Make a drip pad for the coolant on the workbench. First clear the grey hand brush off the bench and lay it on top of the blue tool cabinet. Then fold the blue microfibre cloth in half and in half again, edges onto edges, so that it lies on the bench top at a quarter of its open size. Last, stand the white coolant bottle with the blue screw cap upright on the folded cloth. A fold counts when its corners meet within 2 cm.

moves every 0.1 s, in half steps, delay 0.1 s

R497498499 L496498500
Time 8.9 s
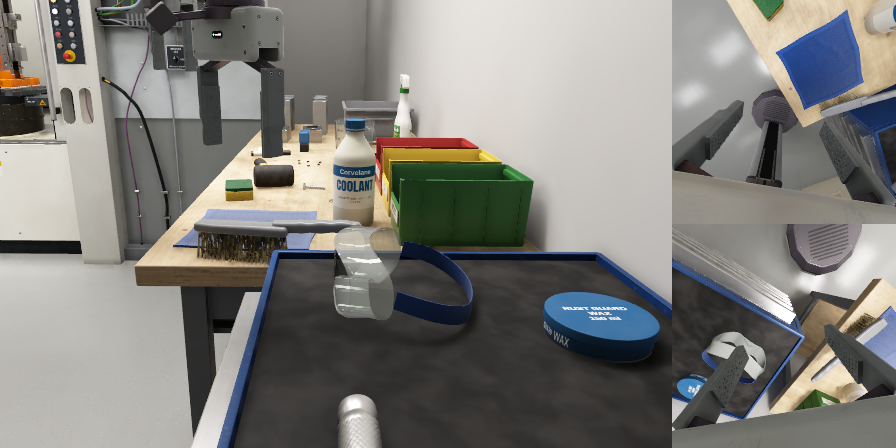C518 R474528404500600500428500569104e454436348 L425509507500600500572500431104e364433513

R495502508502490499500
R494508522503478498493
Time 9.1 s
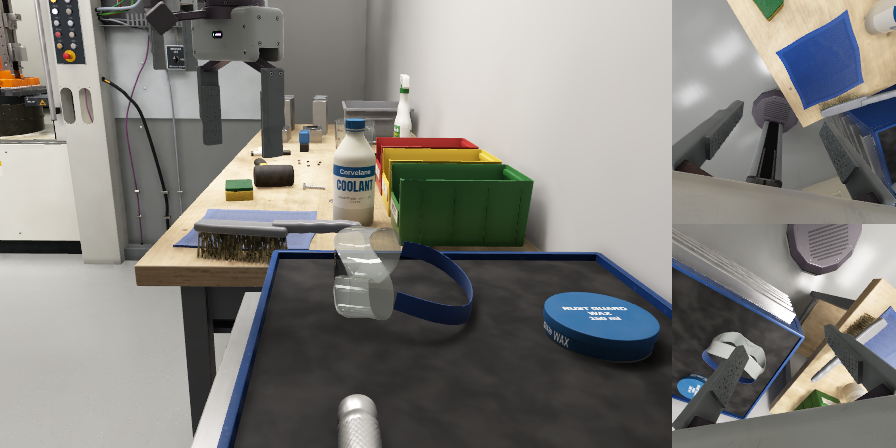C518 R474528404500600500426500568104e454436348 L425509508500600500572500431104e364433513

R491516540508458498500 L497500499
R491524556510442497483 L497500499
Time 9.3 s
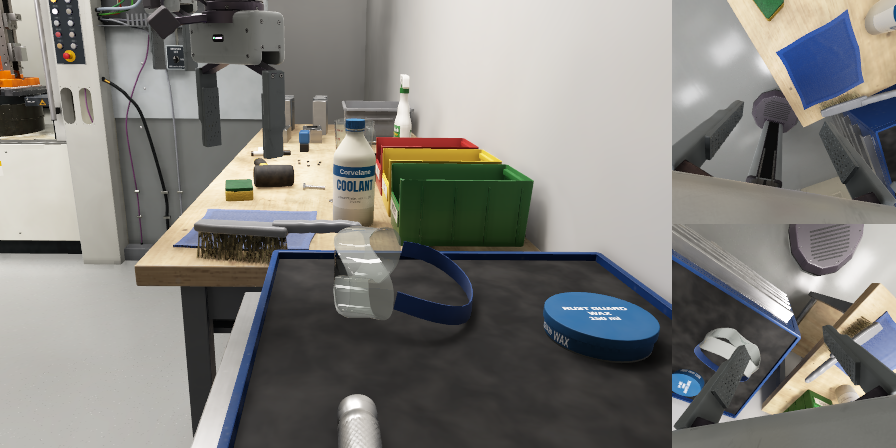C518 R473529406500600502422499562097e455436349 L425509507500600500572500431104e364433513

R489530572511434496500
R487534584511432496486
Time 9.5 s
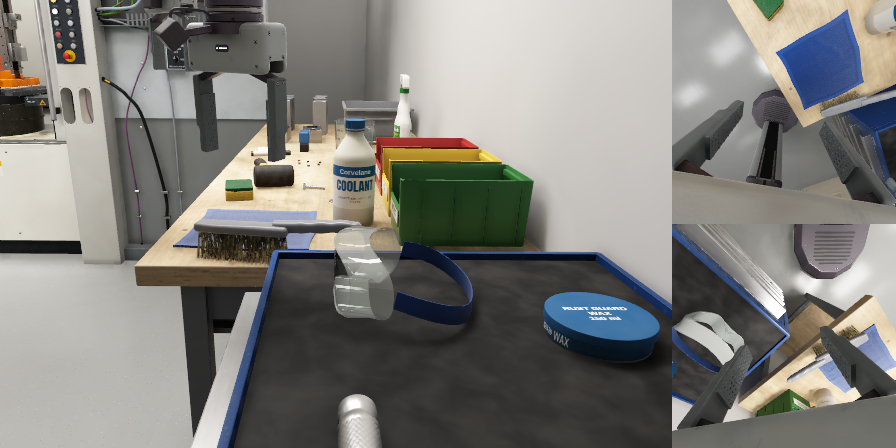C518 R473532412501600505410498544089e457437351 L425509507500600500572500431104e364433513

R486530583512432497500
R488524570512430497497
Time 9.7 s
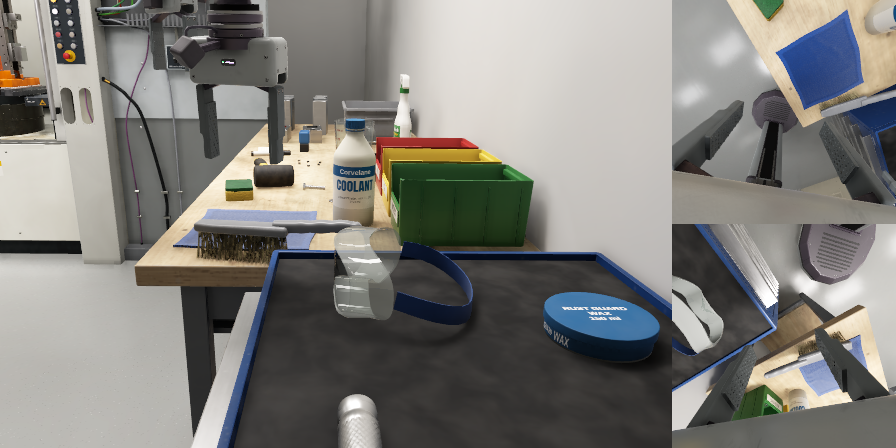C518 R471536420500600509403498523078e460437357 L425509507500600500572500431104e364433513

R488518558514428496500
R486518555514426496496
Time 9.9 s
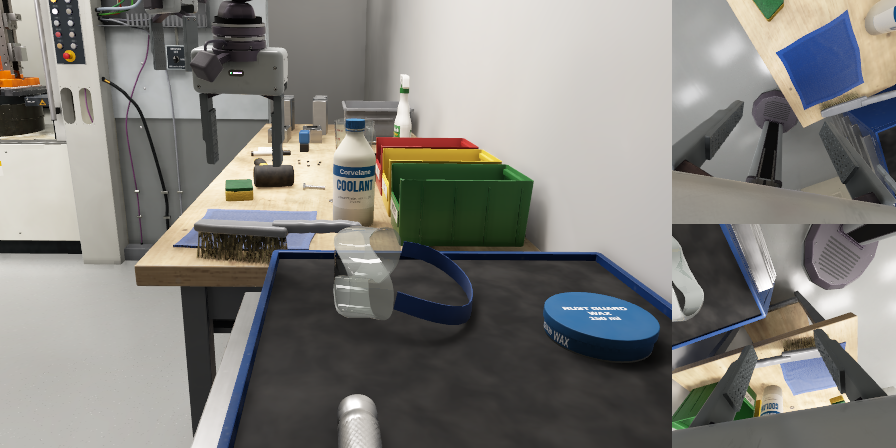C518 R471538427498599512400498499075e462438362 L425509508500600500572500431104e364433513

R486520559516424495500
R488522565514424496496
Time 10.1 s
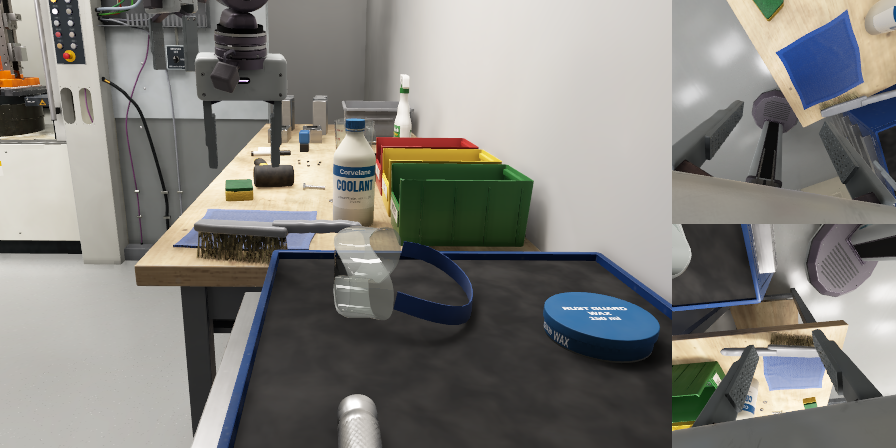C518 R469540432496599516403500475071e464439365 L425509507500600500572500431104e364433513

R485524569514424496500
R485524569514426496496
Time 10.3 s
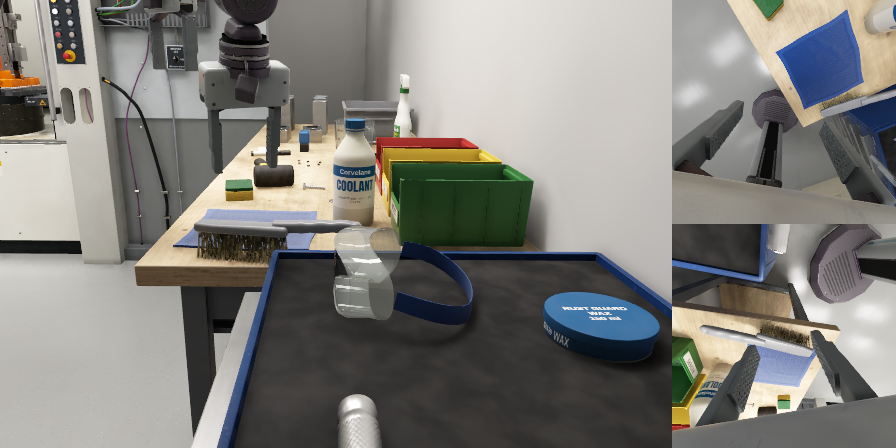C518 R468542438492598519413503451067e466440369 L425509507500600500572500431104e364433513

R485524565514426496500
R485524560514426496500
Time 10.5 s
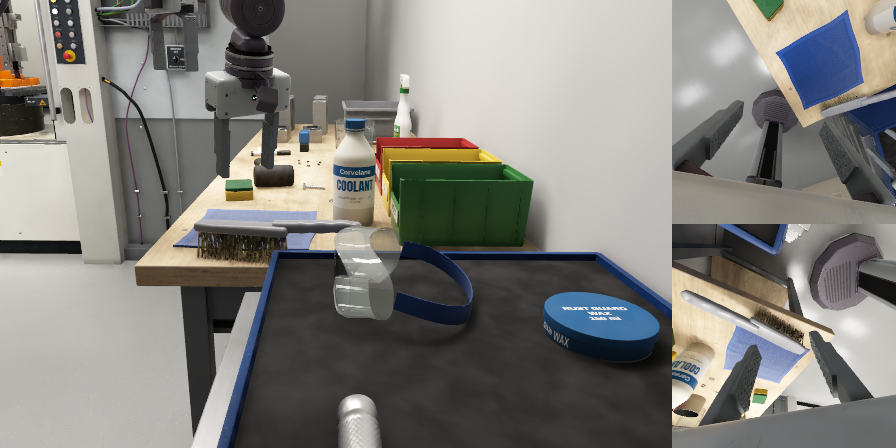C518 R467545445488597521428506431063e469441375 L425509508500600500572500431104e364433513

R485528560514428496500e521524567
R485534565511432496500e528540567
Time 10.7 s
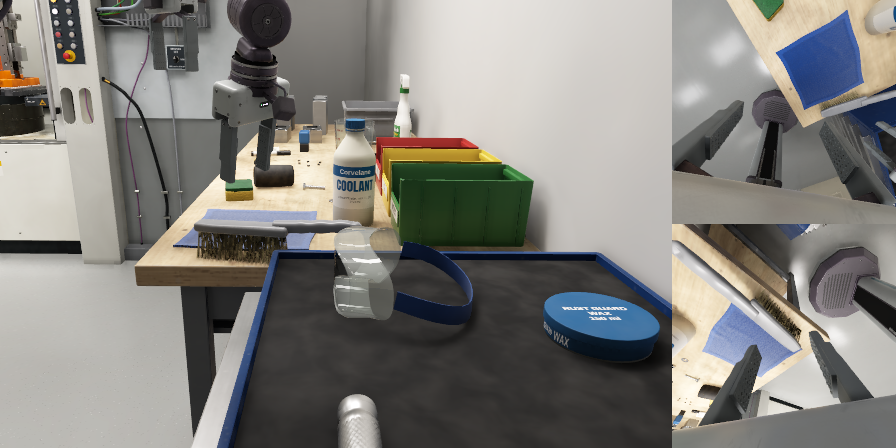C518 R465548452483596522452511413063e471444384 L425509507500600500572500431104e364433513

R487536561510442497500
R489534548508456498500
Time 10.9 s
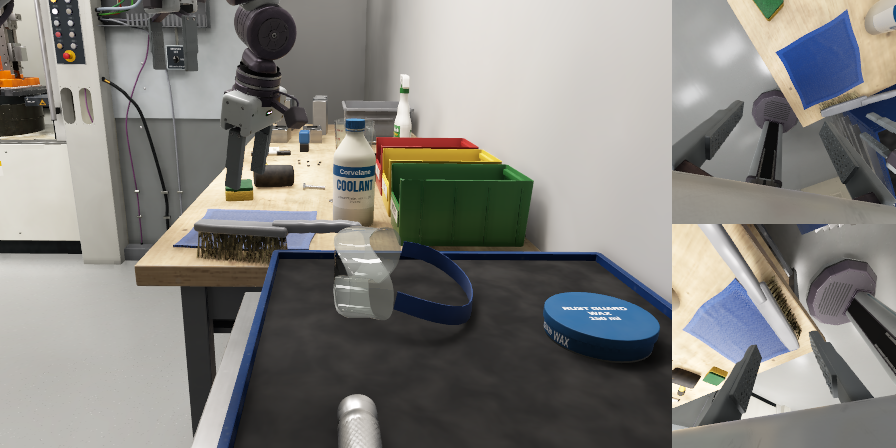C518 R464551457480596521468514406063e472446387 L425509507500600500572500431104e364433513

R492522530506472499500
R492510514
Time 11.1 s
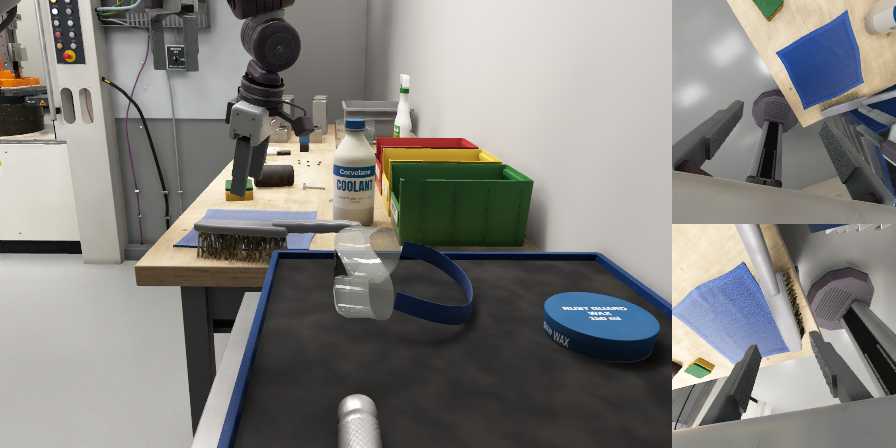C518 R464555462477595520481516403063e474449393 L425509508500600500572500431104e364433513

hold
hold
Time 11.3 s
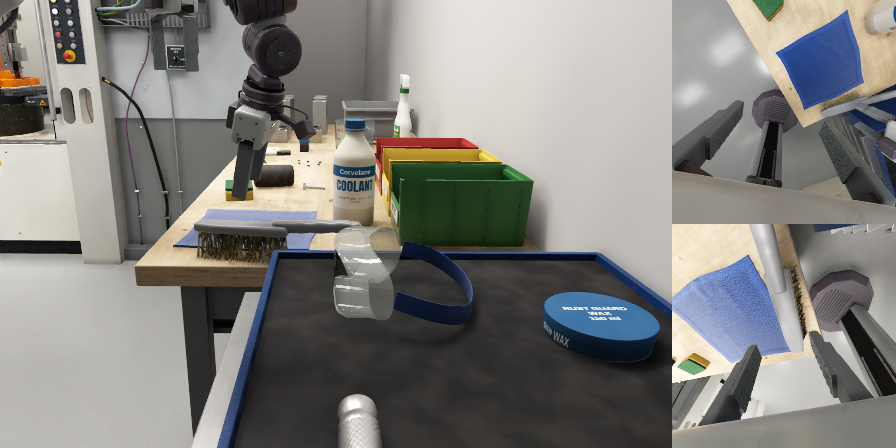C518 R464556463477595520484517403063e474450396 L425509508500600500572500431104e364433513

hold
hold
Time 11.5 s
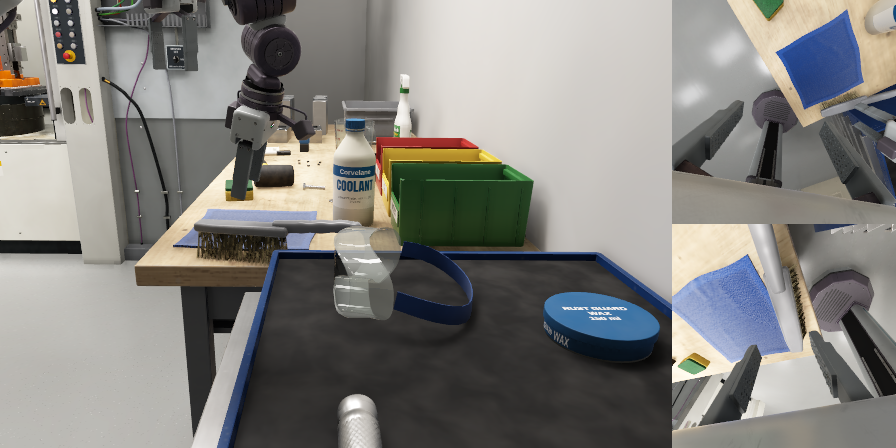C518 R463555462477595521484517403063e474450396 L425509507500600500572500431104e364433513

hold
R496496500
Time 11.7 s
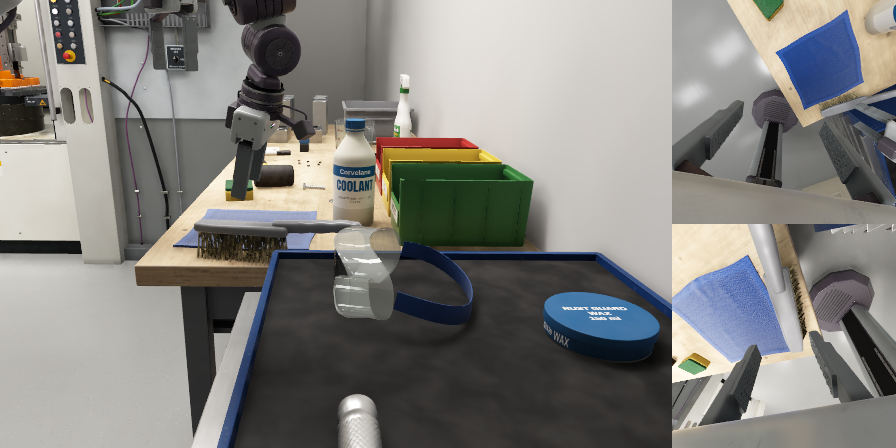C518 R463555463477595521484517403063e474450396 L425509507500600500572500431104e364433513

hold
hold
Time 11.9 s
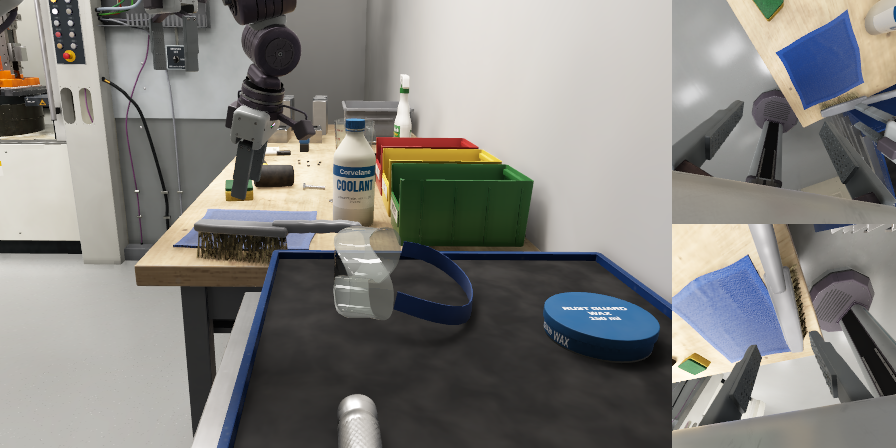C518 R463555463477595521484517403063e474449395 L425509508500600500572500431104e364433513

hold
hold
R500514500
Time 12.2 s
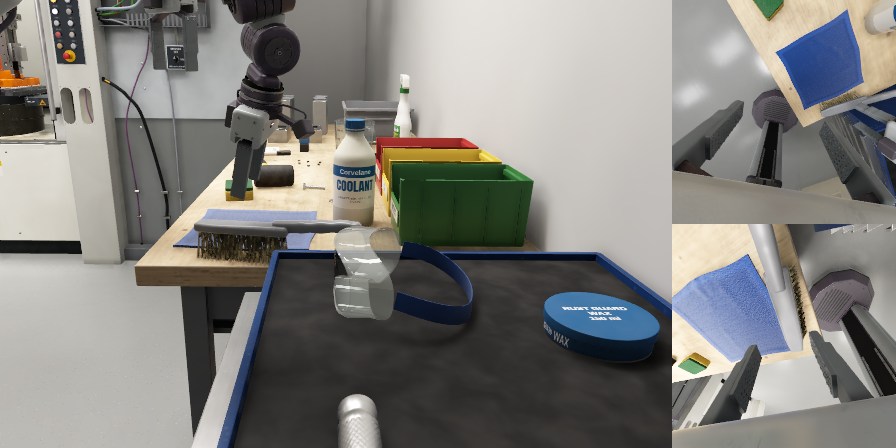C518 R463555463477595521484517403063e474449395 L425509507500600500572500431104e364433513

R501532502500498500500
R503552501500496500500
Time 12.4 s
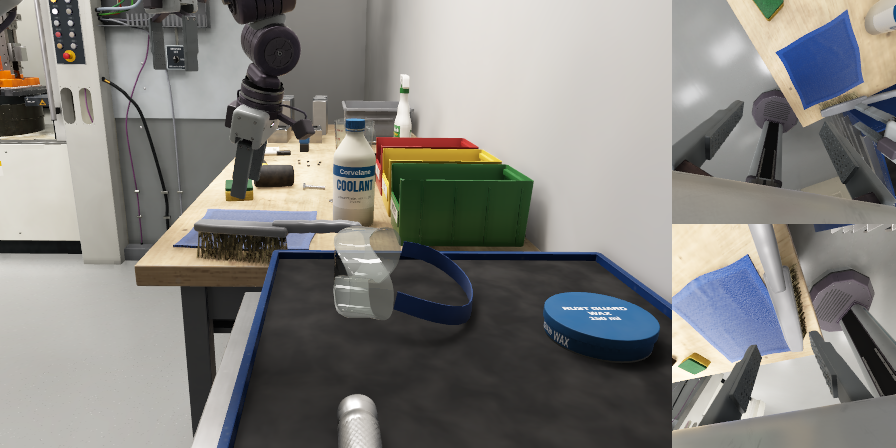C518 R463556463477595521484517403063e474450396 L425509507500600500572500431104e364433513

R504562502502496499494
R503566501
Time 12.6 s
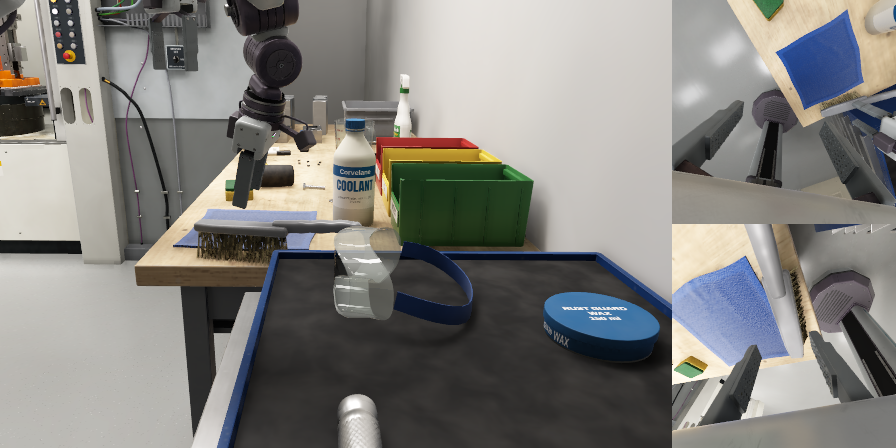C518 R464561463477595520485517403063e476453398 L425509507500600500572500431104e364433513

R500562500500498500494
R497548499499500498500
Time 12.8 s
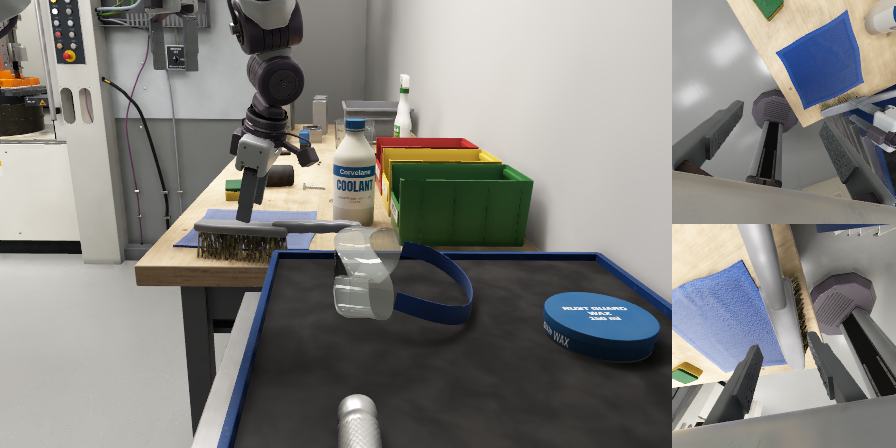C518 R464569463476595520486517403056e478459401 L425509507500600500572500431104e364433513

R497534499499500498460
R497520499502500499460
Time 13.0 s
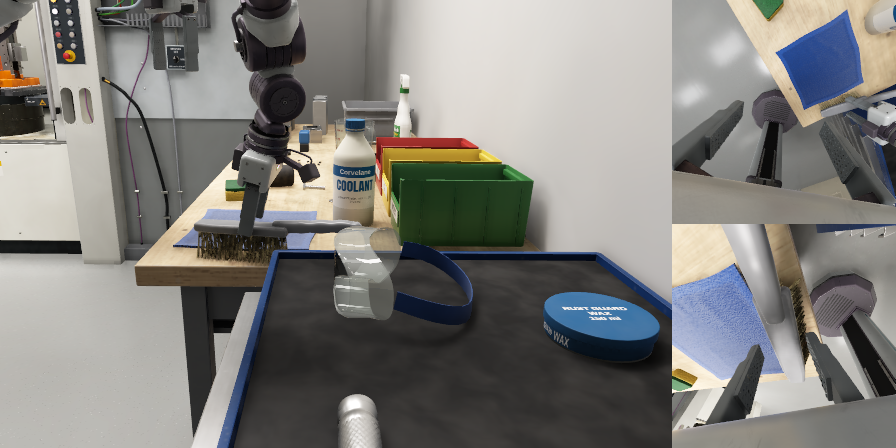C518 R465574463477595520486517402054e478461403 L425509507500600500572500431104e364433513

R497510499502500499460
R497502499500500500460
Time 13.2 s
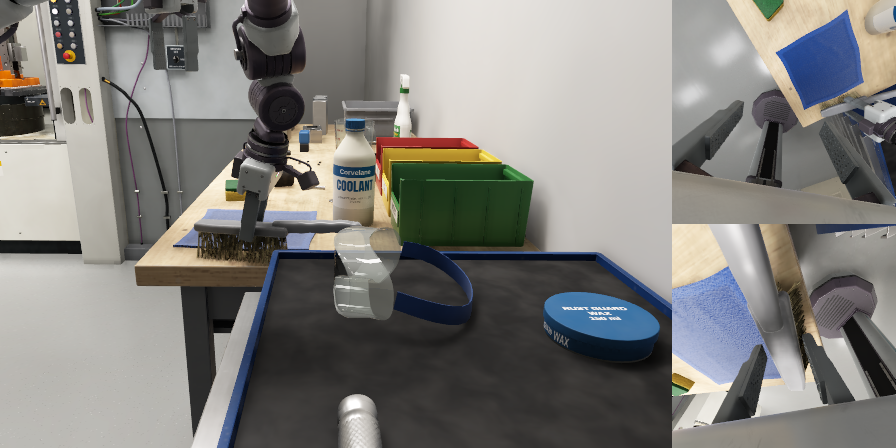C518 R465575463477595520486518402039e479462403 L425509508500600500572500431104e364433513

R497500499500500500490
R497500499500500500490
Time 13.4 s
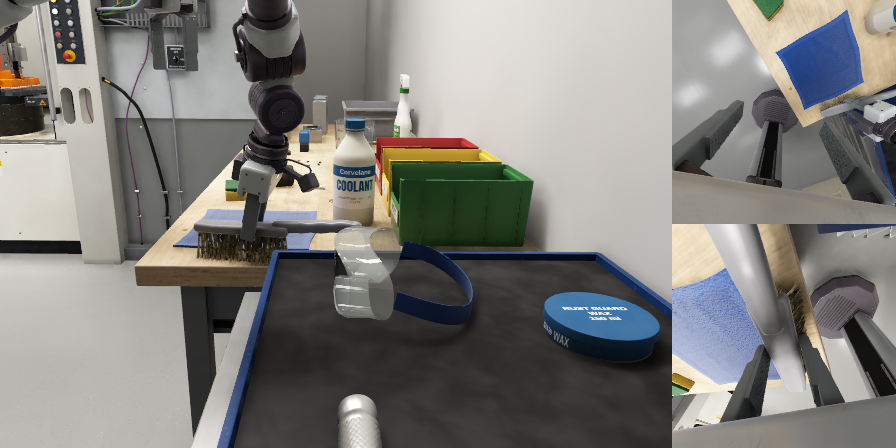C518 R465576463477595520486517402038e479462403 L425509507500600500572500431104e364433513

R497500499500500500490
hold
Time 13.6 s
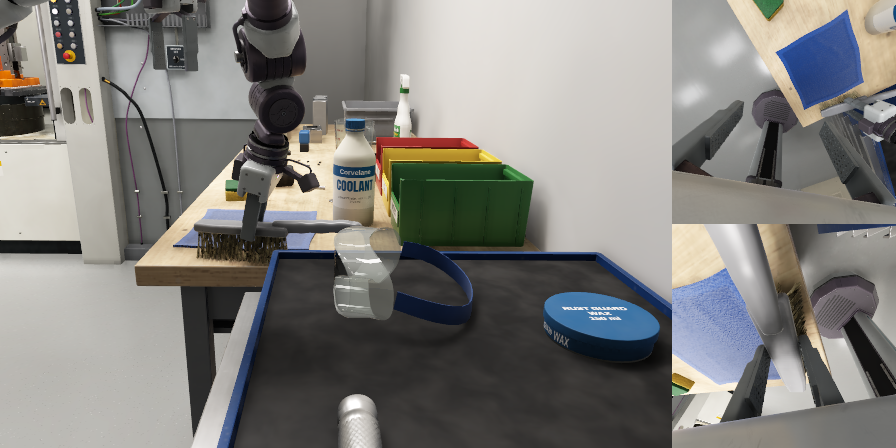C518 R465576463477595521486518403037e479462403 L425509507500600500572500431104e364433513

hold
hold
R497476499
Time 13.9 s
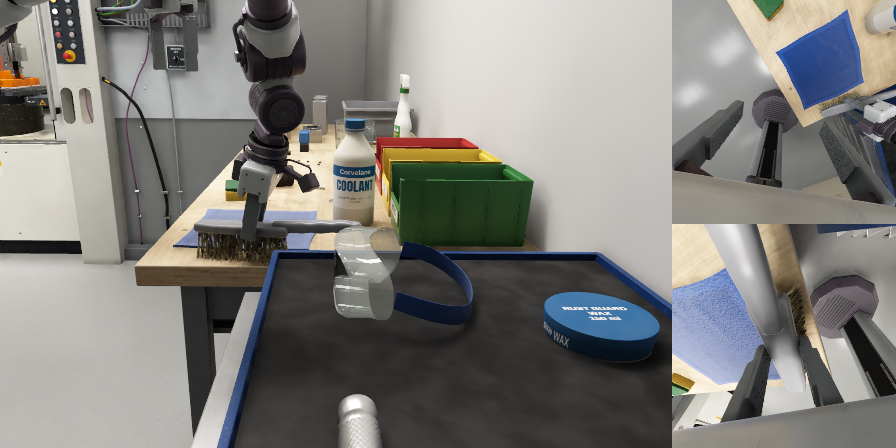C518 R465576463477595520486518403037e479462403 L425509507500600500572500431104e364433513

R497450499
R500412493500502500500
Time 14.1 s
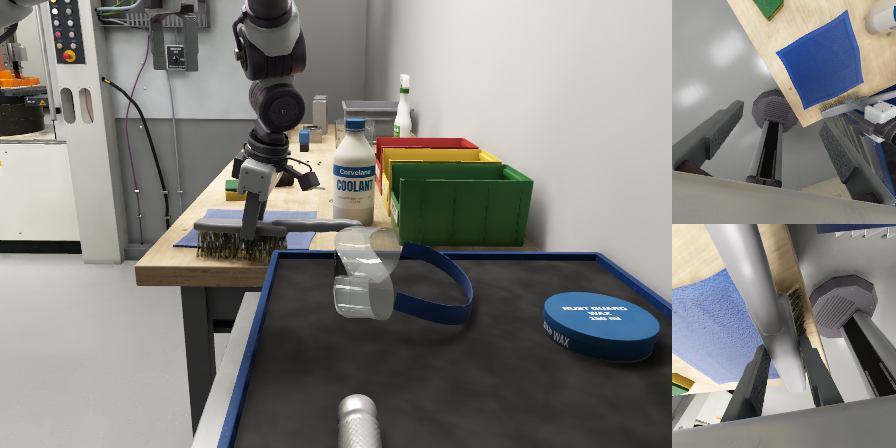C518 R465574463477595520486517402037e479462402 L425509508500600500572500431104e364433513

R503390482
R510378466500504500500
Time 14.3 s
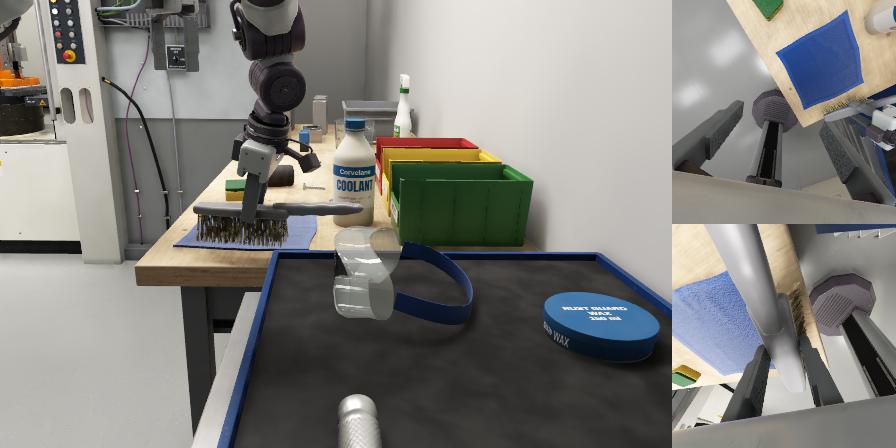C518 R466562462477595521485517403037e476453397 L425509508500600500572500431104e364433513

R515378451500506500500
R527386435500508500500
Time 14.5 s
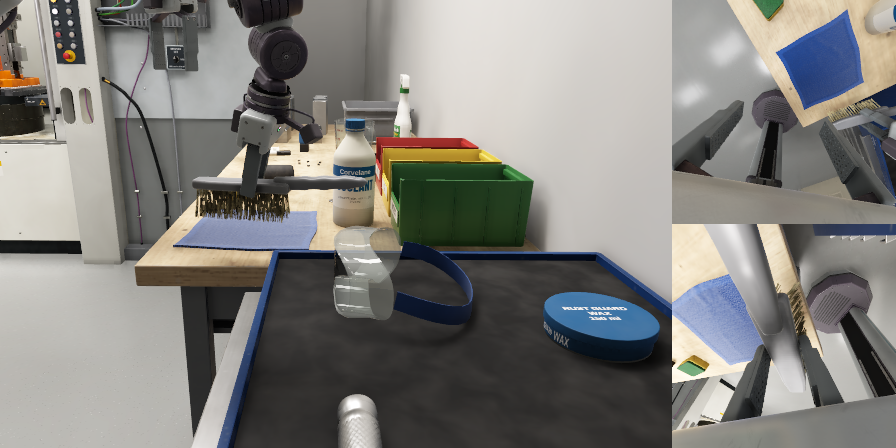C518 R467554459477595521484518403037e475450393 L425509507500600500572500431104e364433513

R533402422498508501500
R539426405496508500500e475482410
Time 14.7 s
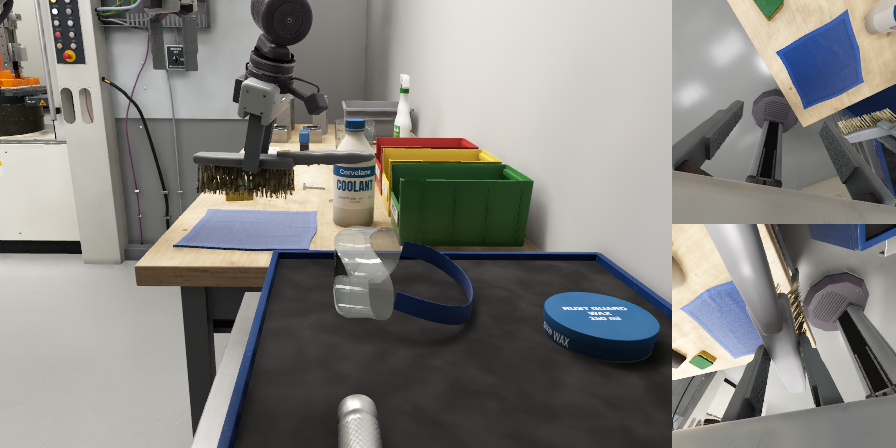C518 R470543452478595522482518403037e471444384 L425509507500600500572500431104e364433513

R542450391494510501500e479496413
R548474381492512502500
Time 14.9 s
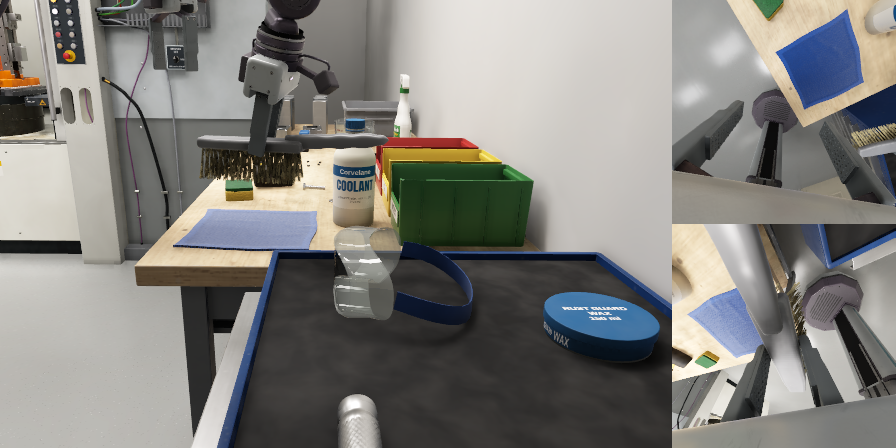C518 R474536443478595521479517404037e469442374 L425509507500600500572500431104e364433513

R550488377492512502500
R550496377492512502500
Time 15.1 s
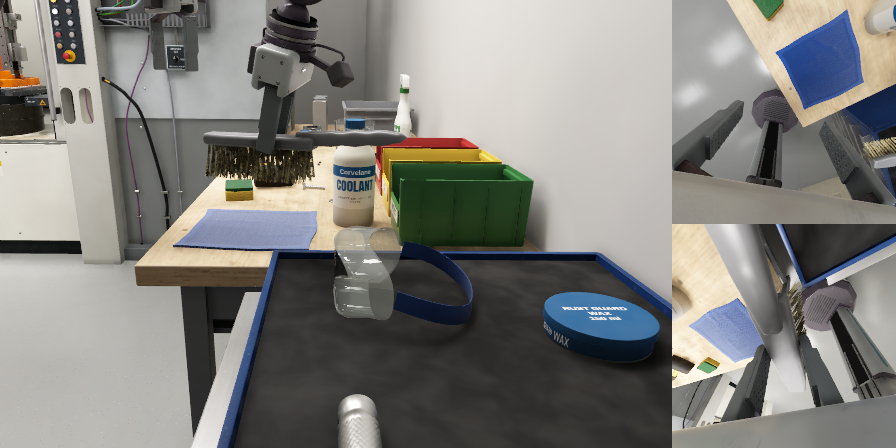C518 R480534429478595520474514404037e466443362 L425509507500600500572500431104e364433513

R549498375494512501500
R551498374492512502500
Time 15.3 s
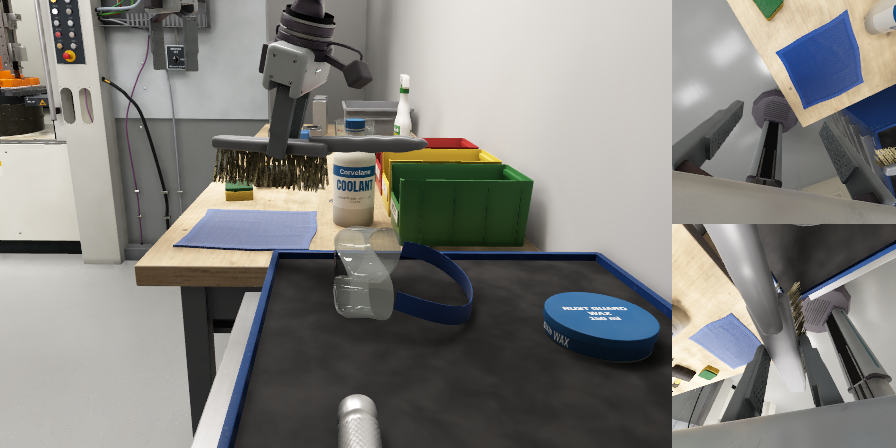C518 R486534417478596519470512405037e464444355 L425509507500600500572500431104e364433513

R549498375492512502500
R551496374491512501500
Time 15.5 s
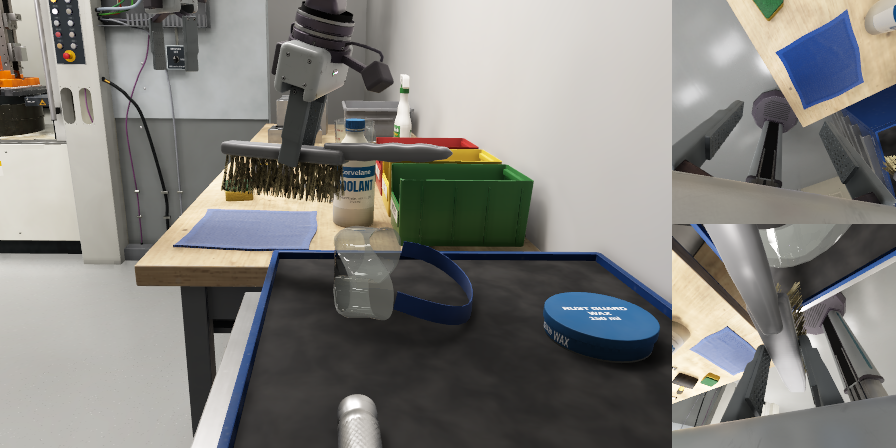C518 R491534405477596518466510406037e462445351 L425509507500600500572500431104e364433513

R549498375493512500500
R548498374491510501500
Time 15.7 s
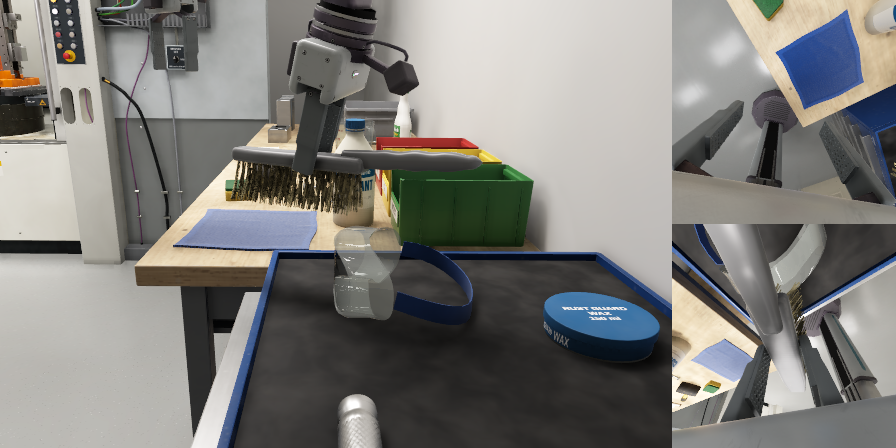C518 R495534397478596517464508407037e462445349 L425509507500600500572500431104e364433513

R550498373492510502500
R551498374492512502500
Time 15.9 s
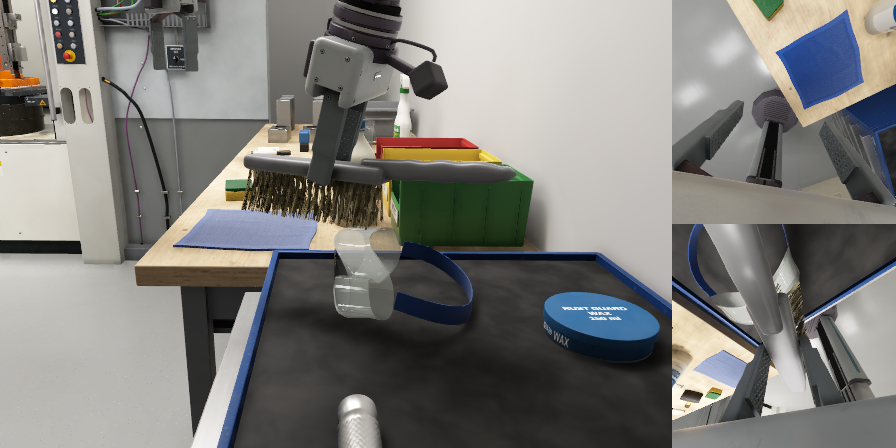C518 R500535385477596516460506408037e460445347 L425509507500600500572500431104e364433513

R551502374491512501500
R547522384491512501500
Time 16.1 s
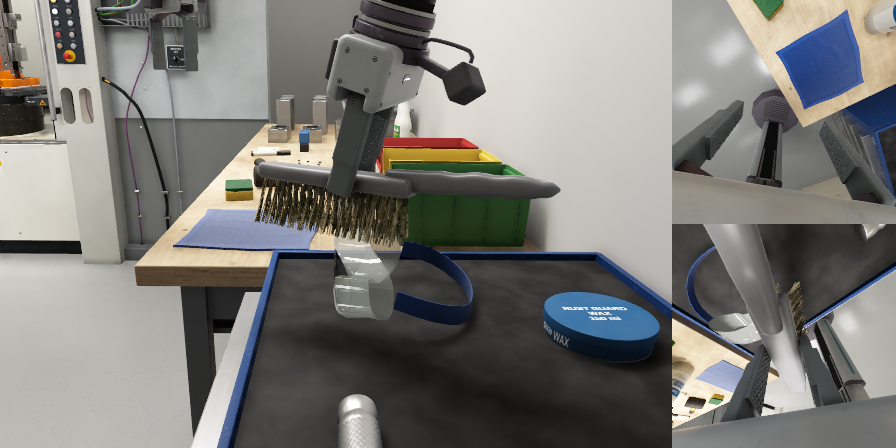C518 R506535370477596515456503410037e462445350 L425509507500600500572500431104e364433513

R541548397493510500500
R524580430
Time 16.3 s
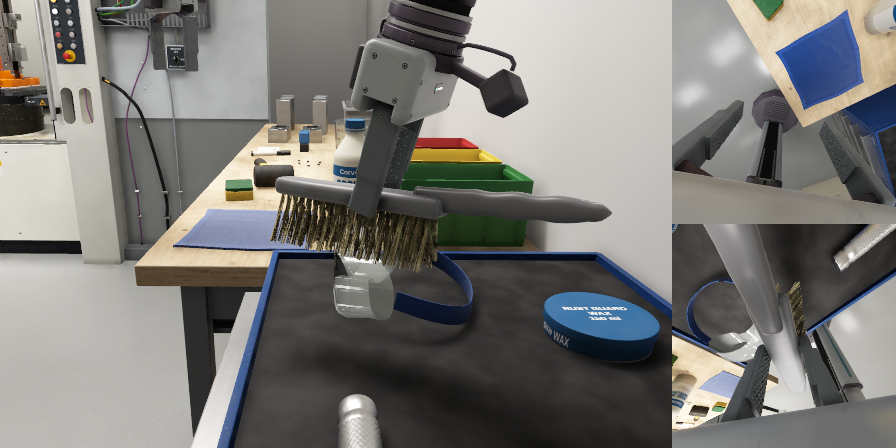C518 R510537363477596514453501412037e463446351 L425509507500600500572500431104e364433513

R511598463
R502590487
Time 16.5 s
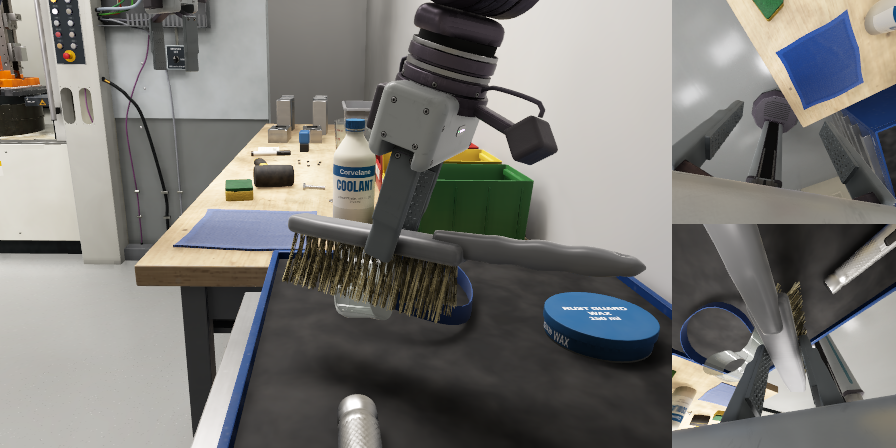C518 R513549356477596513452500412037e468455350 L425509507500600500572500431104e364433513

R498566497
R496544500
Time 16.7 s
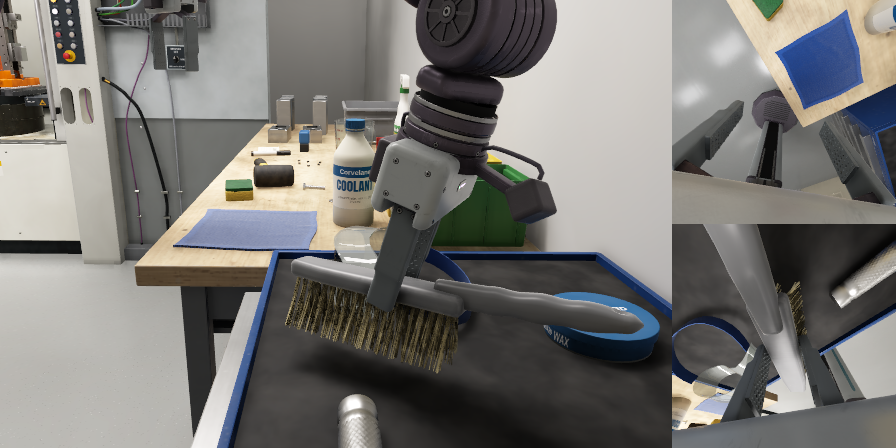C518 R513555356477596513452500412037e469458350 L425509507500600500572500431104e364433513

R495532499
R495516499
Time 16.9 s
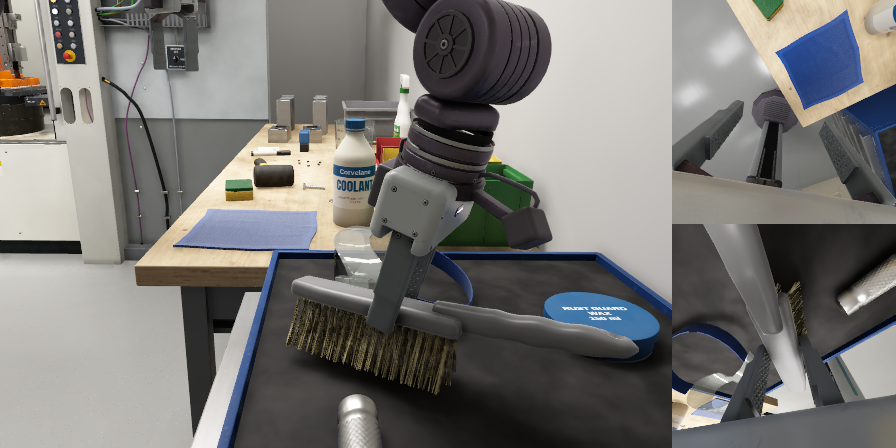C518 R513560356477597513452500412037e470462348 L425509507500600500572500431104e364433513

R496504498
hold
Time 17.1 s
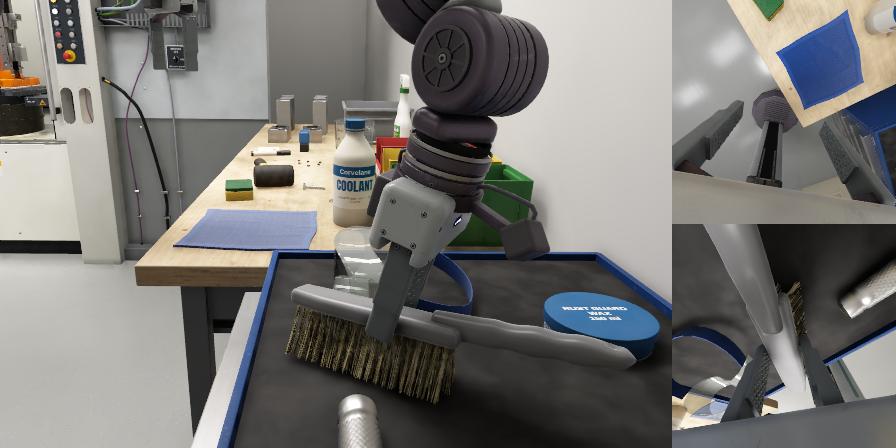C518 R513561356478597513452501412037e470462348 L425509508500600500572500431104e364433513

hold
R495498496509500495500
R494498494517500490500
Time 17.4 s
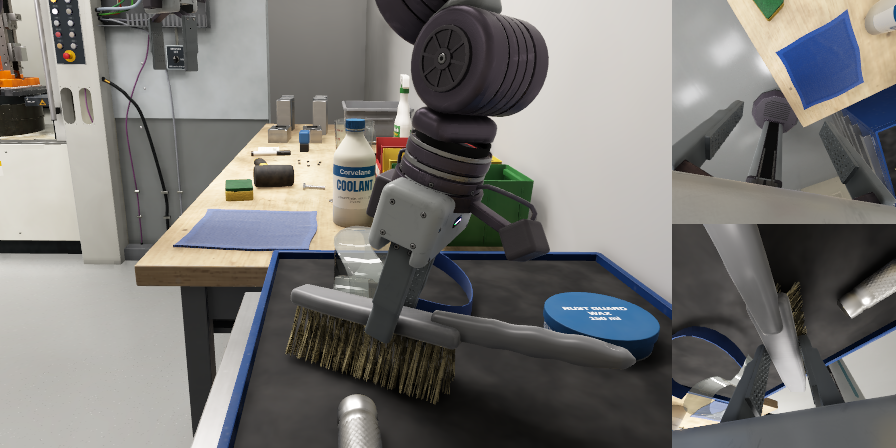C518 R513561356478597513452501412037e470462348 L425509507500600500572500431104e364433513

R493498492522500487500
R491498493521500488500
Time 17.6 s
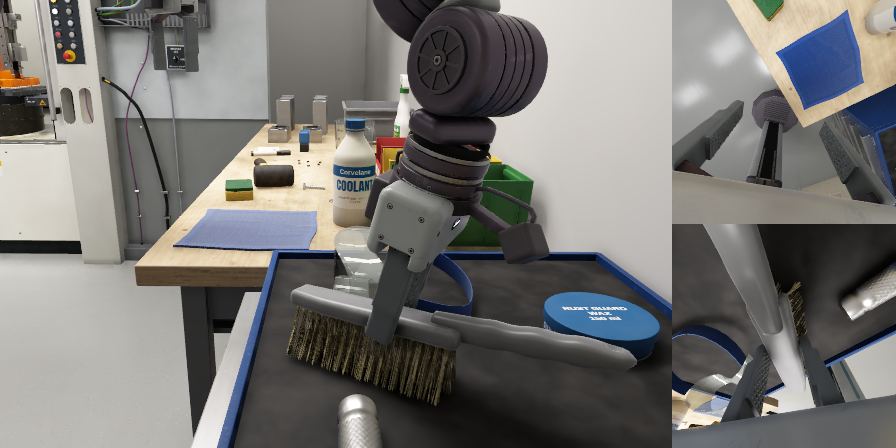C518 R513561355480596518452506413037e467463344 L425510508500600500572500431104e364433513

hold
R494498501505500497500
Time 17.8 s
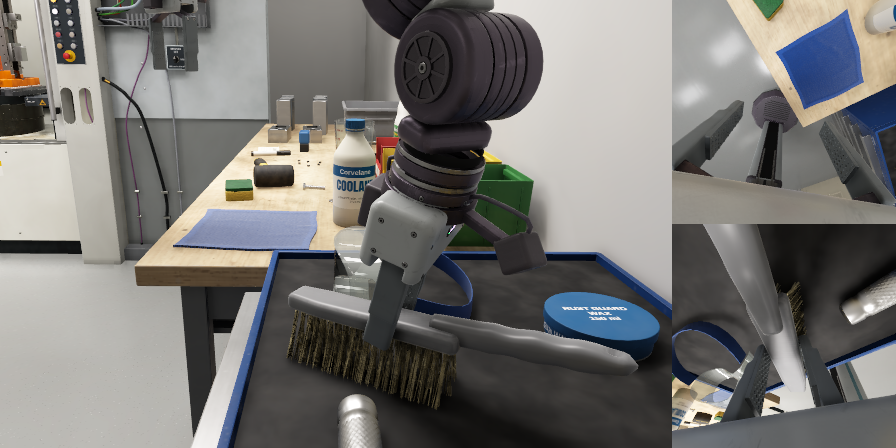C518 R513561354484596525452515413037e464465338 L425509507500600500572500431104e364433513

hold
hold
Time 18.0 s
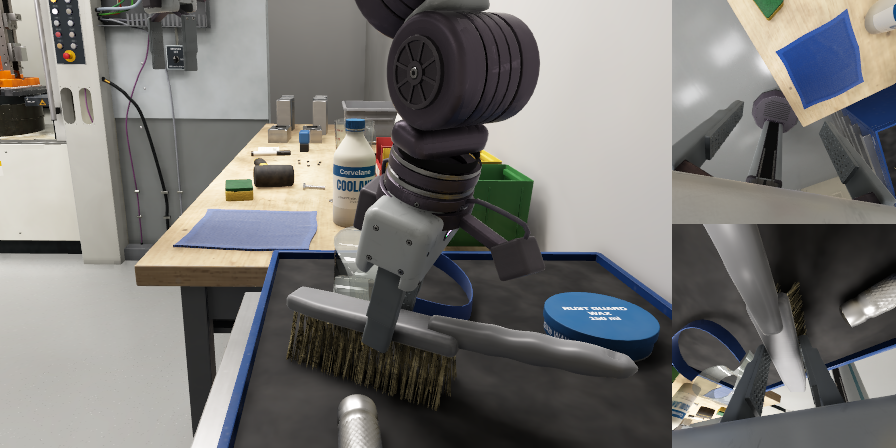C518 R513561354486595527453517414037e463466336 L425509507500600500572500431104e364433513

hold
R495500499500500500525 L505516504501506497500e508504498
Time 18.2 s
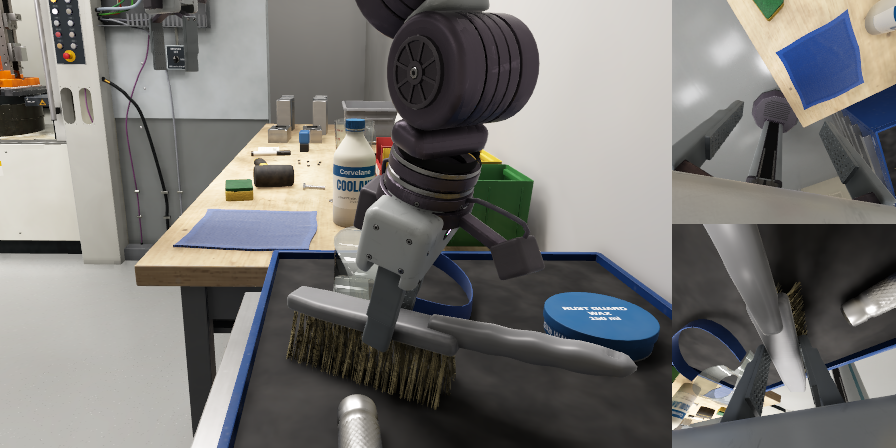C518 R513561355485595527453517414037e463466336 L425509508500600500572500431104e364433513

R495496499 L515534510500514496493e513510499
R496480500 L523550515500518496500e521520504
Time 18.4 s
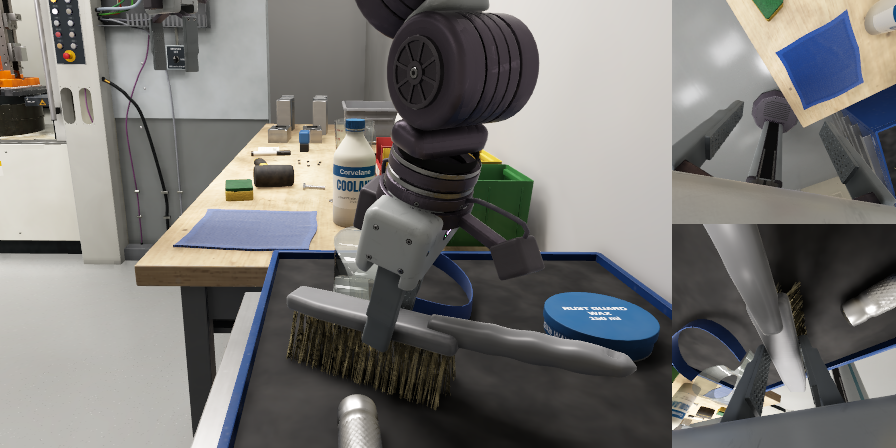C518 R512561355485595527453517414037e463466336 L426510508500600500572500430104e364433513

R497454502 L525554515500520496475e525528506
R496422500 L524552516500518496500
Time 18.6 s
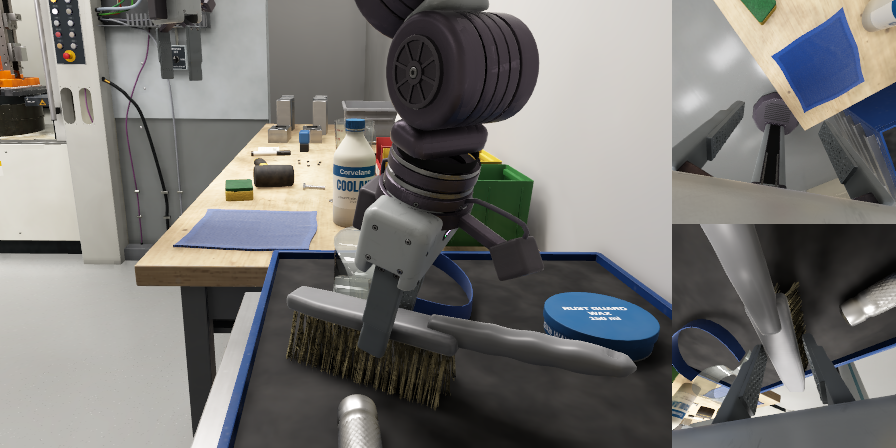C518 R513559354485595527453517414056e463463337 L429516509502600500566499425094e366436514

R493400500 L522550517500516496473
R493388500 L528560520500518496500
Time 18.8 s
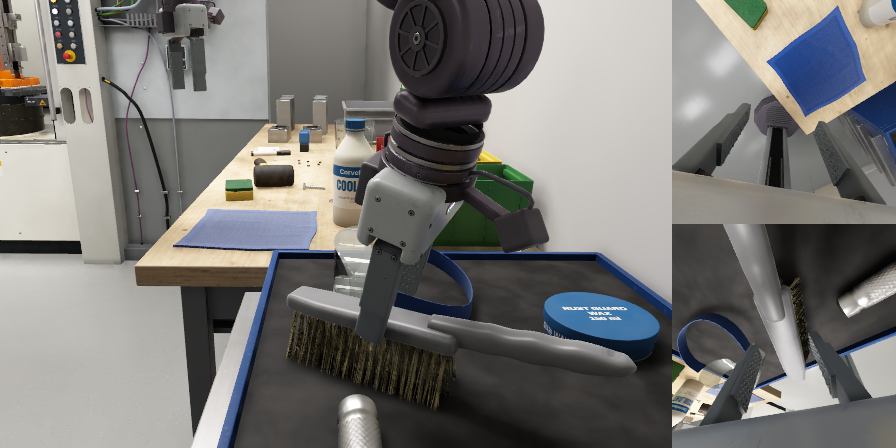C518 R513554355485595527453517414062e462461337 L431520511502600499562498422081e367438515

R494394501 L536576525499524494479
R496416500 L548594530498534492500
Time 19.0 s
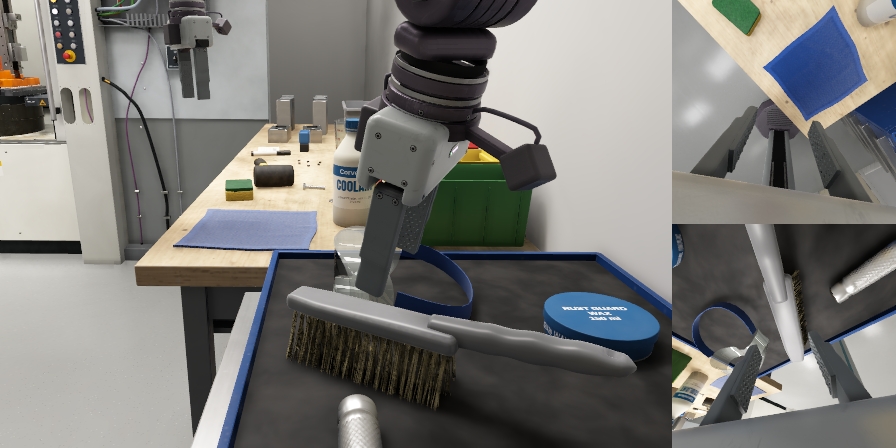C518 R512543355486595527453517414062e460454339 L434526513504600499558497418063e369441516

R498444501 L556602532499540491485
R497474502 L559604533499542491500e550572498
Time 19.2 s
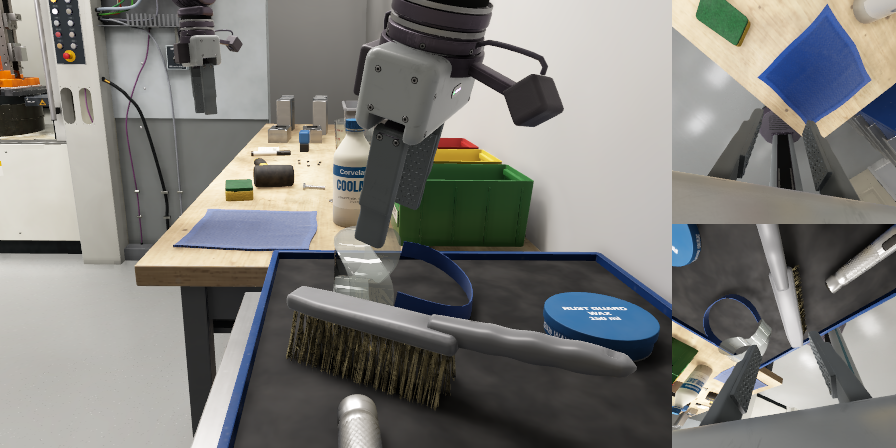C518 R512534355486595527453517414062e459449342 L438534515506600498549495413051e373447518

L559604533498542489484e551576493
R495498499 L554604533498542489500
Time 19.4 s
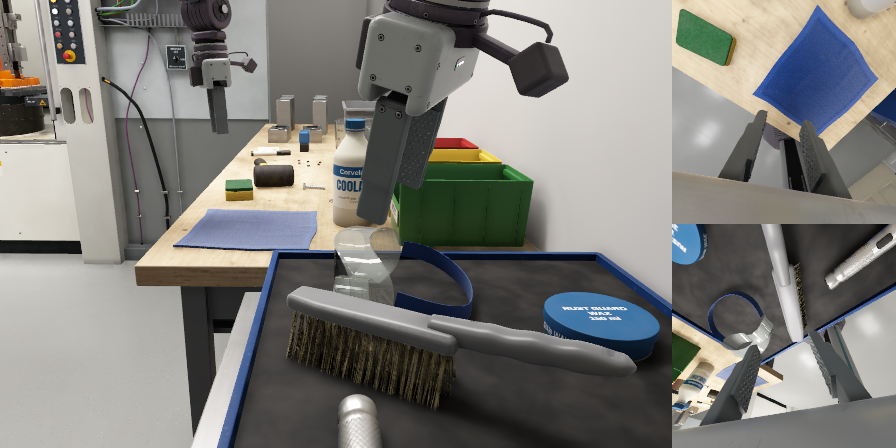C518 R512531355486595527453517414062e459447343 L444545519507600496536494407041e378454518

L552604532500540488491e549602489
L548602530501536490500e550612482
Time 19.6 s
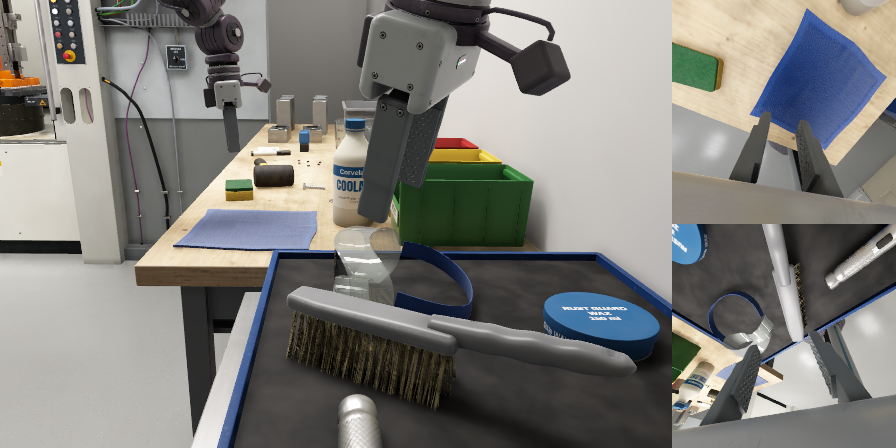C518 R512531355485595527453517414062e458447343 L450555522510599494523492403030e382462517

L544598527500530493500e553616471
L533578520499520494500e543596467
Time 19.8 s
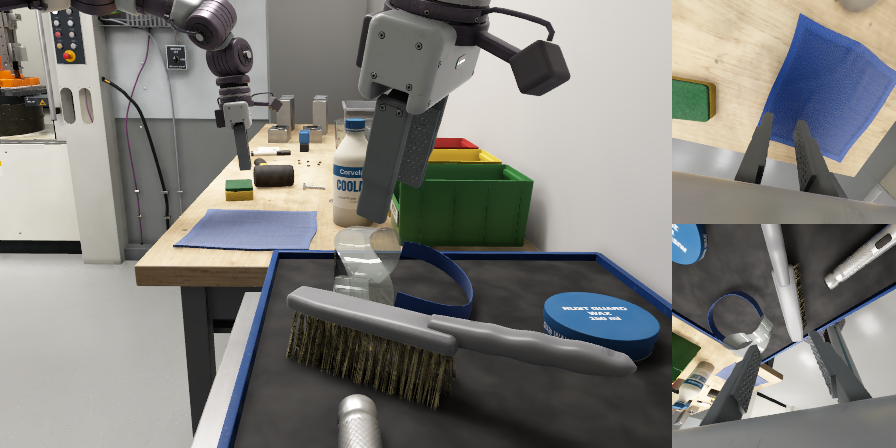C518 R512531355485595527453517414062e458447343 L456568526512599492507491401027e389477515

L521554511500514496500e532570467
L508524505e518538480
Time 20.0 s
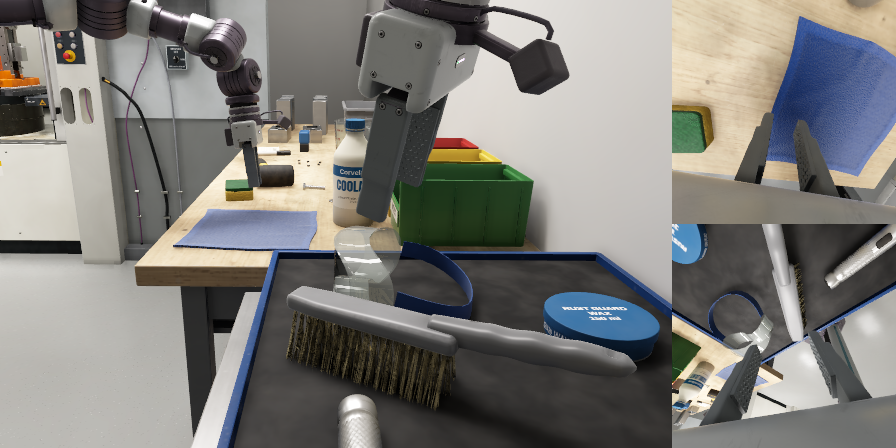C518 R512531355485595527453517414062e458447343 L459575528513599491501491400027e392484512

Le512520486
hold
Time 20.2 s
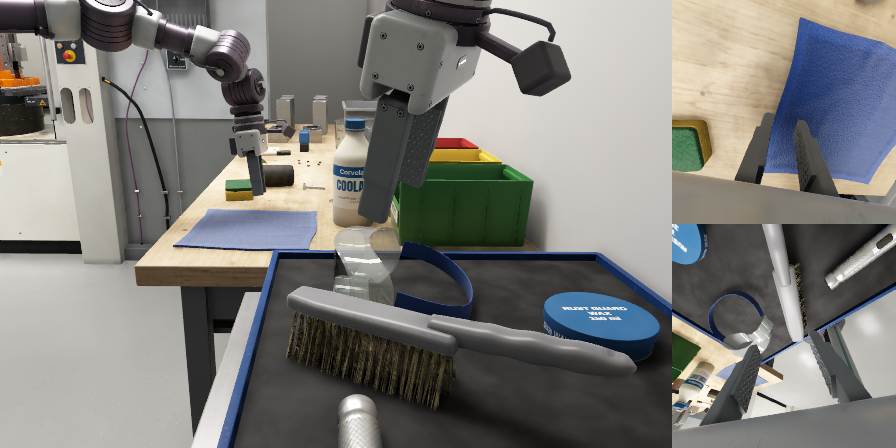C518 R512531355485595527453517414062e458447343 L460577528513599491498491400027e393486512

hold
hold
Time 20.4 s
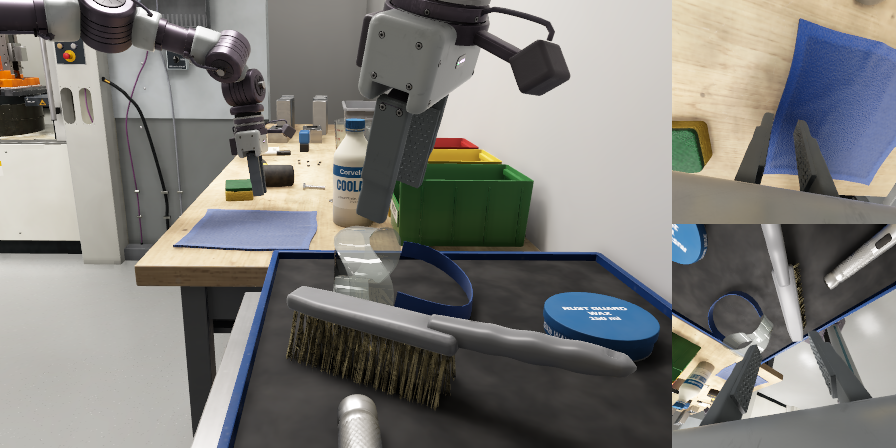C518 R512530355485595527453517414062e458446343 L460577528514599491498491400027e393486512

hold
hold
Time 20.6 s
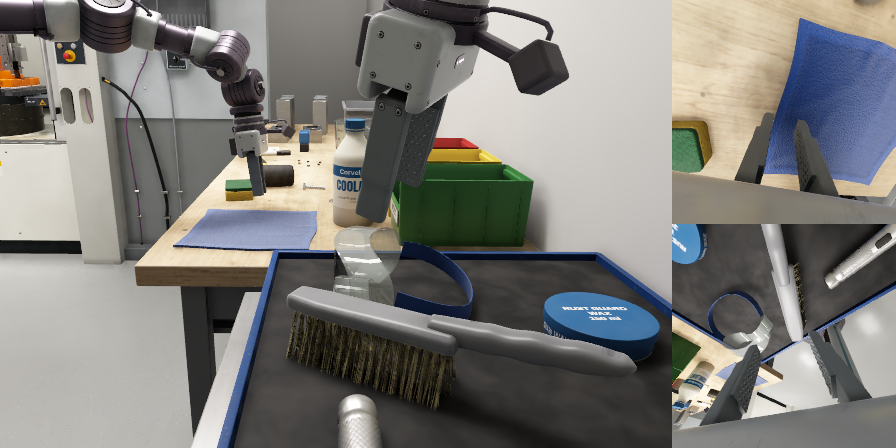C518 R512531355485595527453517414062e458447343 L460577528514599491499491400027e393486511

L492498498
L490498499
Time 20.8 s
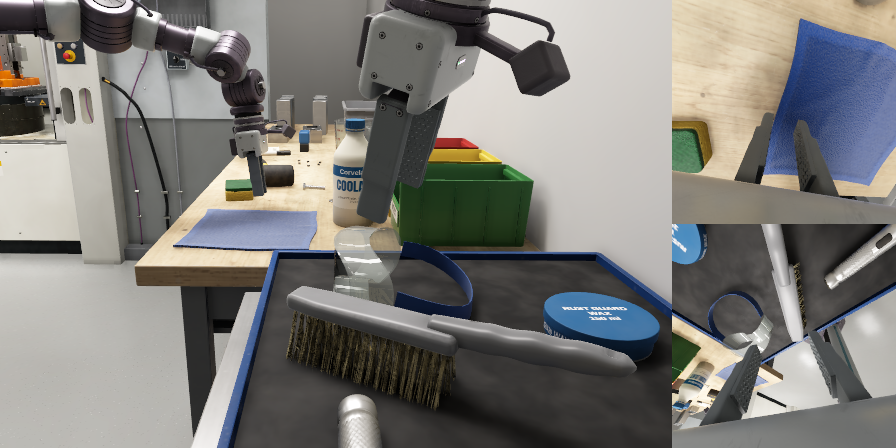C518 R512531355485595527453517414062e458447343 L460577528514599491499491400027e393486511

L490498499
hold
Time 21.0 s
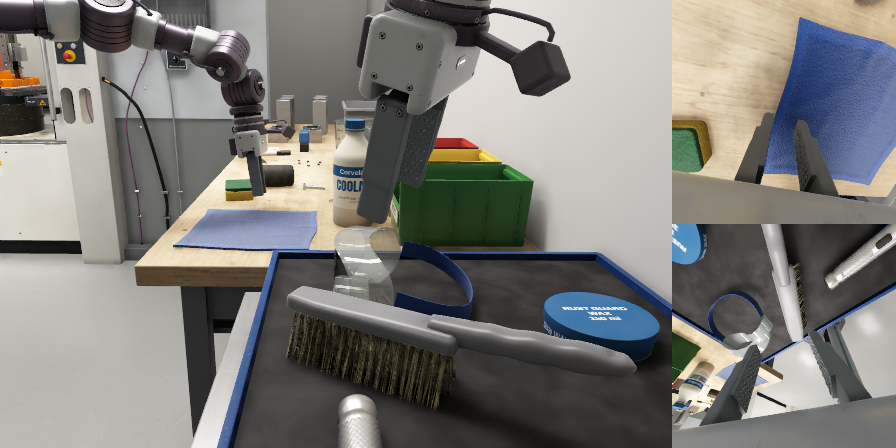C518 R512531355485595527453517414062e458447343 L460577528514599491499491400027e392486512

hold
L497516499
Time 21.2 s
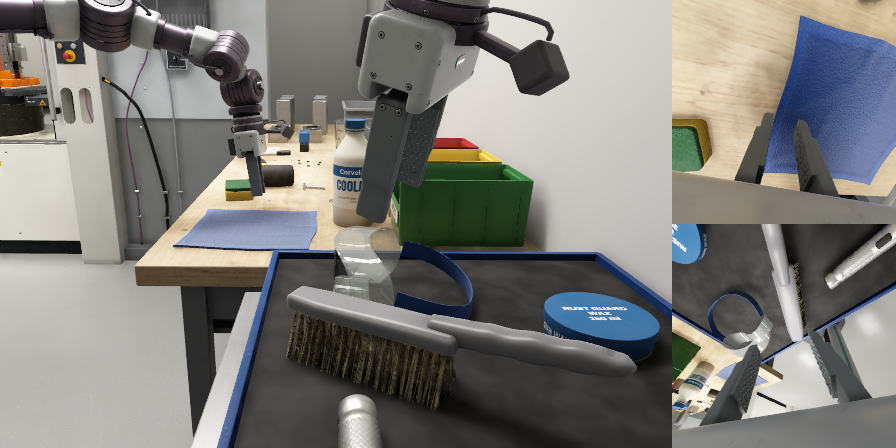C518 R512531355485595527453517414062e458447343 L459577528514599491499491400027e392486512

L497532499
L497542499
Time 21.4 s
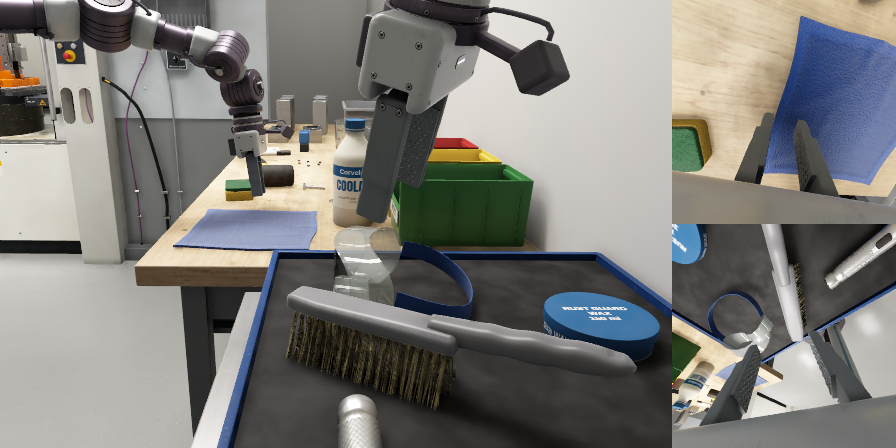C518 R512531355485595527453517414062e458447343 L460579528514599491499491400027e393488512

L498534501
L497530499
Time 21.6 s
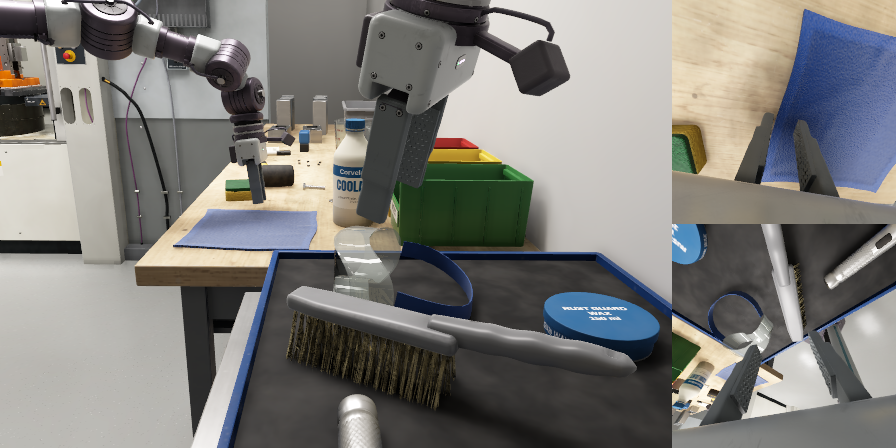C518 R512531355485595527453517414062e458447343 L460583528513599491499491400027e394492510

L495522499
L495514499
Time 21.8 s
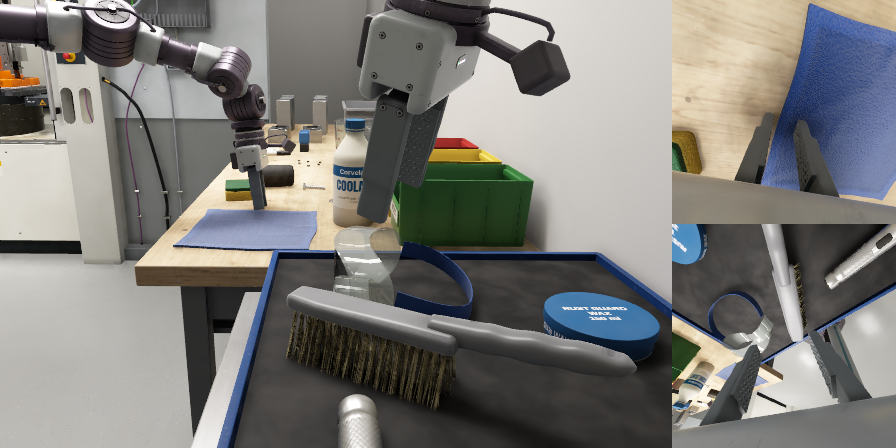C518 R512531355485595527453517414062e458447343 L460586528513599491499491400027e394494509

hold
hold
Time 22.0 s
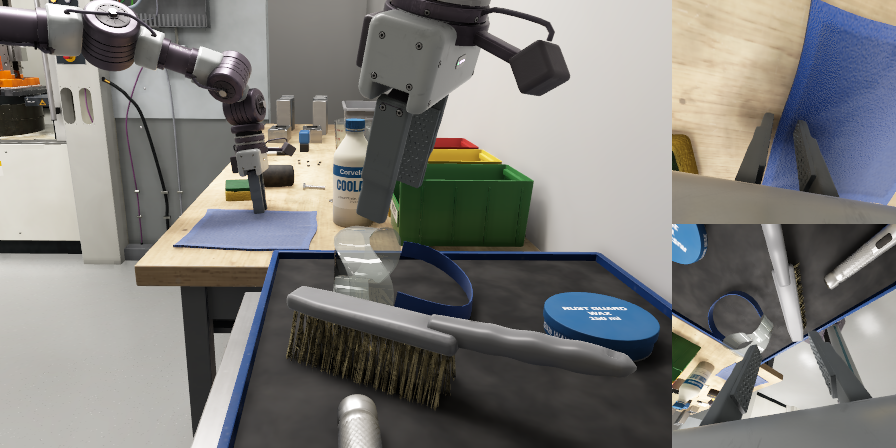C518 R512531355485595527453517414062e458446343 L460587528514599491499491400027e394494509

hold
L494504494497500499493
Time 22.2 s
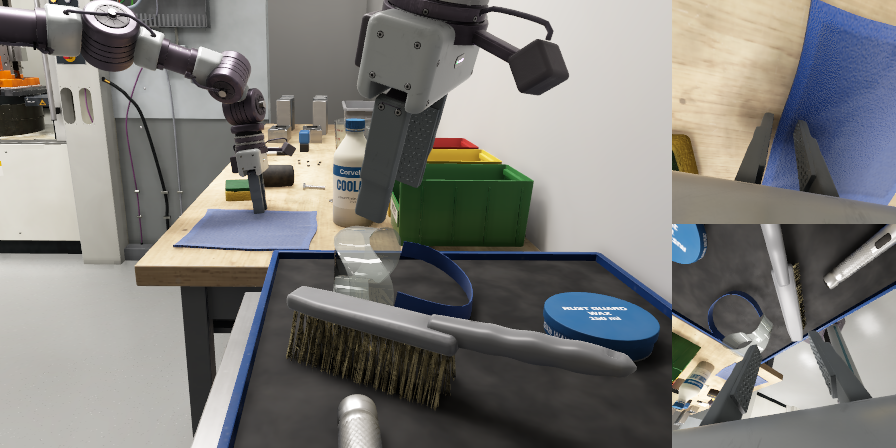C518 R512531355485595527453517414062e458447343 L460587528514599491499491400027e394494509

L495504491496500500486
L495504487495500499500
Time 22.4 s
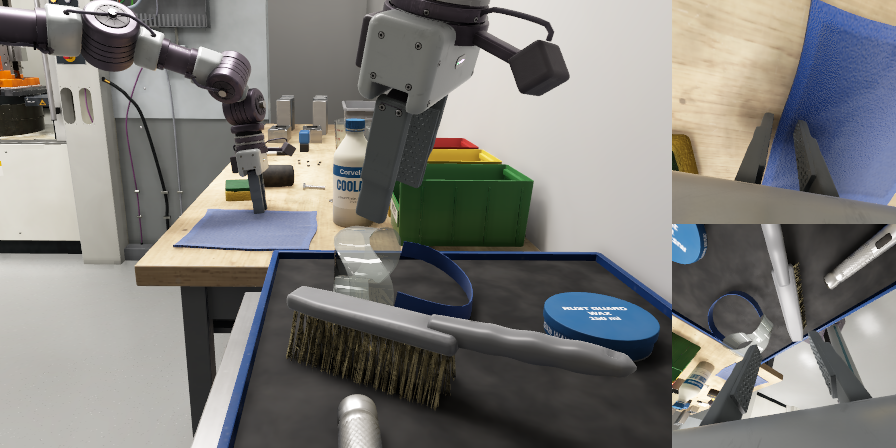C518 R512531355485595527453517414062e459447343 L460587528514599490499490400022e394494509

L494504485495500499478
L495502487495500499500
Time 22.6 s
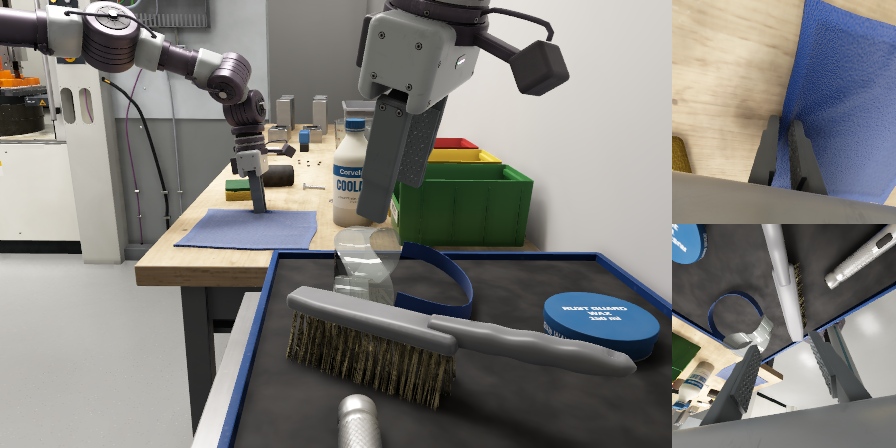C518 R512531355485595527453517414062e459447343 L460587526514598488499489401006e394494510

L494502490496500500500
hold
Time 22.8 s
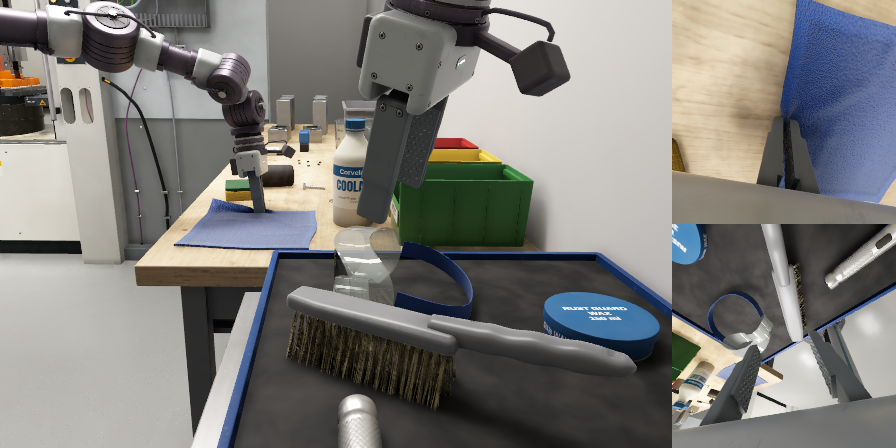C518 R512531355485595527453517414062e458447343 L460588526514598487499487401005e394495510

L494500494498500501500
hold
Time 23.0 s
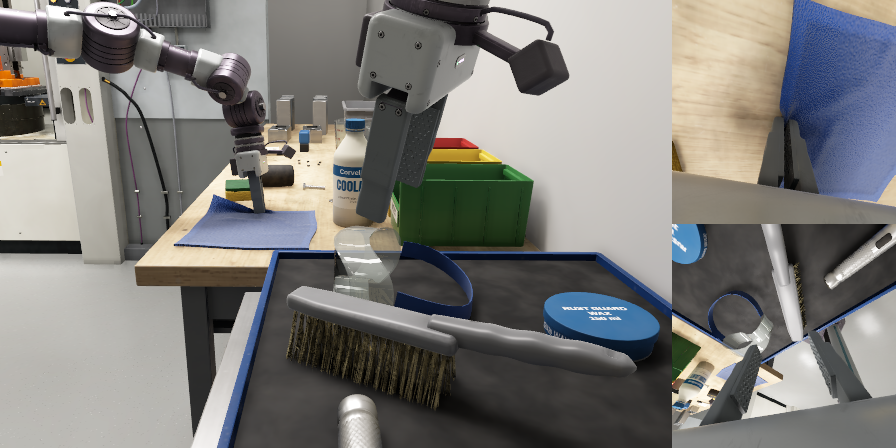C518 R512531355485595527453517414062e458447343 L460588525514598486499486401004e394495509

hold
hold
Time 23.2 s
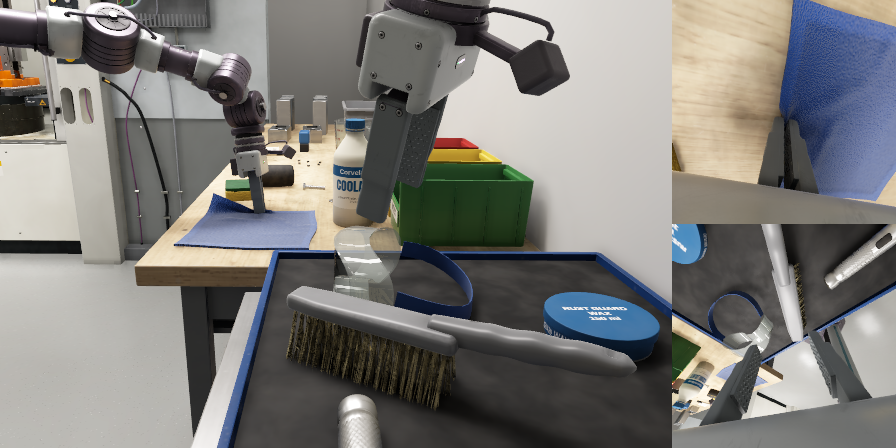C518 R512531355485595527453517414062e458447343 L460588525514598486499486401004e394495509

hold
hold
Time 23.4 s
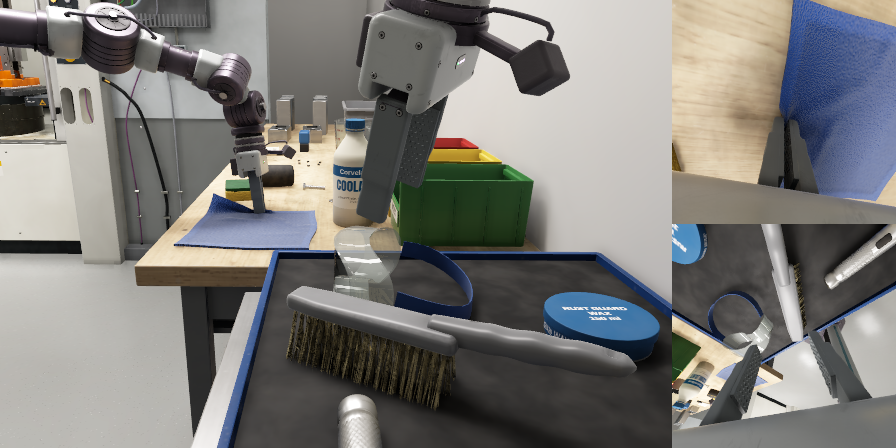C518 R512531355485595527453517414062e458447343 L460588525514598486499486401004e394495509

hold
L494488490513500499500
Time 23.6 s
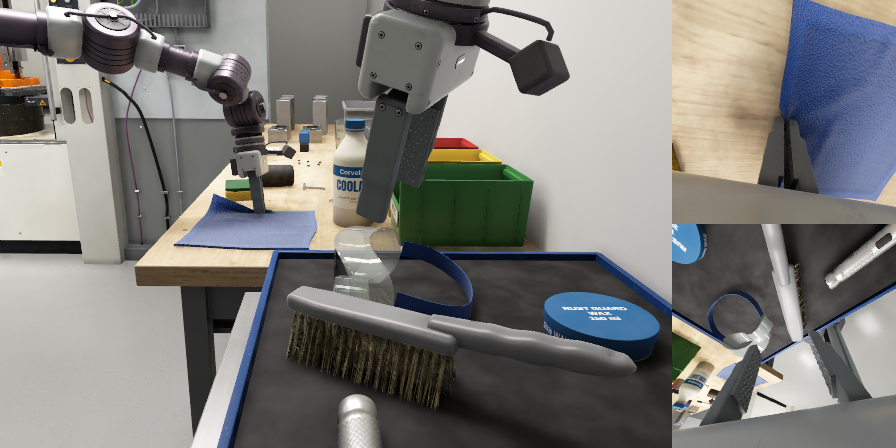C518 R512531355485595527453517414062e458447343 L460588525514598486499486401004e394495509

L492472479525500499500
L494458462525500499500
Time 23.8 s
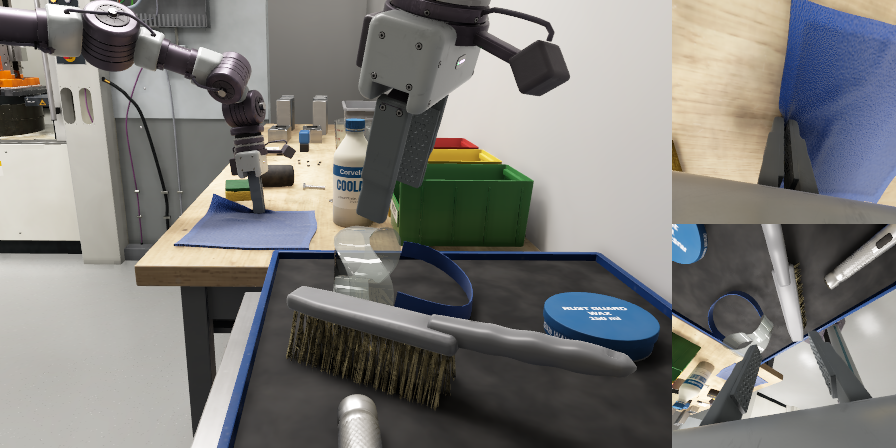C518 R512531355485595527453517414062e458447343 L460586524514599493499494400004e393491511

L493456449
L493468437
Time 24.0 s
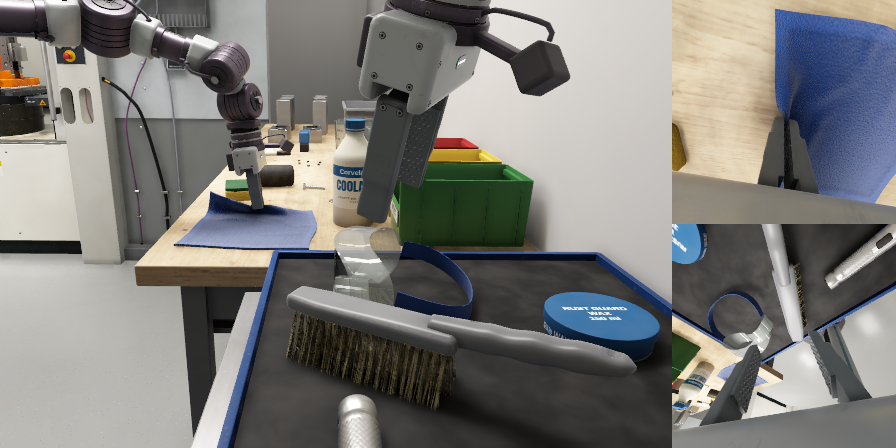C518 R512531355485595527453517414062e458447343 L460582519514599499499499400004e392486512

L494484431497500499500
L494500427493500500500
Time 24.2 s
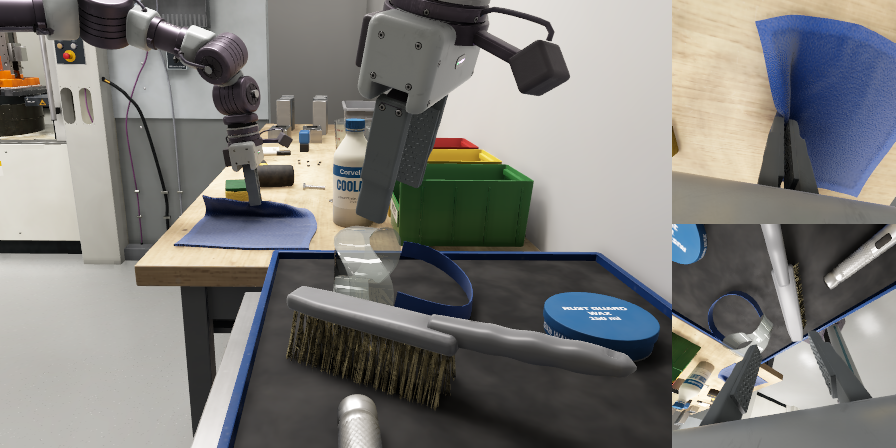C518 R512531355485595527453517414062e458447343 L460580512514599499499499400004e392484512

L495506424490500499500
L493504421487500501500e509504488
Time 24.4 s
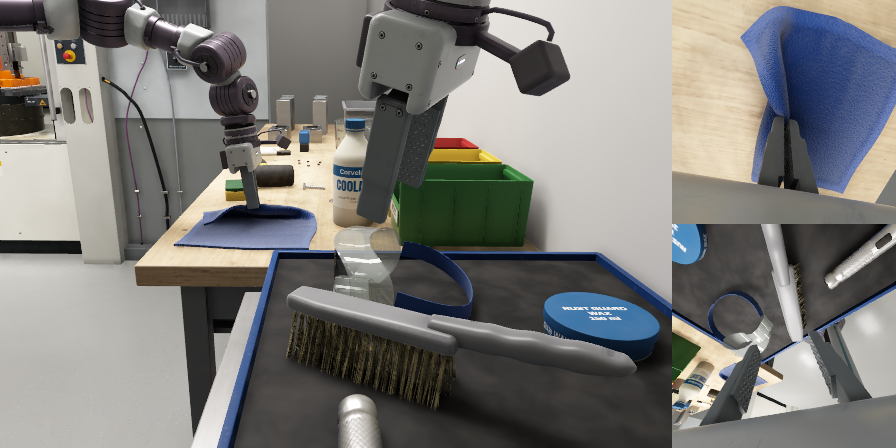C518 R512531355485595527453517414062e458447343 L460580507514599497499497400004e392484512

L494500422487500501500
L494496422487500501500
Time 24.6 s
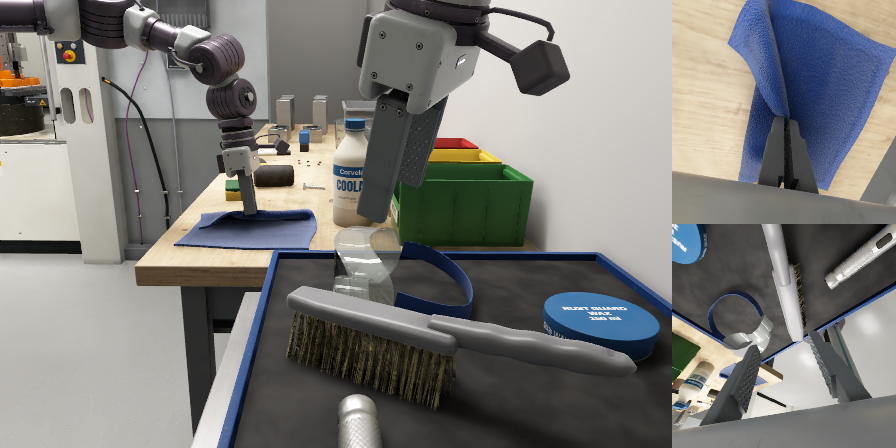C518 R512531355485595527453517414062e458446343 L460581498514599491499491400004e393484511

L494498422487500501500
L494500422487500501500
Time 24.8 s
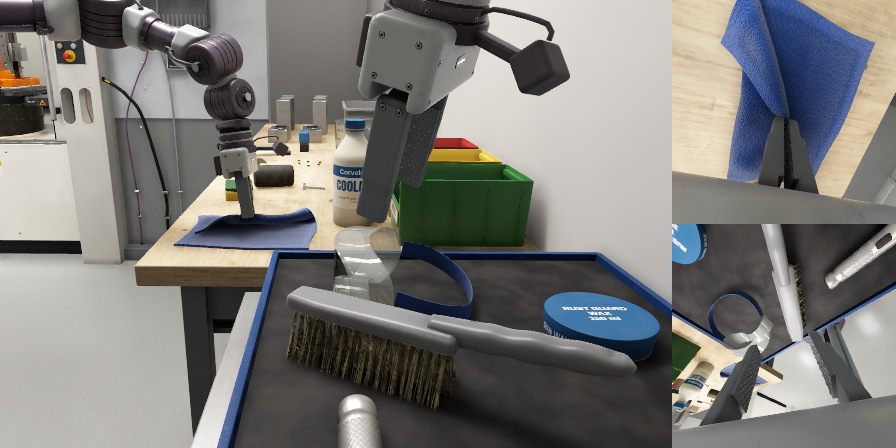C518 R512531355485595527453517414062e458446343 L459581492514598488499488401004e393485511

L494504427487500501500
L496512438488500500500
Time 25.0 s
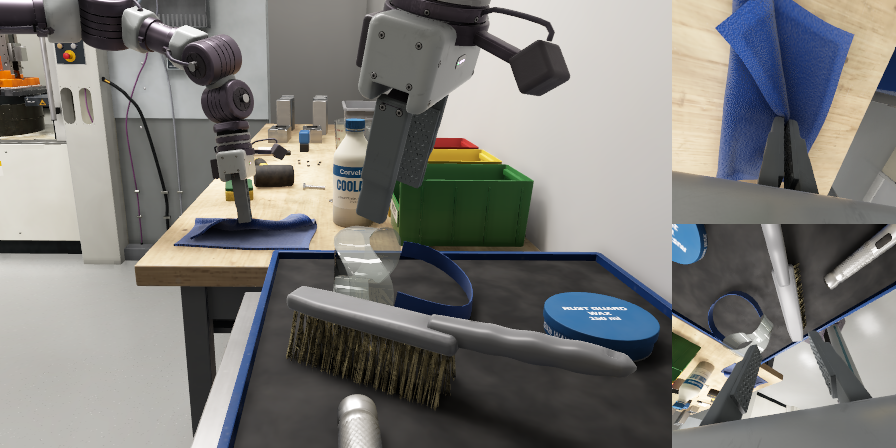C518 R512531355485595527453517414062e458446343 L459581485513598484499484401004e394486510

L495518452492502498500
L496516470495500499500
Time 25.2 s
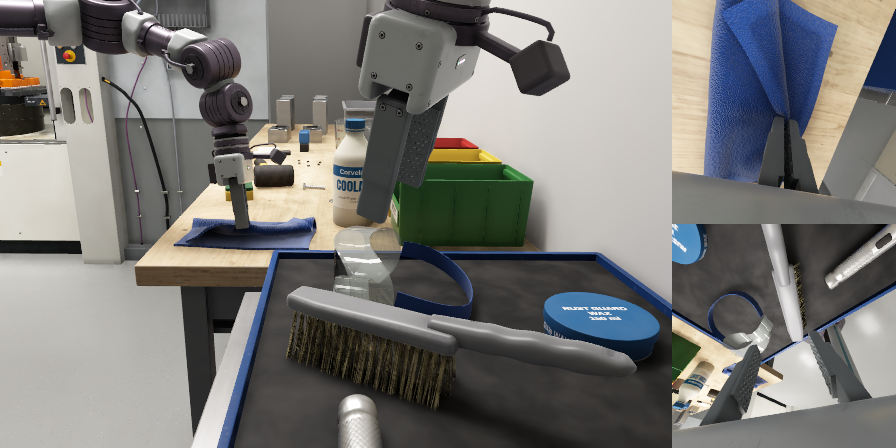C518 R512531355485595527453517414062e458446343 L459583478513597480499480402003e395489509

L496506489497500499500
hold
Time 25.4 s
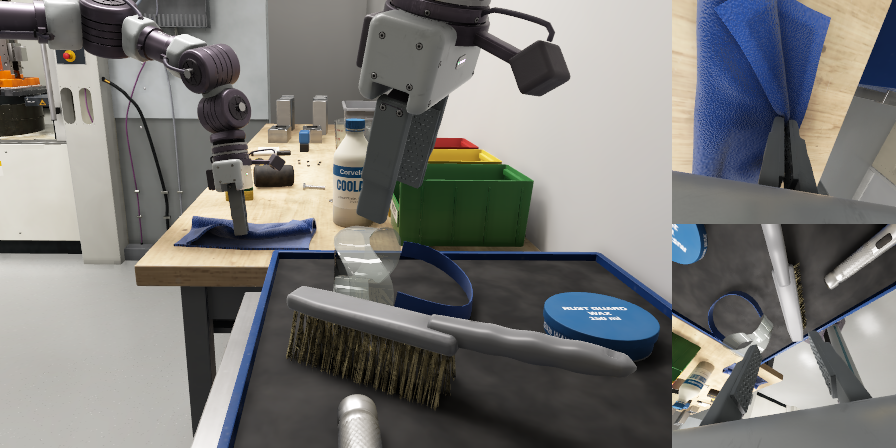C518 R512531355485595527453517414062e458446343 L459584476514597479499479402003e395490509

hold
hold
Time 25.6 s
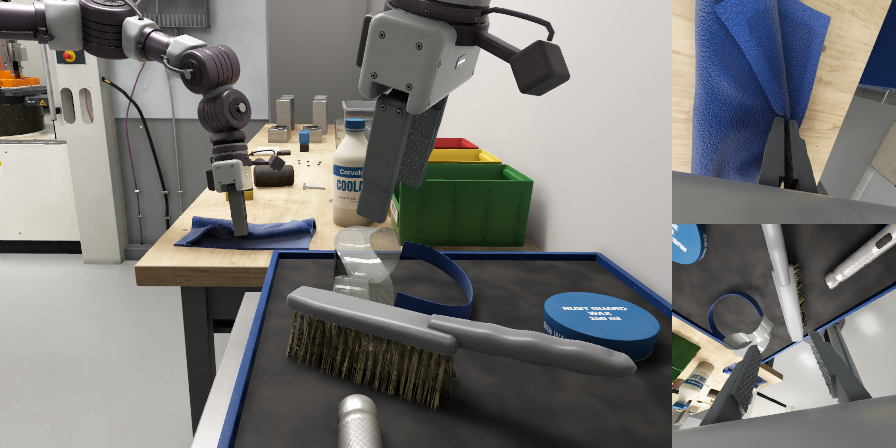C518 R512531355485595527453517414062e458446343 L459584476514597479499479402003e395490509

hold
hold
L498498501
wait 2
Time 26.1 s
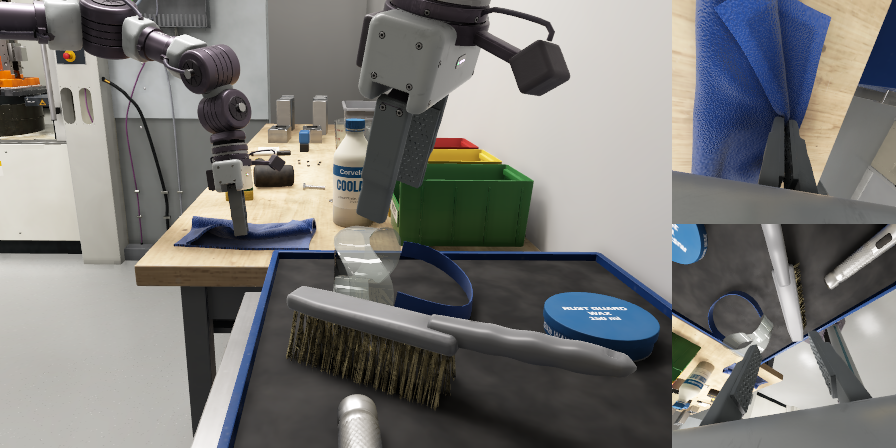C518 R512531355485595527453517414062e458446343 L459584476514597479499479402003e395490509

hold
L496498500500500500516
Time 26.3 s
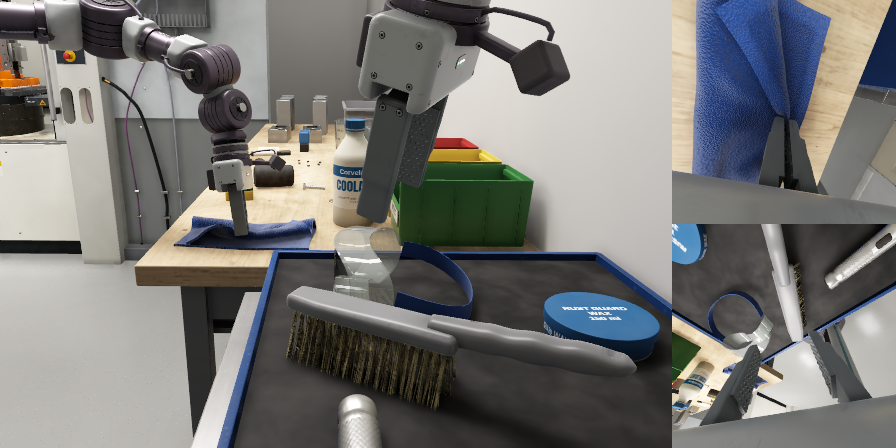C518 R512531355485595527453517414062e458446343 L459584477514597479499479402003e395490509

hold
hold
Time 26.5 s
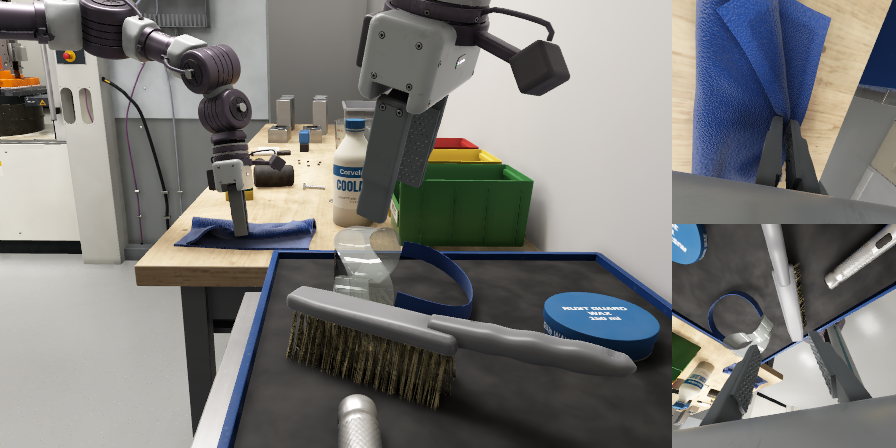C518 R512531355485595527453517414062e458446343 L459584477514597479499479402009e395490509

hold
hold
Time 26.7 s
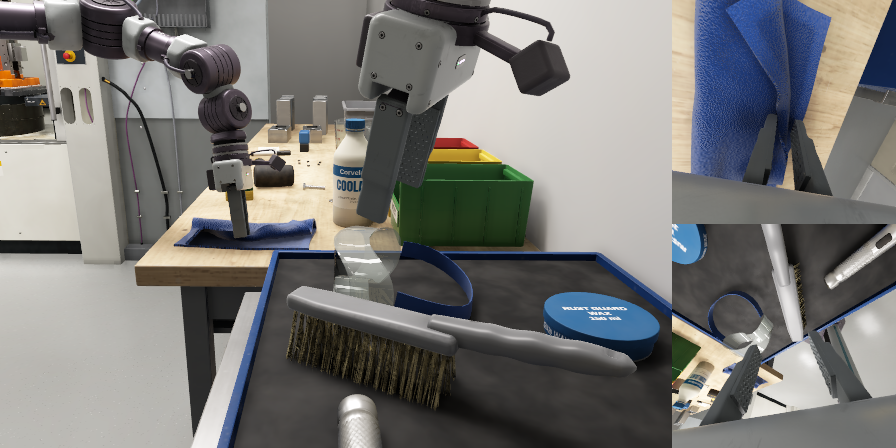C518 R512531355485595527453517414062e458446343 L459584477513597479499479402019e395490509

hold
L497490502502500499506
L495478503
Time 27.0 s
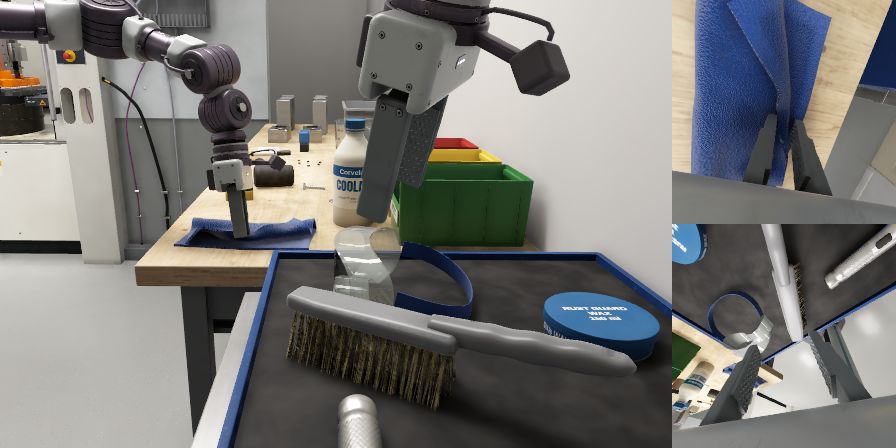C518 R512531355485595527453517414062e458446343 L459584477513597479499479402019e395490509

L493462504
L494448501e498464504
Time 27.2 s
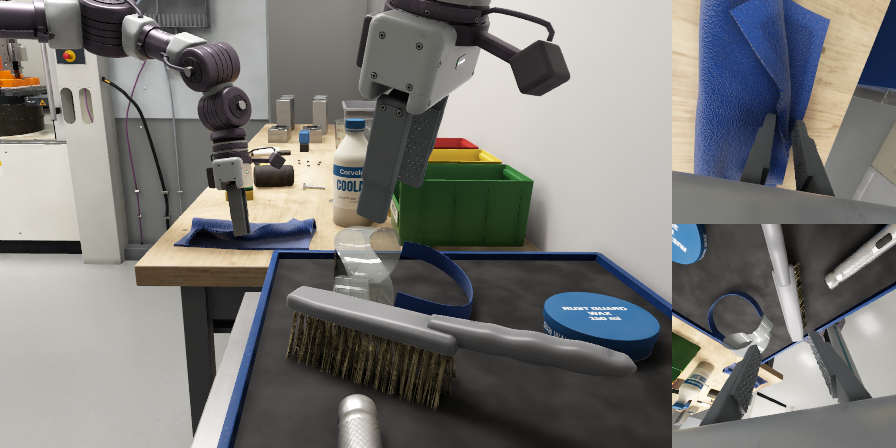C518 R512531355485595527453517414062e458446343 L459582477514597480499480402025e394488510

L490442503502512499503e497452499
L478448506507534496500
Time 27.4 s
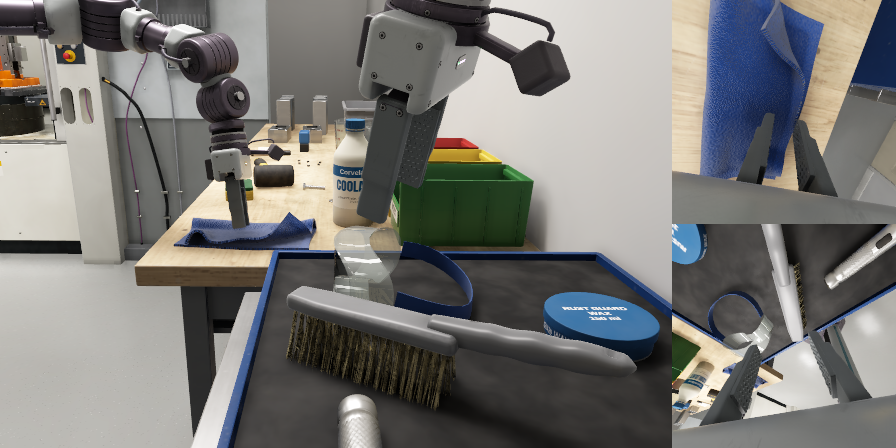C518 R512531355485595527453517414062e458446343 L459578477514597480499480402025e394486510

L467462510513554495500
L462480511517568493500
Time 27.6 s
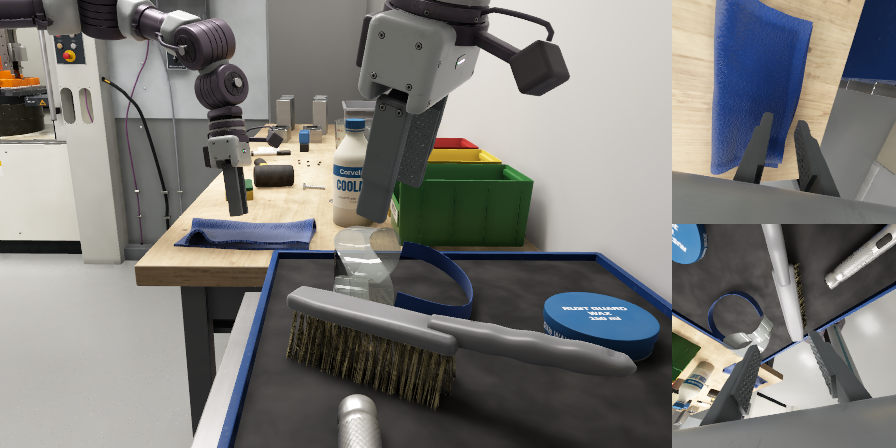C518 R512531355485595527453517414062e458447343 L457573478513597480490482402028e393480511

L460496512518574492500
L457504514520576491500
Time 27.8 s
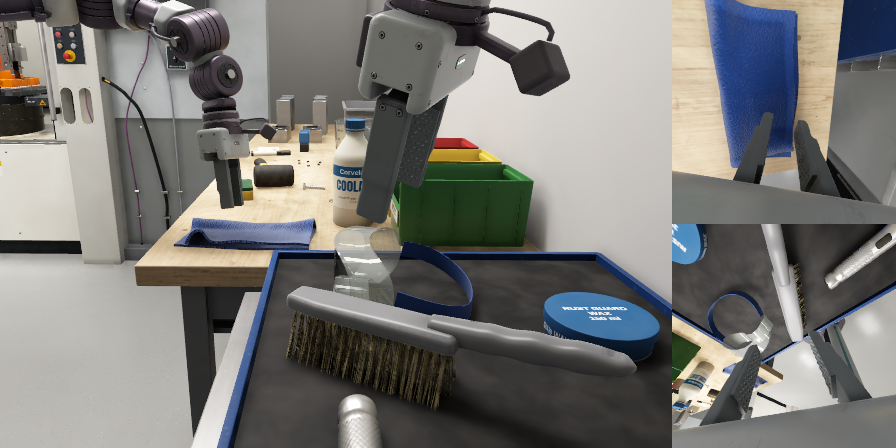C518 R512531355485595527453517414062e458447343 L454570479512598483468487406028e392476511

L454506516520574491503e493468500
L450508518518574492500e491466501
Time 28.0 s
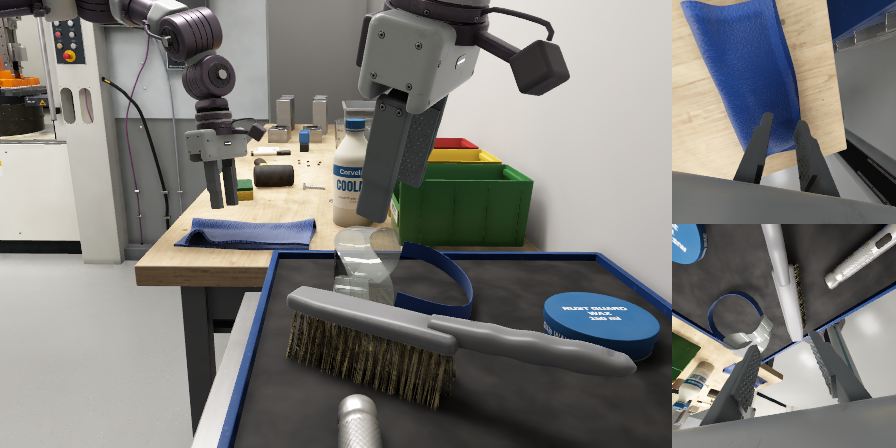C518 R512531355485595527453517414062e458447343 L450571480511599487445495417028e391473512

L449508516518574492500
L453508514518574492500
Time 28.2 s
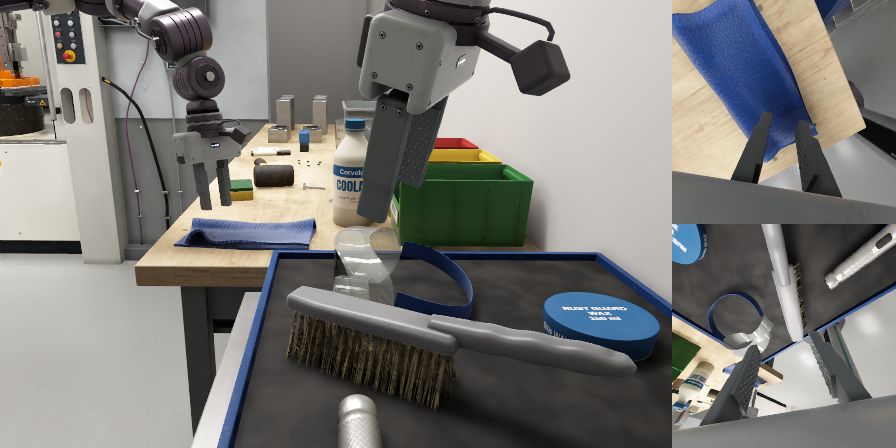C518 R512531355485595527453517414062e458447343 L446572482511599490426501433031e389469512

L453512514518576492500
L450518518518574492500
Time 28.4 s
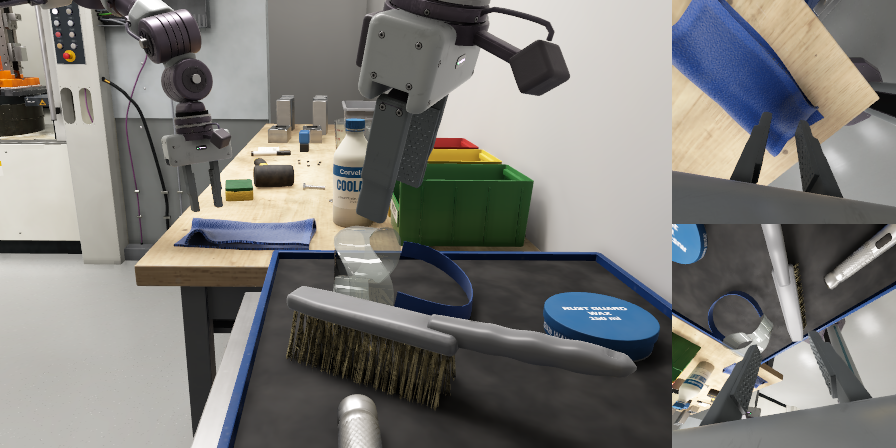C518 R512531355485595527453517414062e458447343 L441573483512599495409509459031e387466514

L451520515517564493500
L457520514513548495500
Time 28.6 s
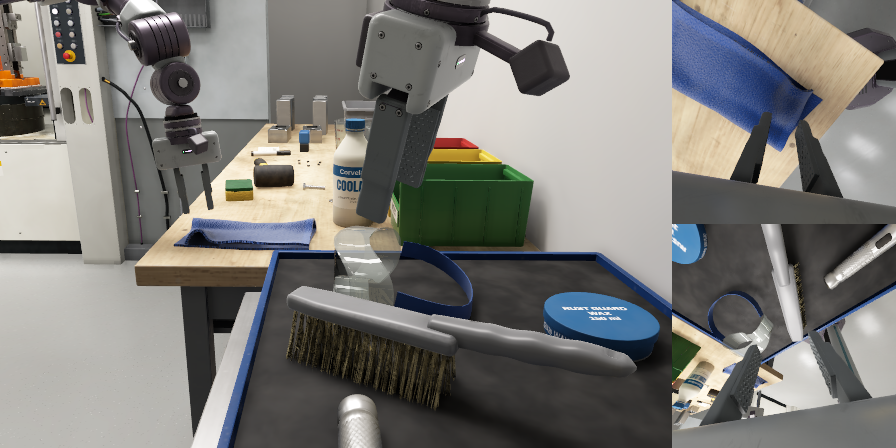C518 R512531355485595527453517414062e459447343 L436575485514599497402513483031e386465515

L470516508509532495500
hold
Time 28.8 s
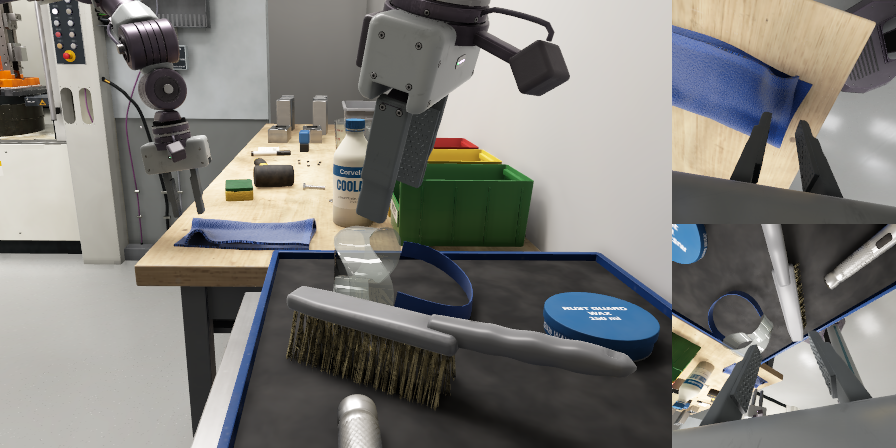C518 R512531355485595527453517414062e459447343 L432577486515599499401515499031e385465516

hold
hold
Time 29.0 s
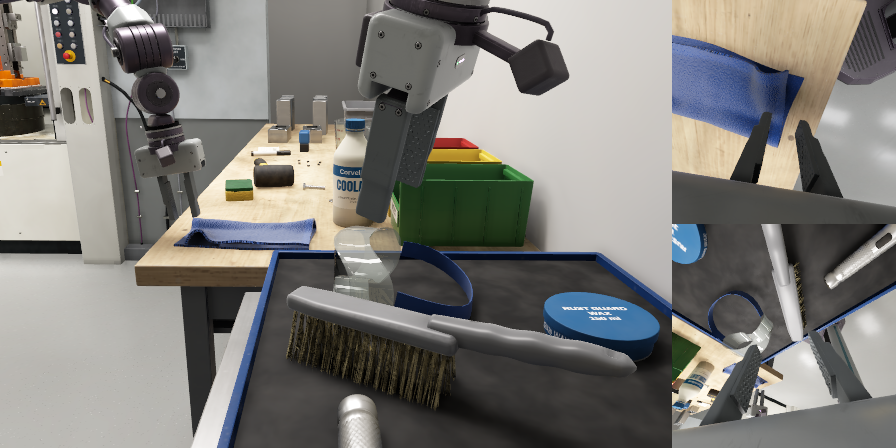C518 R512531355485595527453517414062e459447343 L431578486516599500401516503031e385465516

hold
hold
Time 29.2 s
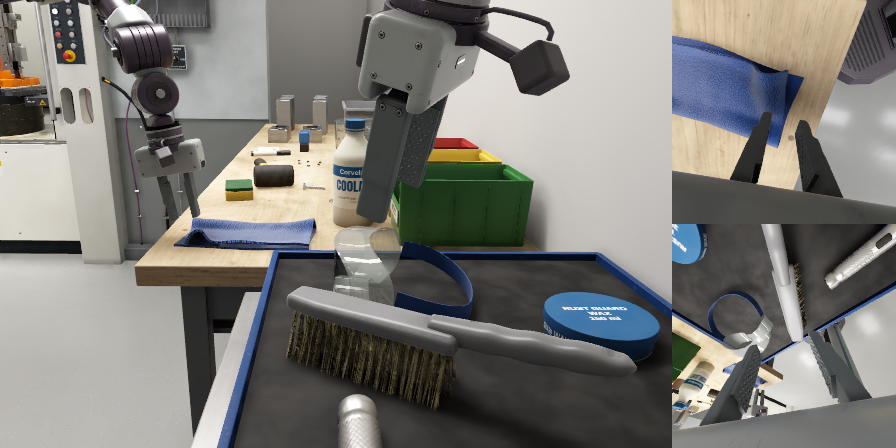C518 R512531355485595527453517414062e459447343 L431578486516599500401516503031e385465516

L501498474511500507500
L506496443523500515500e568508404
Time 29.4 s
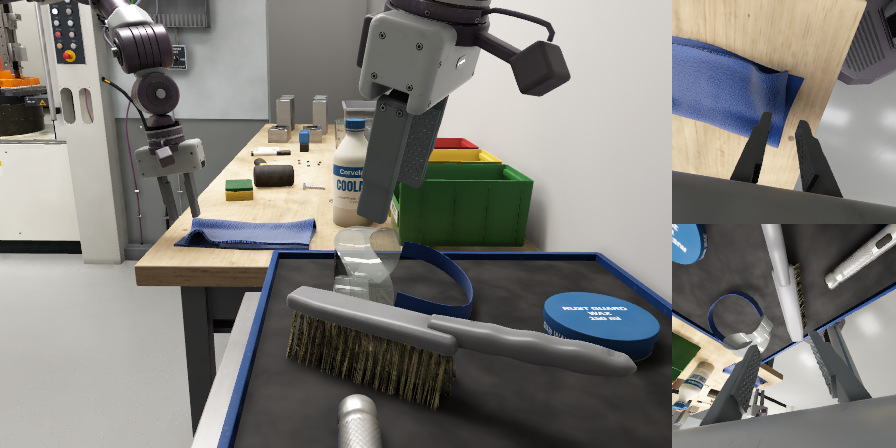C518 R512531355485595527453517414062e459447343 L431578486516599500401516502031e385465516

L510498419533498520500e584526376
L509504420532496518500e577550375
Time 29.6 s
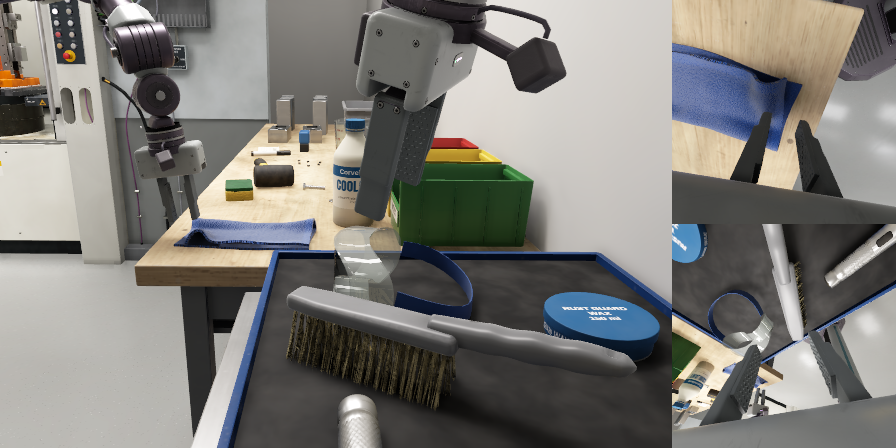C518 R512530355485595527453517414062e459447343 L432577482512599506401511504031e391465509

L503520447527496514500e557560404
L498536478520498507500e537562436
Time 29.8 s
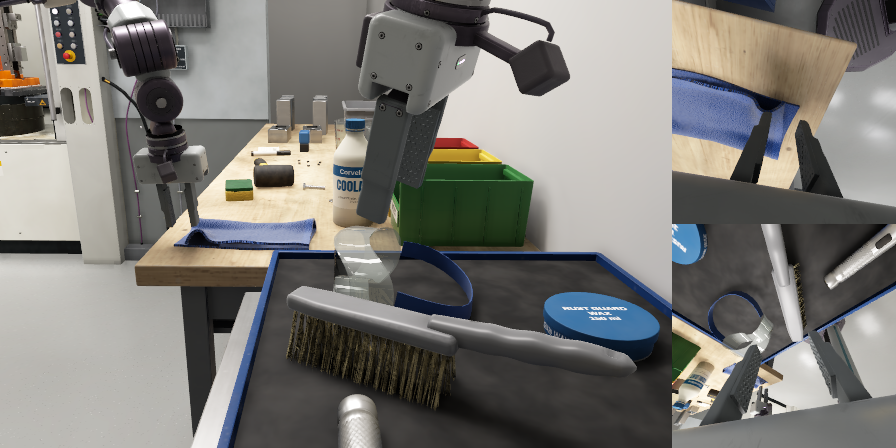C518 R512531354485595527453517414062e459447343 L434578474505598517400504503031e398469497

L496542505511500503500e519552470
L495534515e508534490
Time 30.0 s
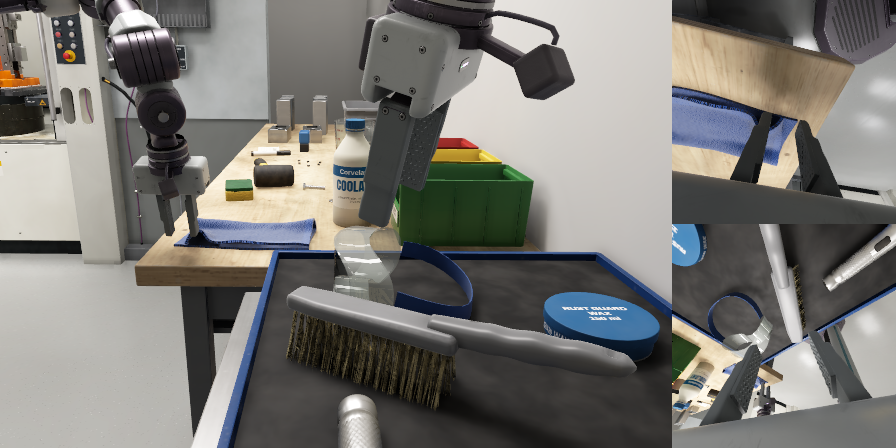C518 R513531354485595527453517414062e458447343 L434581470501597524400500503031e402475491

L488518514e502520503
R496498498 L478506506e497506511
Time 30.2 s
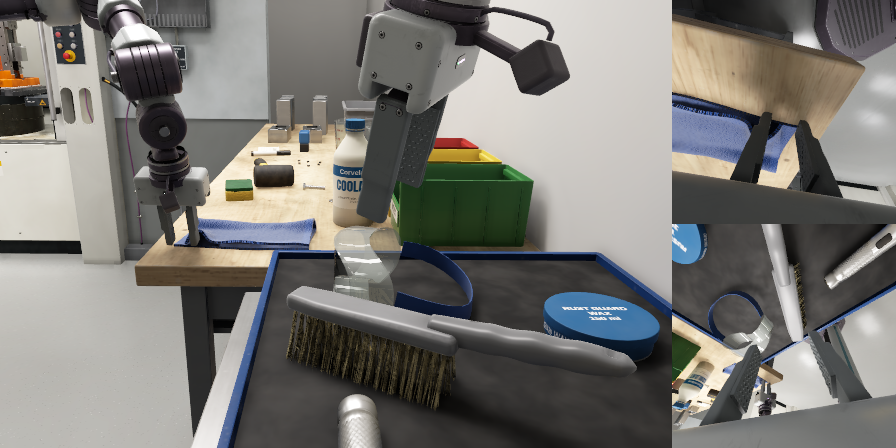C518 R512530355485595527453517414062e458446343 L434585472501597526400500503031e403479490

L468500500
L462496499
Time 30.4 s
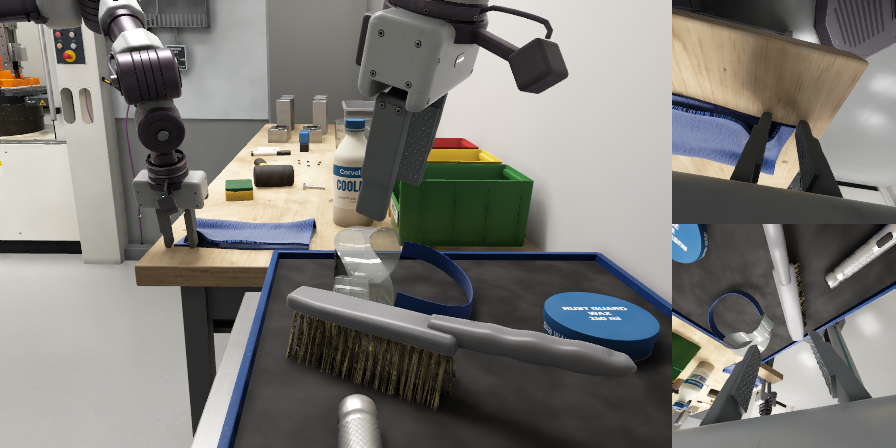C518 R512530355485595527453517414062e458446343 L432586473501597526400500503031e403479491

L459494494
L459492494
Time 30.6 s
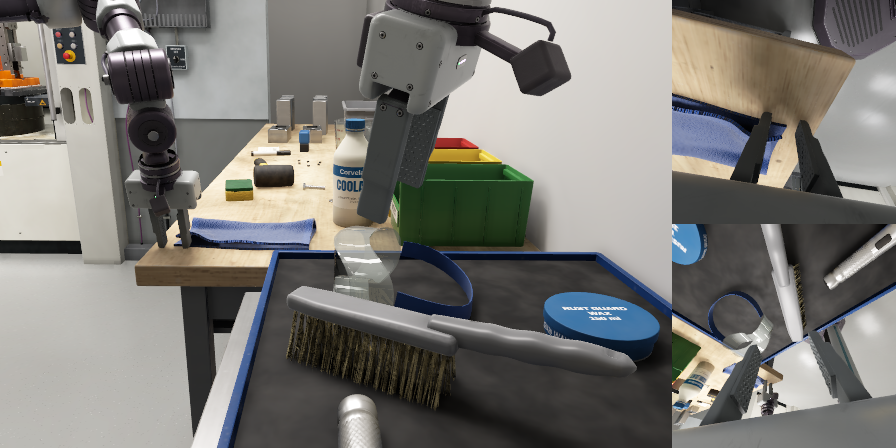C518 R512531354485595527453517414062e458447343 L429586472501597526400500503031e402479493

L467482492494500497500
L479468496489502493500
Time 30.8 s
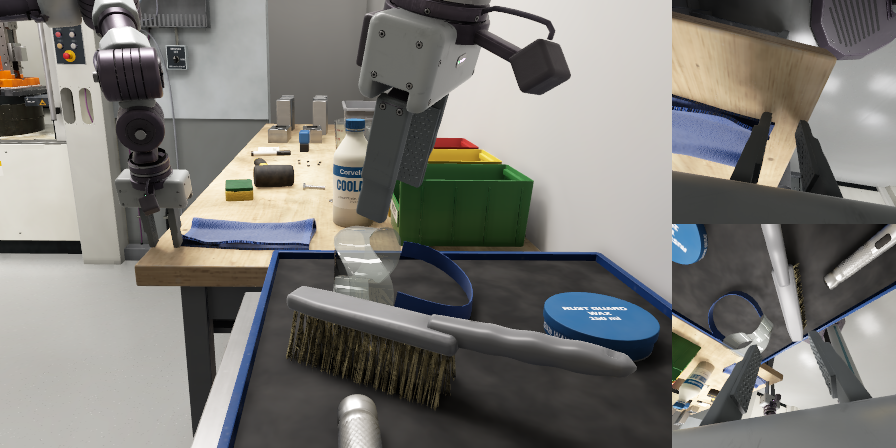C518 R512530355485595527453517414062e458446343 L425585472501597526400500503031e402478494

L502460520478502487500
L522462550472502484500
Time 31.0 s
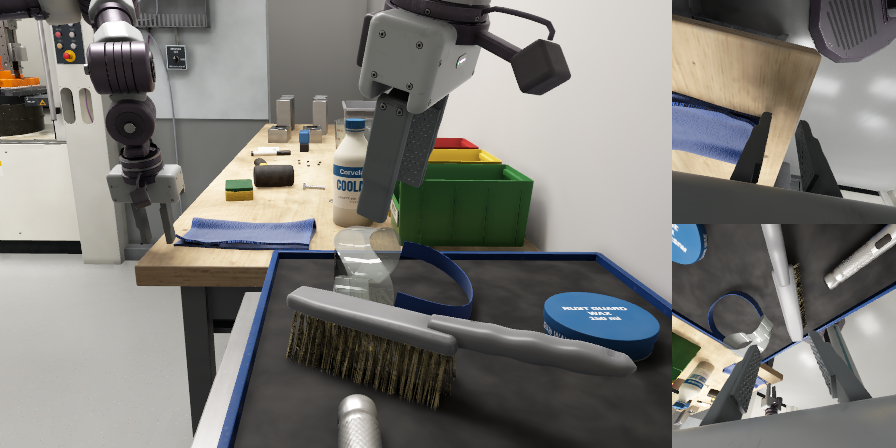C518 R512531355485595527453517414062e458446343 L423583471503597522400503503031e400476497

L540476576468502484500
L544490583470502485500
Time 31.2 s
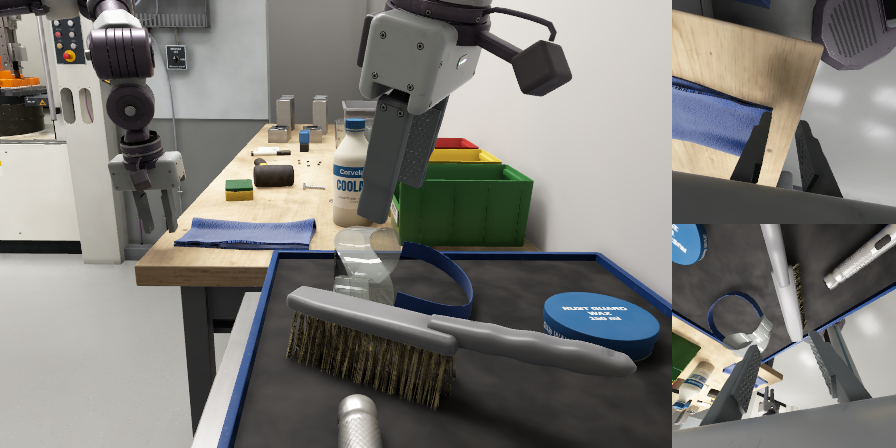C518 R512531354485595527453517414062e458446343 L425579475509599514400508504031e394473507

L530498559479500489500
L513498525
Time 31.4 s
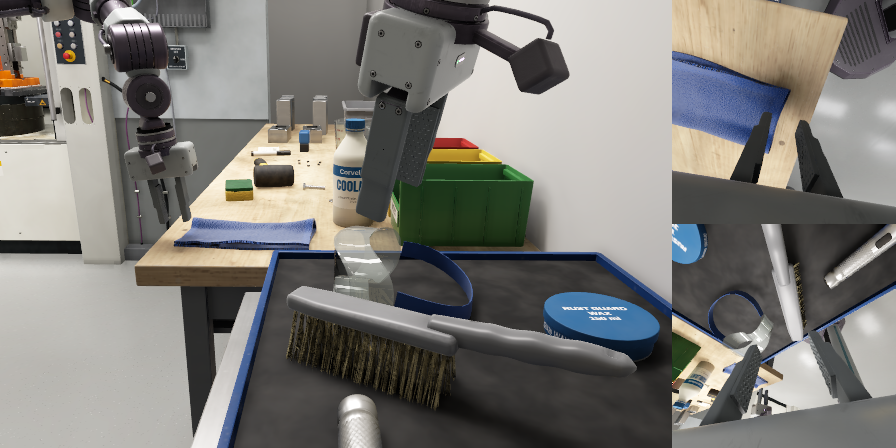C518 R512530355485595527453517414062e458447343 L430578483513599504401513503031e385474519

hold
hold
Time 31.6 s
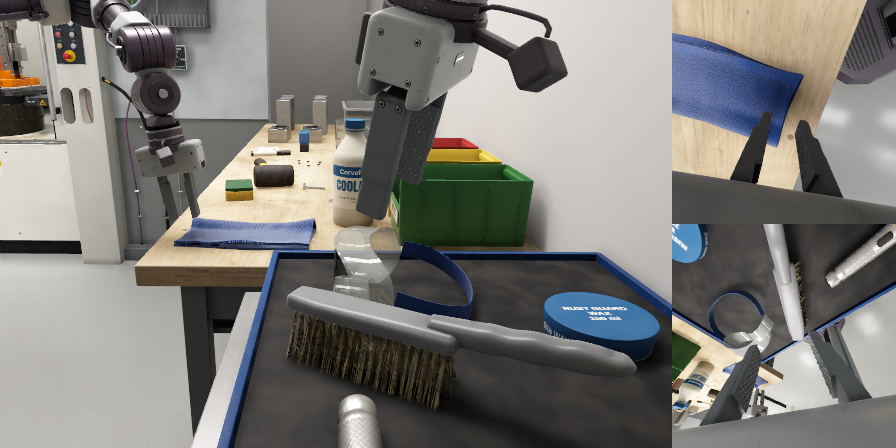C518 R512530355485595527453517414062e459447343 L431578487516599499401516502031e382475523

hold
hold
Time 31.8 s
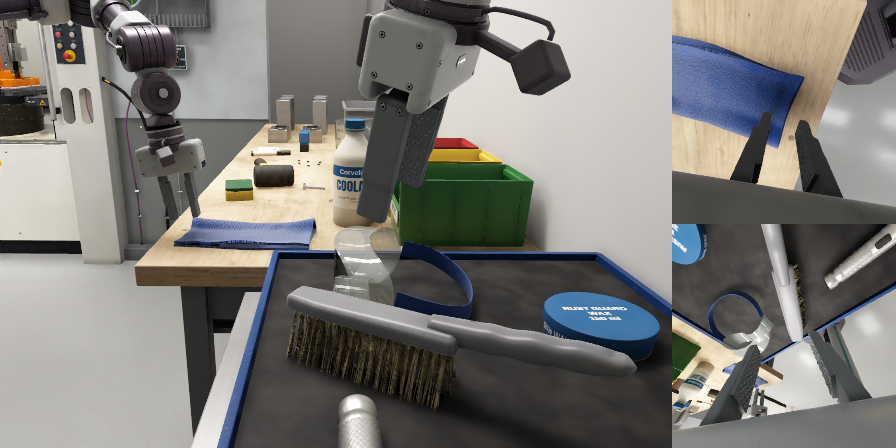C518 R512531354485595527453517414062e459447343 L432578486516599500401516502031e382475523

hold
L495500503
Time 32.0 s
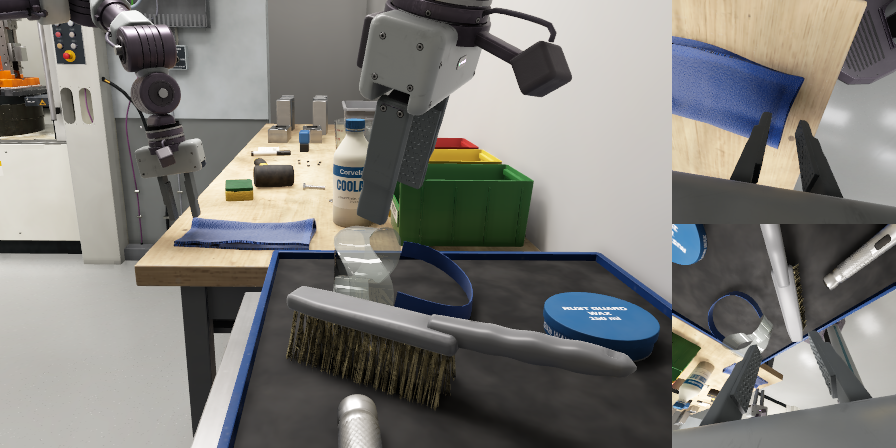C518 R512531354485595527453517414062e459447343 L432578486516599500401516502031e382475523

hold
L497500499
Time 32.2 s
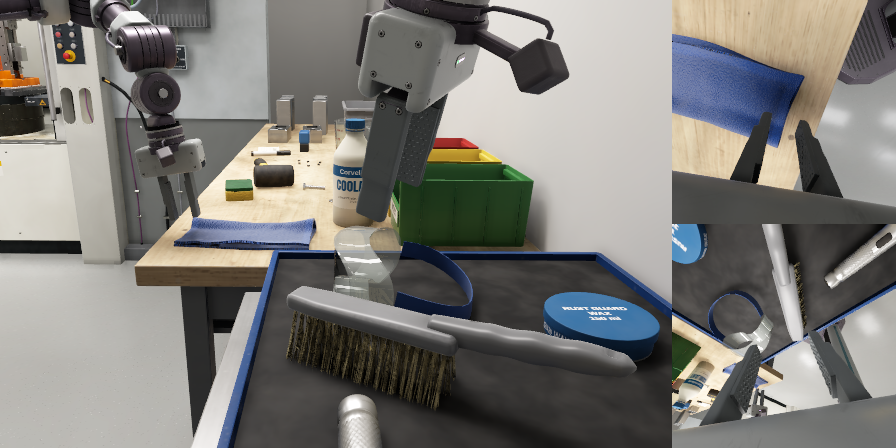C518 R512530355485595527453517414062e459447343 L431578487516599500401516502031e382475523

hold
hold
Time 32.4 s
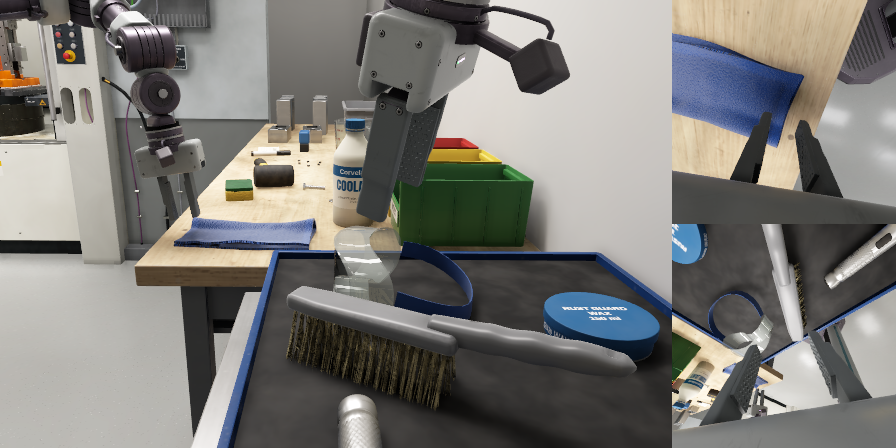C518 R512531355485595527453517414062e459447343 L431578487516599500401516502031e382476523

hold
L503514501
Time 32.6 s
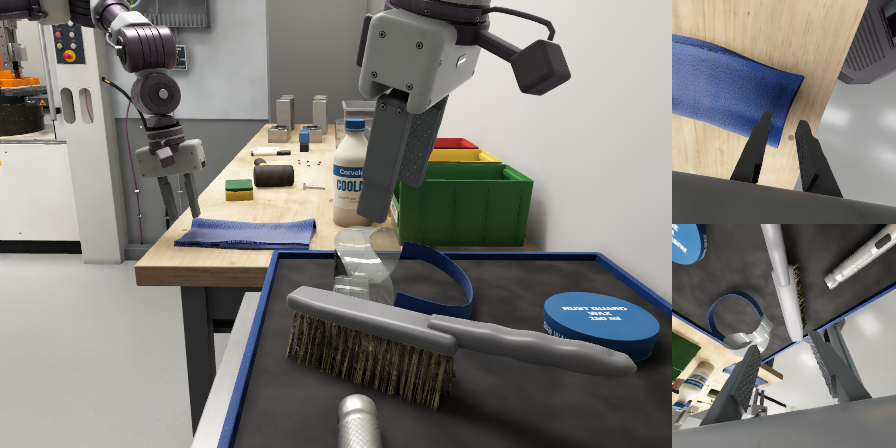C518 R512531355485595527453517414062e459447343 L431578487516599500401516502031e382476523

L507530500500498500500e514520489
L507536500
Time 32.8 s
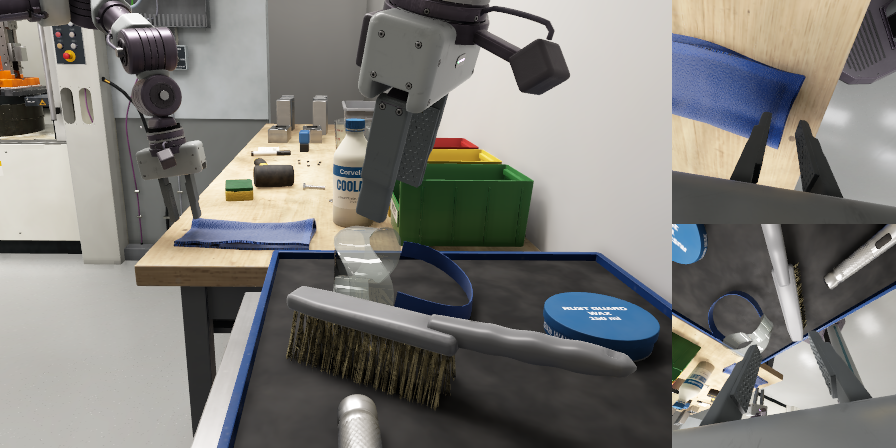C518 R512530355485595527453517414062e459447343 L432579487516599500401516502031e382476523

L504530500500498500500
L500526500
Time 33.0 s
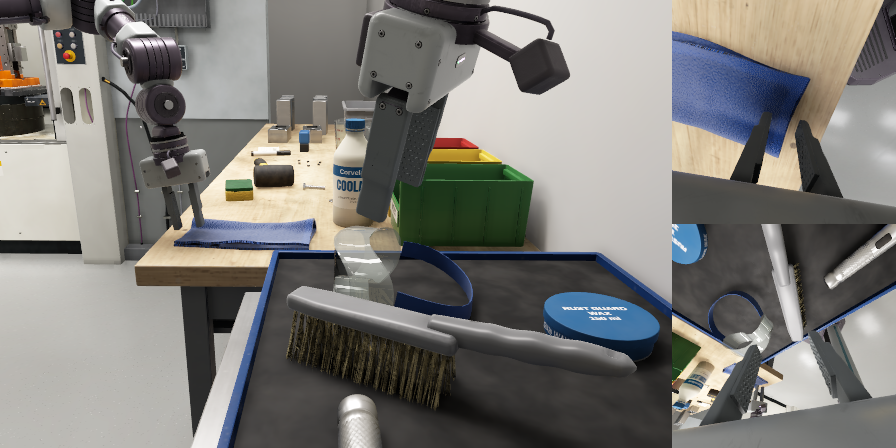C518 R512531355485595527453517414062e459447343 L433583487516599500401516501031e384478522

L500522500
L498512501
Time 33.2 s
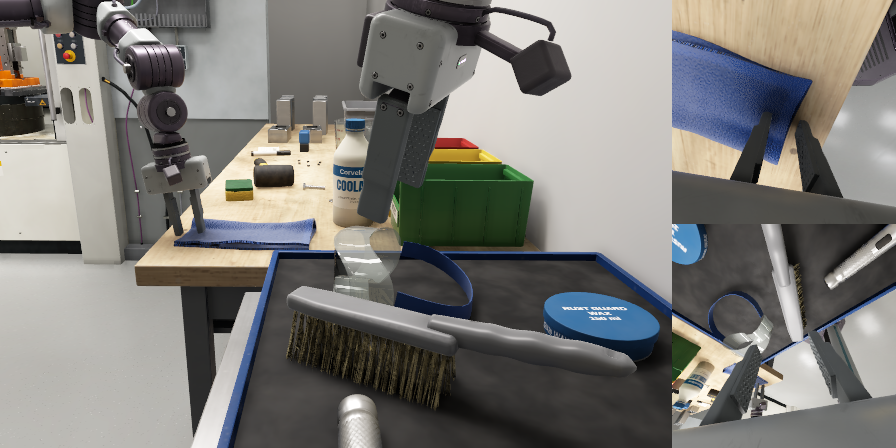C518 R512531355485595527453517414062e459447343 L433586487515599500401515501031e384481521

hold
L497504499
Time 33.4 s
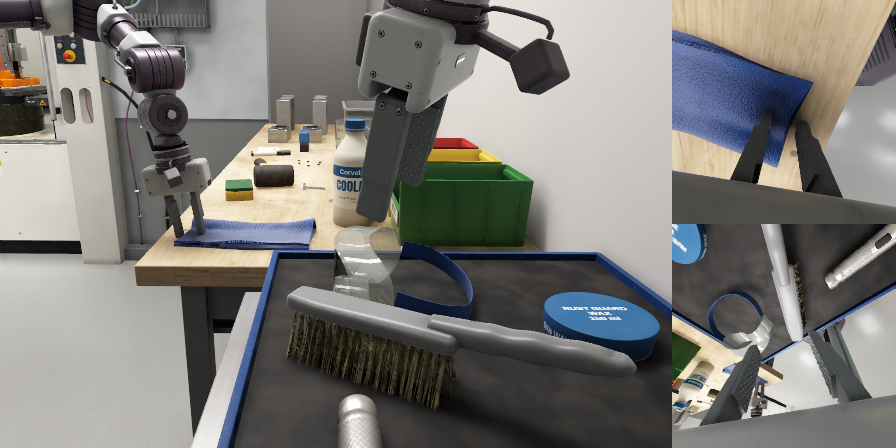C518 R512530355485595527453517414062e459447343 L433586487516599500401516501031e385482521

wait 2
L502504499500500496492
L507506500499500491483
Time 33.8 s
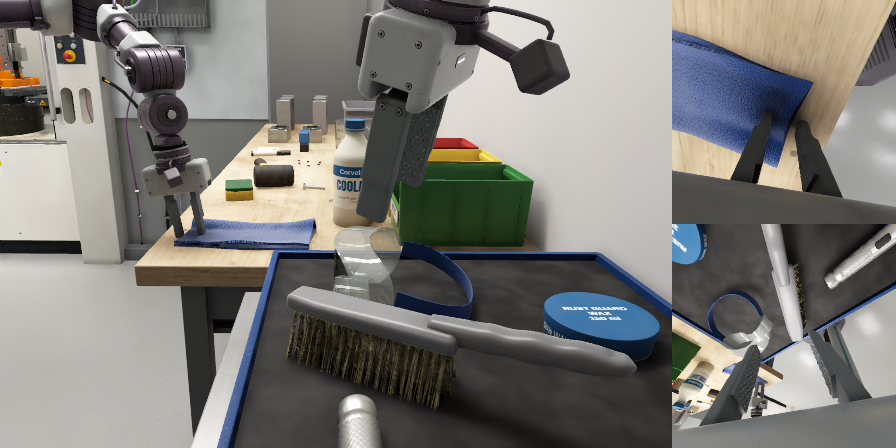C518 R512531355485595527453517414062e459447343 L433586487515599500401515501031e385482521

L513506499500500488500
L513506499500500488490
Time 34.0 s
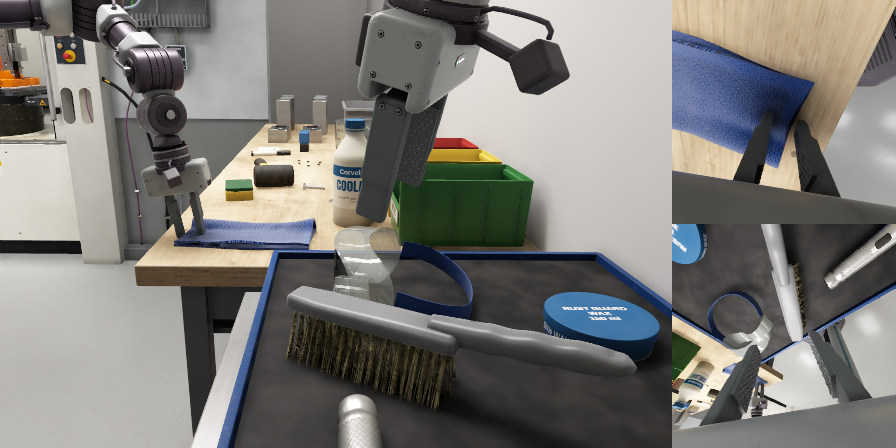C518 R512531355485595527453517414062e459447343 L434587487518598500402518501025e384482522

L511502498500500488491
L511502498500500488493
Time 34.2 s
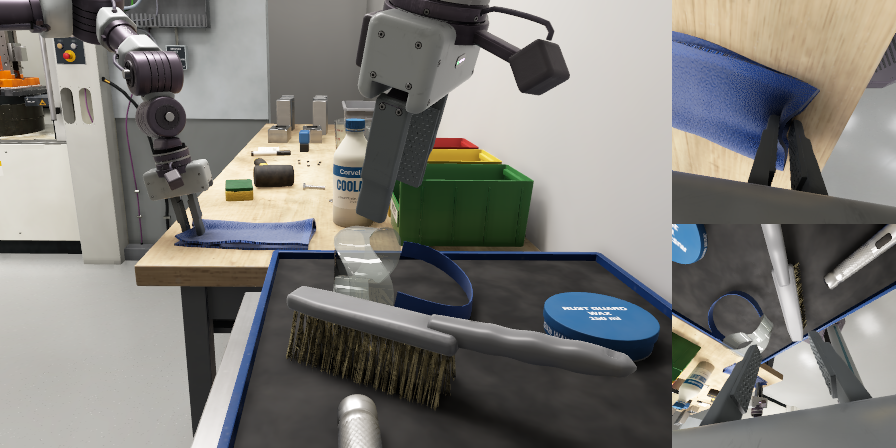C518 R512531355485595527453517414062e459447343 L436587487521598500402521501014e384483522

L507502500500500493493
L503502501499500498495
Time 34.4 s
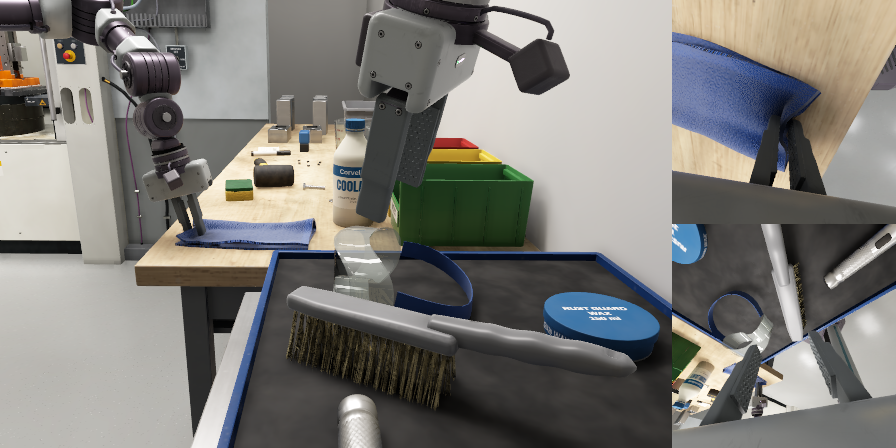C518 R512530355485595527453517414062e459447343 L437587487525597500403525501008e383484523

hold
hold
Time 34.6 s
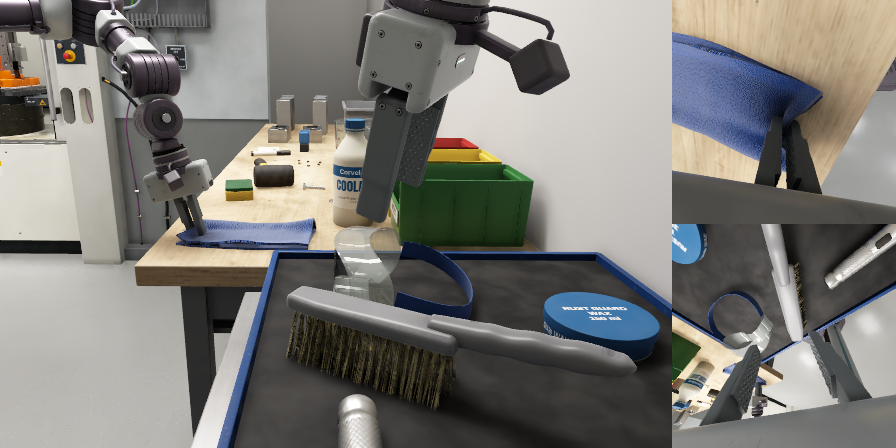C518 R512531355485595527453517414062e459447343 L437587487526597500403526501007e383484523

hold
hold
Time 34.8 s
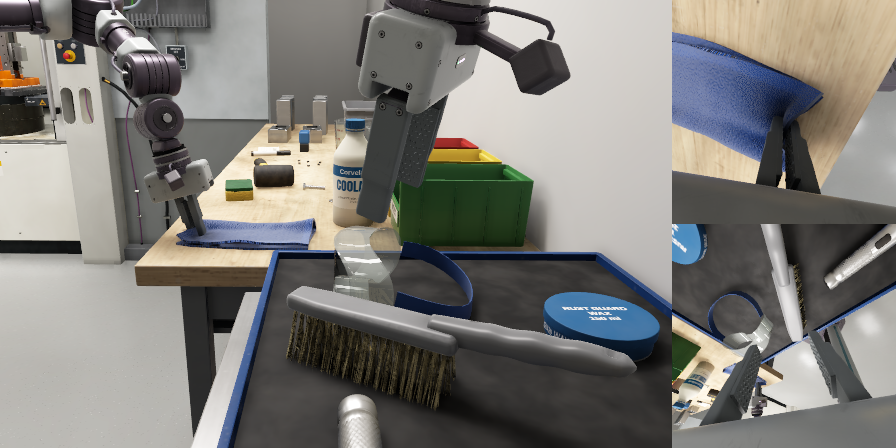C518 R512531355485595527453517414062e459447343 L437587487526597500403526501006e383484523

L497500499
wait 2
L503492501501500513500
L505482501502500527500
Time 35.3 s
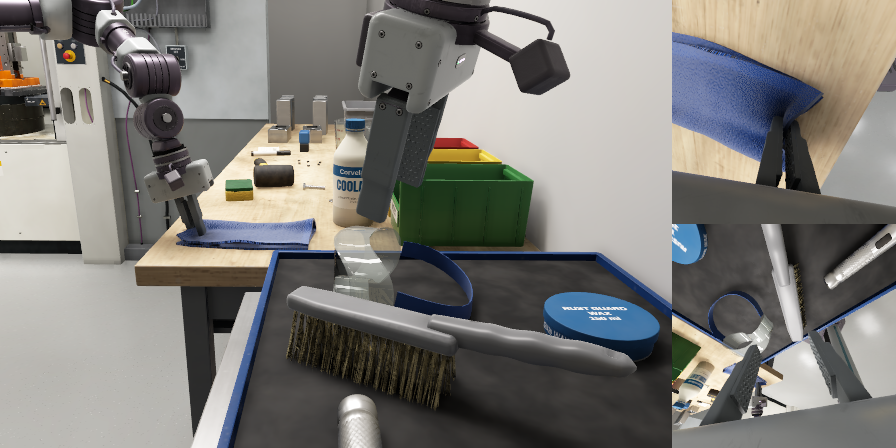C518 R512531355485595527453517414062e459447343 L437587487526597500403526501006e383484523

L512470500502500538500
L517464497501500537500
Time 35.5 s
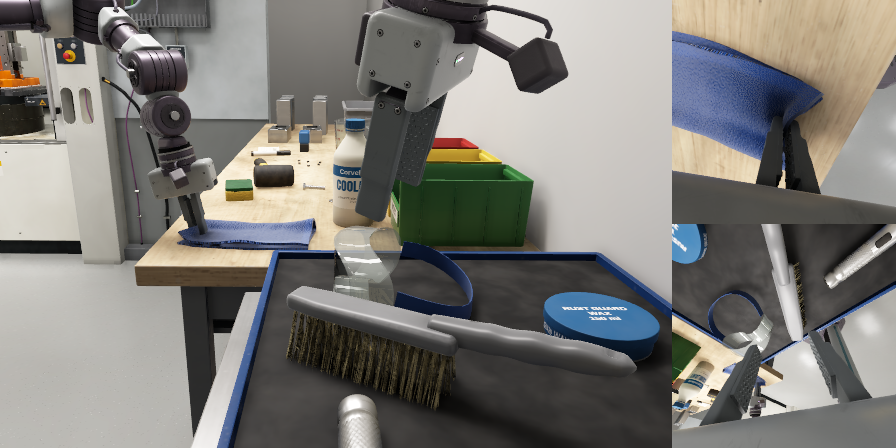C518 R512530355485595527453517414062e459447343 L438586487518598500402518501006e386482520

L537458496
L559460498499500503500
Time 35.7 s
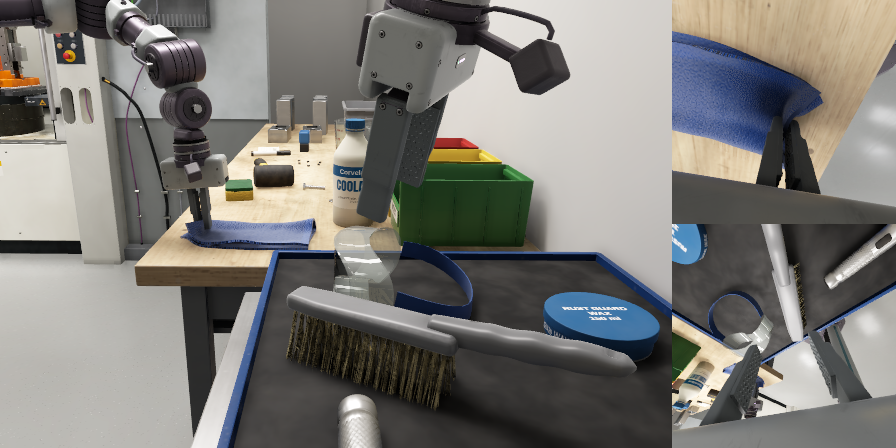C518 R513531355485595527453517414062e459447343 L441582487503600500400503501006e393479511

L578470498500500484500
L588482499500500468500
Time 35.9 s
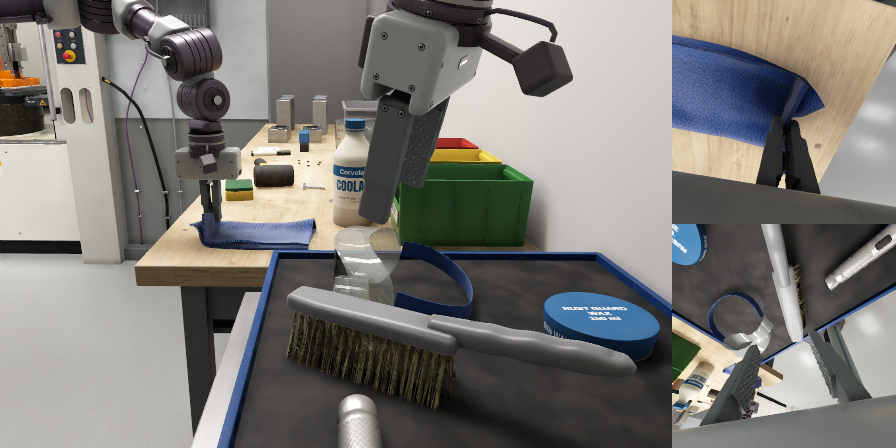C518 R513531354485595527453517414062e458447343 L446579487502600500400502501006e394478509

L595494500501500458500e501512502
L597502499500500453500e498522508
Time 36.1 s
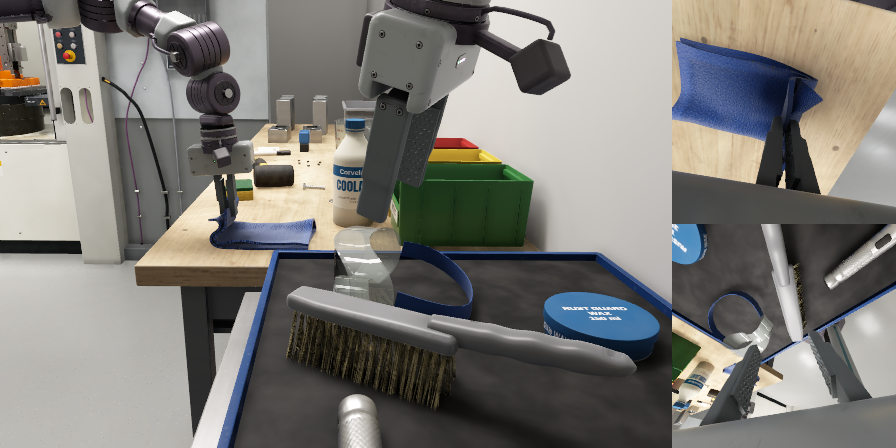C518 R512531355485595527453517414062e458446343 L454577486511599500401511501006e395478507

L596506497499500452500e497534511
L591506497498498453500e497540511
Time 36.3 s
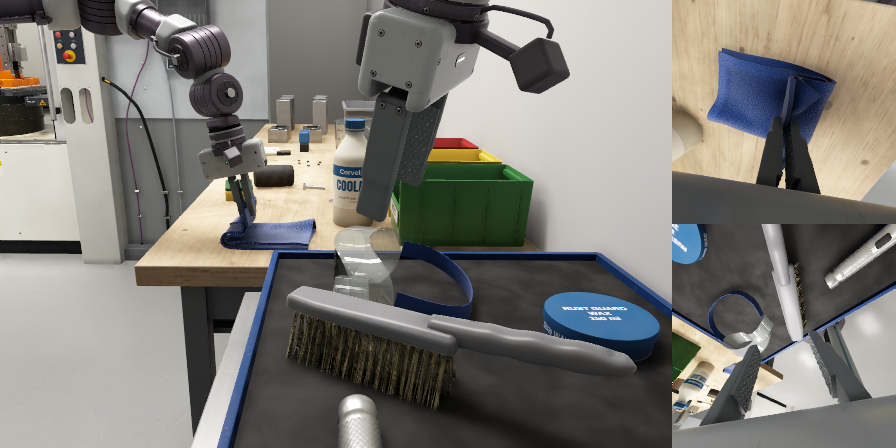C518 R512530355485595527453517414062e458446343 L464577487526597500403526502006e394480508

L576510499499498459500e496544509
L555516498500500468500
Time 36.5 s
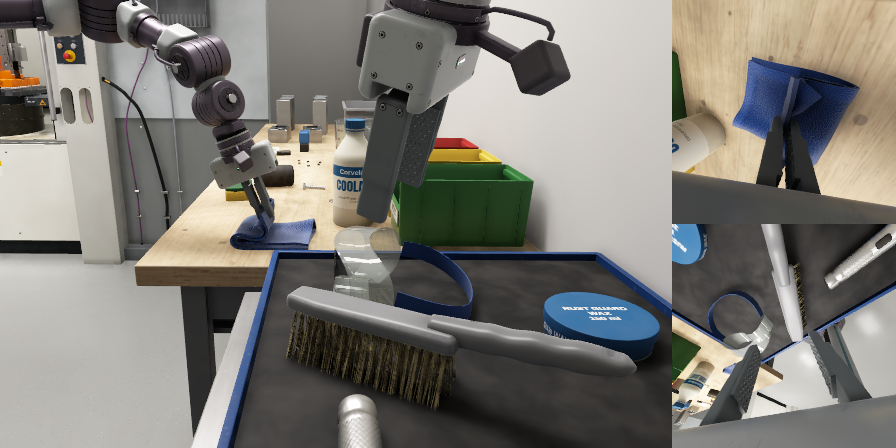C518 R512531355485595527453517414062e458447343 L473578486540592500408540501006e394483509

L530514499499500479500
hold
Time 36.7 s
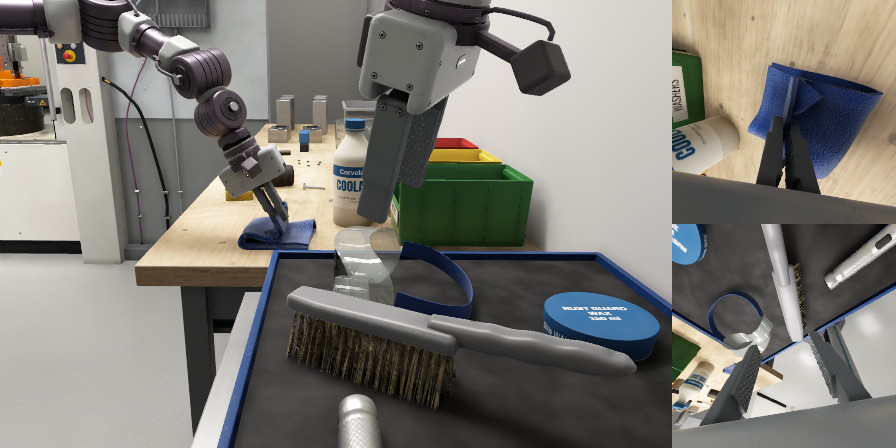C518 R512531355485595527453517414062e458447344 L479580486549587500413549501006e394487510

hold
hold
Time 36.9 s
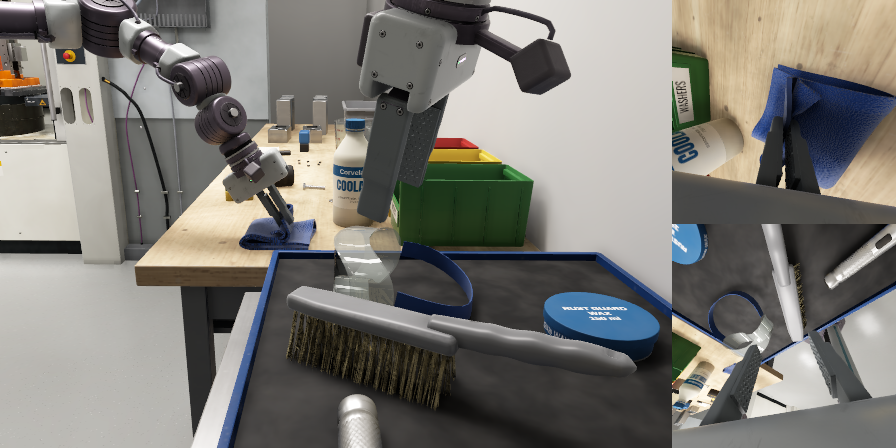C518 R512530355485595527453517414062e458447344 L481581486553585500415553501006e394489510

hold
hold
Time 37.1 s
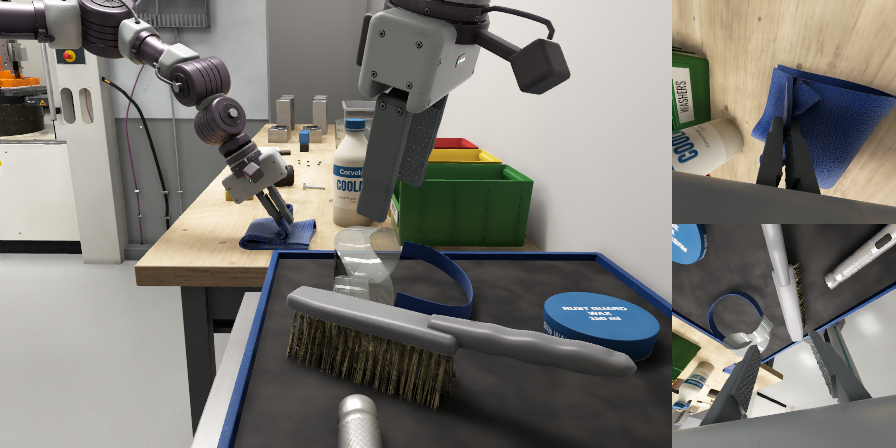C518 R512531355485595527453517414062e458447344 L481581486553585500415553501006e394489510

L497498499
L498498497
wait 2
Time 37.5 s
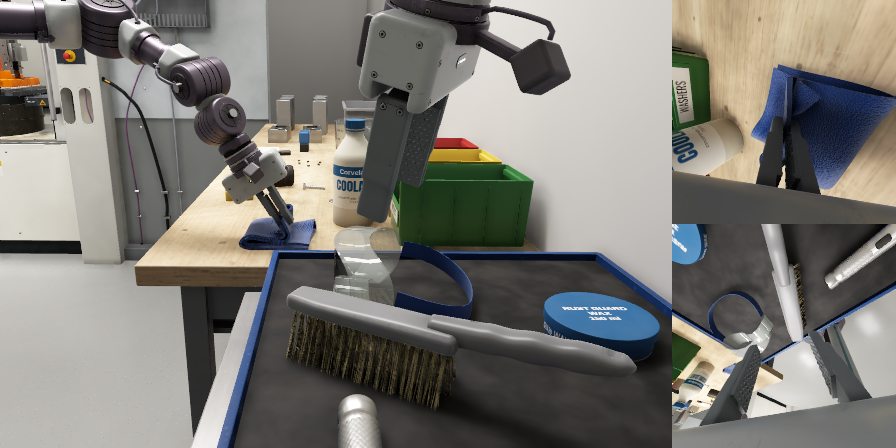C518 R512531355485595527453517414062e458447344 L481581486553585500415553501006e394489510

hold
L497498499499500498514
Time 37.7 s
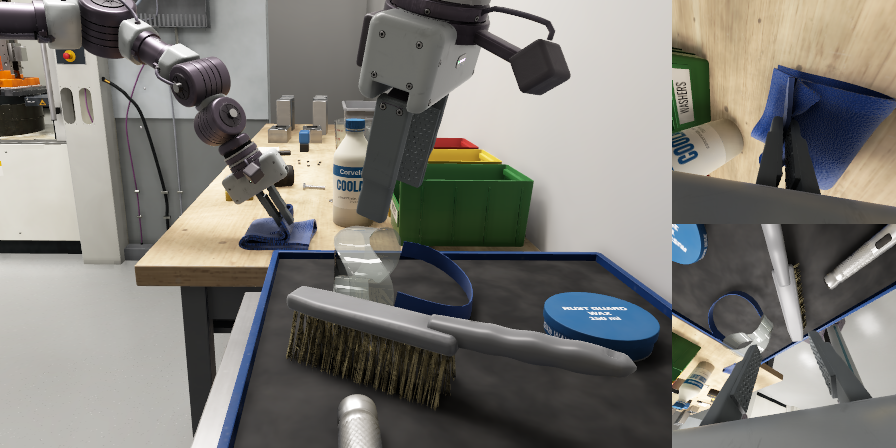C518 R512531355485595527453517414062e458447344 L481581486553585500415553501006e394489510

hold
hold
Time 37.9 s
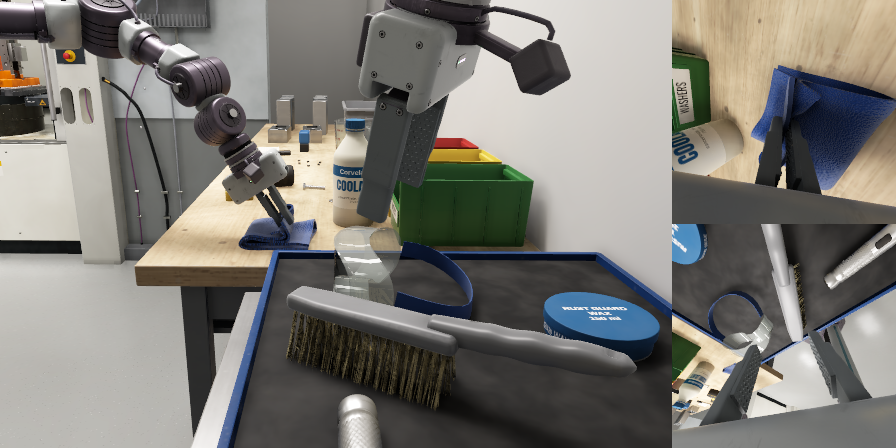C518 R512531355485595527453517414062e458447344 L481581486553585500415553501010e394489510

hold
L496496500500500500506
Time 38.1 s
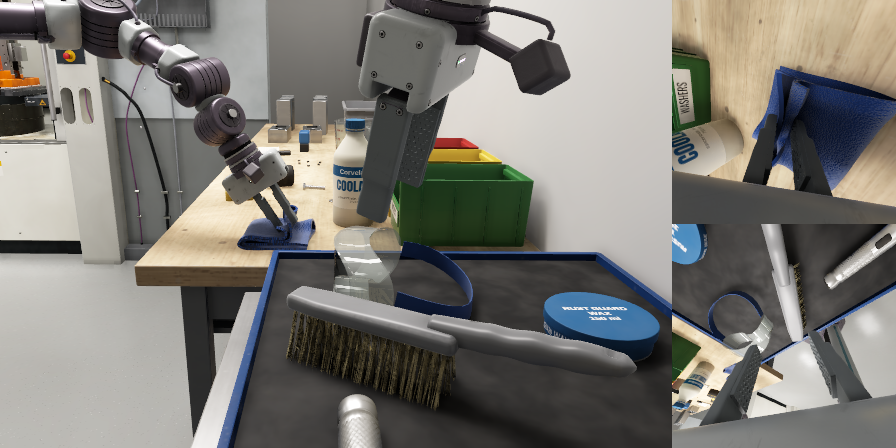C518 R512531355485595527453517414062e458447344 L481581486553585499415553500020e393489511

L489486502
L484474500
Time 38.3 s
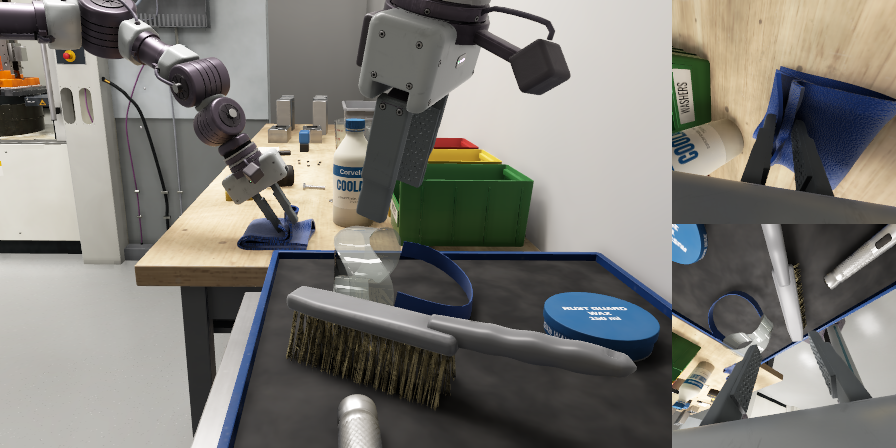C518 R512531355485595527453517414062e458447344 L481581486553585499415553500024e393489511

L484460500
L491444501499498498504
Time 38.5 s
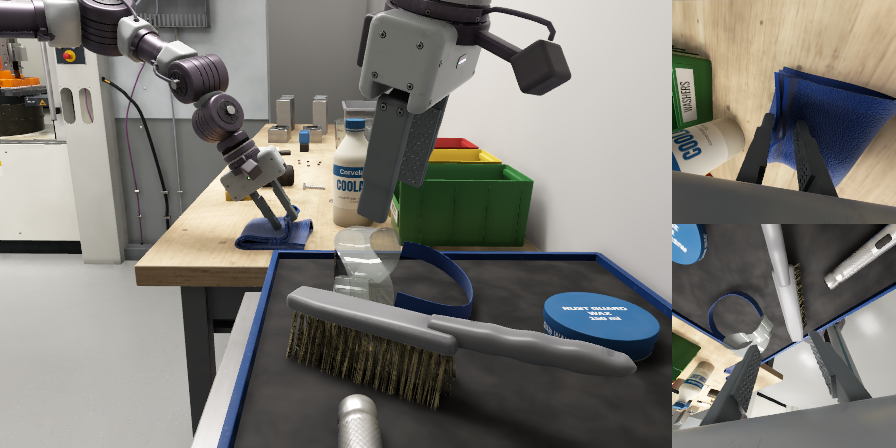C518 R512531355485595527453517414062e458447344 L479578486553585499415553500026e392486512

L497420499488484495500
L501400497474468492504
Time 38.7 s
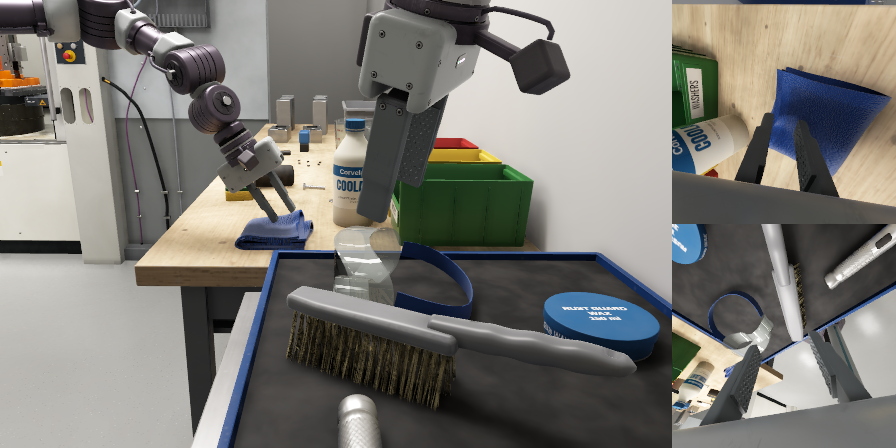C518 R512531355485595527453517414062e458447344 L479574486553584499416553500030e392484513

L501384497462456490500e471458529
L502380499455448487505e470458527
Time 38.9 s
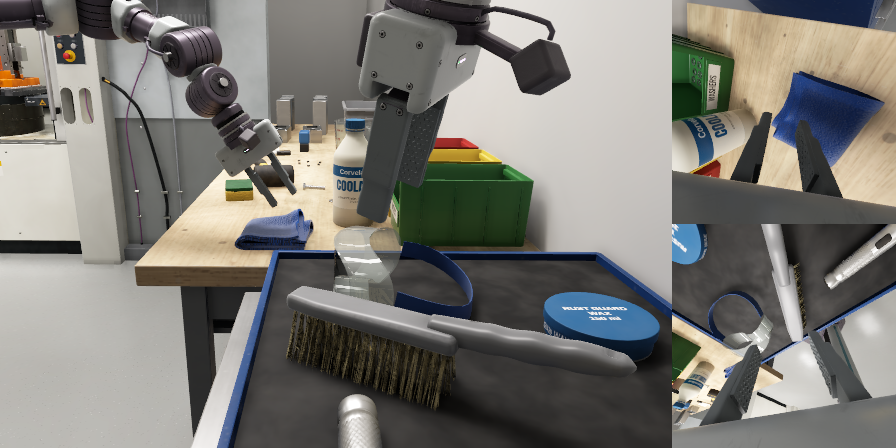C518 R512531355485595527453517414062e458447344 L479562486557582498419556483034e388478517

L502380499452444486500
L503384501452444486505
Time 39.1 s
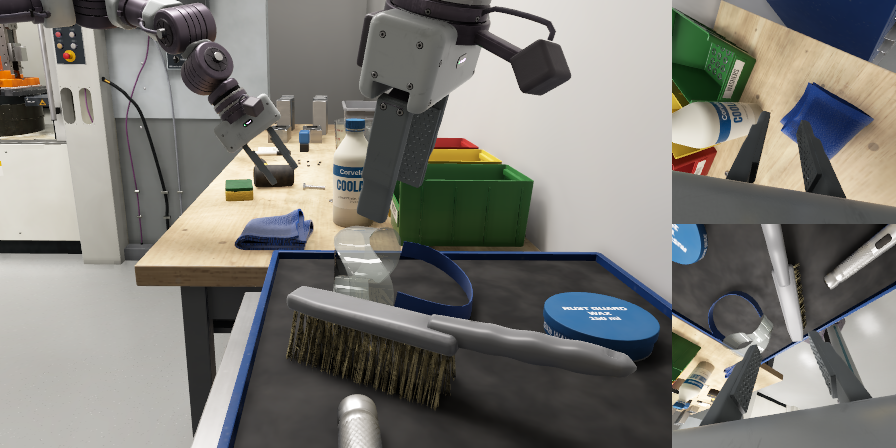C518 R512531355485595527453517414062e458447344 L480553486560580496424555467038e386476518

L509394507454446485500
L514406515454444485507
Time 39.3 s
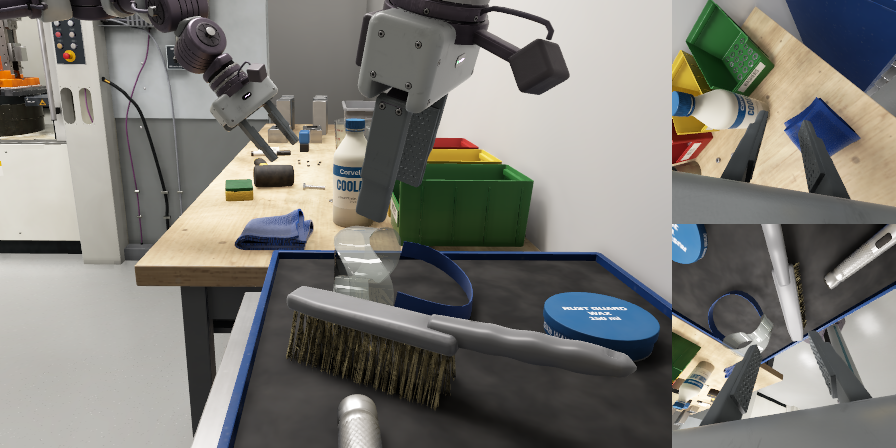C518 R512530355485595527453517414062e458447344 L480542486564577496435552445043e383473521

L525418530452444486500
L537430543452444486511e498498501
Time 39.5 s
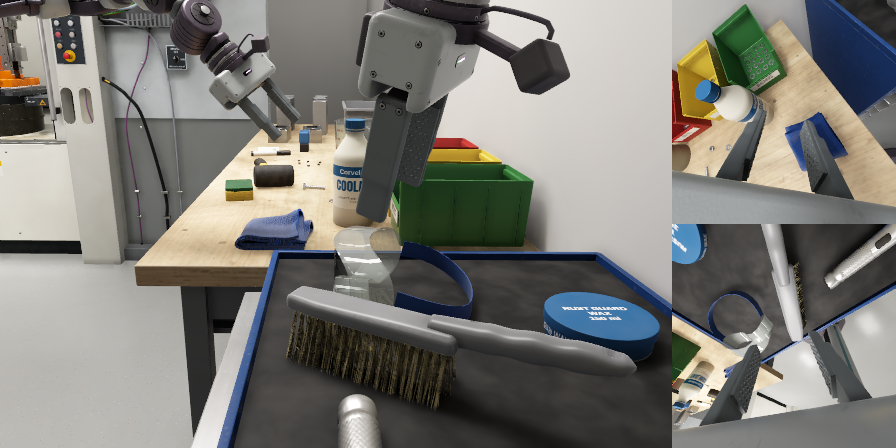C518 R512531355485595527453517414062e458447344 L482531488570572497453542422050e380471523

L550452561454444485500
L560474574455444487509
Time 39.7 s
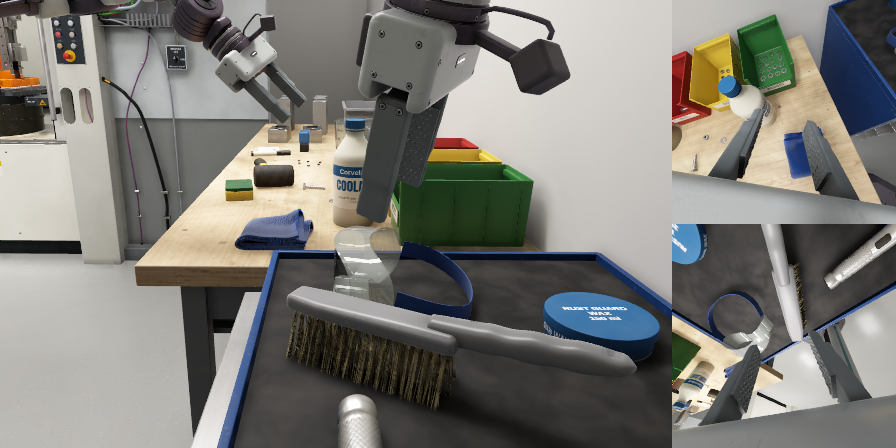C518 R512531355485595527453517414062e458447344 L485526491572569498466534412054e380471523

L562498577458450488500
L559508572462456487500
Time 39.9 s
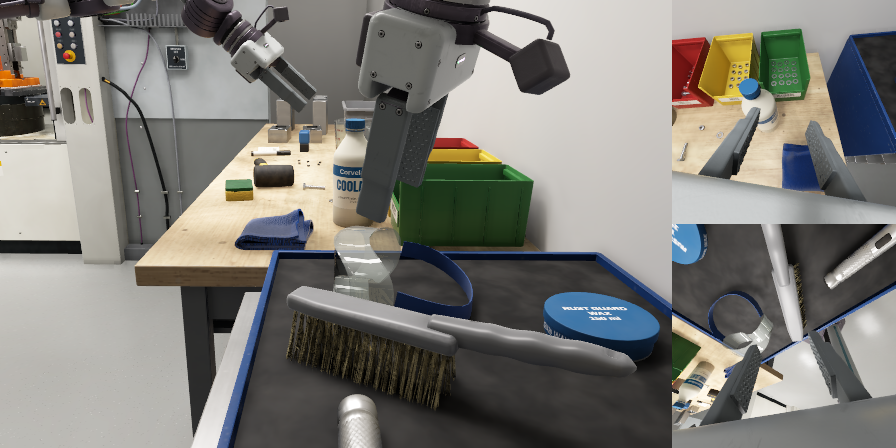C518 R512531355485595527453517414062e458447344 L491523498575566502485521403063e381473523

L545516557473466490500
L529516541484478493500
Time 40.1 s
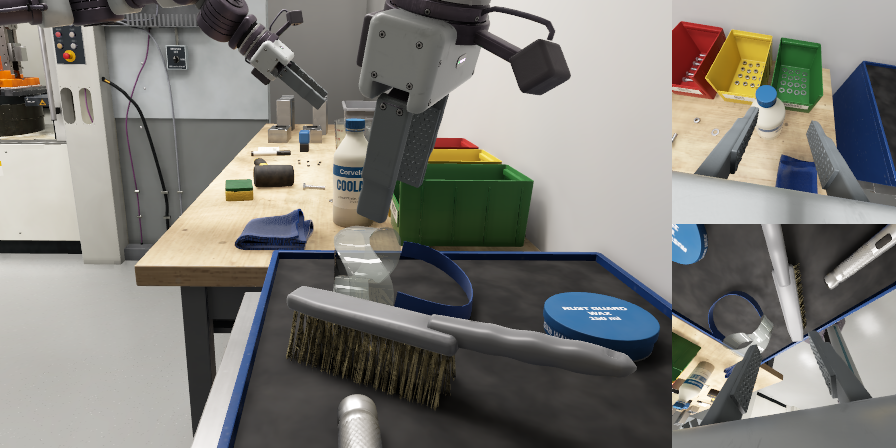C518 R512531355485595527453517414062e458447344 L497524505577563505501508400063e383478522

L514510520494490497500
L502502508
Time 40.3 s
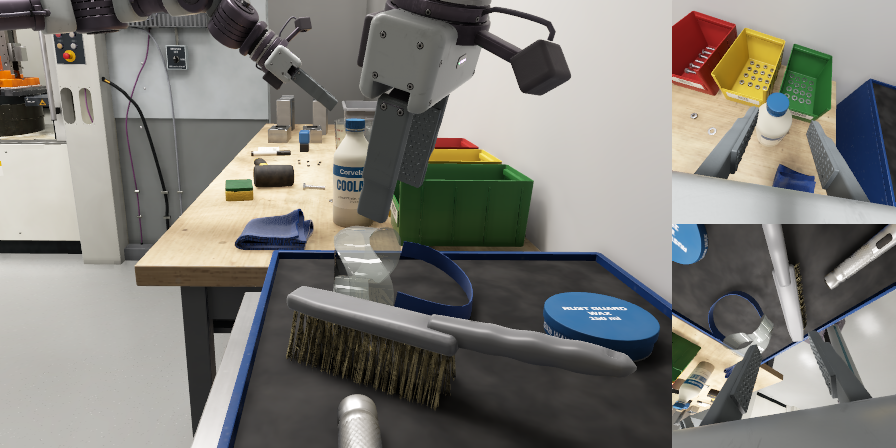C518 R512531355485595527453517414062e458447344 L501526510578562508509501400063e385481521

hold
hold
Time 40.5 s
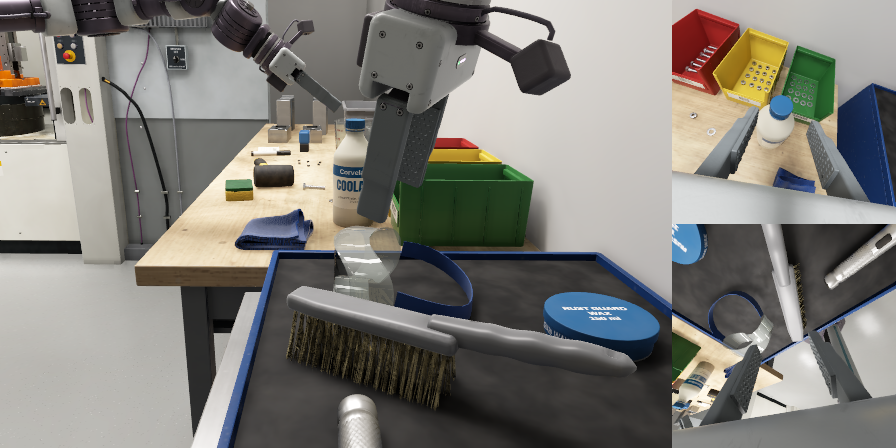C518 R512531355485595527453517414062e458447344 L501526511578562508511500401063e385482521

L496500500
hold
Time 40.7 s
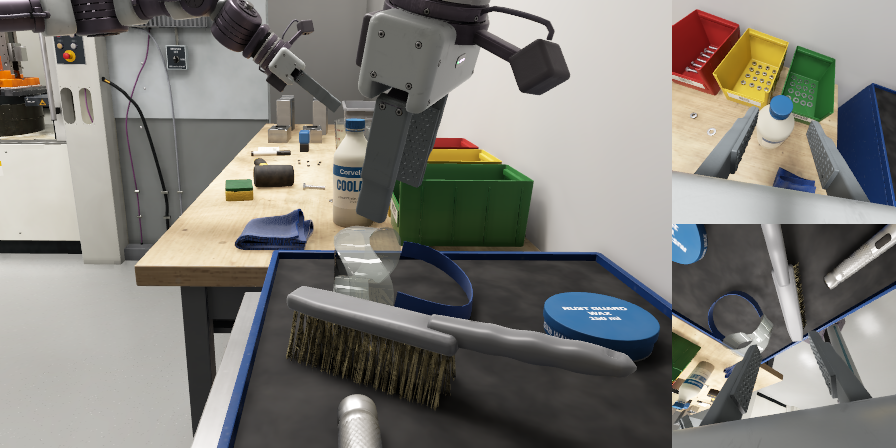C518 R512531355485595527453517414062e458447344 L501526511578562509511500401063e385482521

L498502501
L511514503
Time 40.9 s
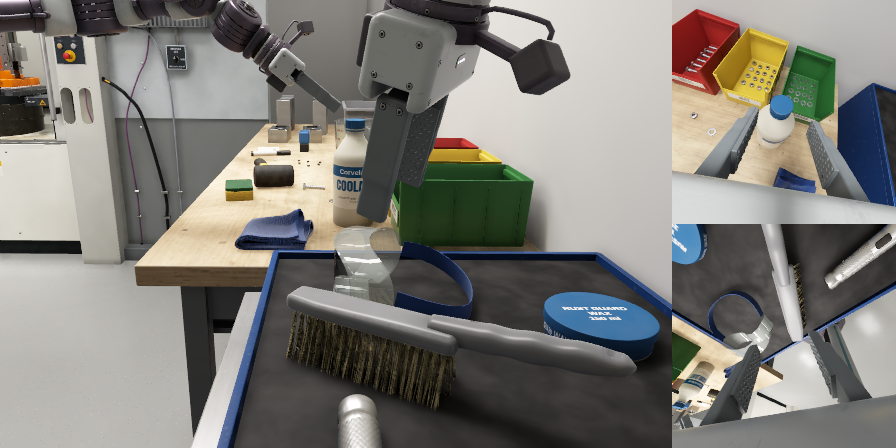C518 R512531355485595527453517414062e458447344 L501526511578562509511500401063e385482521

L526530505499500498496
L541542506
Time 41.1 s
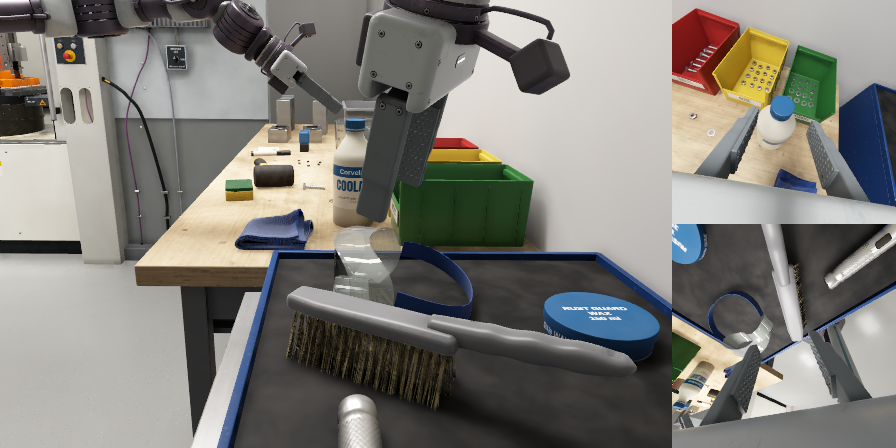C518 R512530355485595527453517414062e458447344 L504529512578562508511500401062e387484519

L546544507500500500494
L543538505
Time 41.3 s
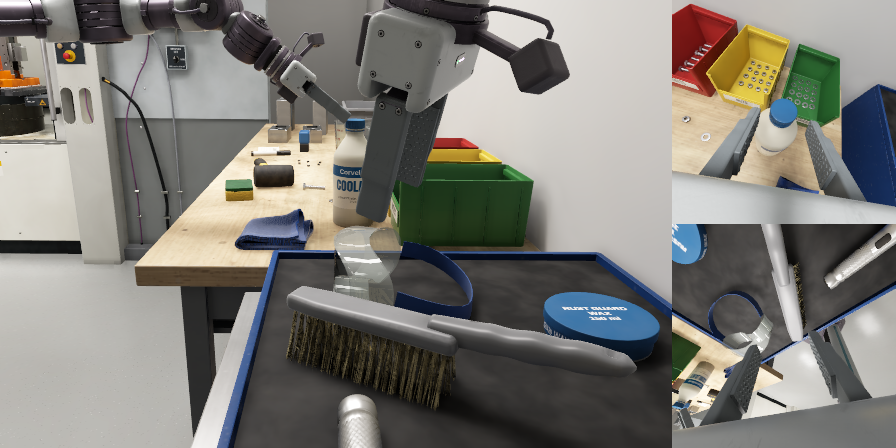C518 R512531355485595527453517414062e458447344 L509534512578562508511500401056e390487515

L534528503502500499460
L519516500501500497460
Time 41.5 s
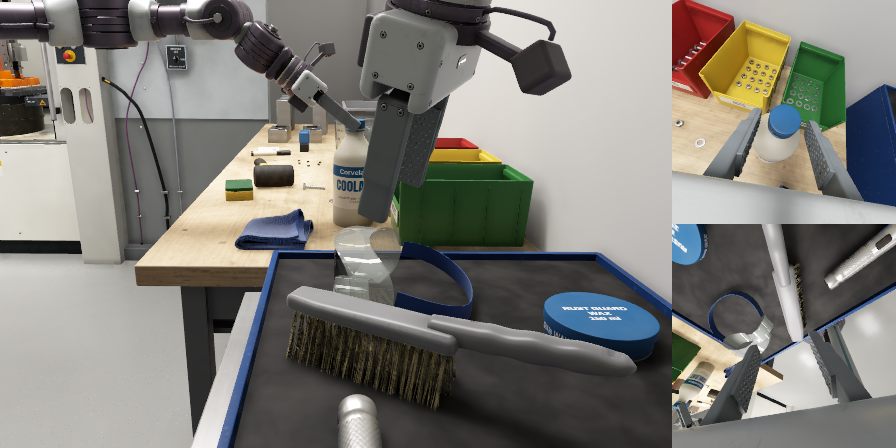C518 R513531355485595527453517414062e458447344 L512537513578562508511500401055e393488512

L504506500501500497460
L498498501500500500460
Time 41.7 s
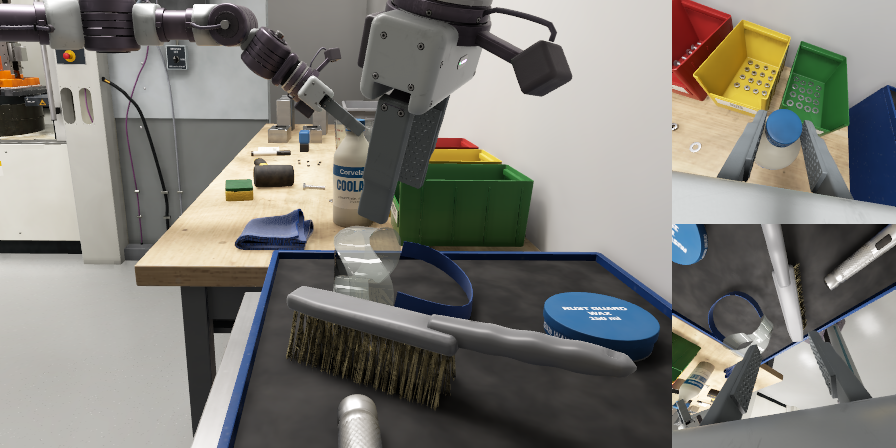C518 R513531354485595527453517414062e458447344 L514538513578562508511500401039e395489508

L496498500500500500463
hold
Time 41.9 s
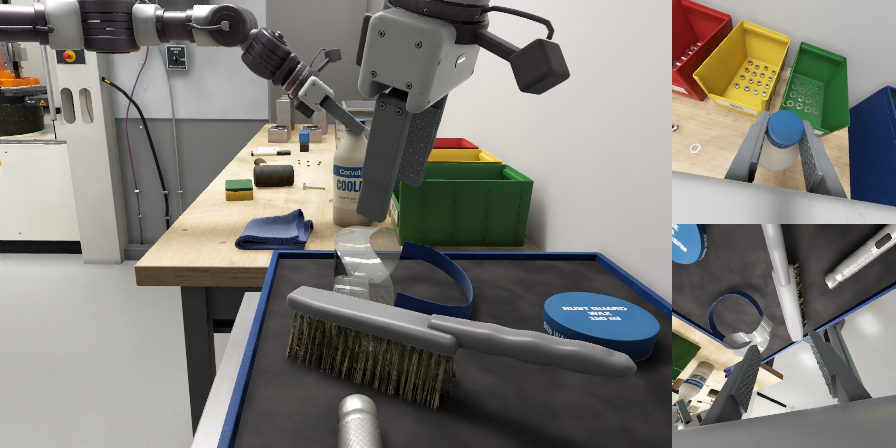C518 R512530355485595527453517414062e458447344 L514538513578562508511500401037e395489508

hold
hold
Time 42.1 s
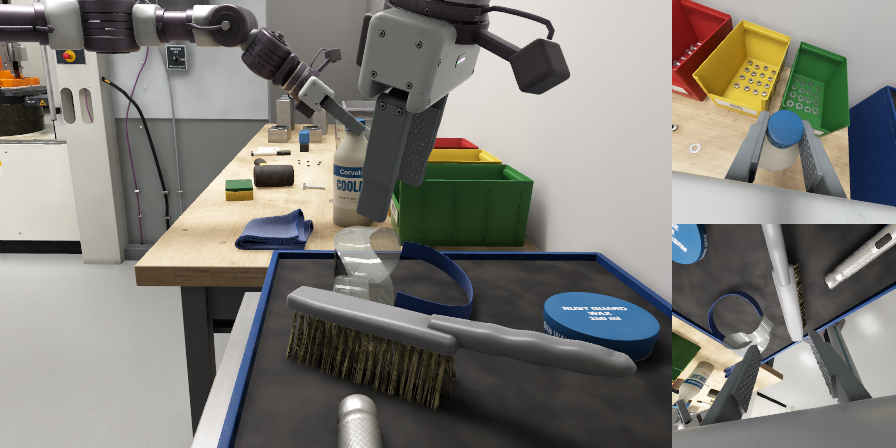C518 R512531355485595527453517414062e458447344 L514538513578562508511500401036e395489508

hold
hold
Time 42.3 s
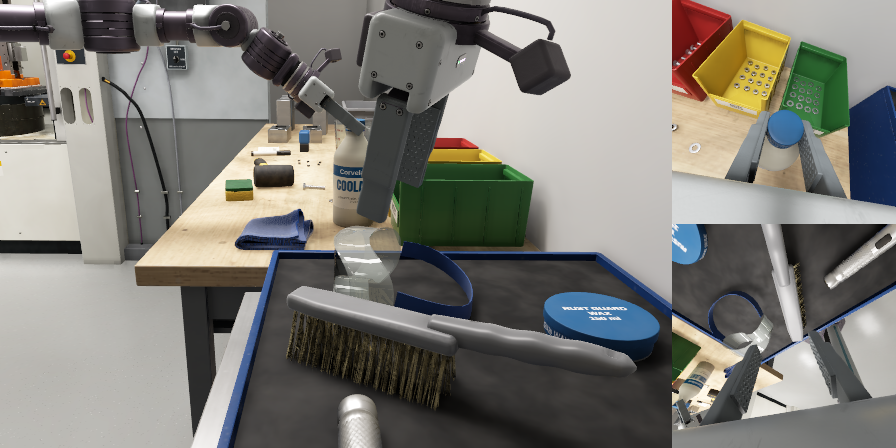C518 R512531355485595527453517414062e458447344 L514538513578562508511500401036e395489508

hold
hold
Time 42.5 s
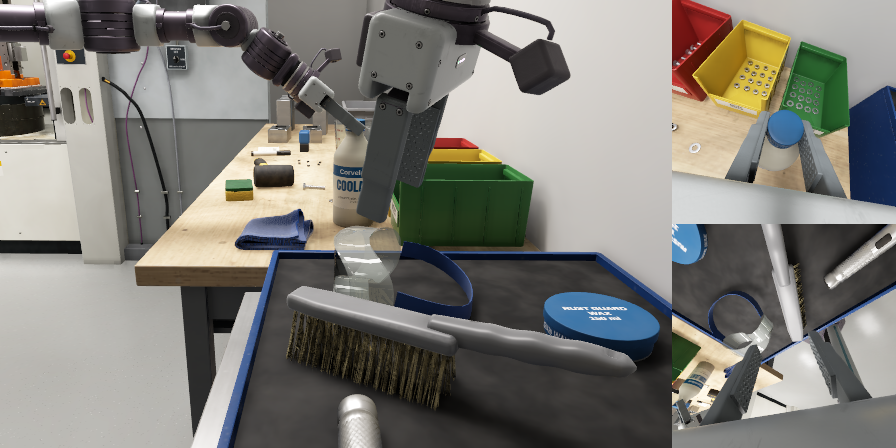C518 R512531355485595527453517414062e458447344 L514538513578562508511500401036e395489508

L493496500
hold
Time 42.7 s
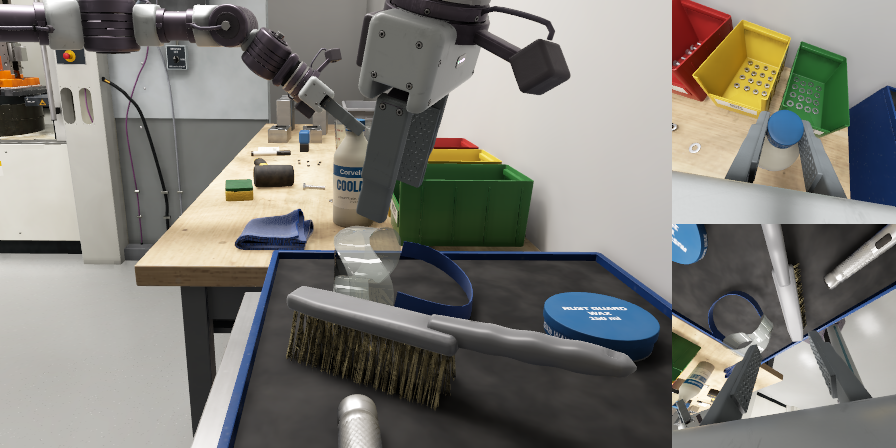C518 R512531355485595527453517414062e458447344 L514538513578562508511500401036e395489508

hold
hold
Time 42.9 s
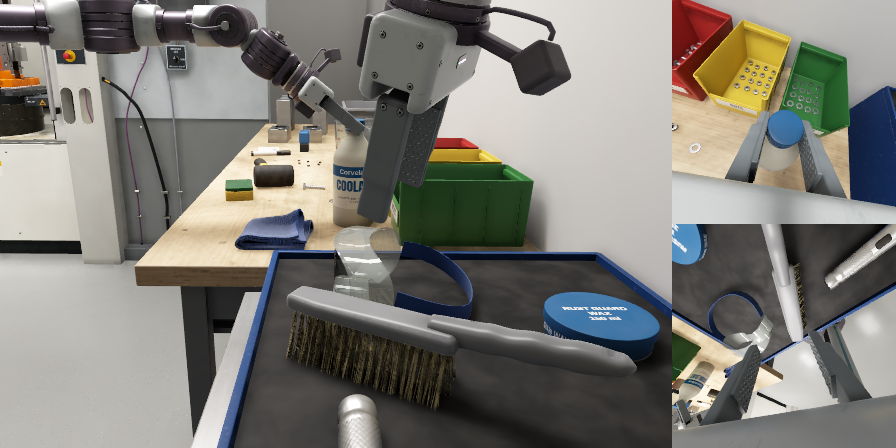C518 R512531355485595527453517414062e458447344 L514538513578561508511500401036e395489508

L494476497
L494452497
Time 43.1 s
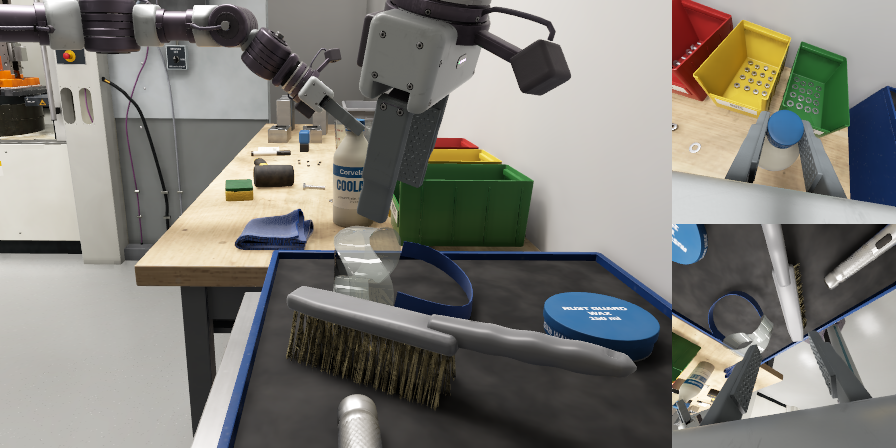C518 R512531355485595527453517414062e458447344 L514538513578562508511500401036e395489508

L494420497e507448484
L487408494
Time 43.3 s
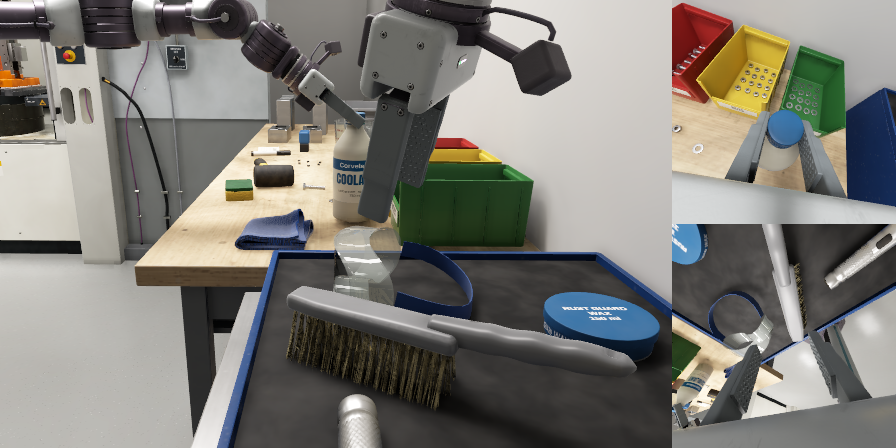C518 R513531355485595527453517414062e458447344 L514532513578562508511500401036e395485508

L468416477500510500500
L445440458500520500500
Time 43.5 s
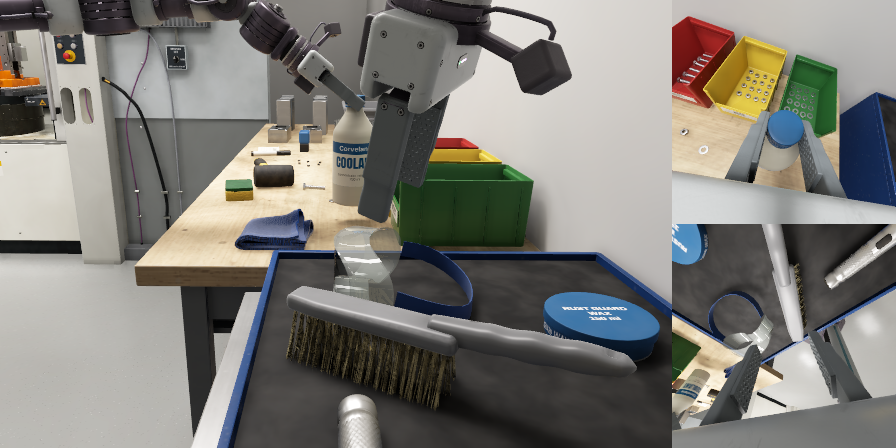C518 R513531355485595527453517414062e458447344 L514525512578562508510500401036e395481508

L427468443500530500500
L418484437499534498500e449498567
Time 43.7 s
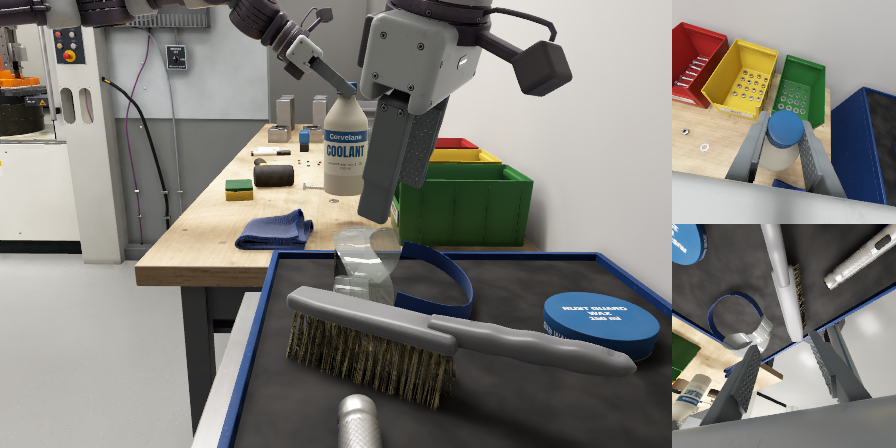C518 R512531354485595527453517414062e458447344 L508520507579562502503500400036e391478512

L415494432499534498500e450504560
L413496428500534500500e455508550
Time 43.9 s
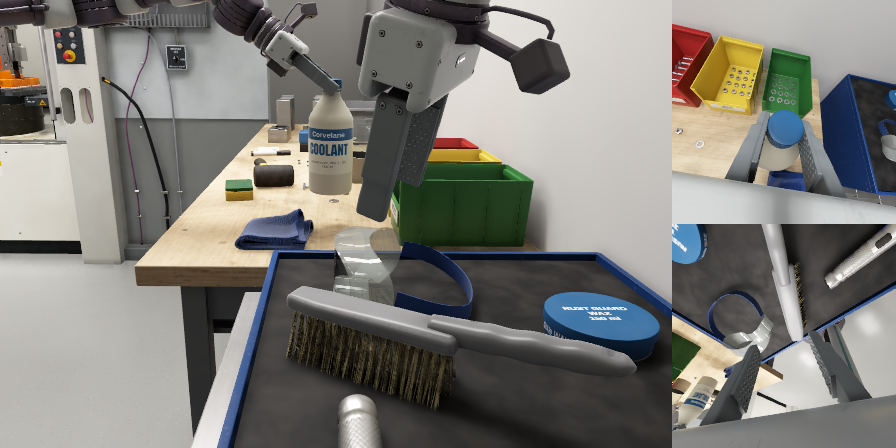C518 R512530355485595527453517414062e458447344 L501519502579562494492500400036e385477519

L412498426500536500500e458510543
L413500428498536501500e460508538
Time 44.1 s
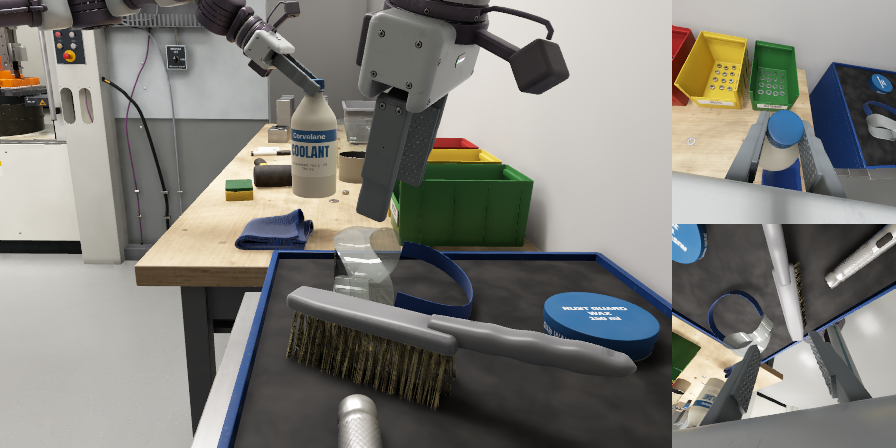C518 R512531355485595527453517414062e458447344 L491519493577562483478501403036e378478527

L420508436497532499500e466514532
L431522446500528500500e471524526
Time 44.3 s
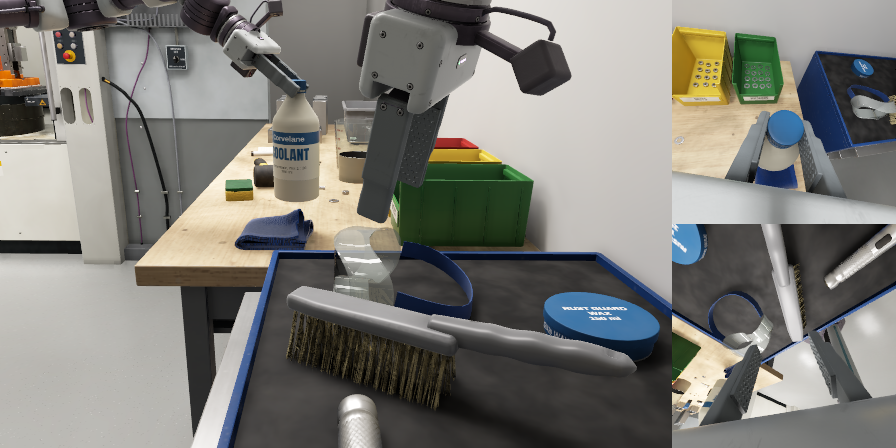C518 R512531354485595527453517414062e458447344 L485519488575562476470500405036e376478529

L454542465500518500500e488532514
L478556483e499540505
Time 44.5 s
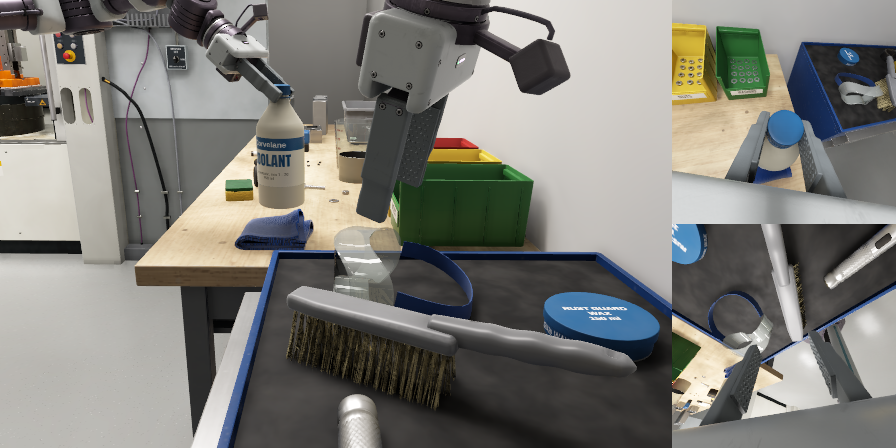C518 R512530355485595527453517414062e458447344 L478523482572562470461501408036e372482533

L494554494e503538501
L497540499
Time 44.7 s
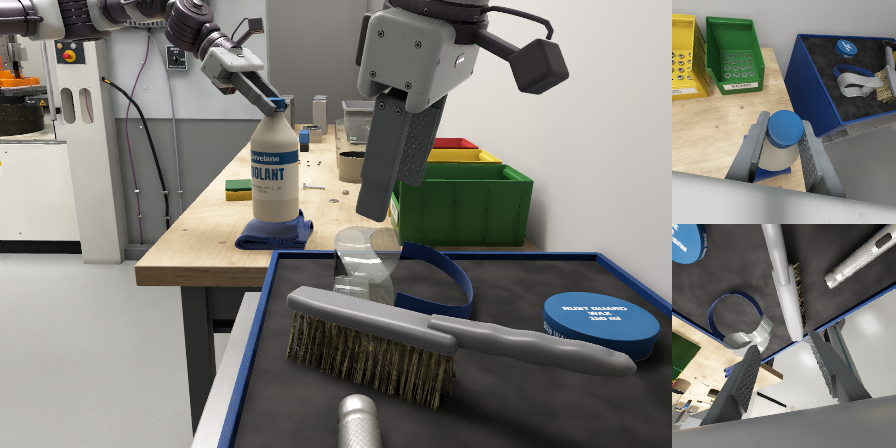C518 R512531355485595527453517414062e458447344 L478528482572562469460500408036e371484533

L496528500
L495520499
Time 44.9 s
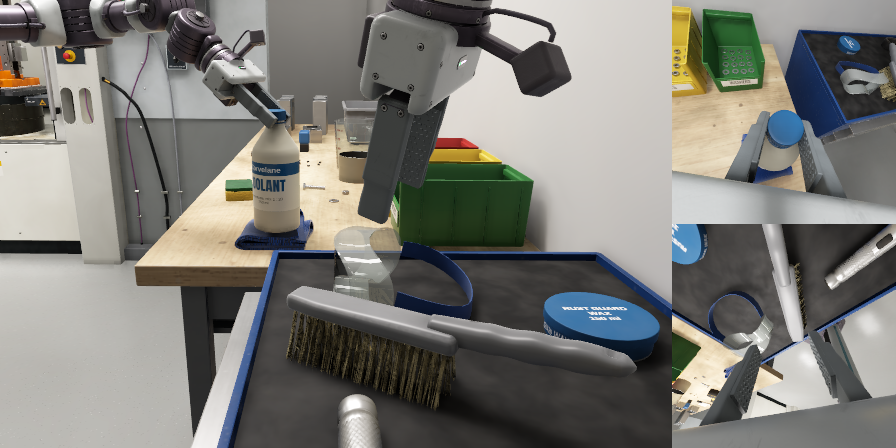C518 R513531355485595527453517414062e458448344 L478532482572562469460500408036e371487533

L495510499
hold
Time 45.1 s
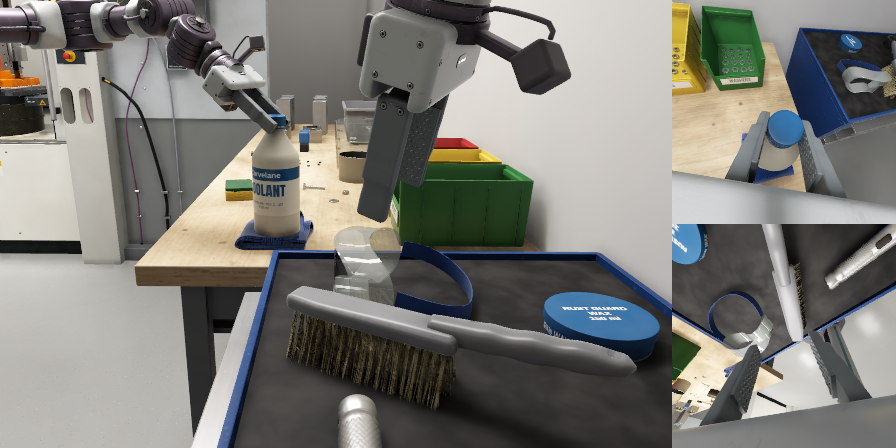C518 R512530355485595527453517414062e458447344 L478534482572562469460500408036e371489533

hold
hold
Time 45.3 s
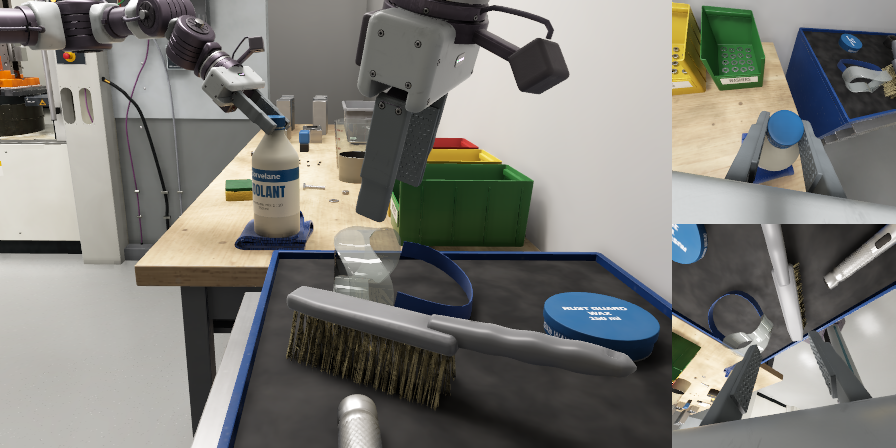C518 R512530355485595527453517414062e458447344 L478534482572562469460500408036e371489533

L497502499500502500526
hold
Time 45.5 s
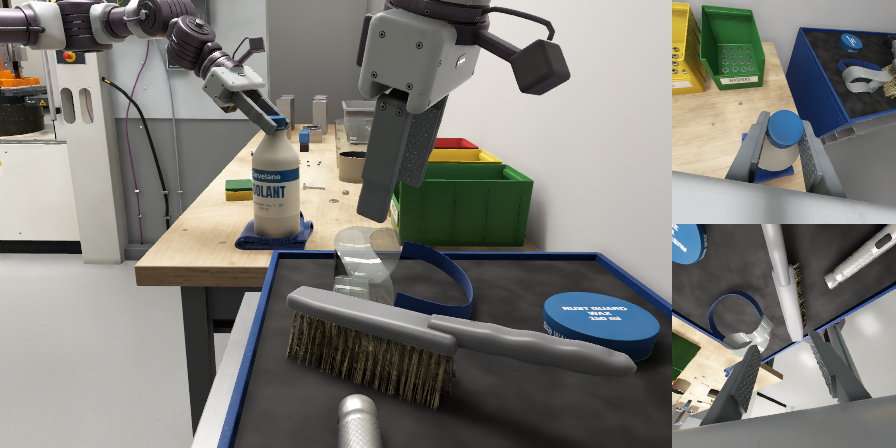C518 R512531355485595527453517414062e458448344 L478534482572562469460500408037e371489533

hold
L496498500
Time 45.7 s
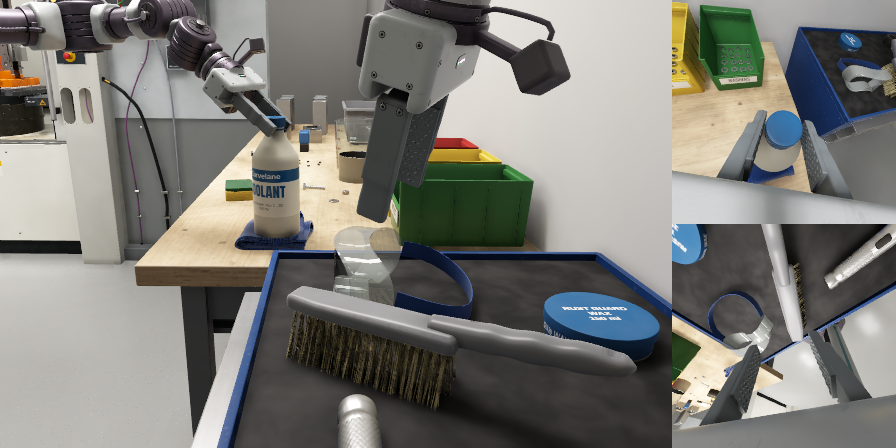C518 R512531355485595527453517414062e458448344 L478535481572562468459500409048e371489533

hold
hold
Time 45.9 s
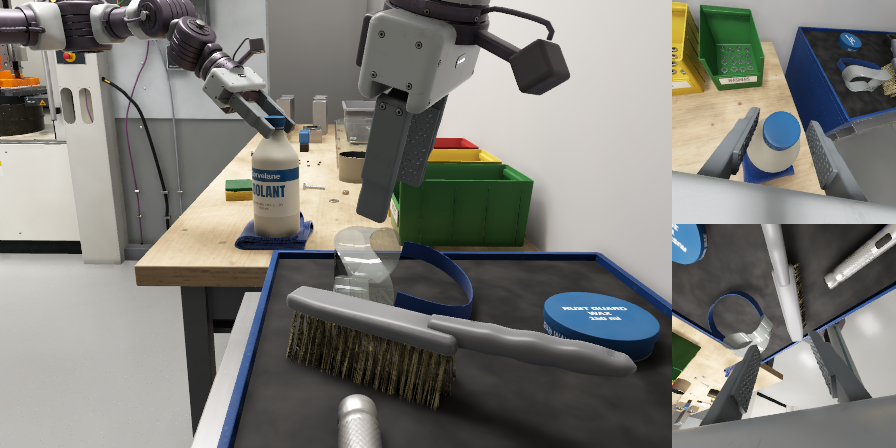C518 R512531355485595527453517414062e458448344 L478535482572562468459500409062e371490533

L486490504
L469476511
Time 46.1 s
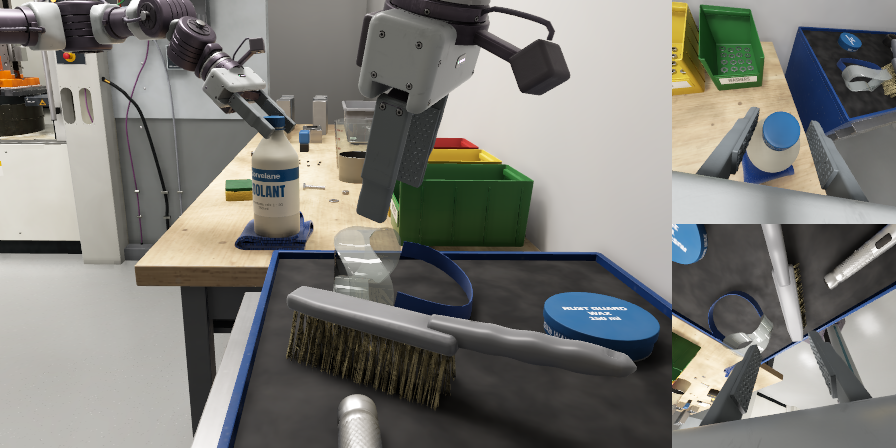C518 R512531355485595527453517414062e458448344 L478534482572562468459500409062e371489534

L452458521
L437444528
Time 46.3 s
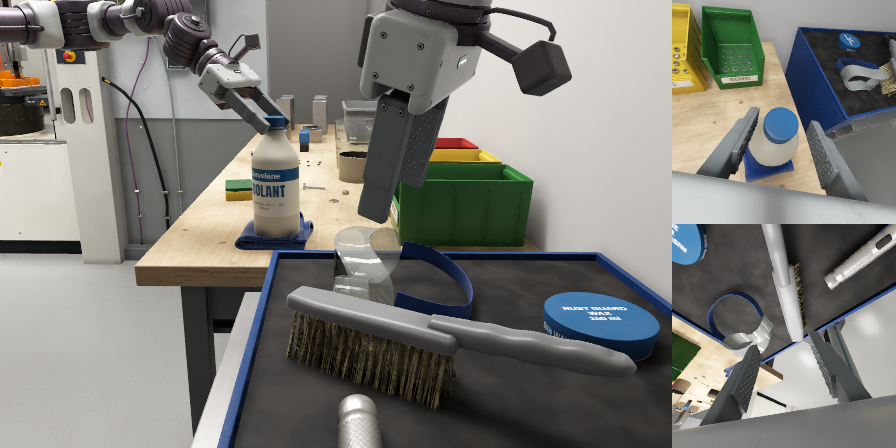C518 R513531355485595527453517414062e458448344 L475532483572562468459500409062e369489535

L428432531500500500512
L424422533
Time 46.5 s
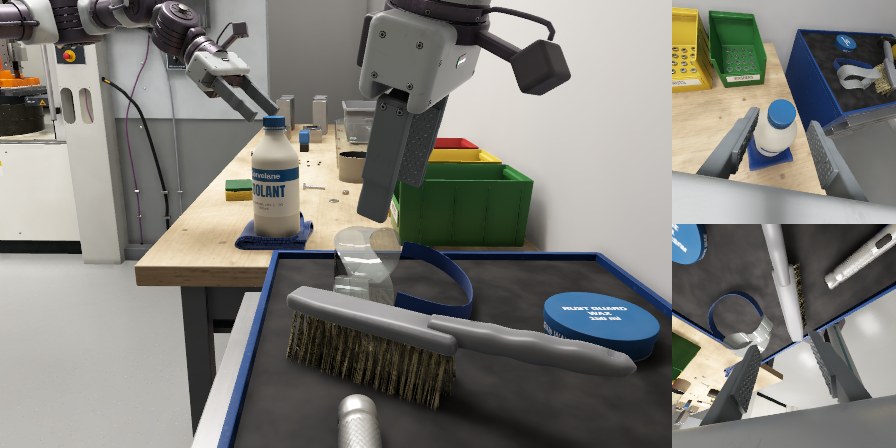C518 R512531355485595527453517414062e458448344 L469527486572562468460501409062e365486538

L431424529498500501516
L448438522e454462516
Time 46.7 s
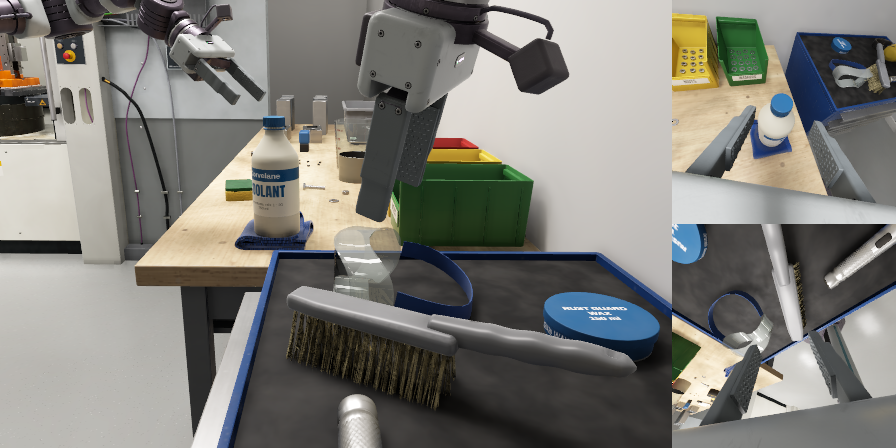C518 R512530355485595527453517414062e458448344 L462519489572561468460501409076e358482541

L466460513500500500500e472472507
hold
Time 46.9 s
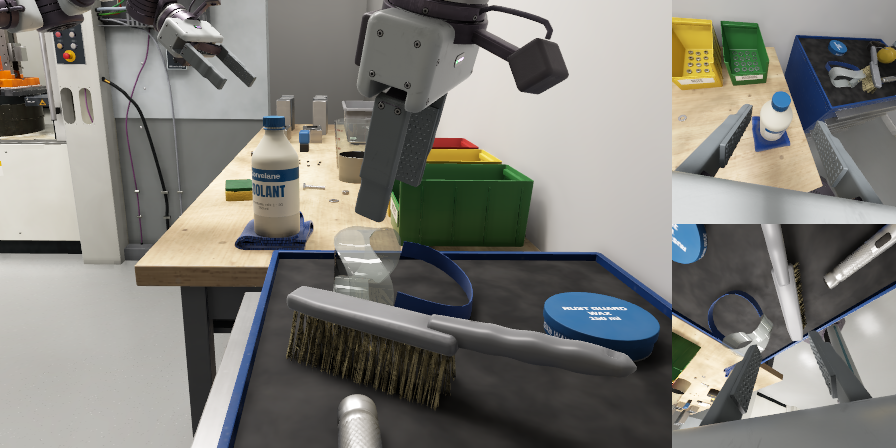C518 R512530355485595527453517414062e458448345 L457513491572561468460500408080e351477543

hold
hold
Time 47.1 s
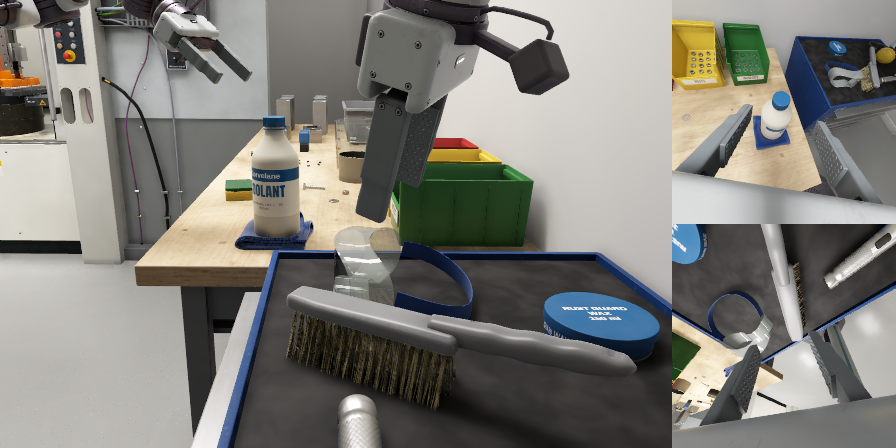C518 R512531355485595527453517414062e458448345 L456512491572561468460500408080e351476543

hold
hold
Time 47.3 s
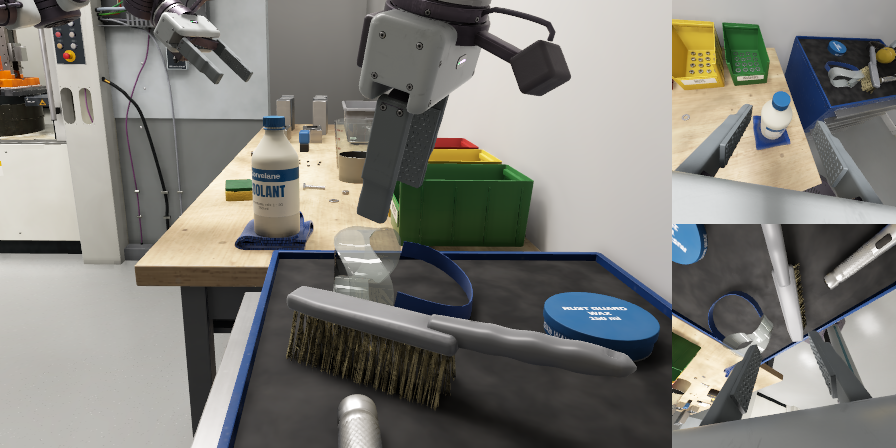C518 R512531355485595527453517414062e458448344 L457512491572562468460500408080e351476543

hold
hold
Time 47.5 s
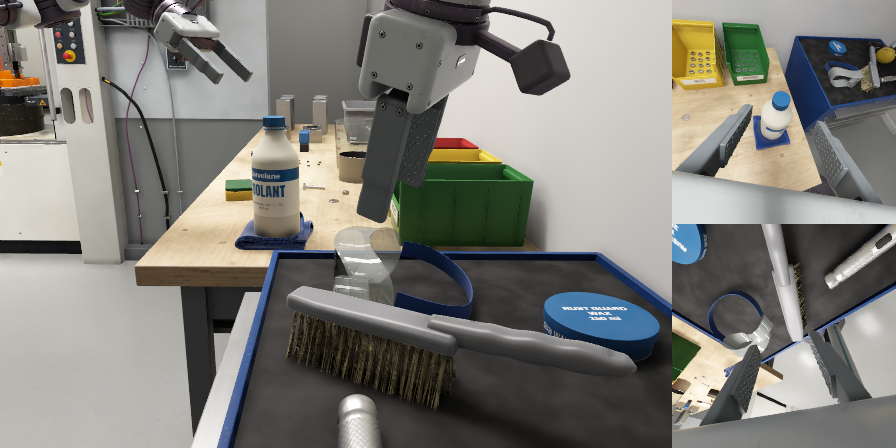C518 R512531355485595527453517414062e458448344 L457512491572562468460500408080e351476543

hold
hold
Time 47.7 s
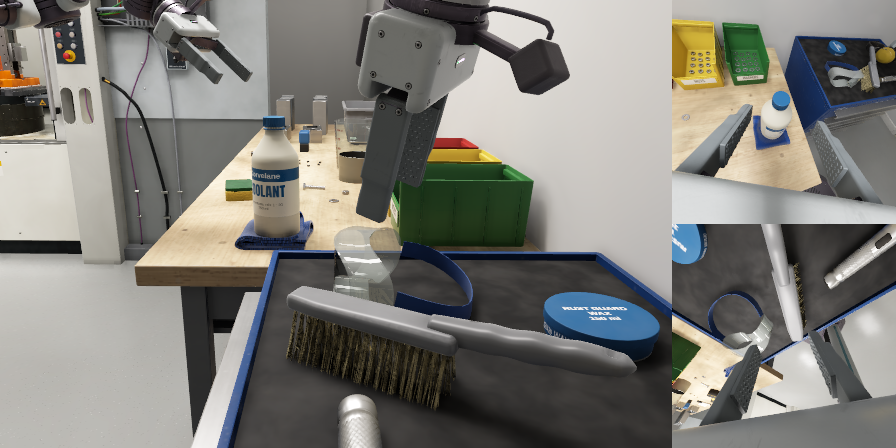C518 R512531355485595527453517414062e458448344 L456512491572562468460500408080e351476543

hold
hold
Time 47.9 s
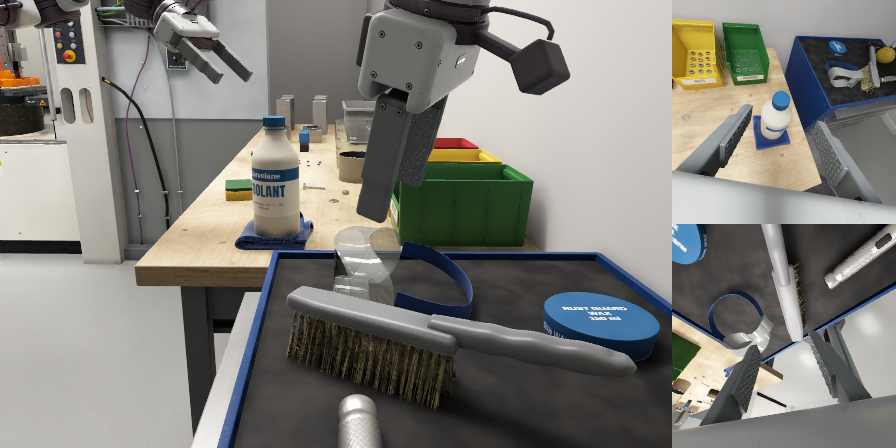C518 R512531355485595527453517414062e458448344 L457512491572562468460500408080e351476543

done
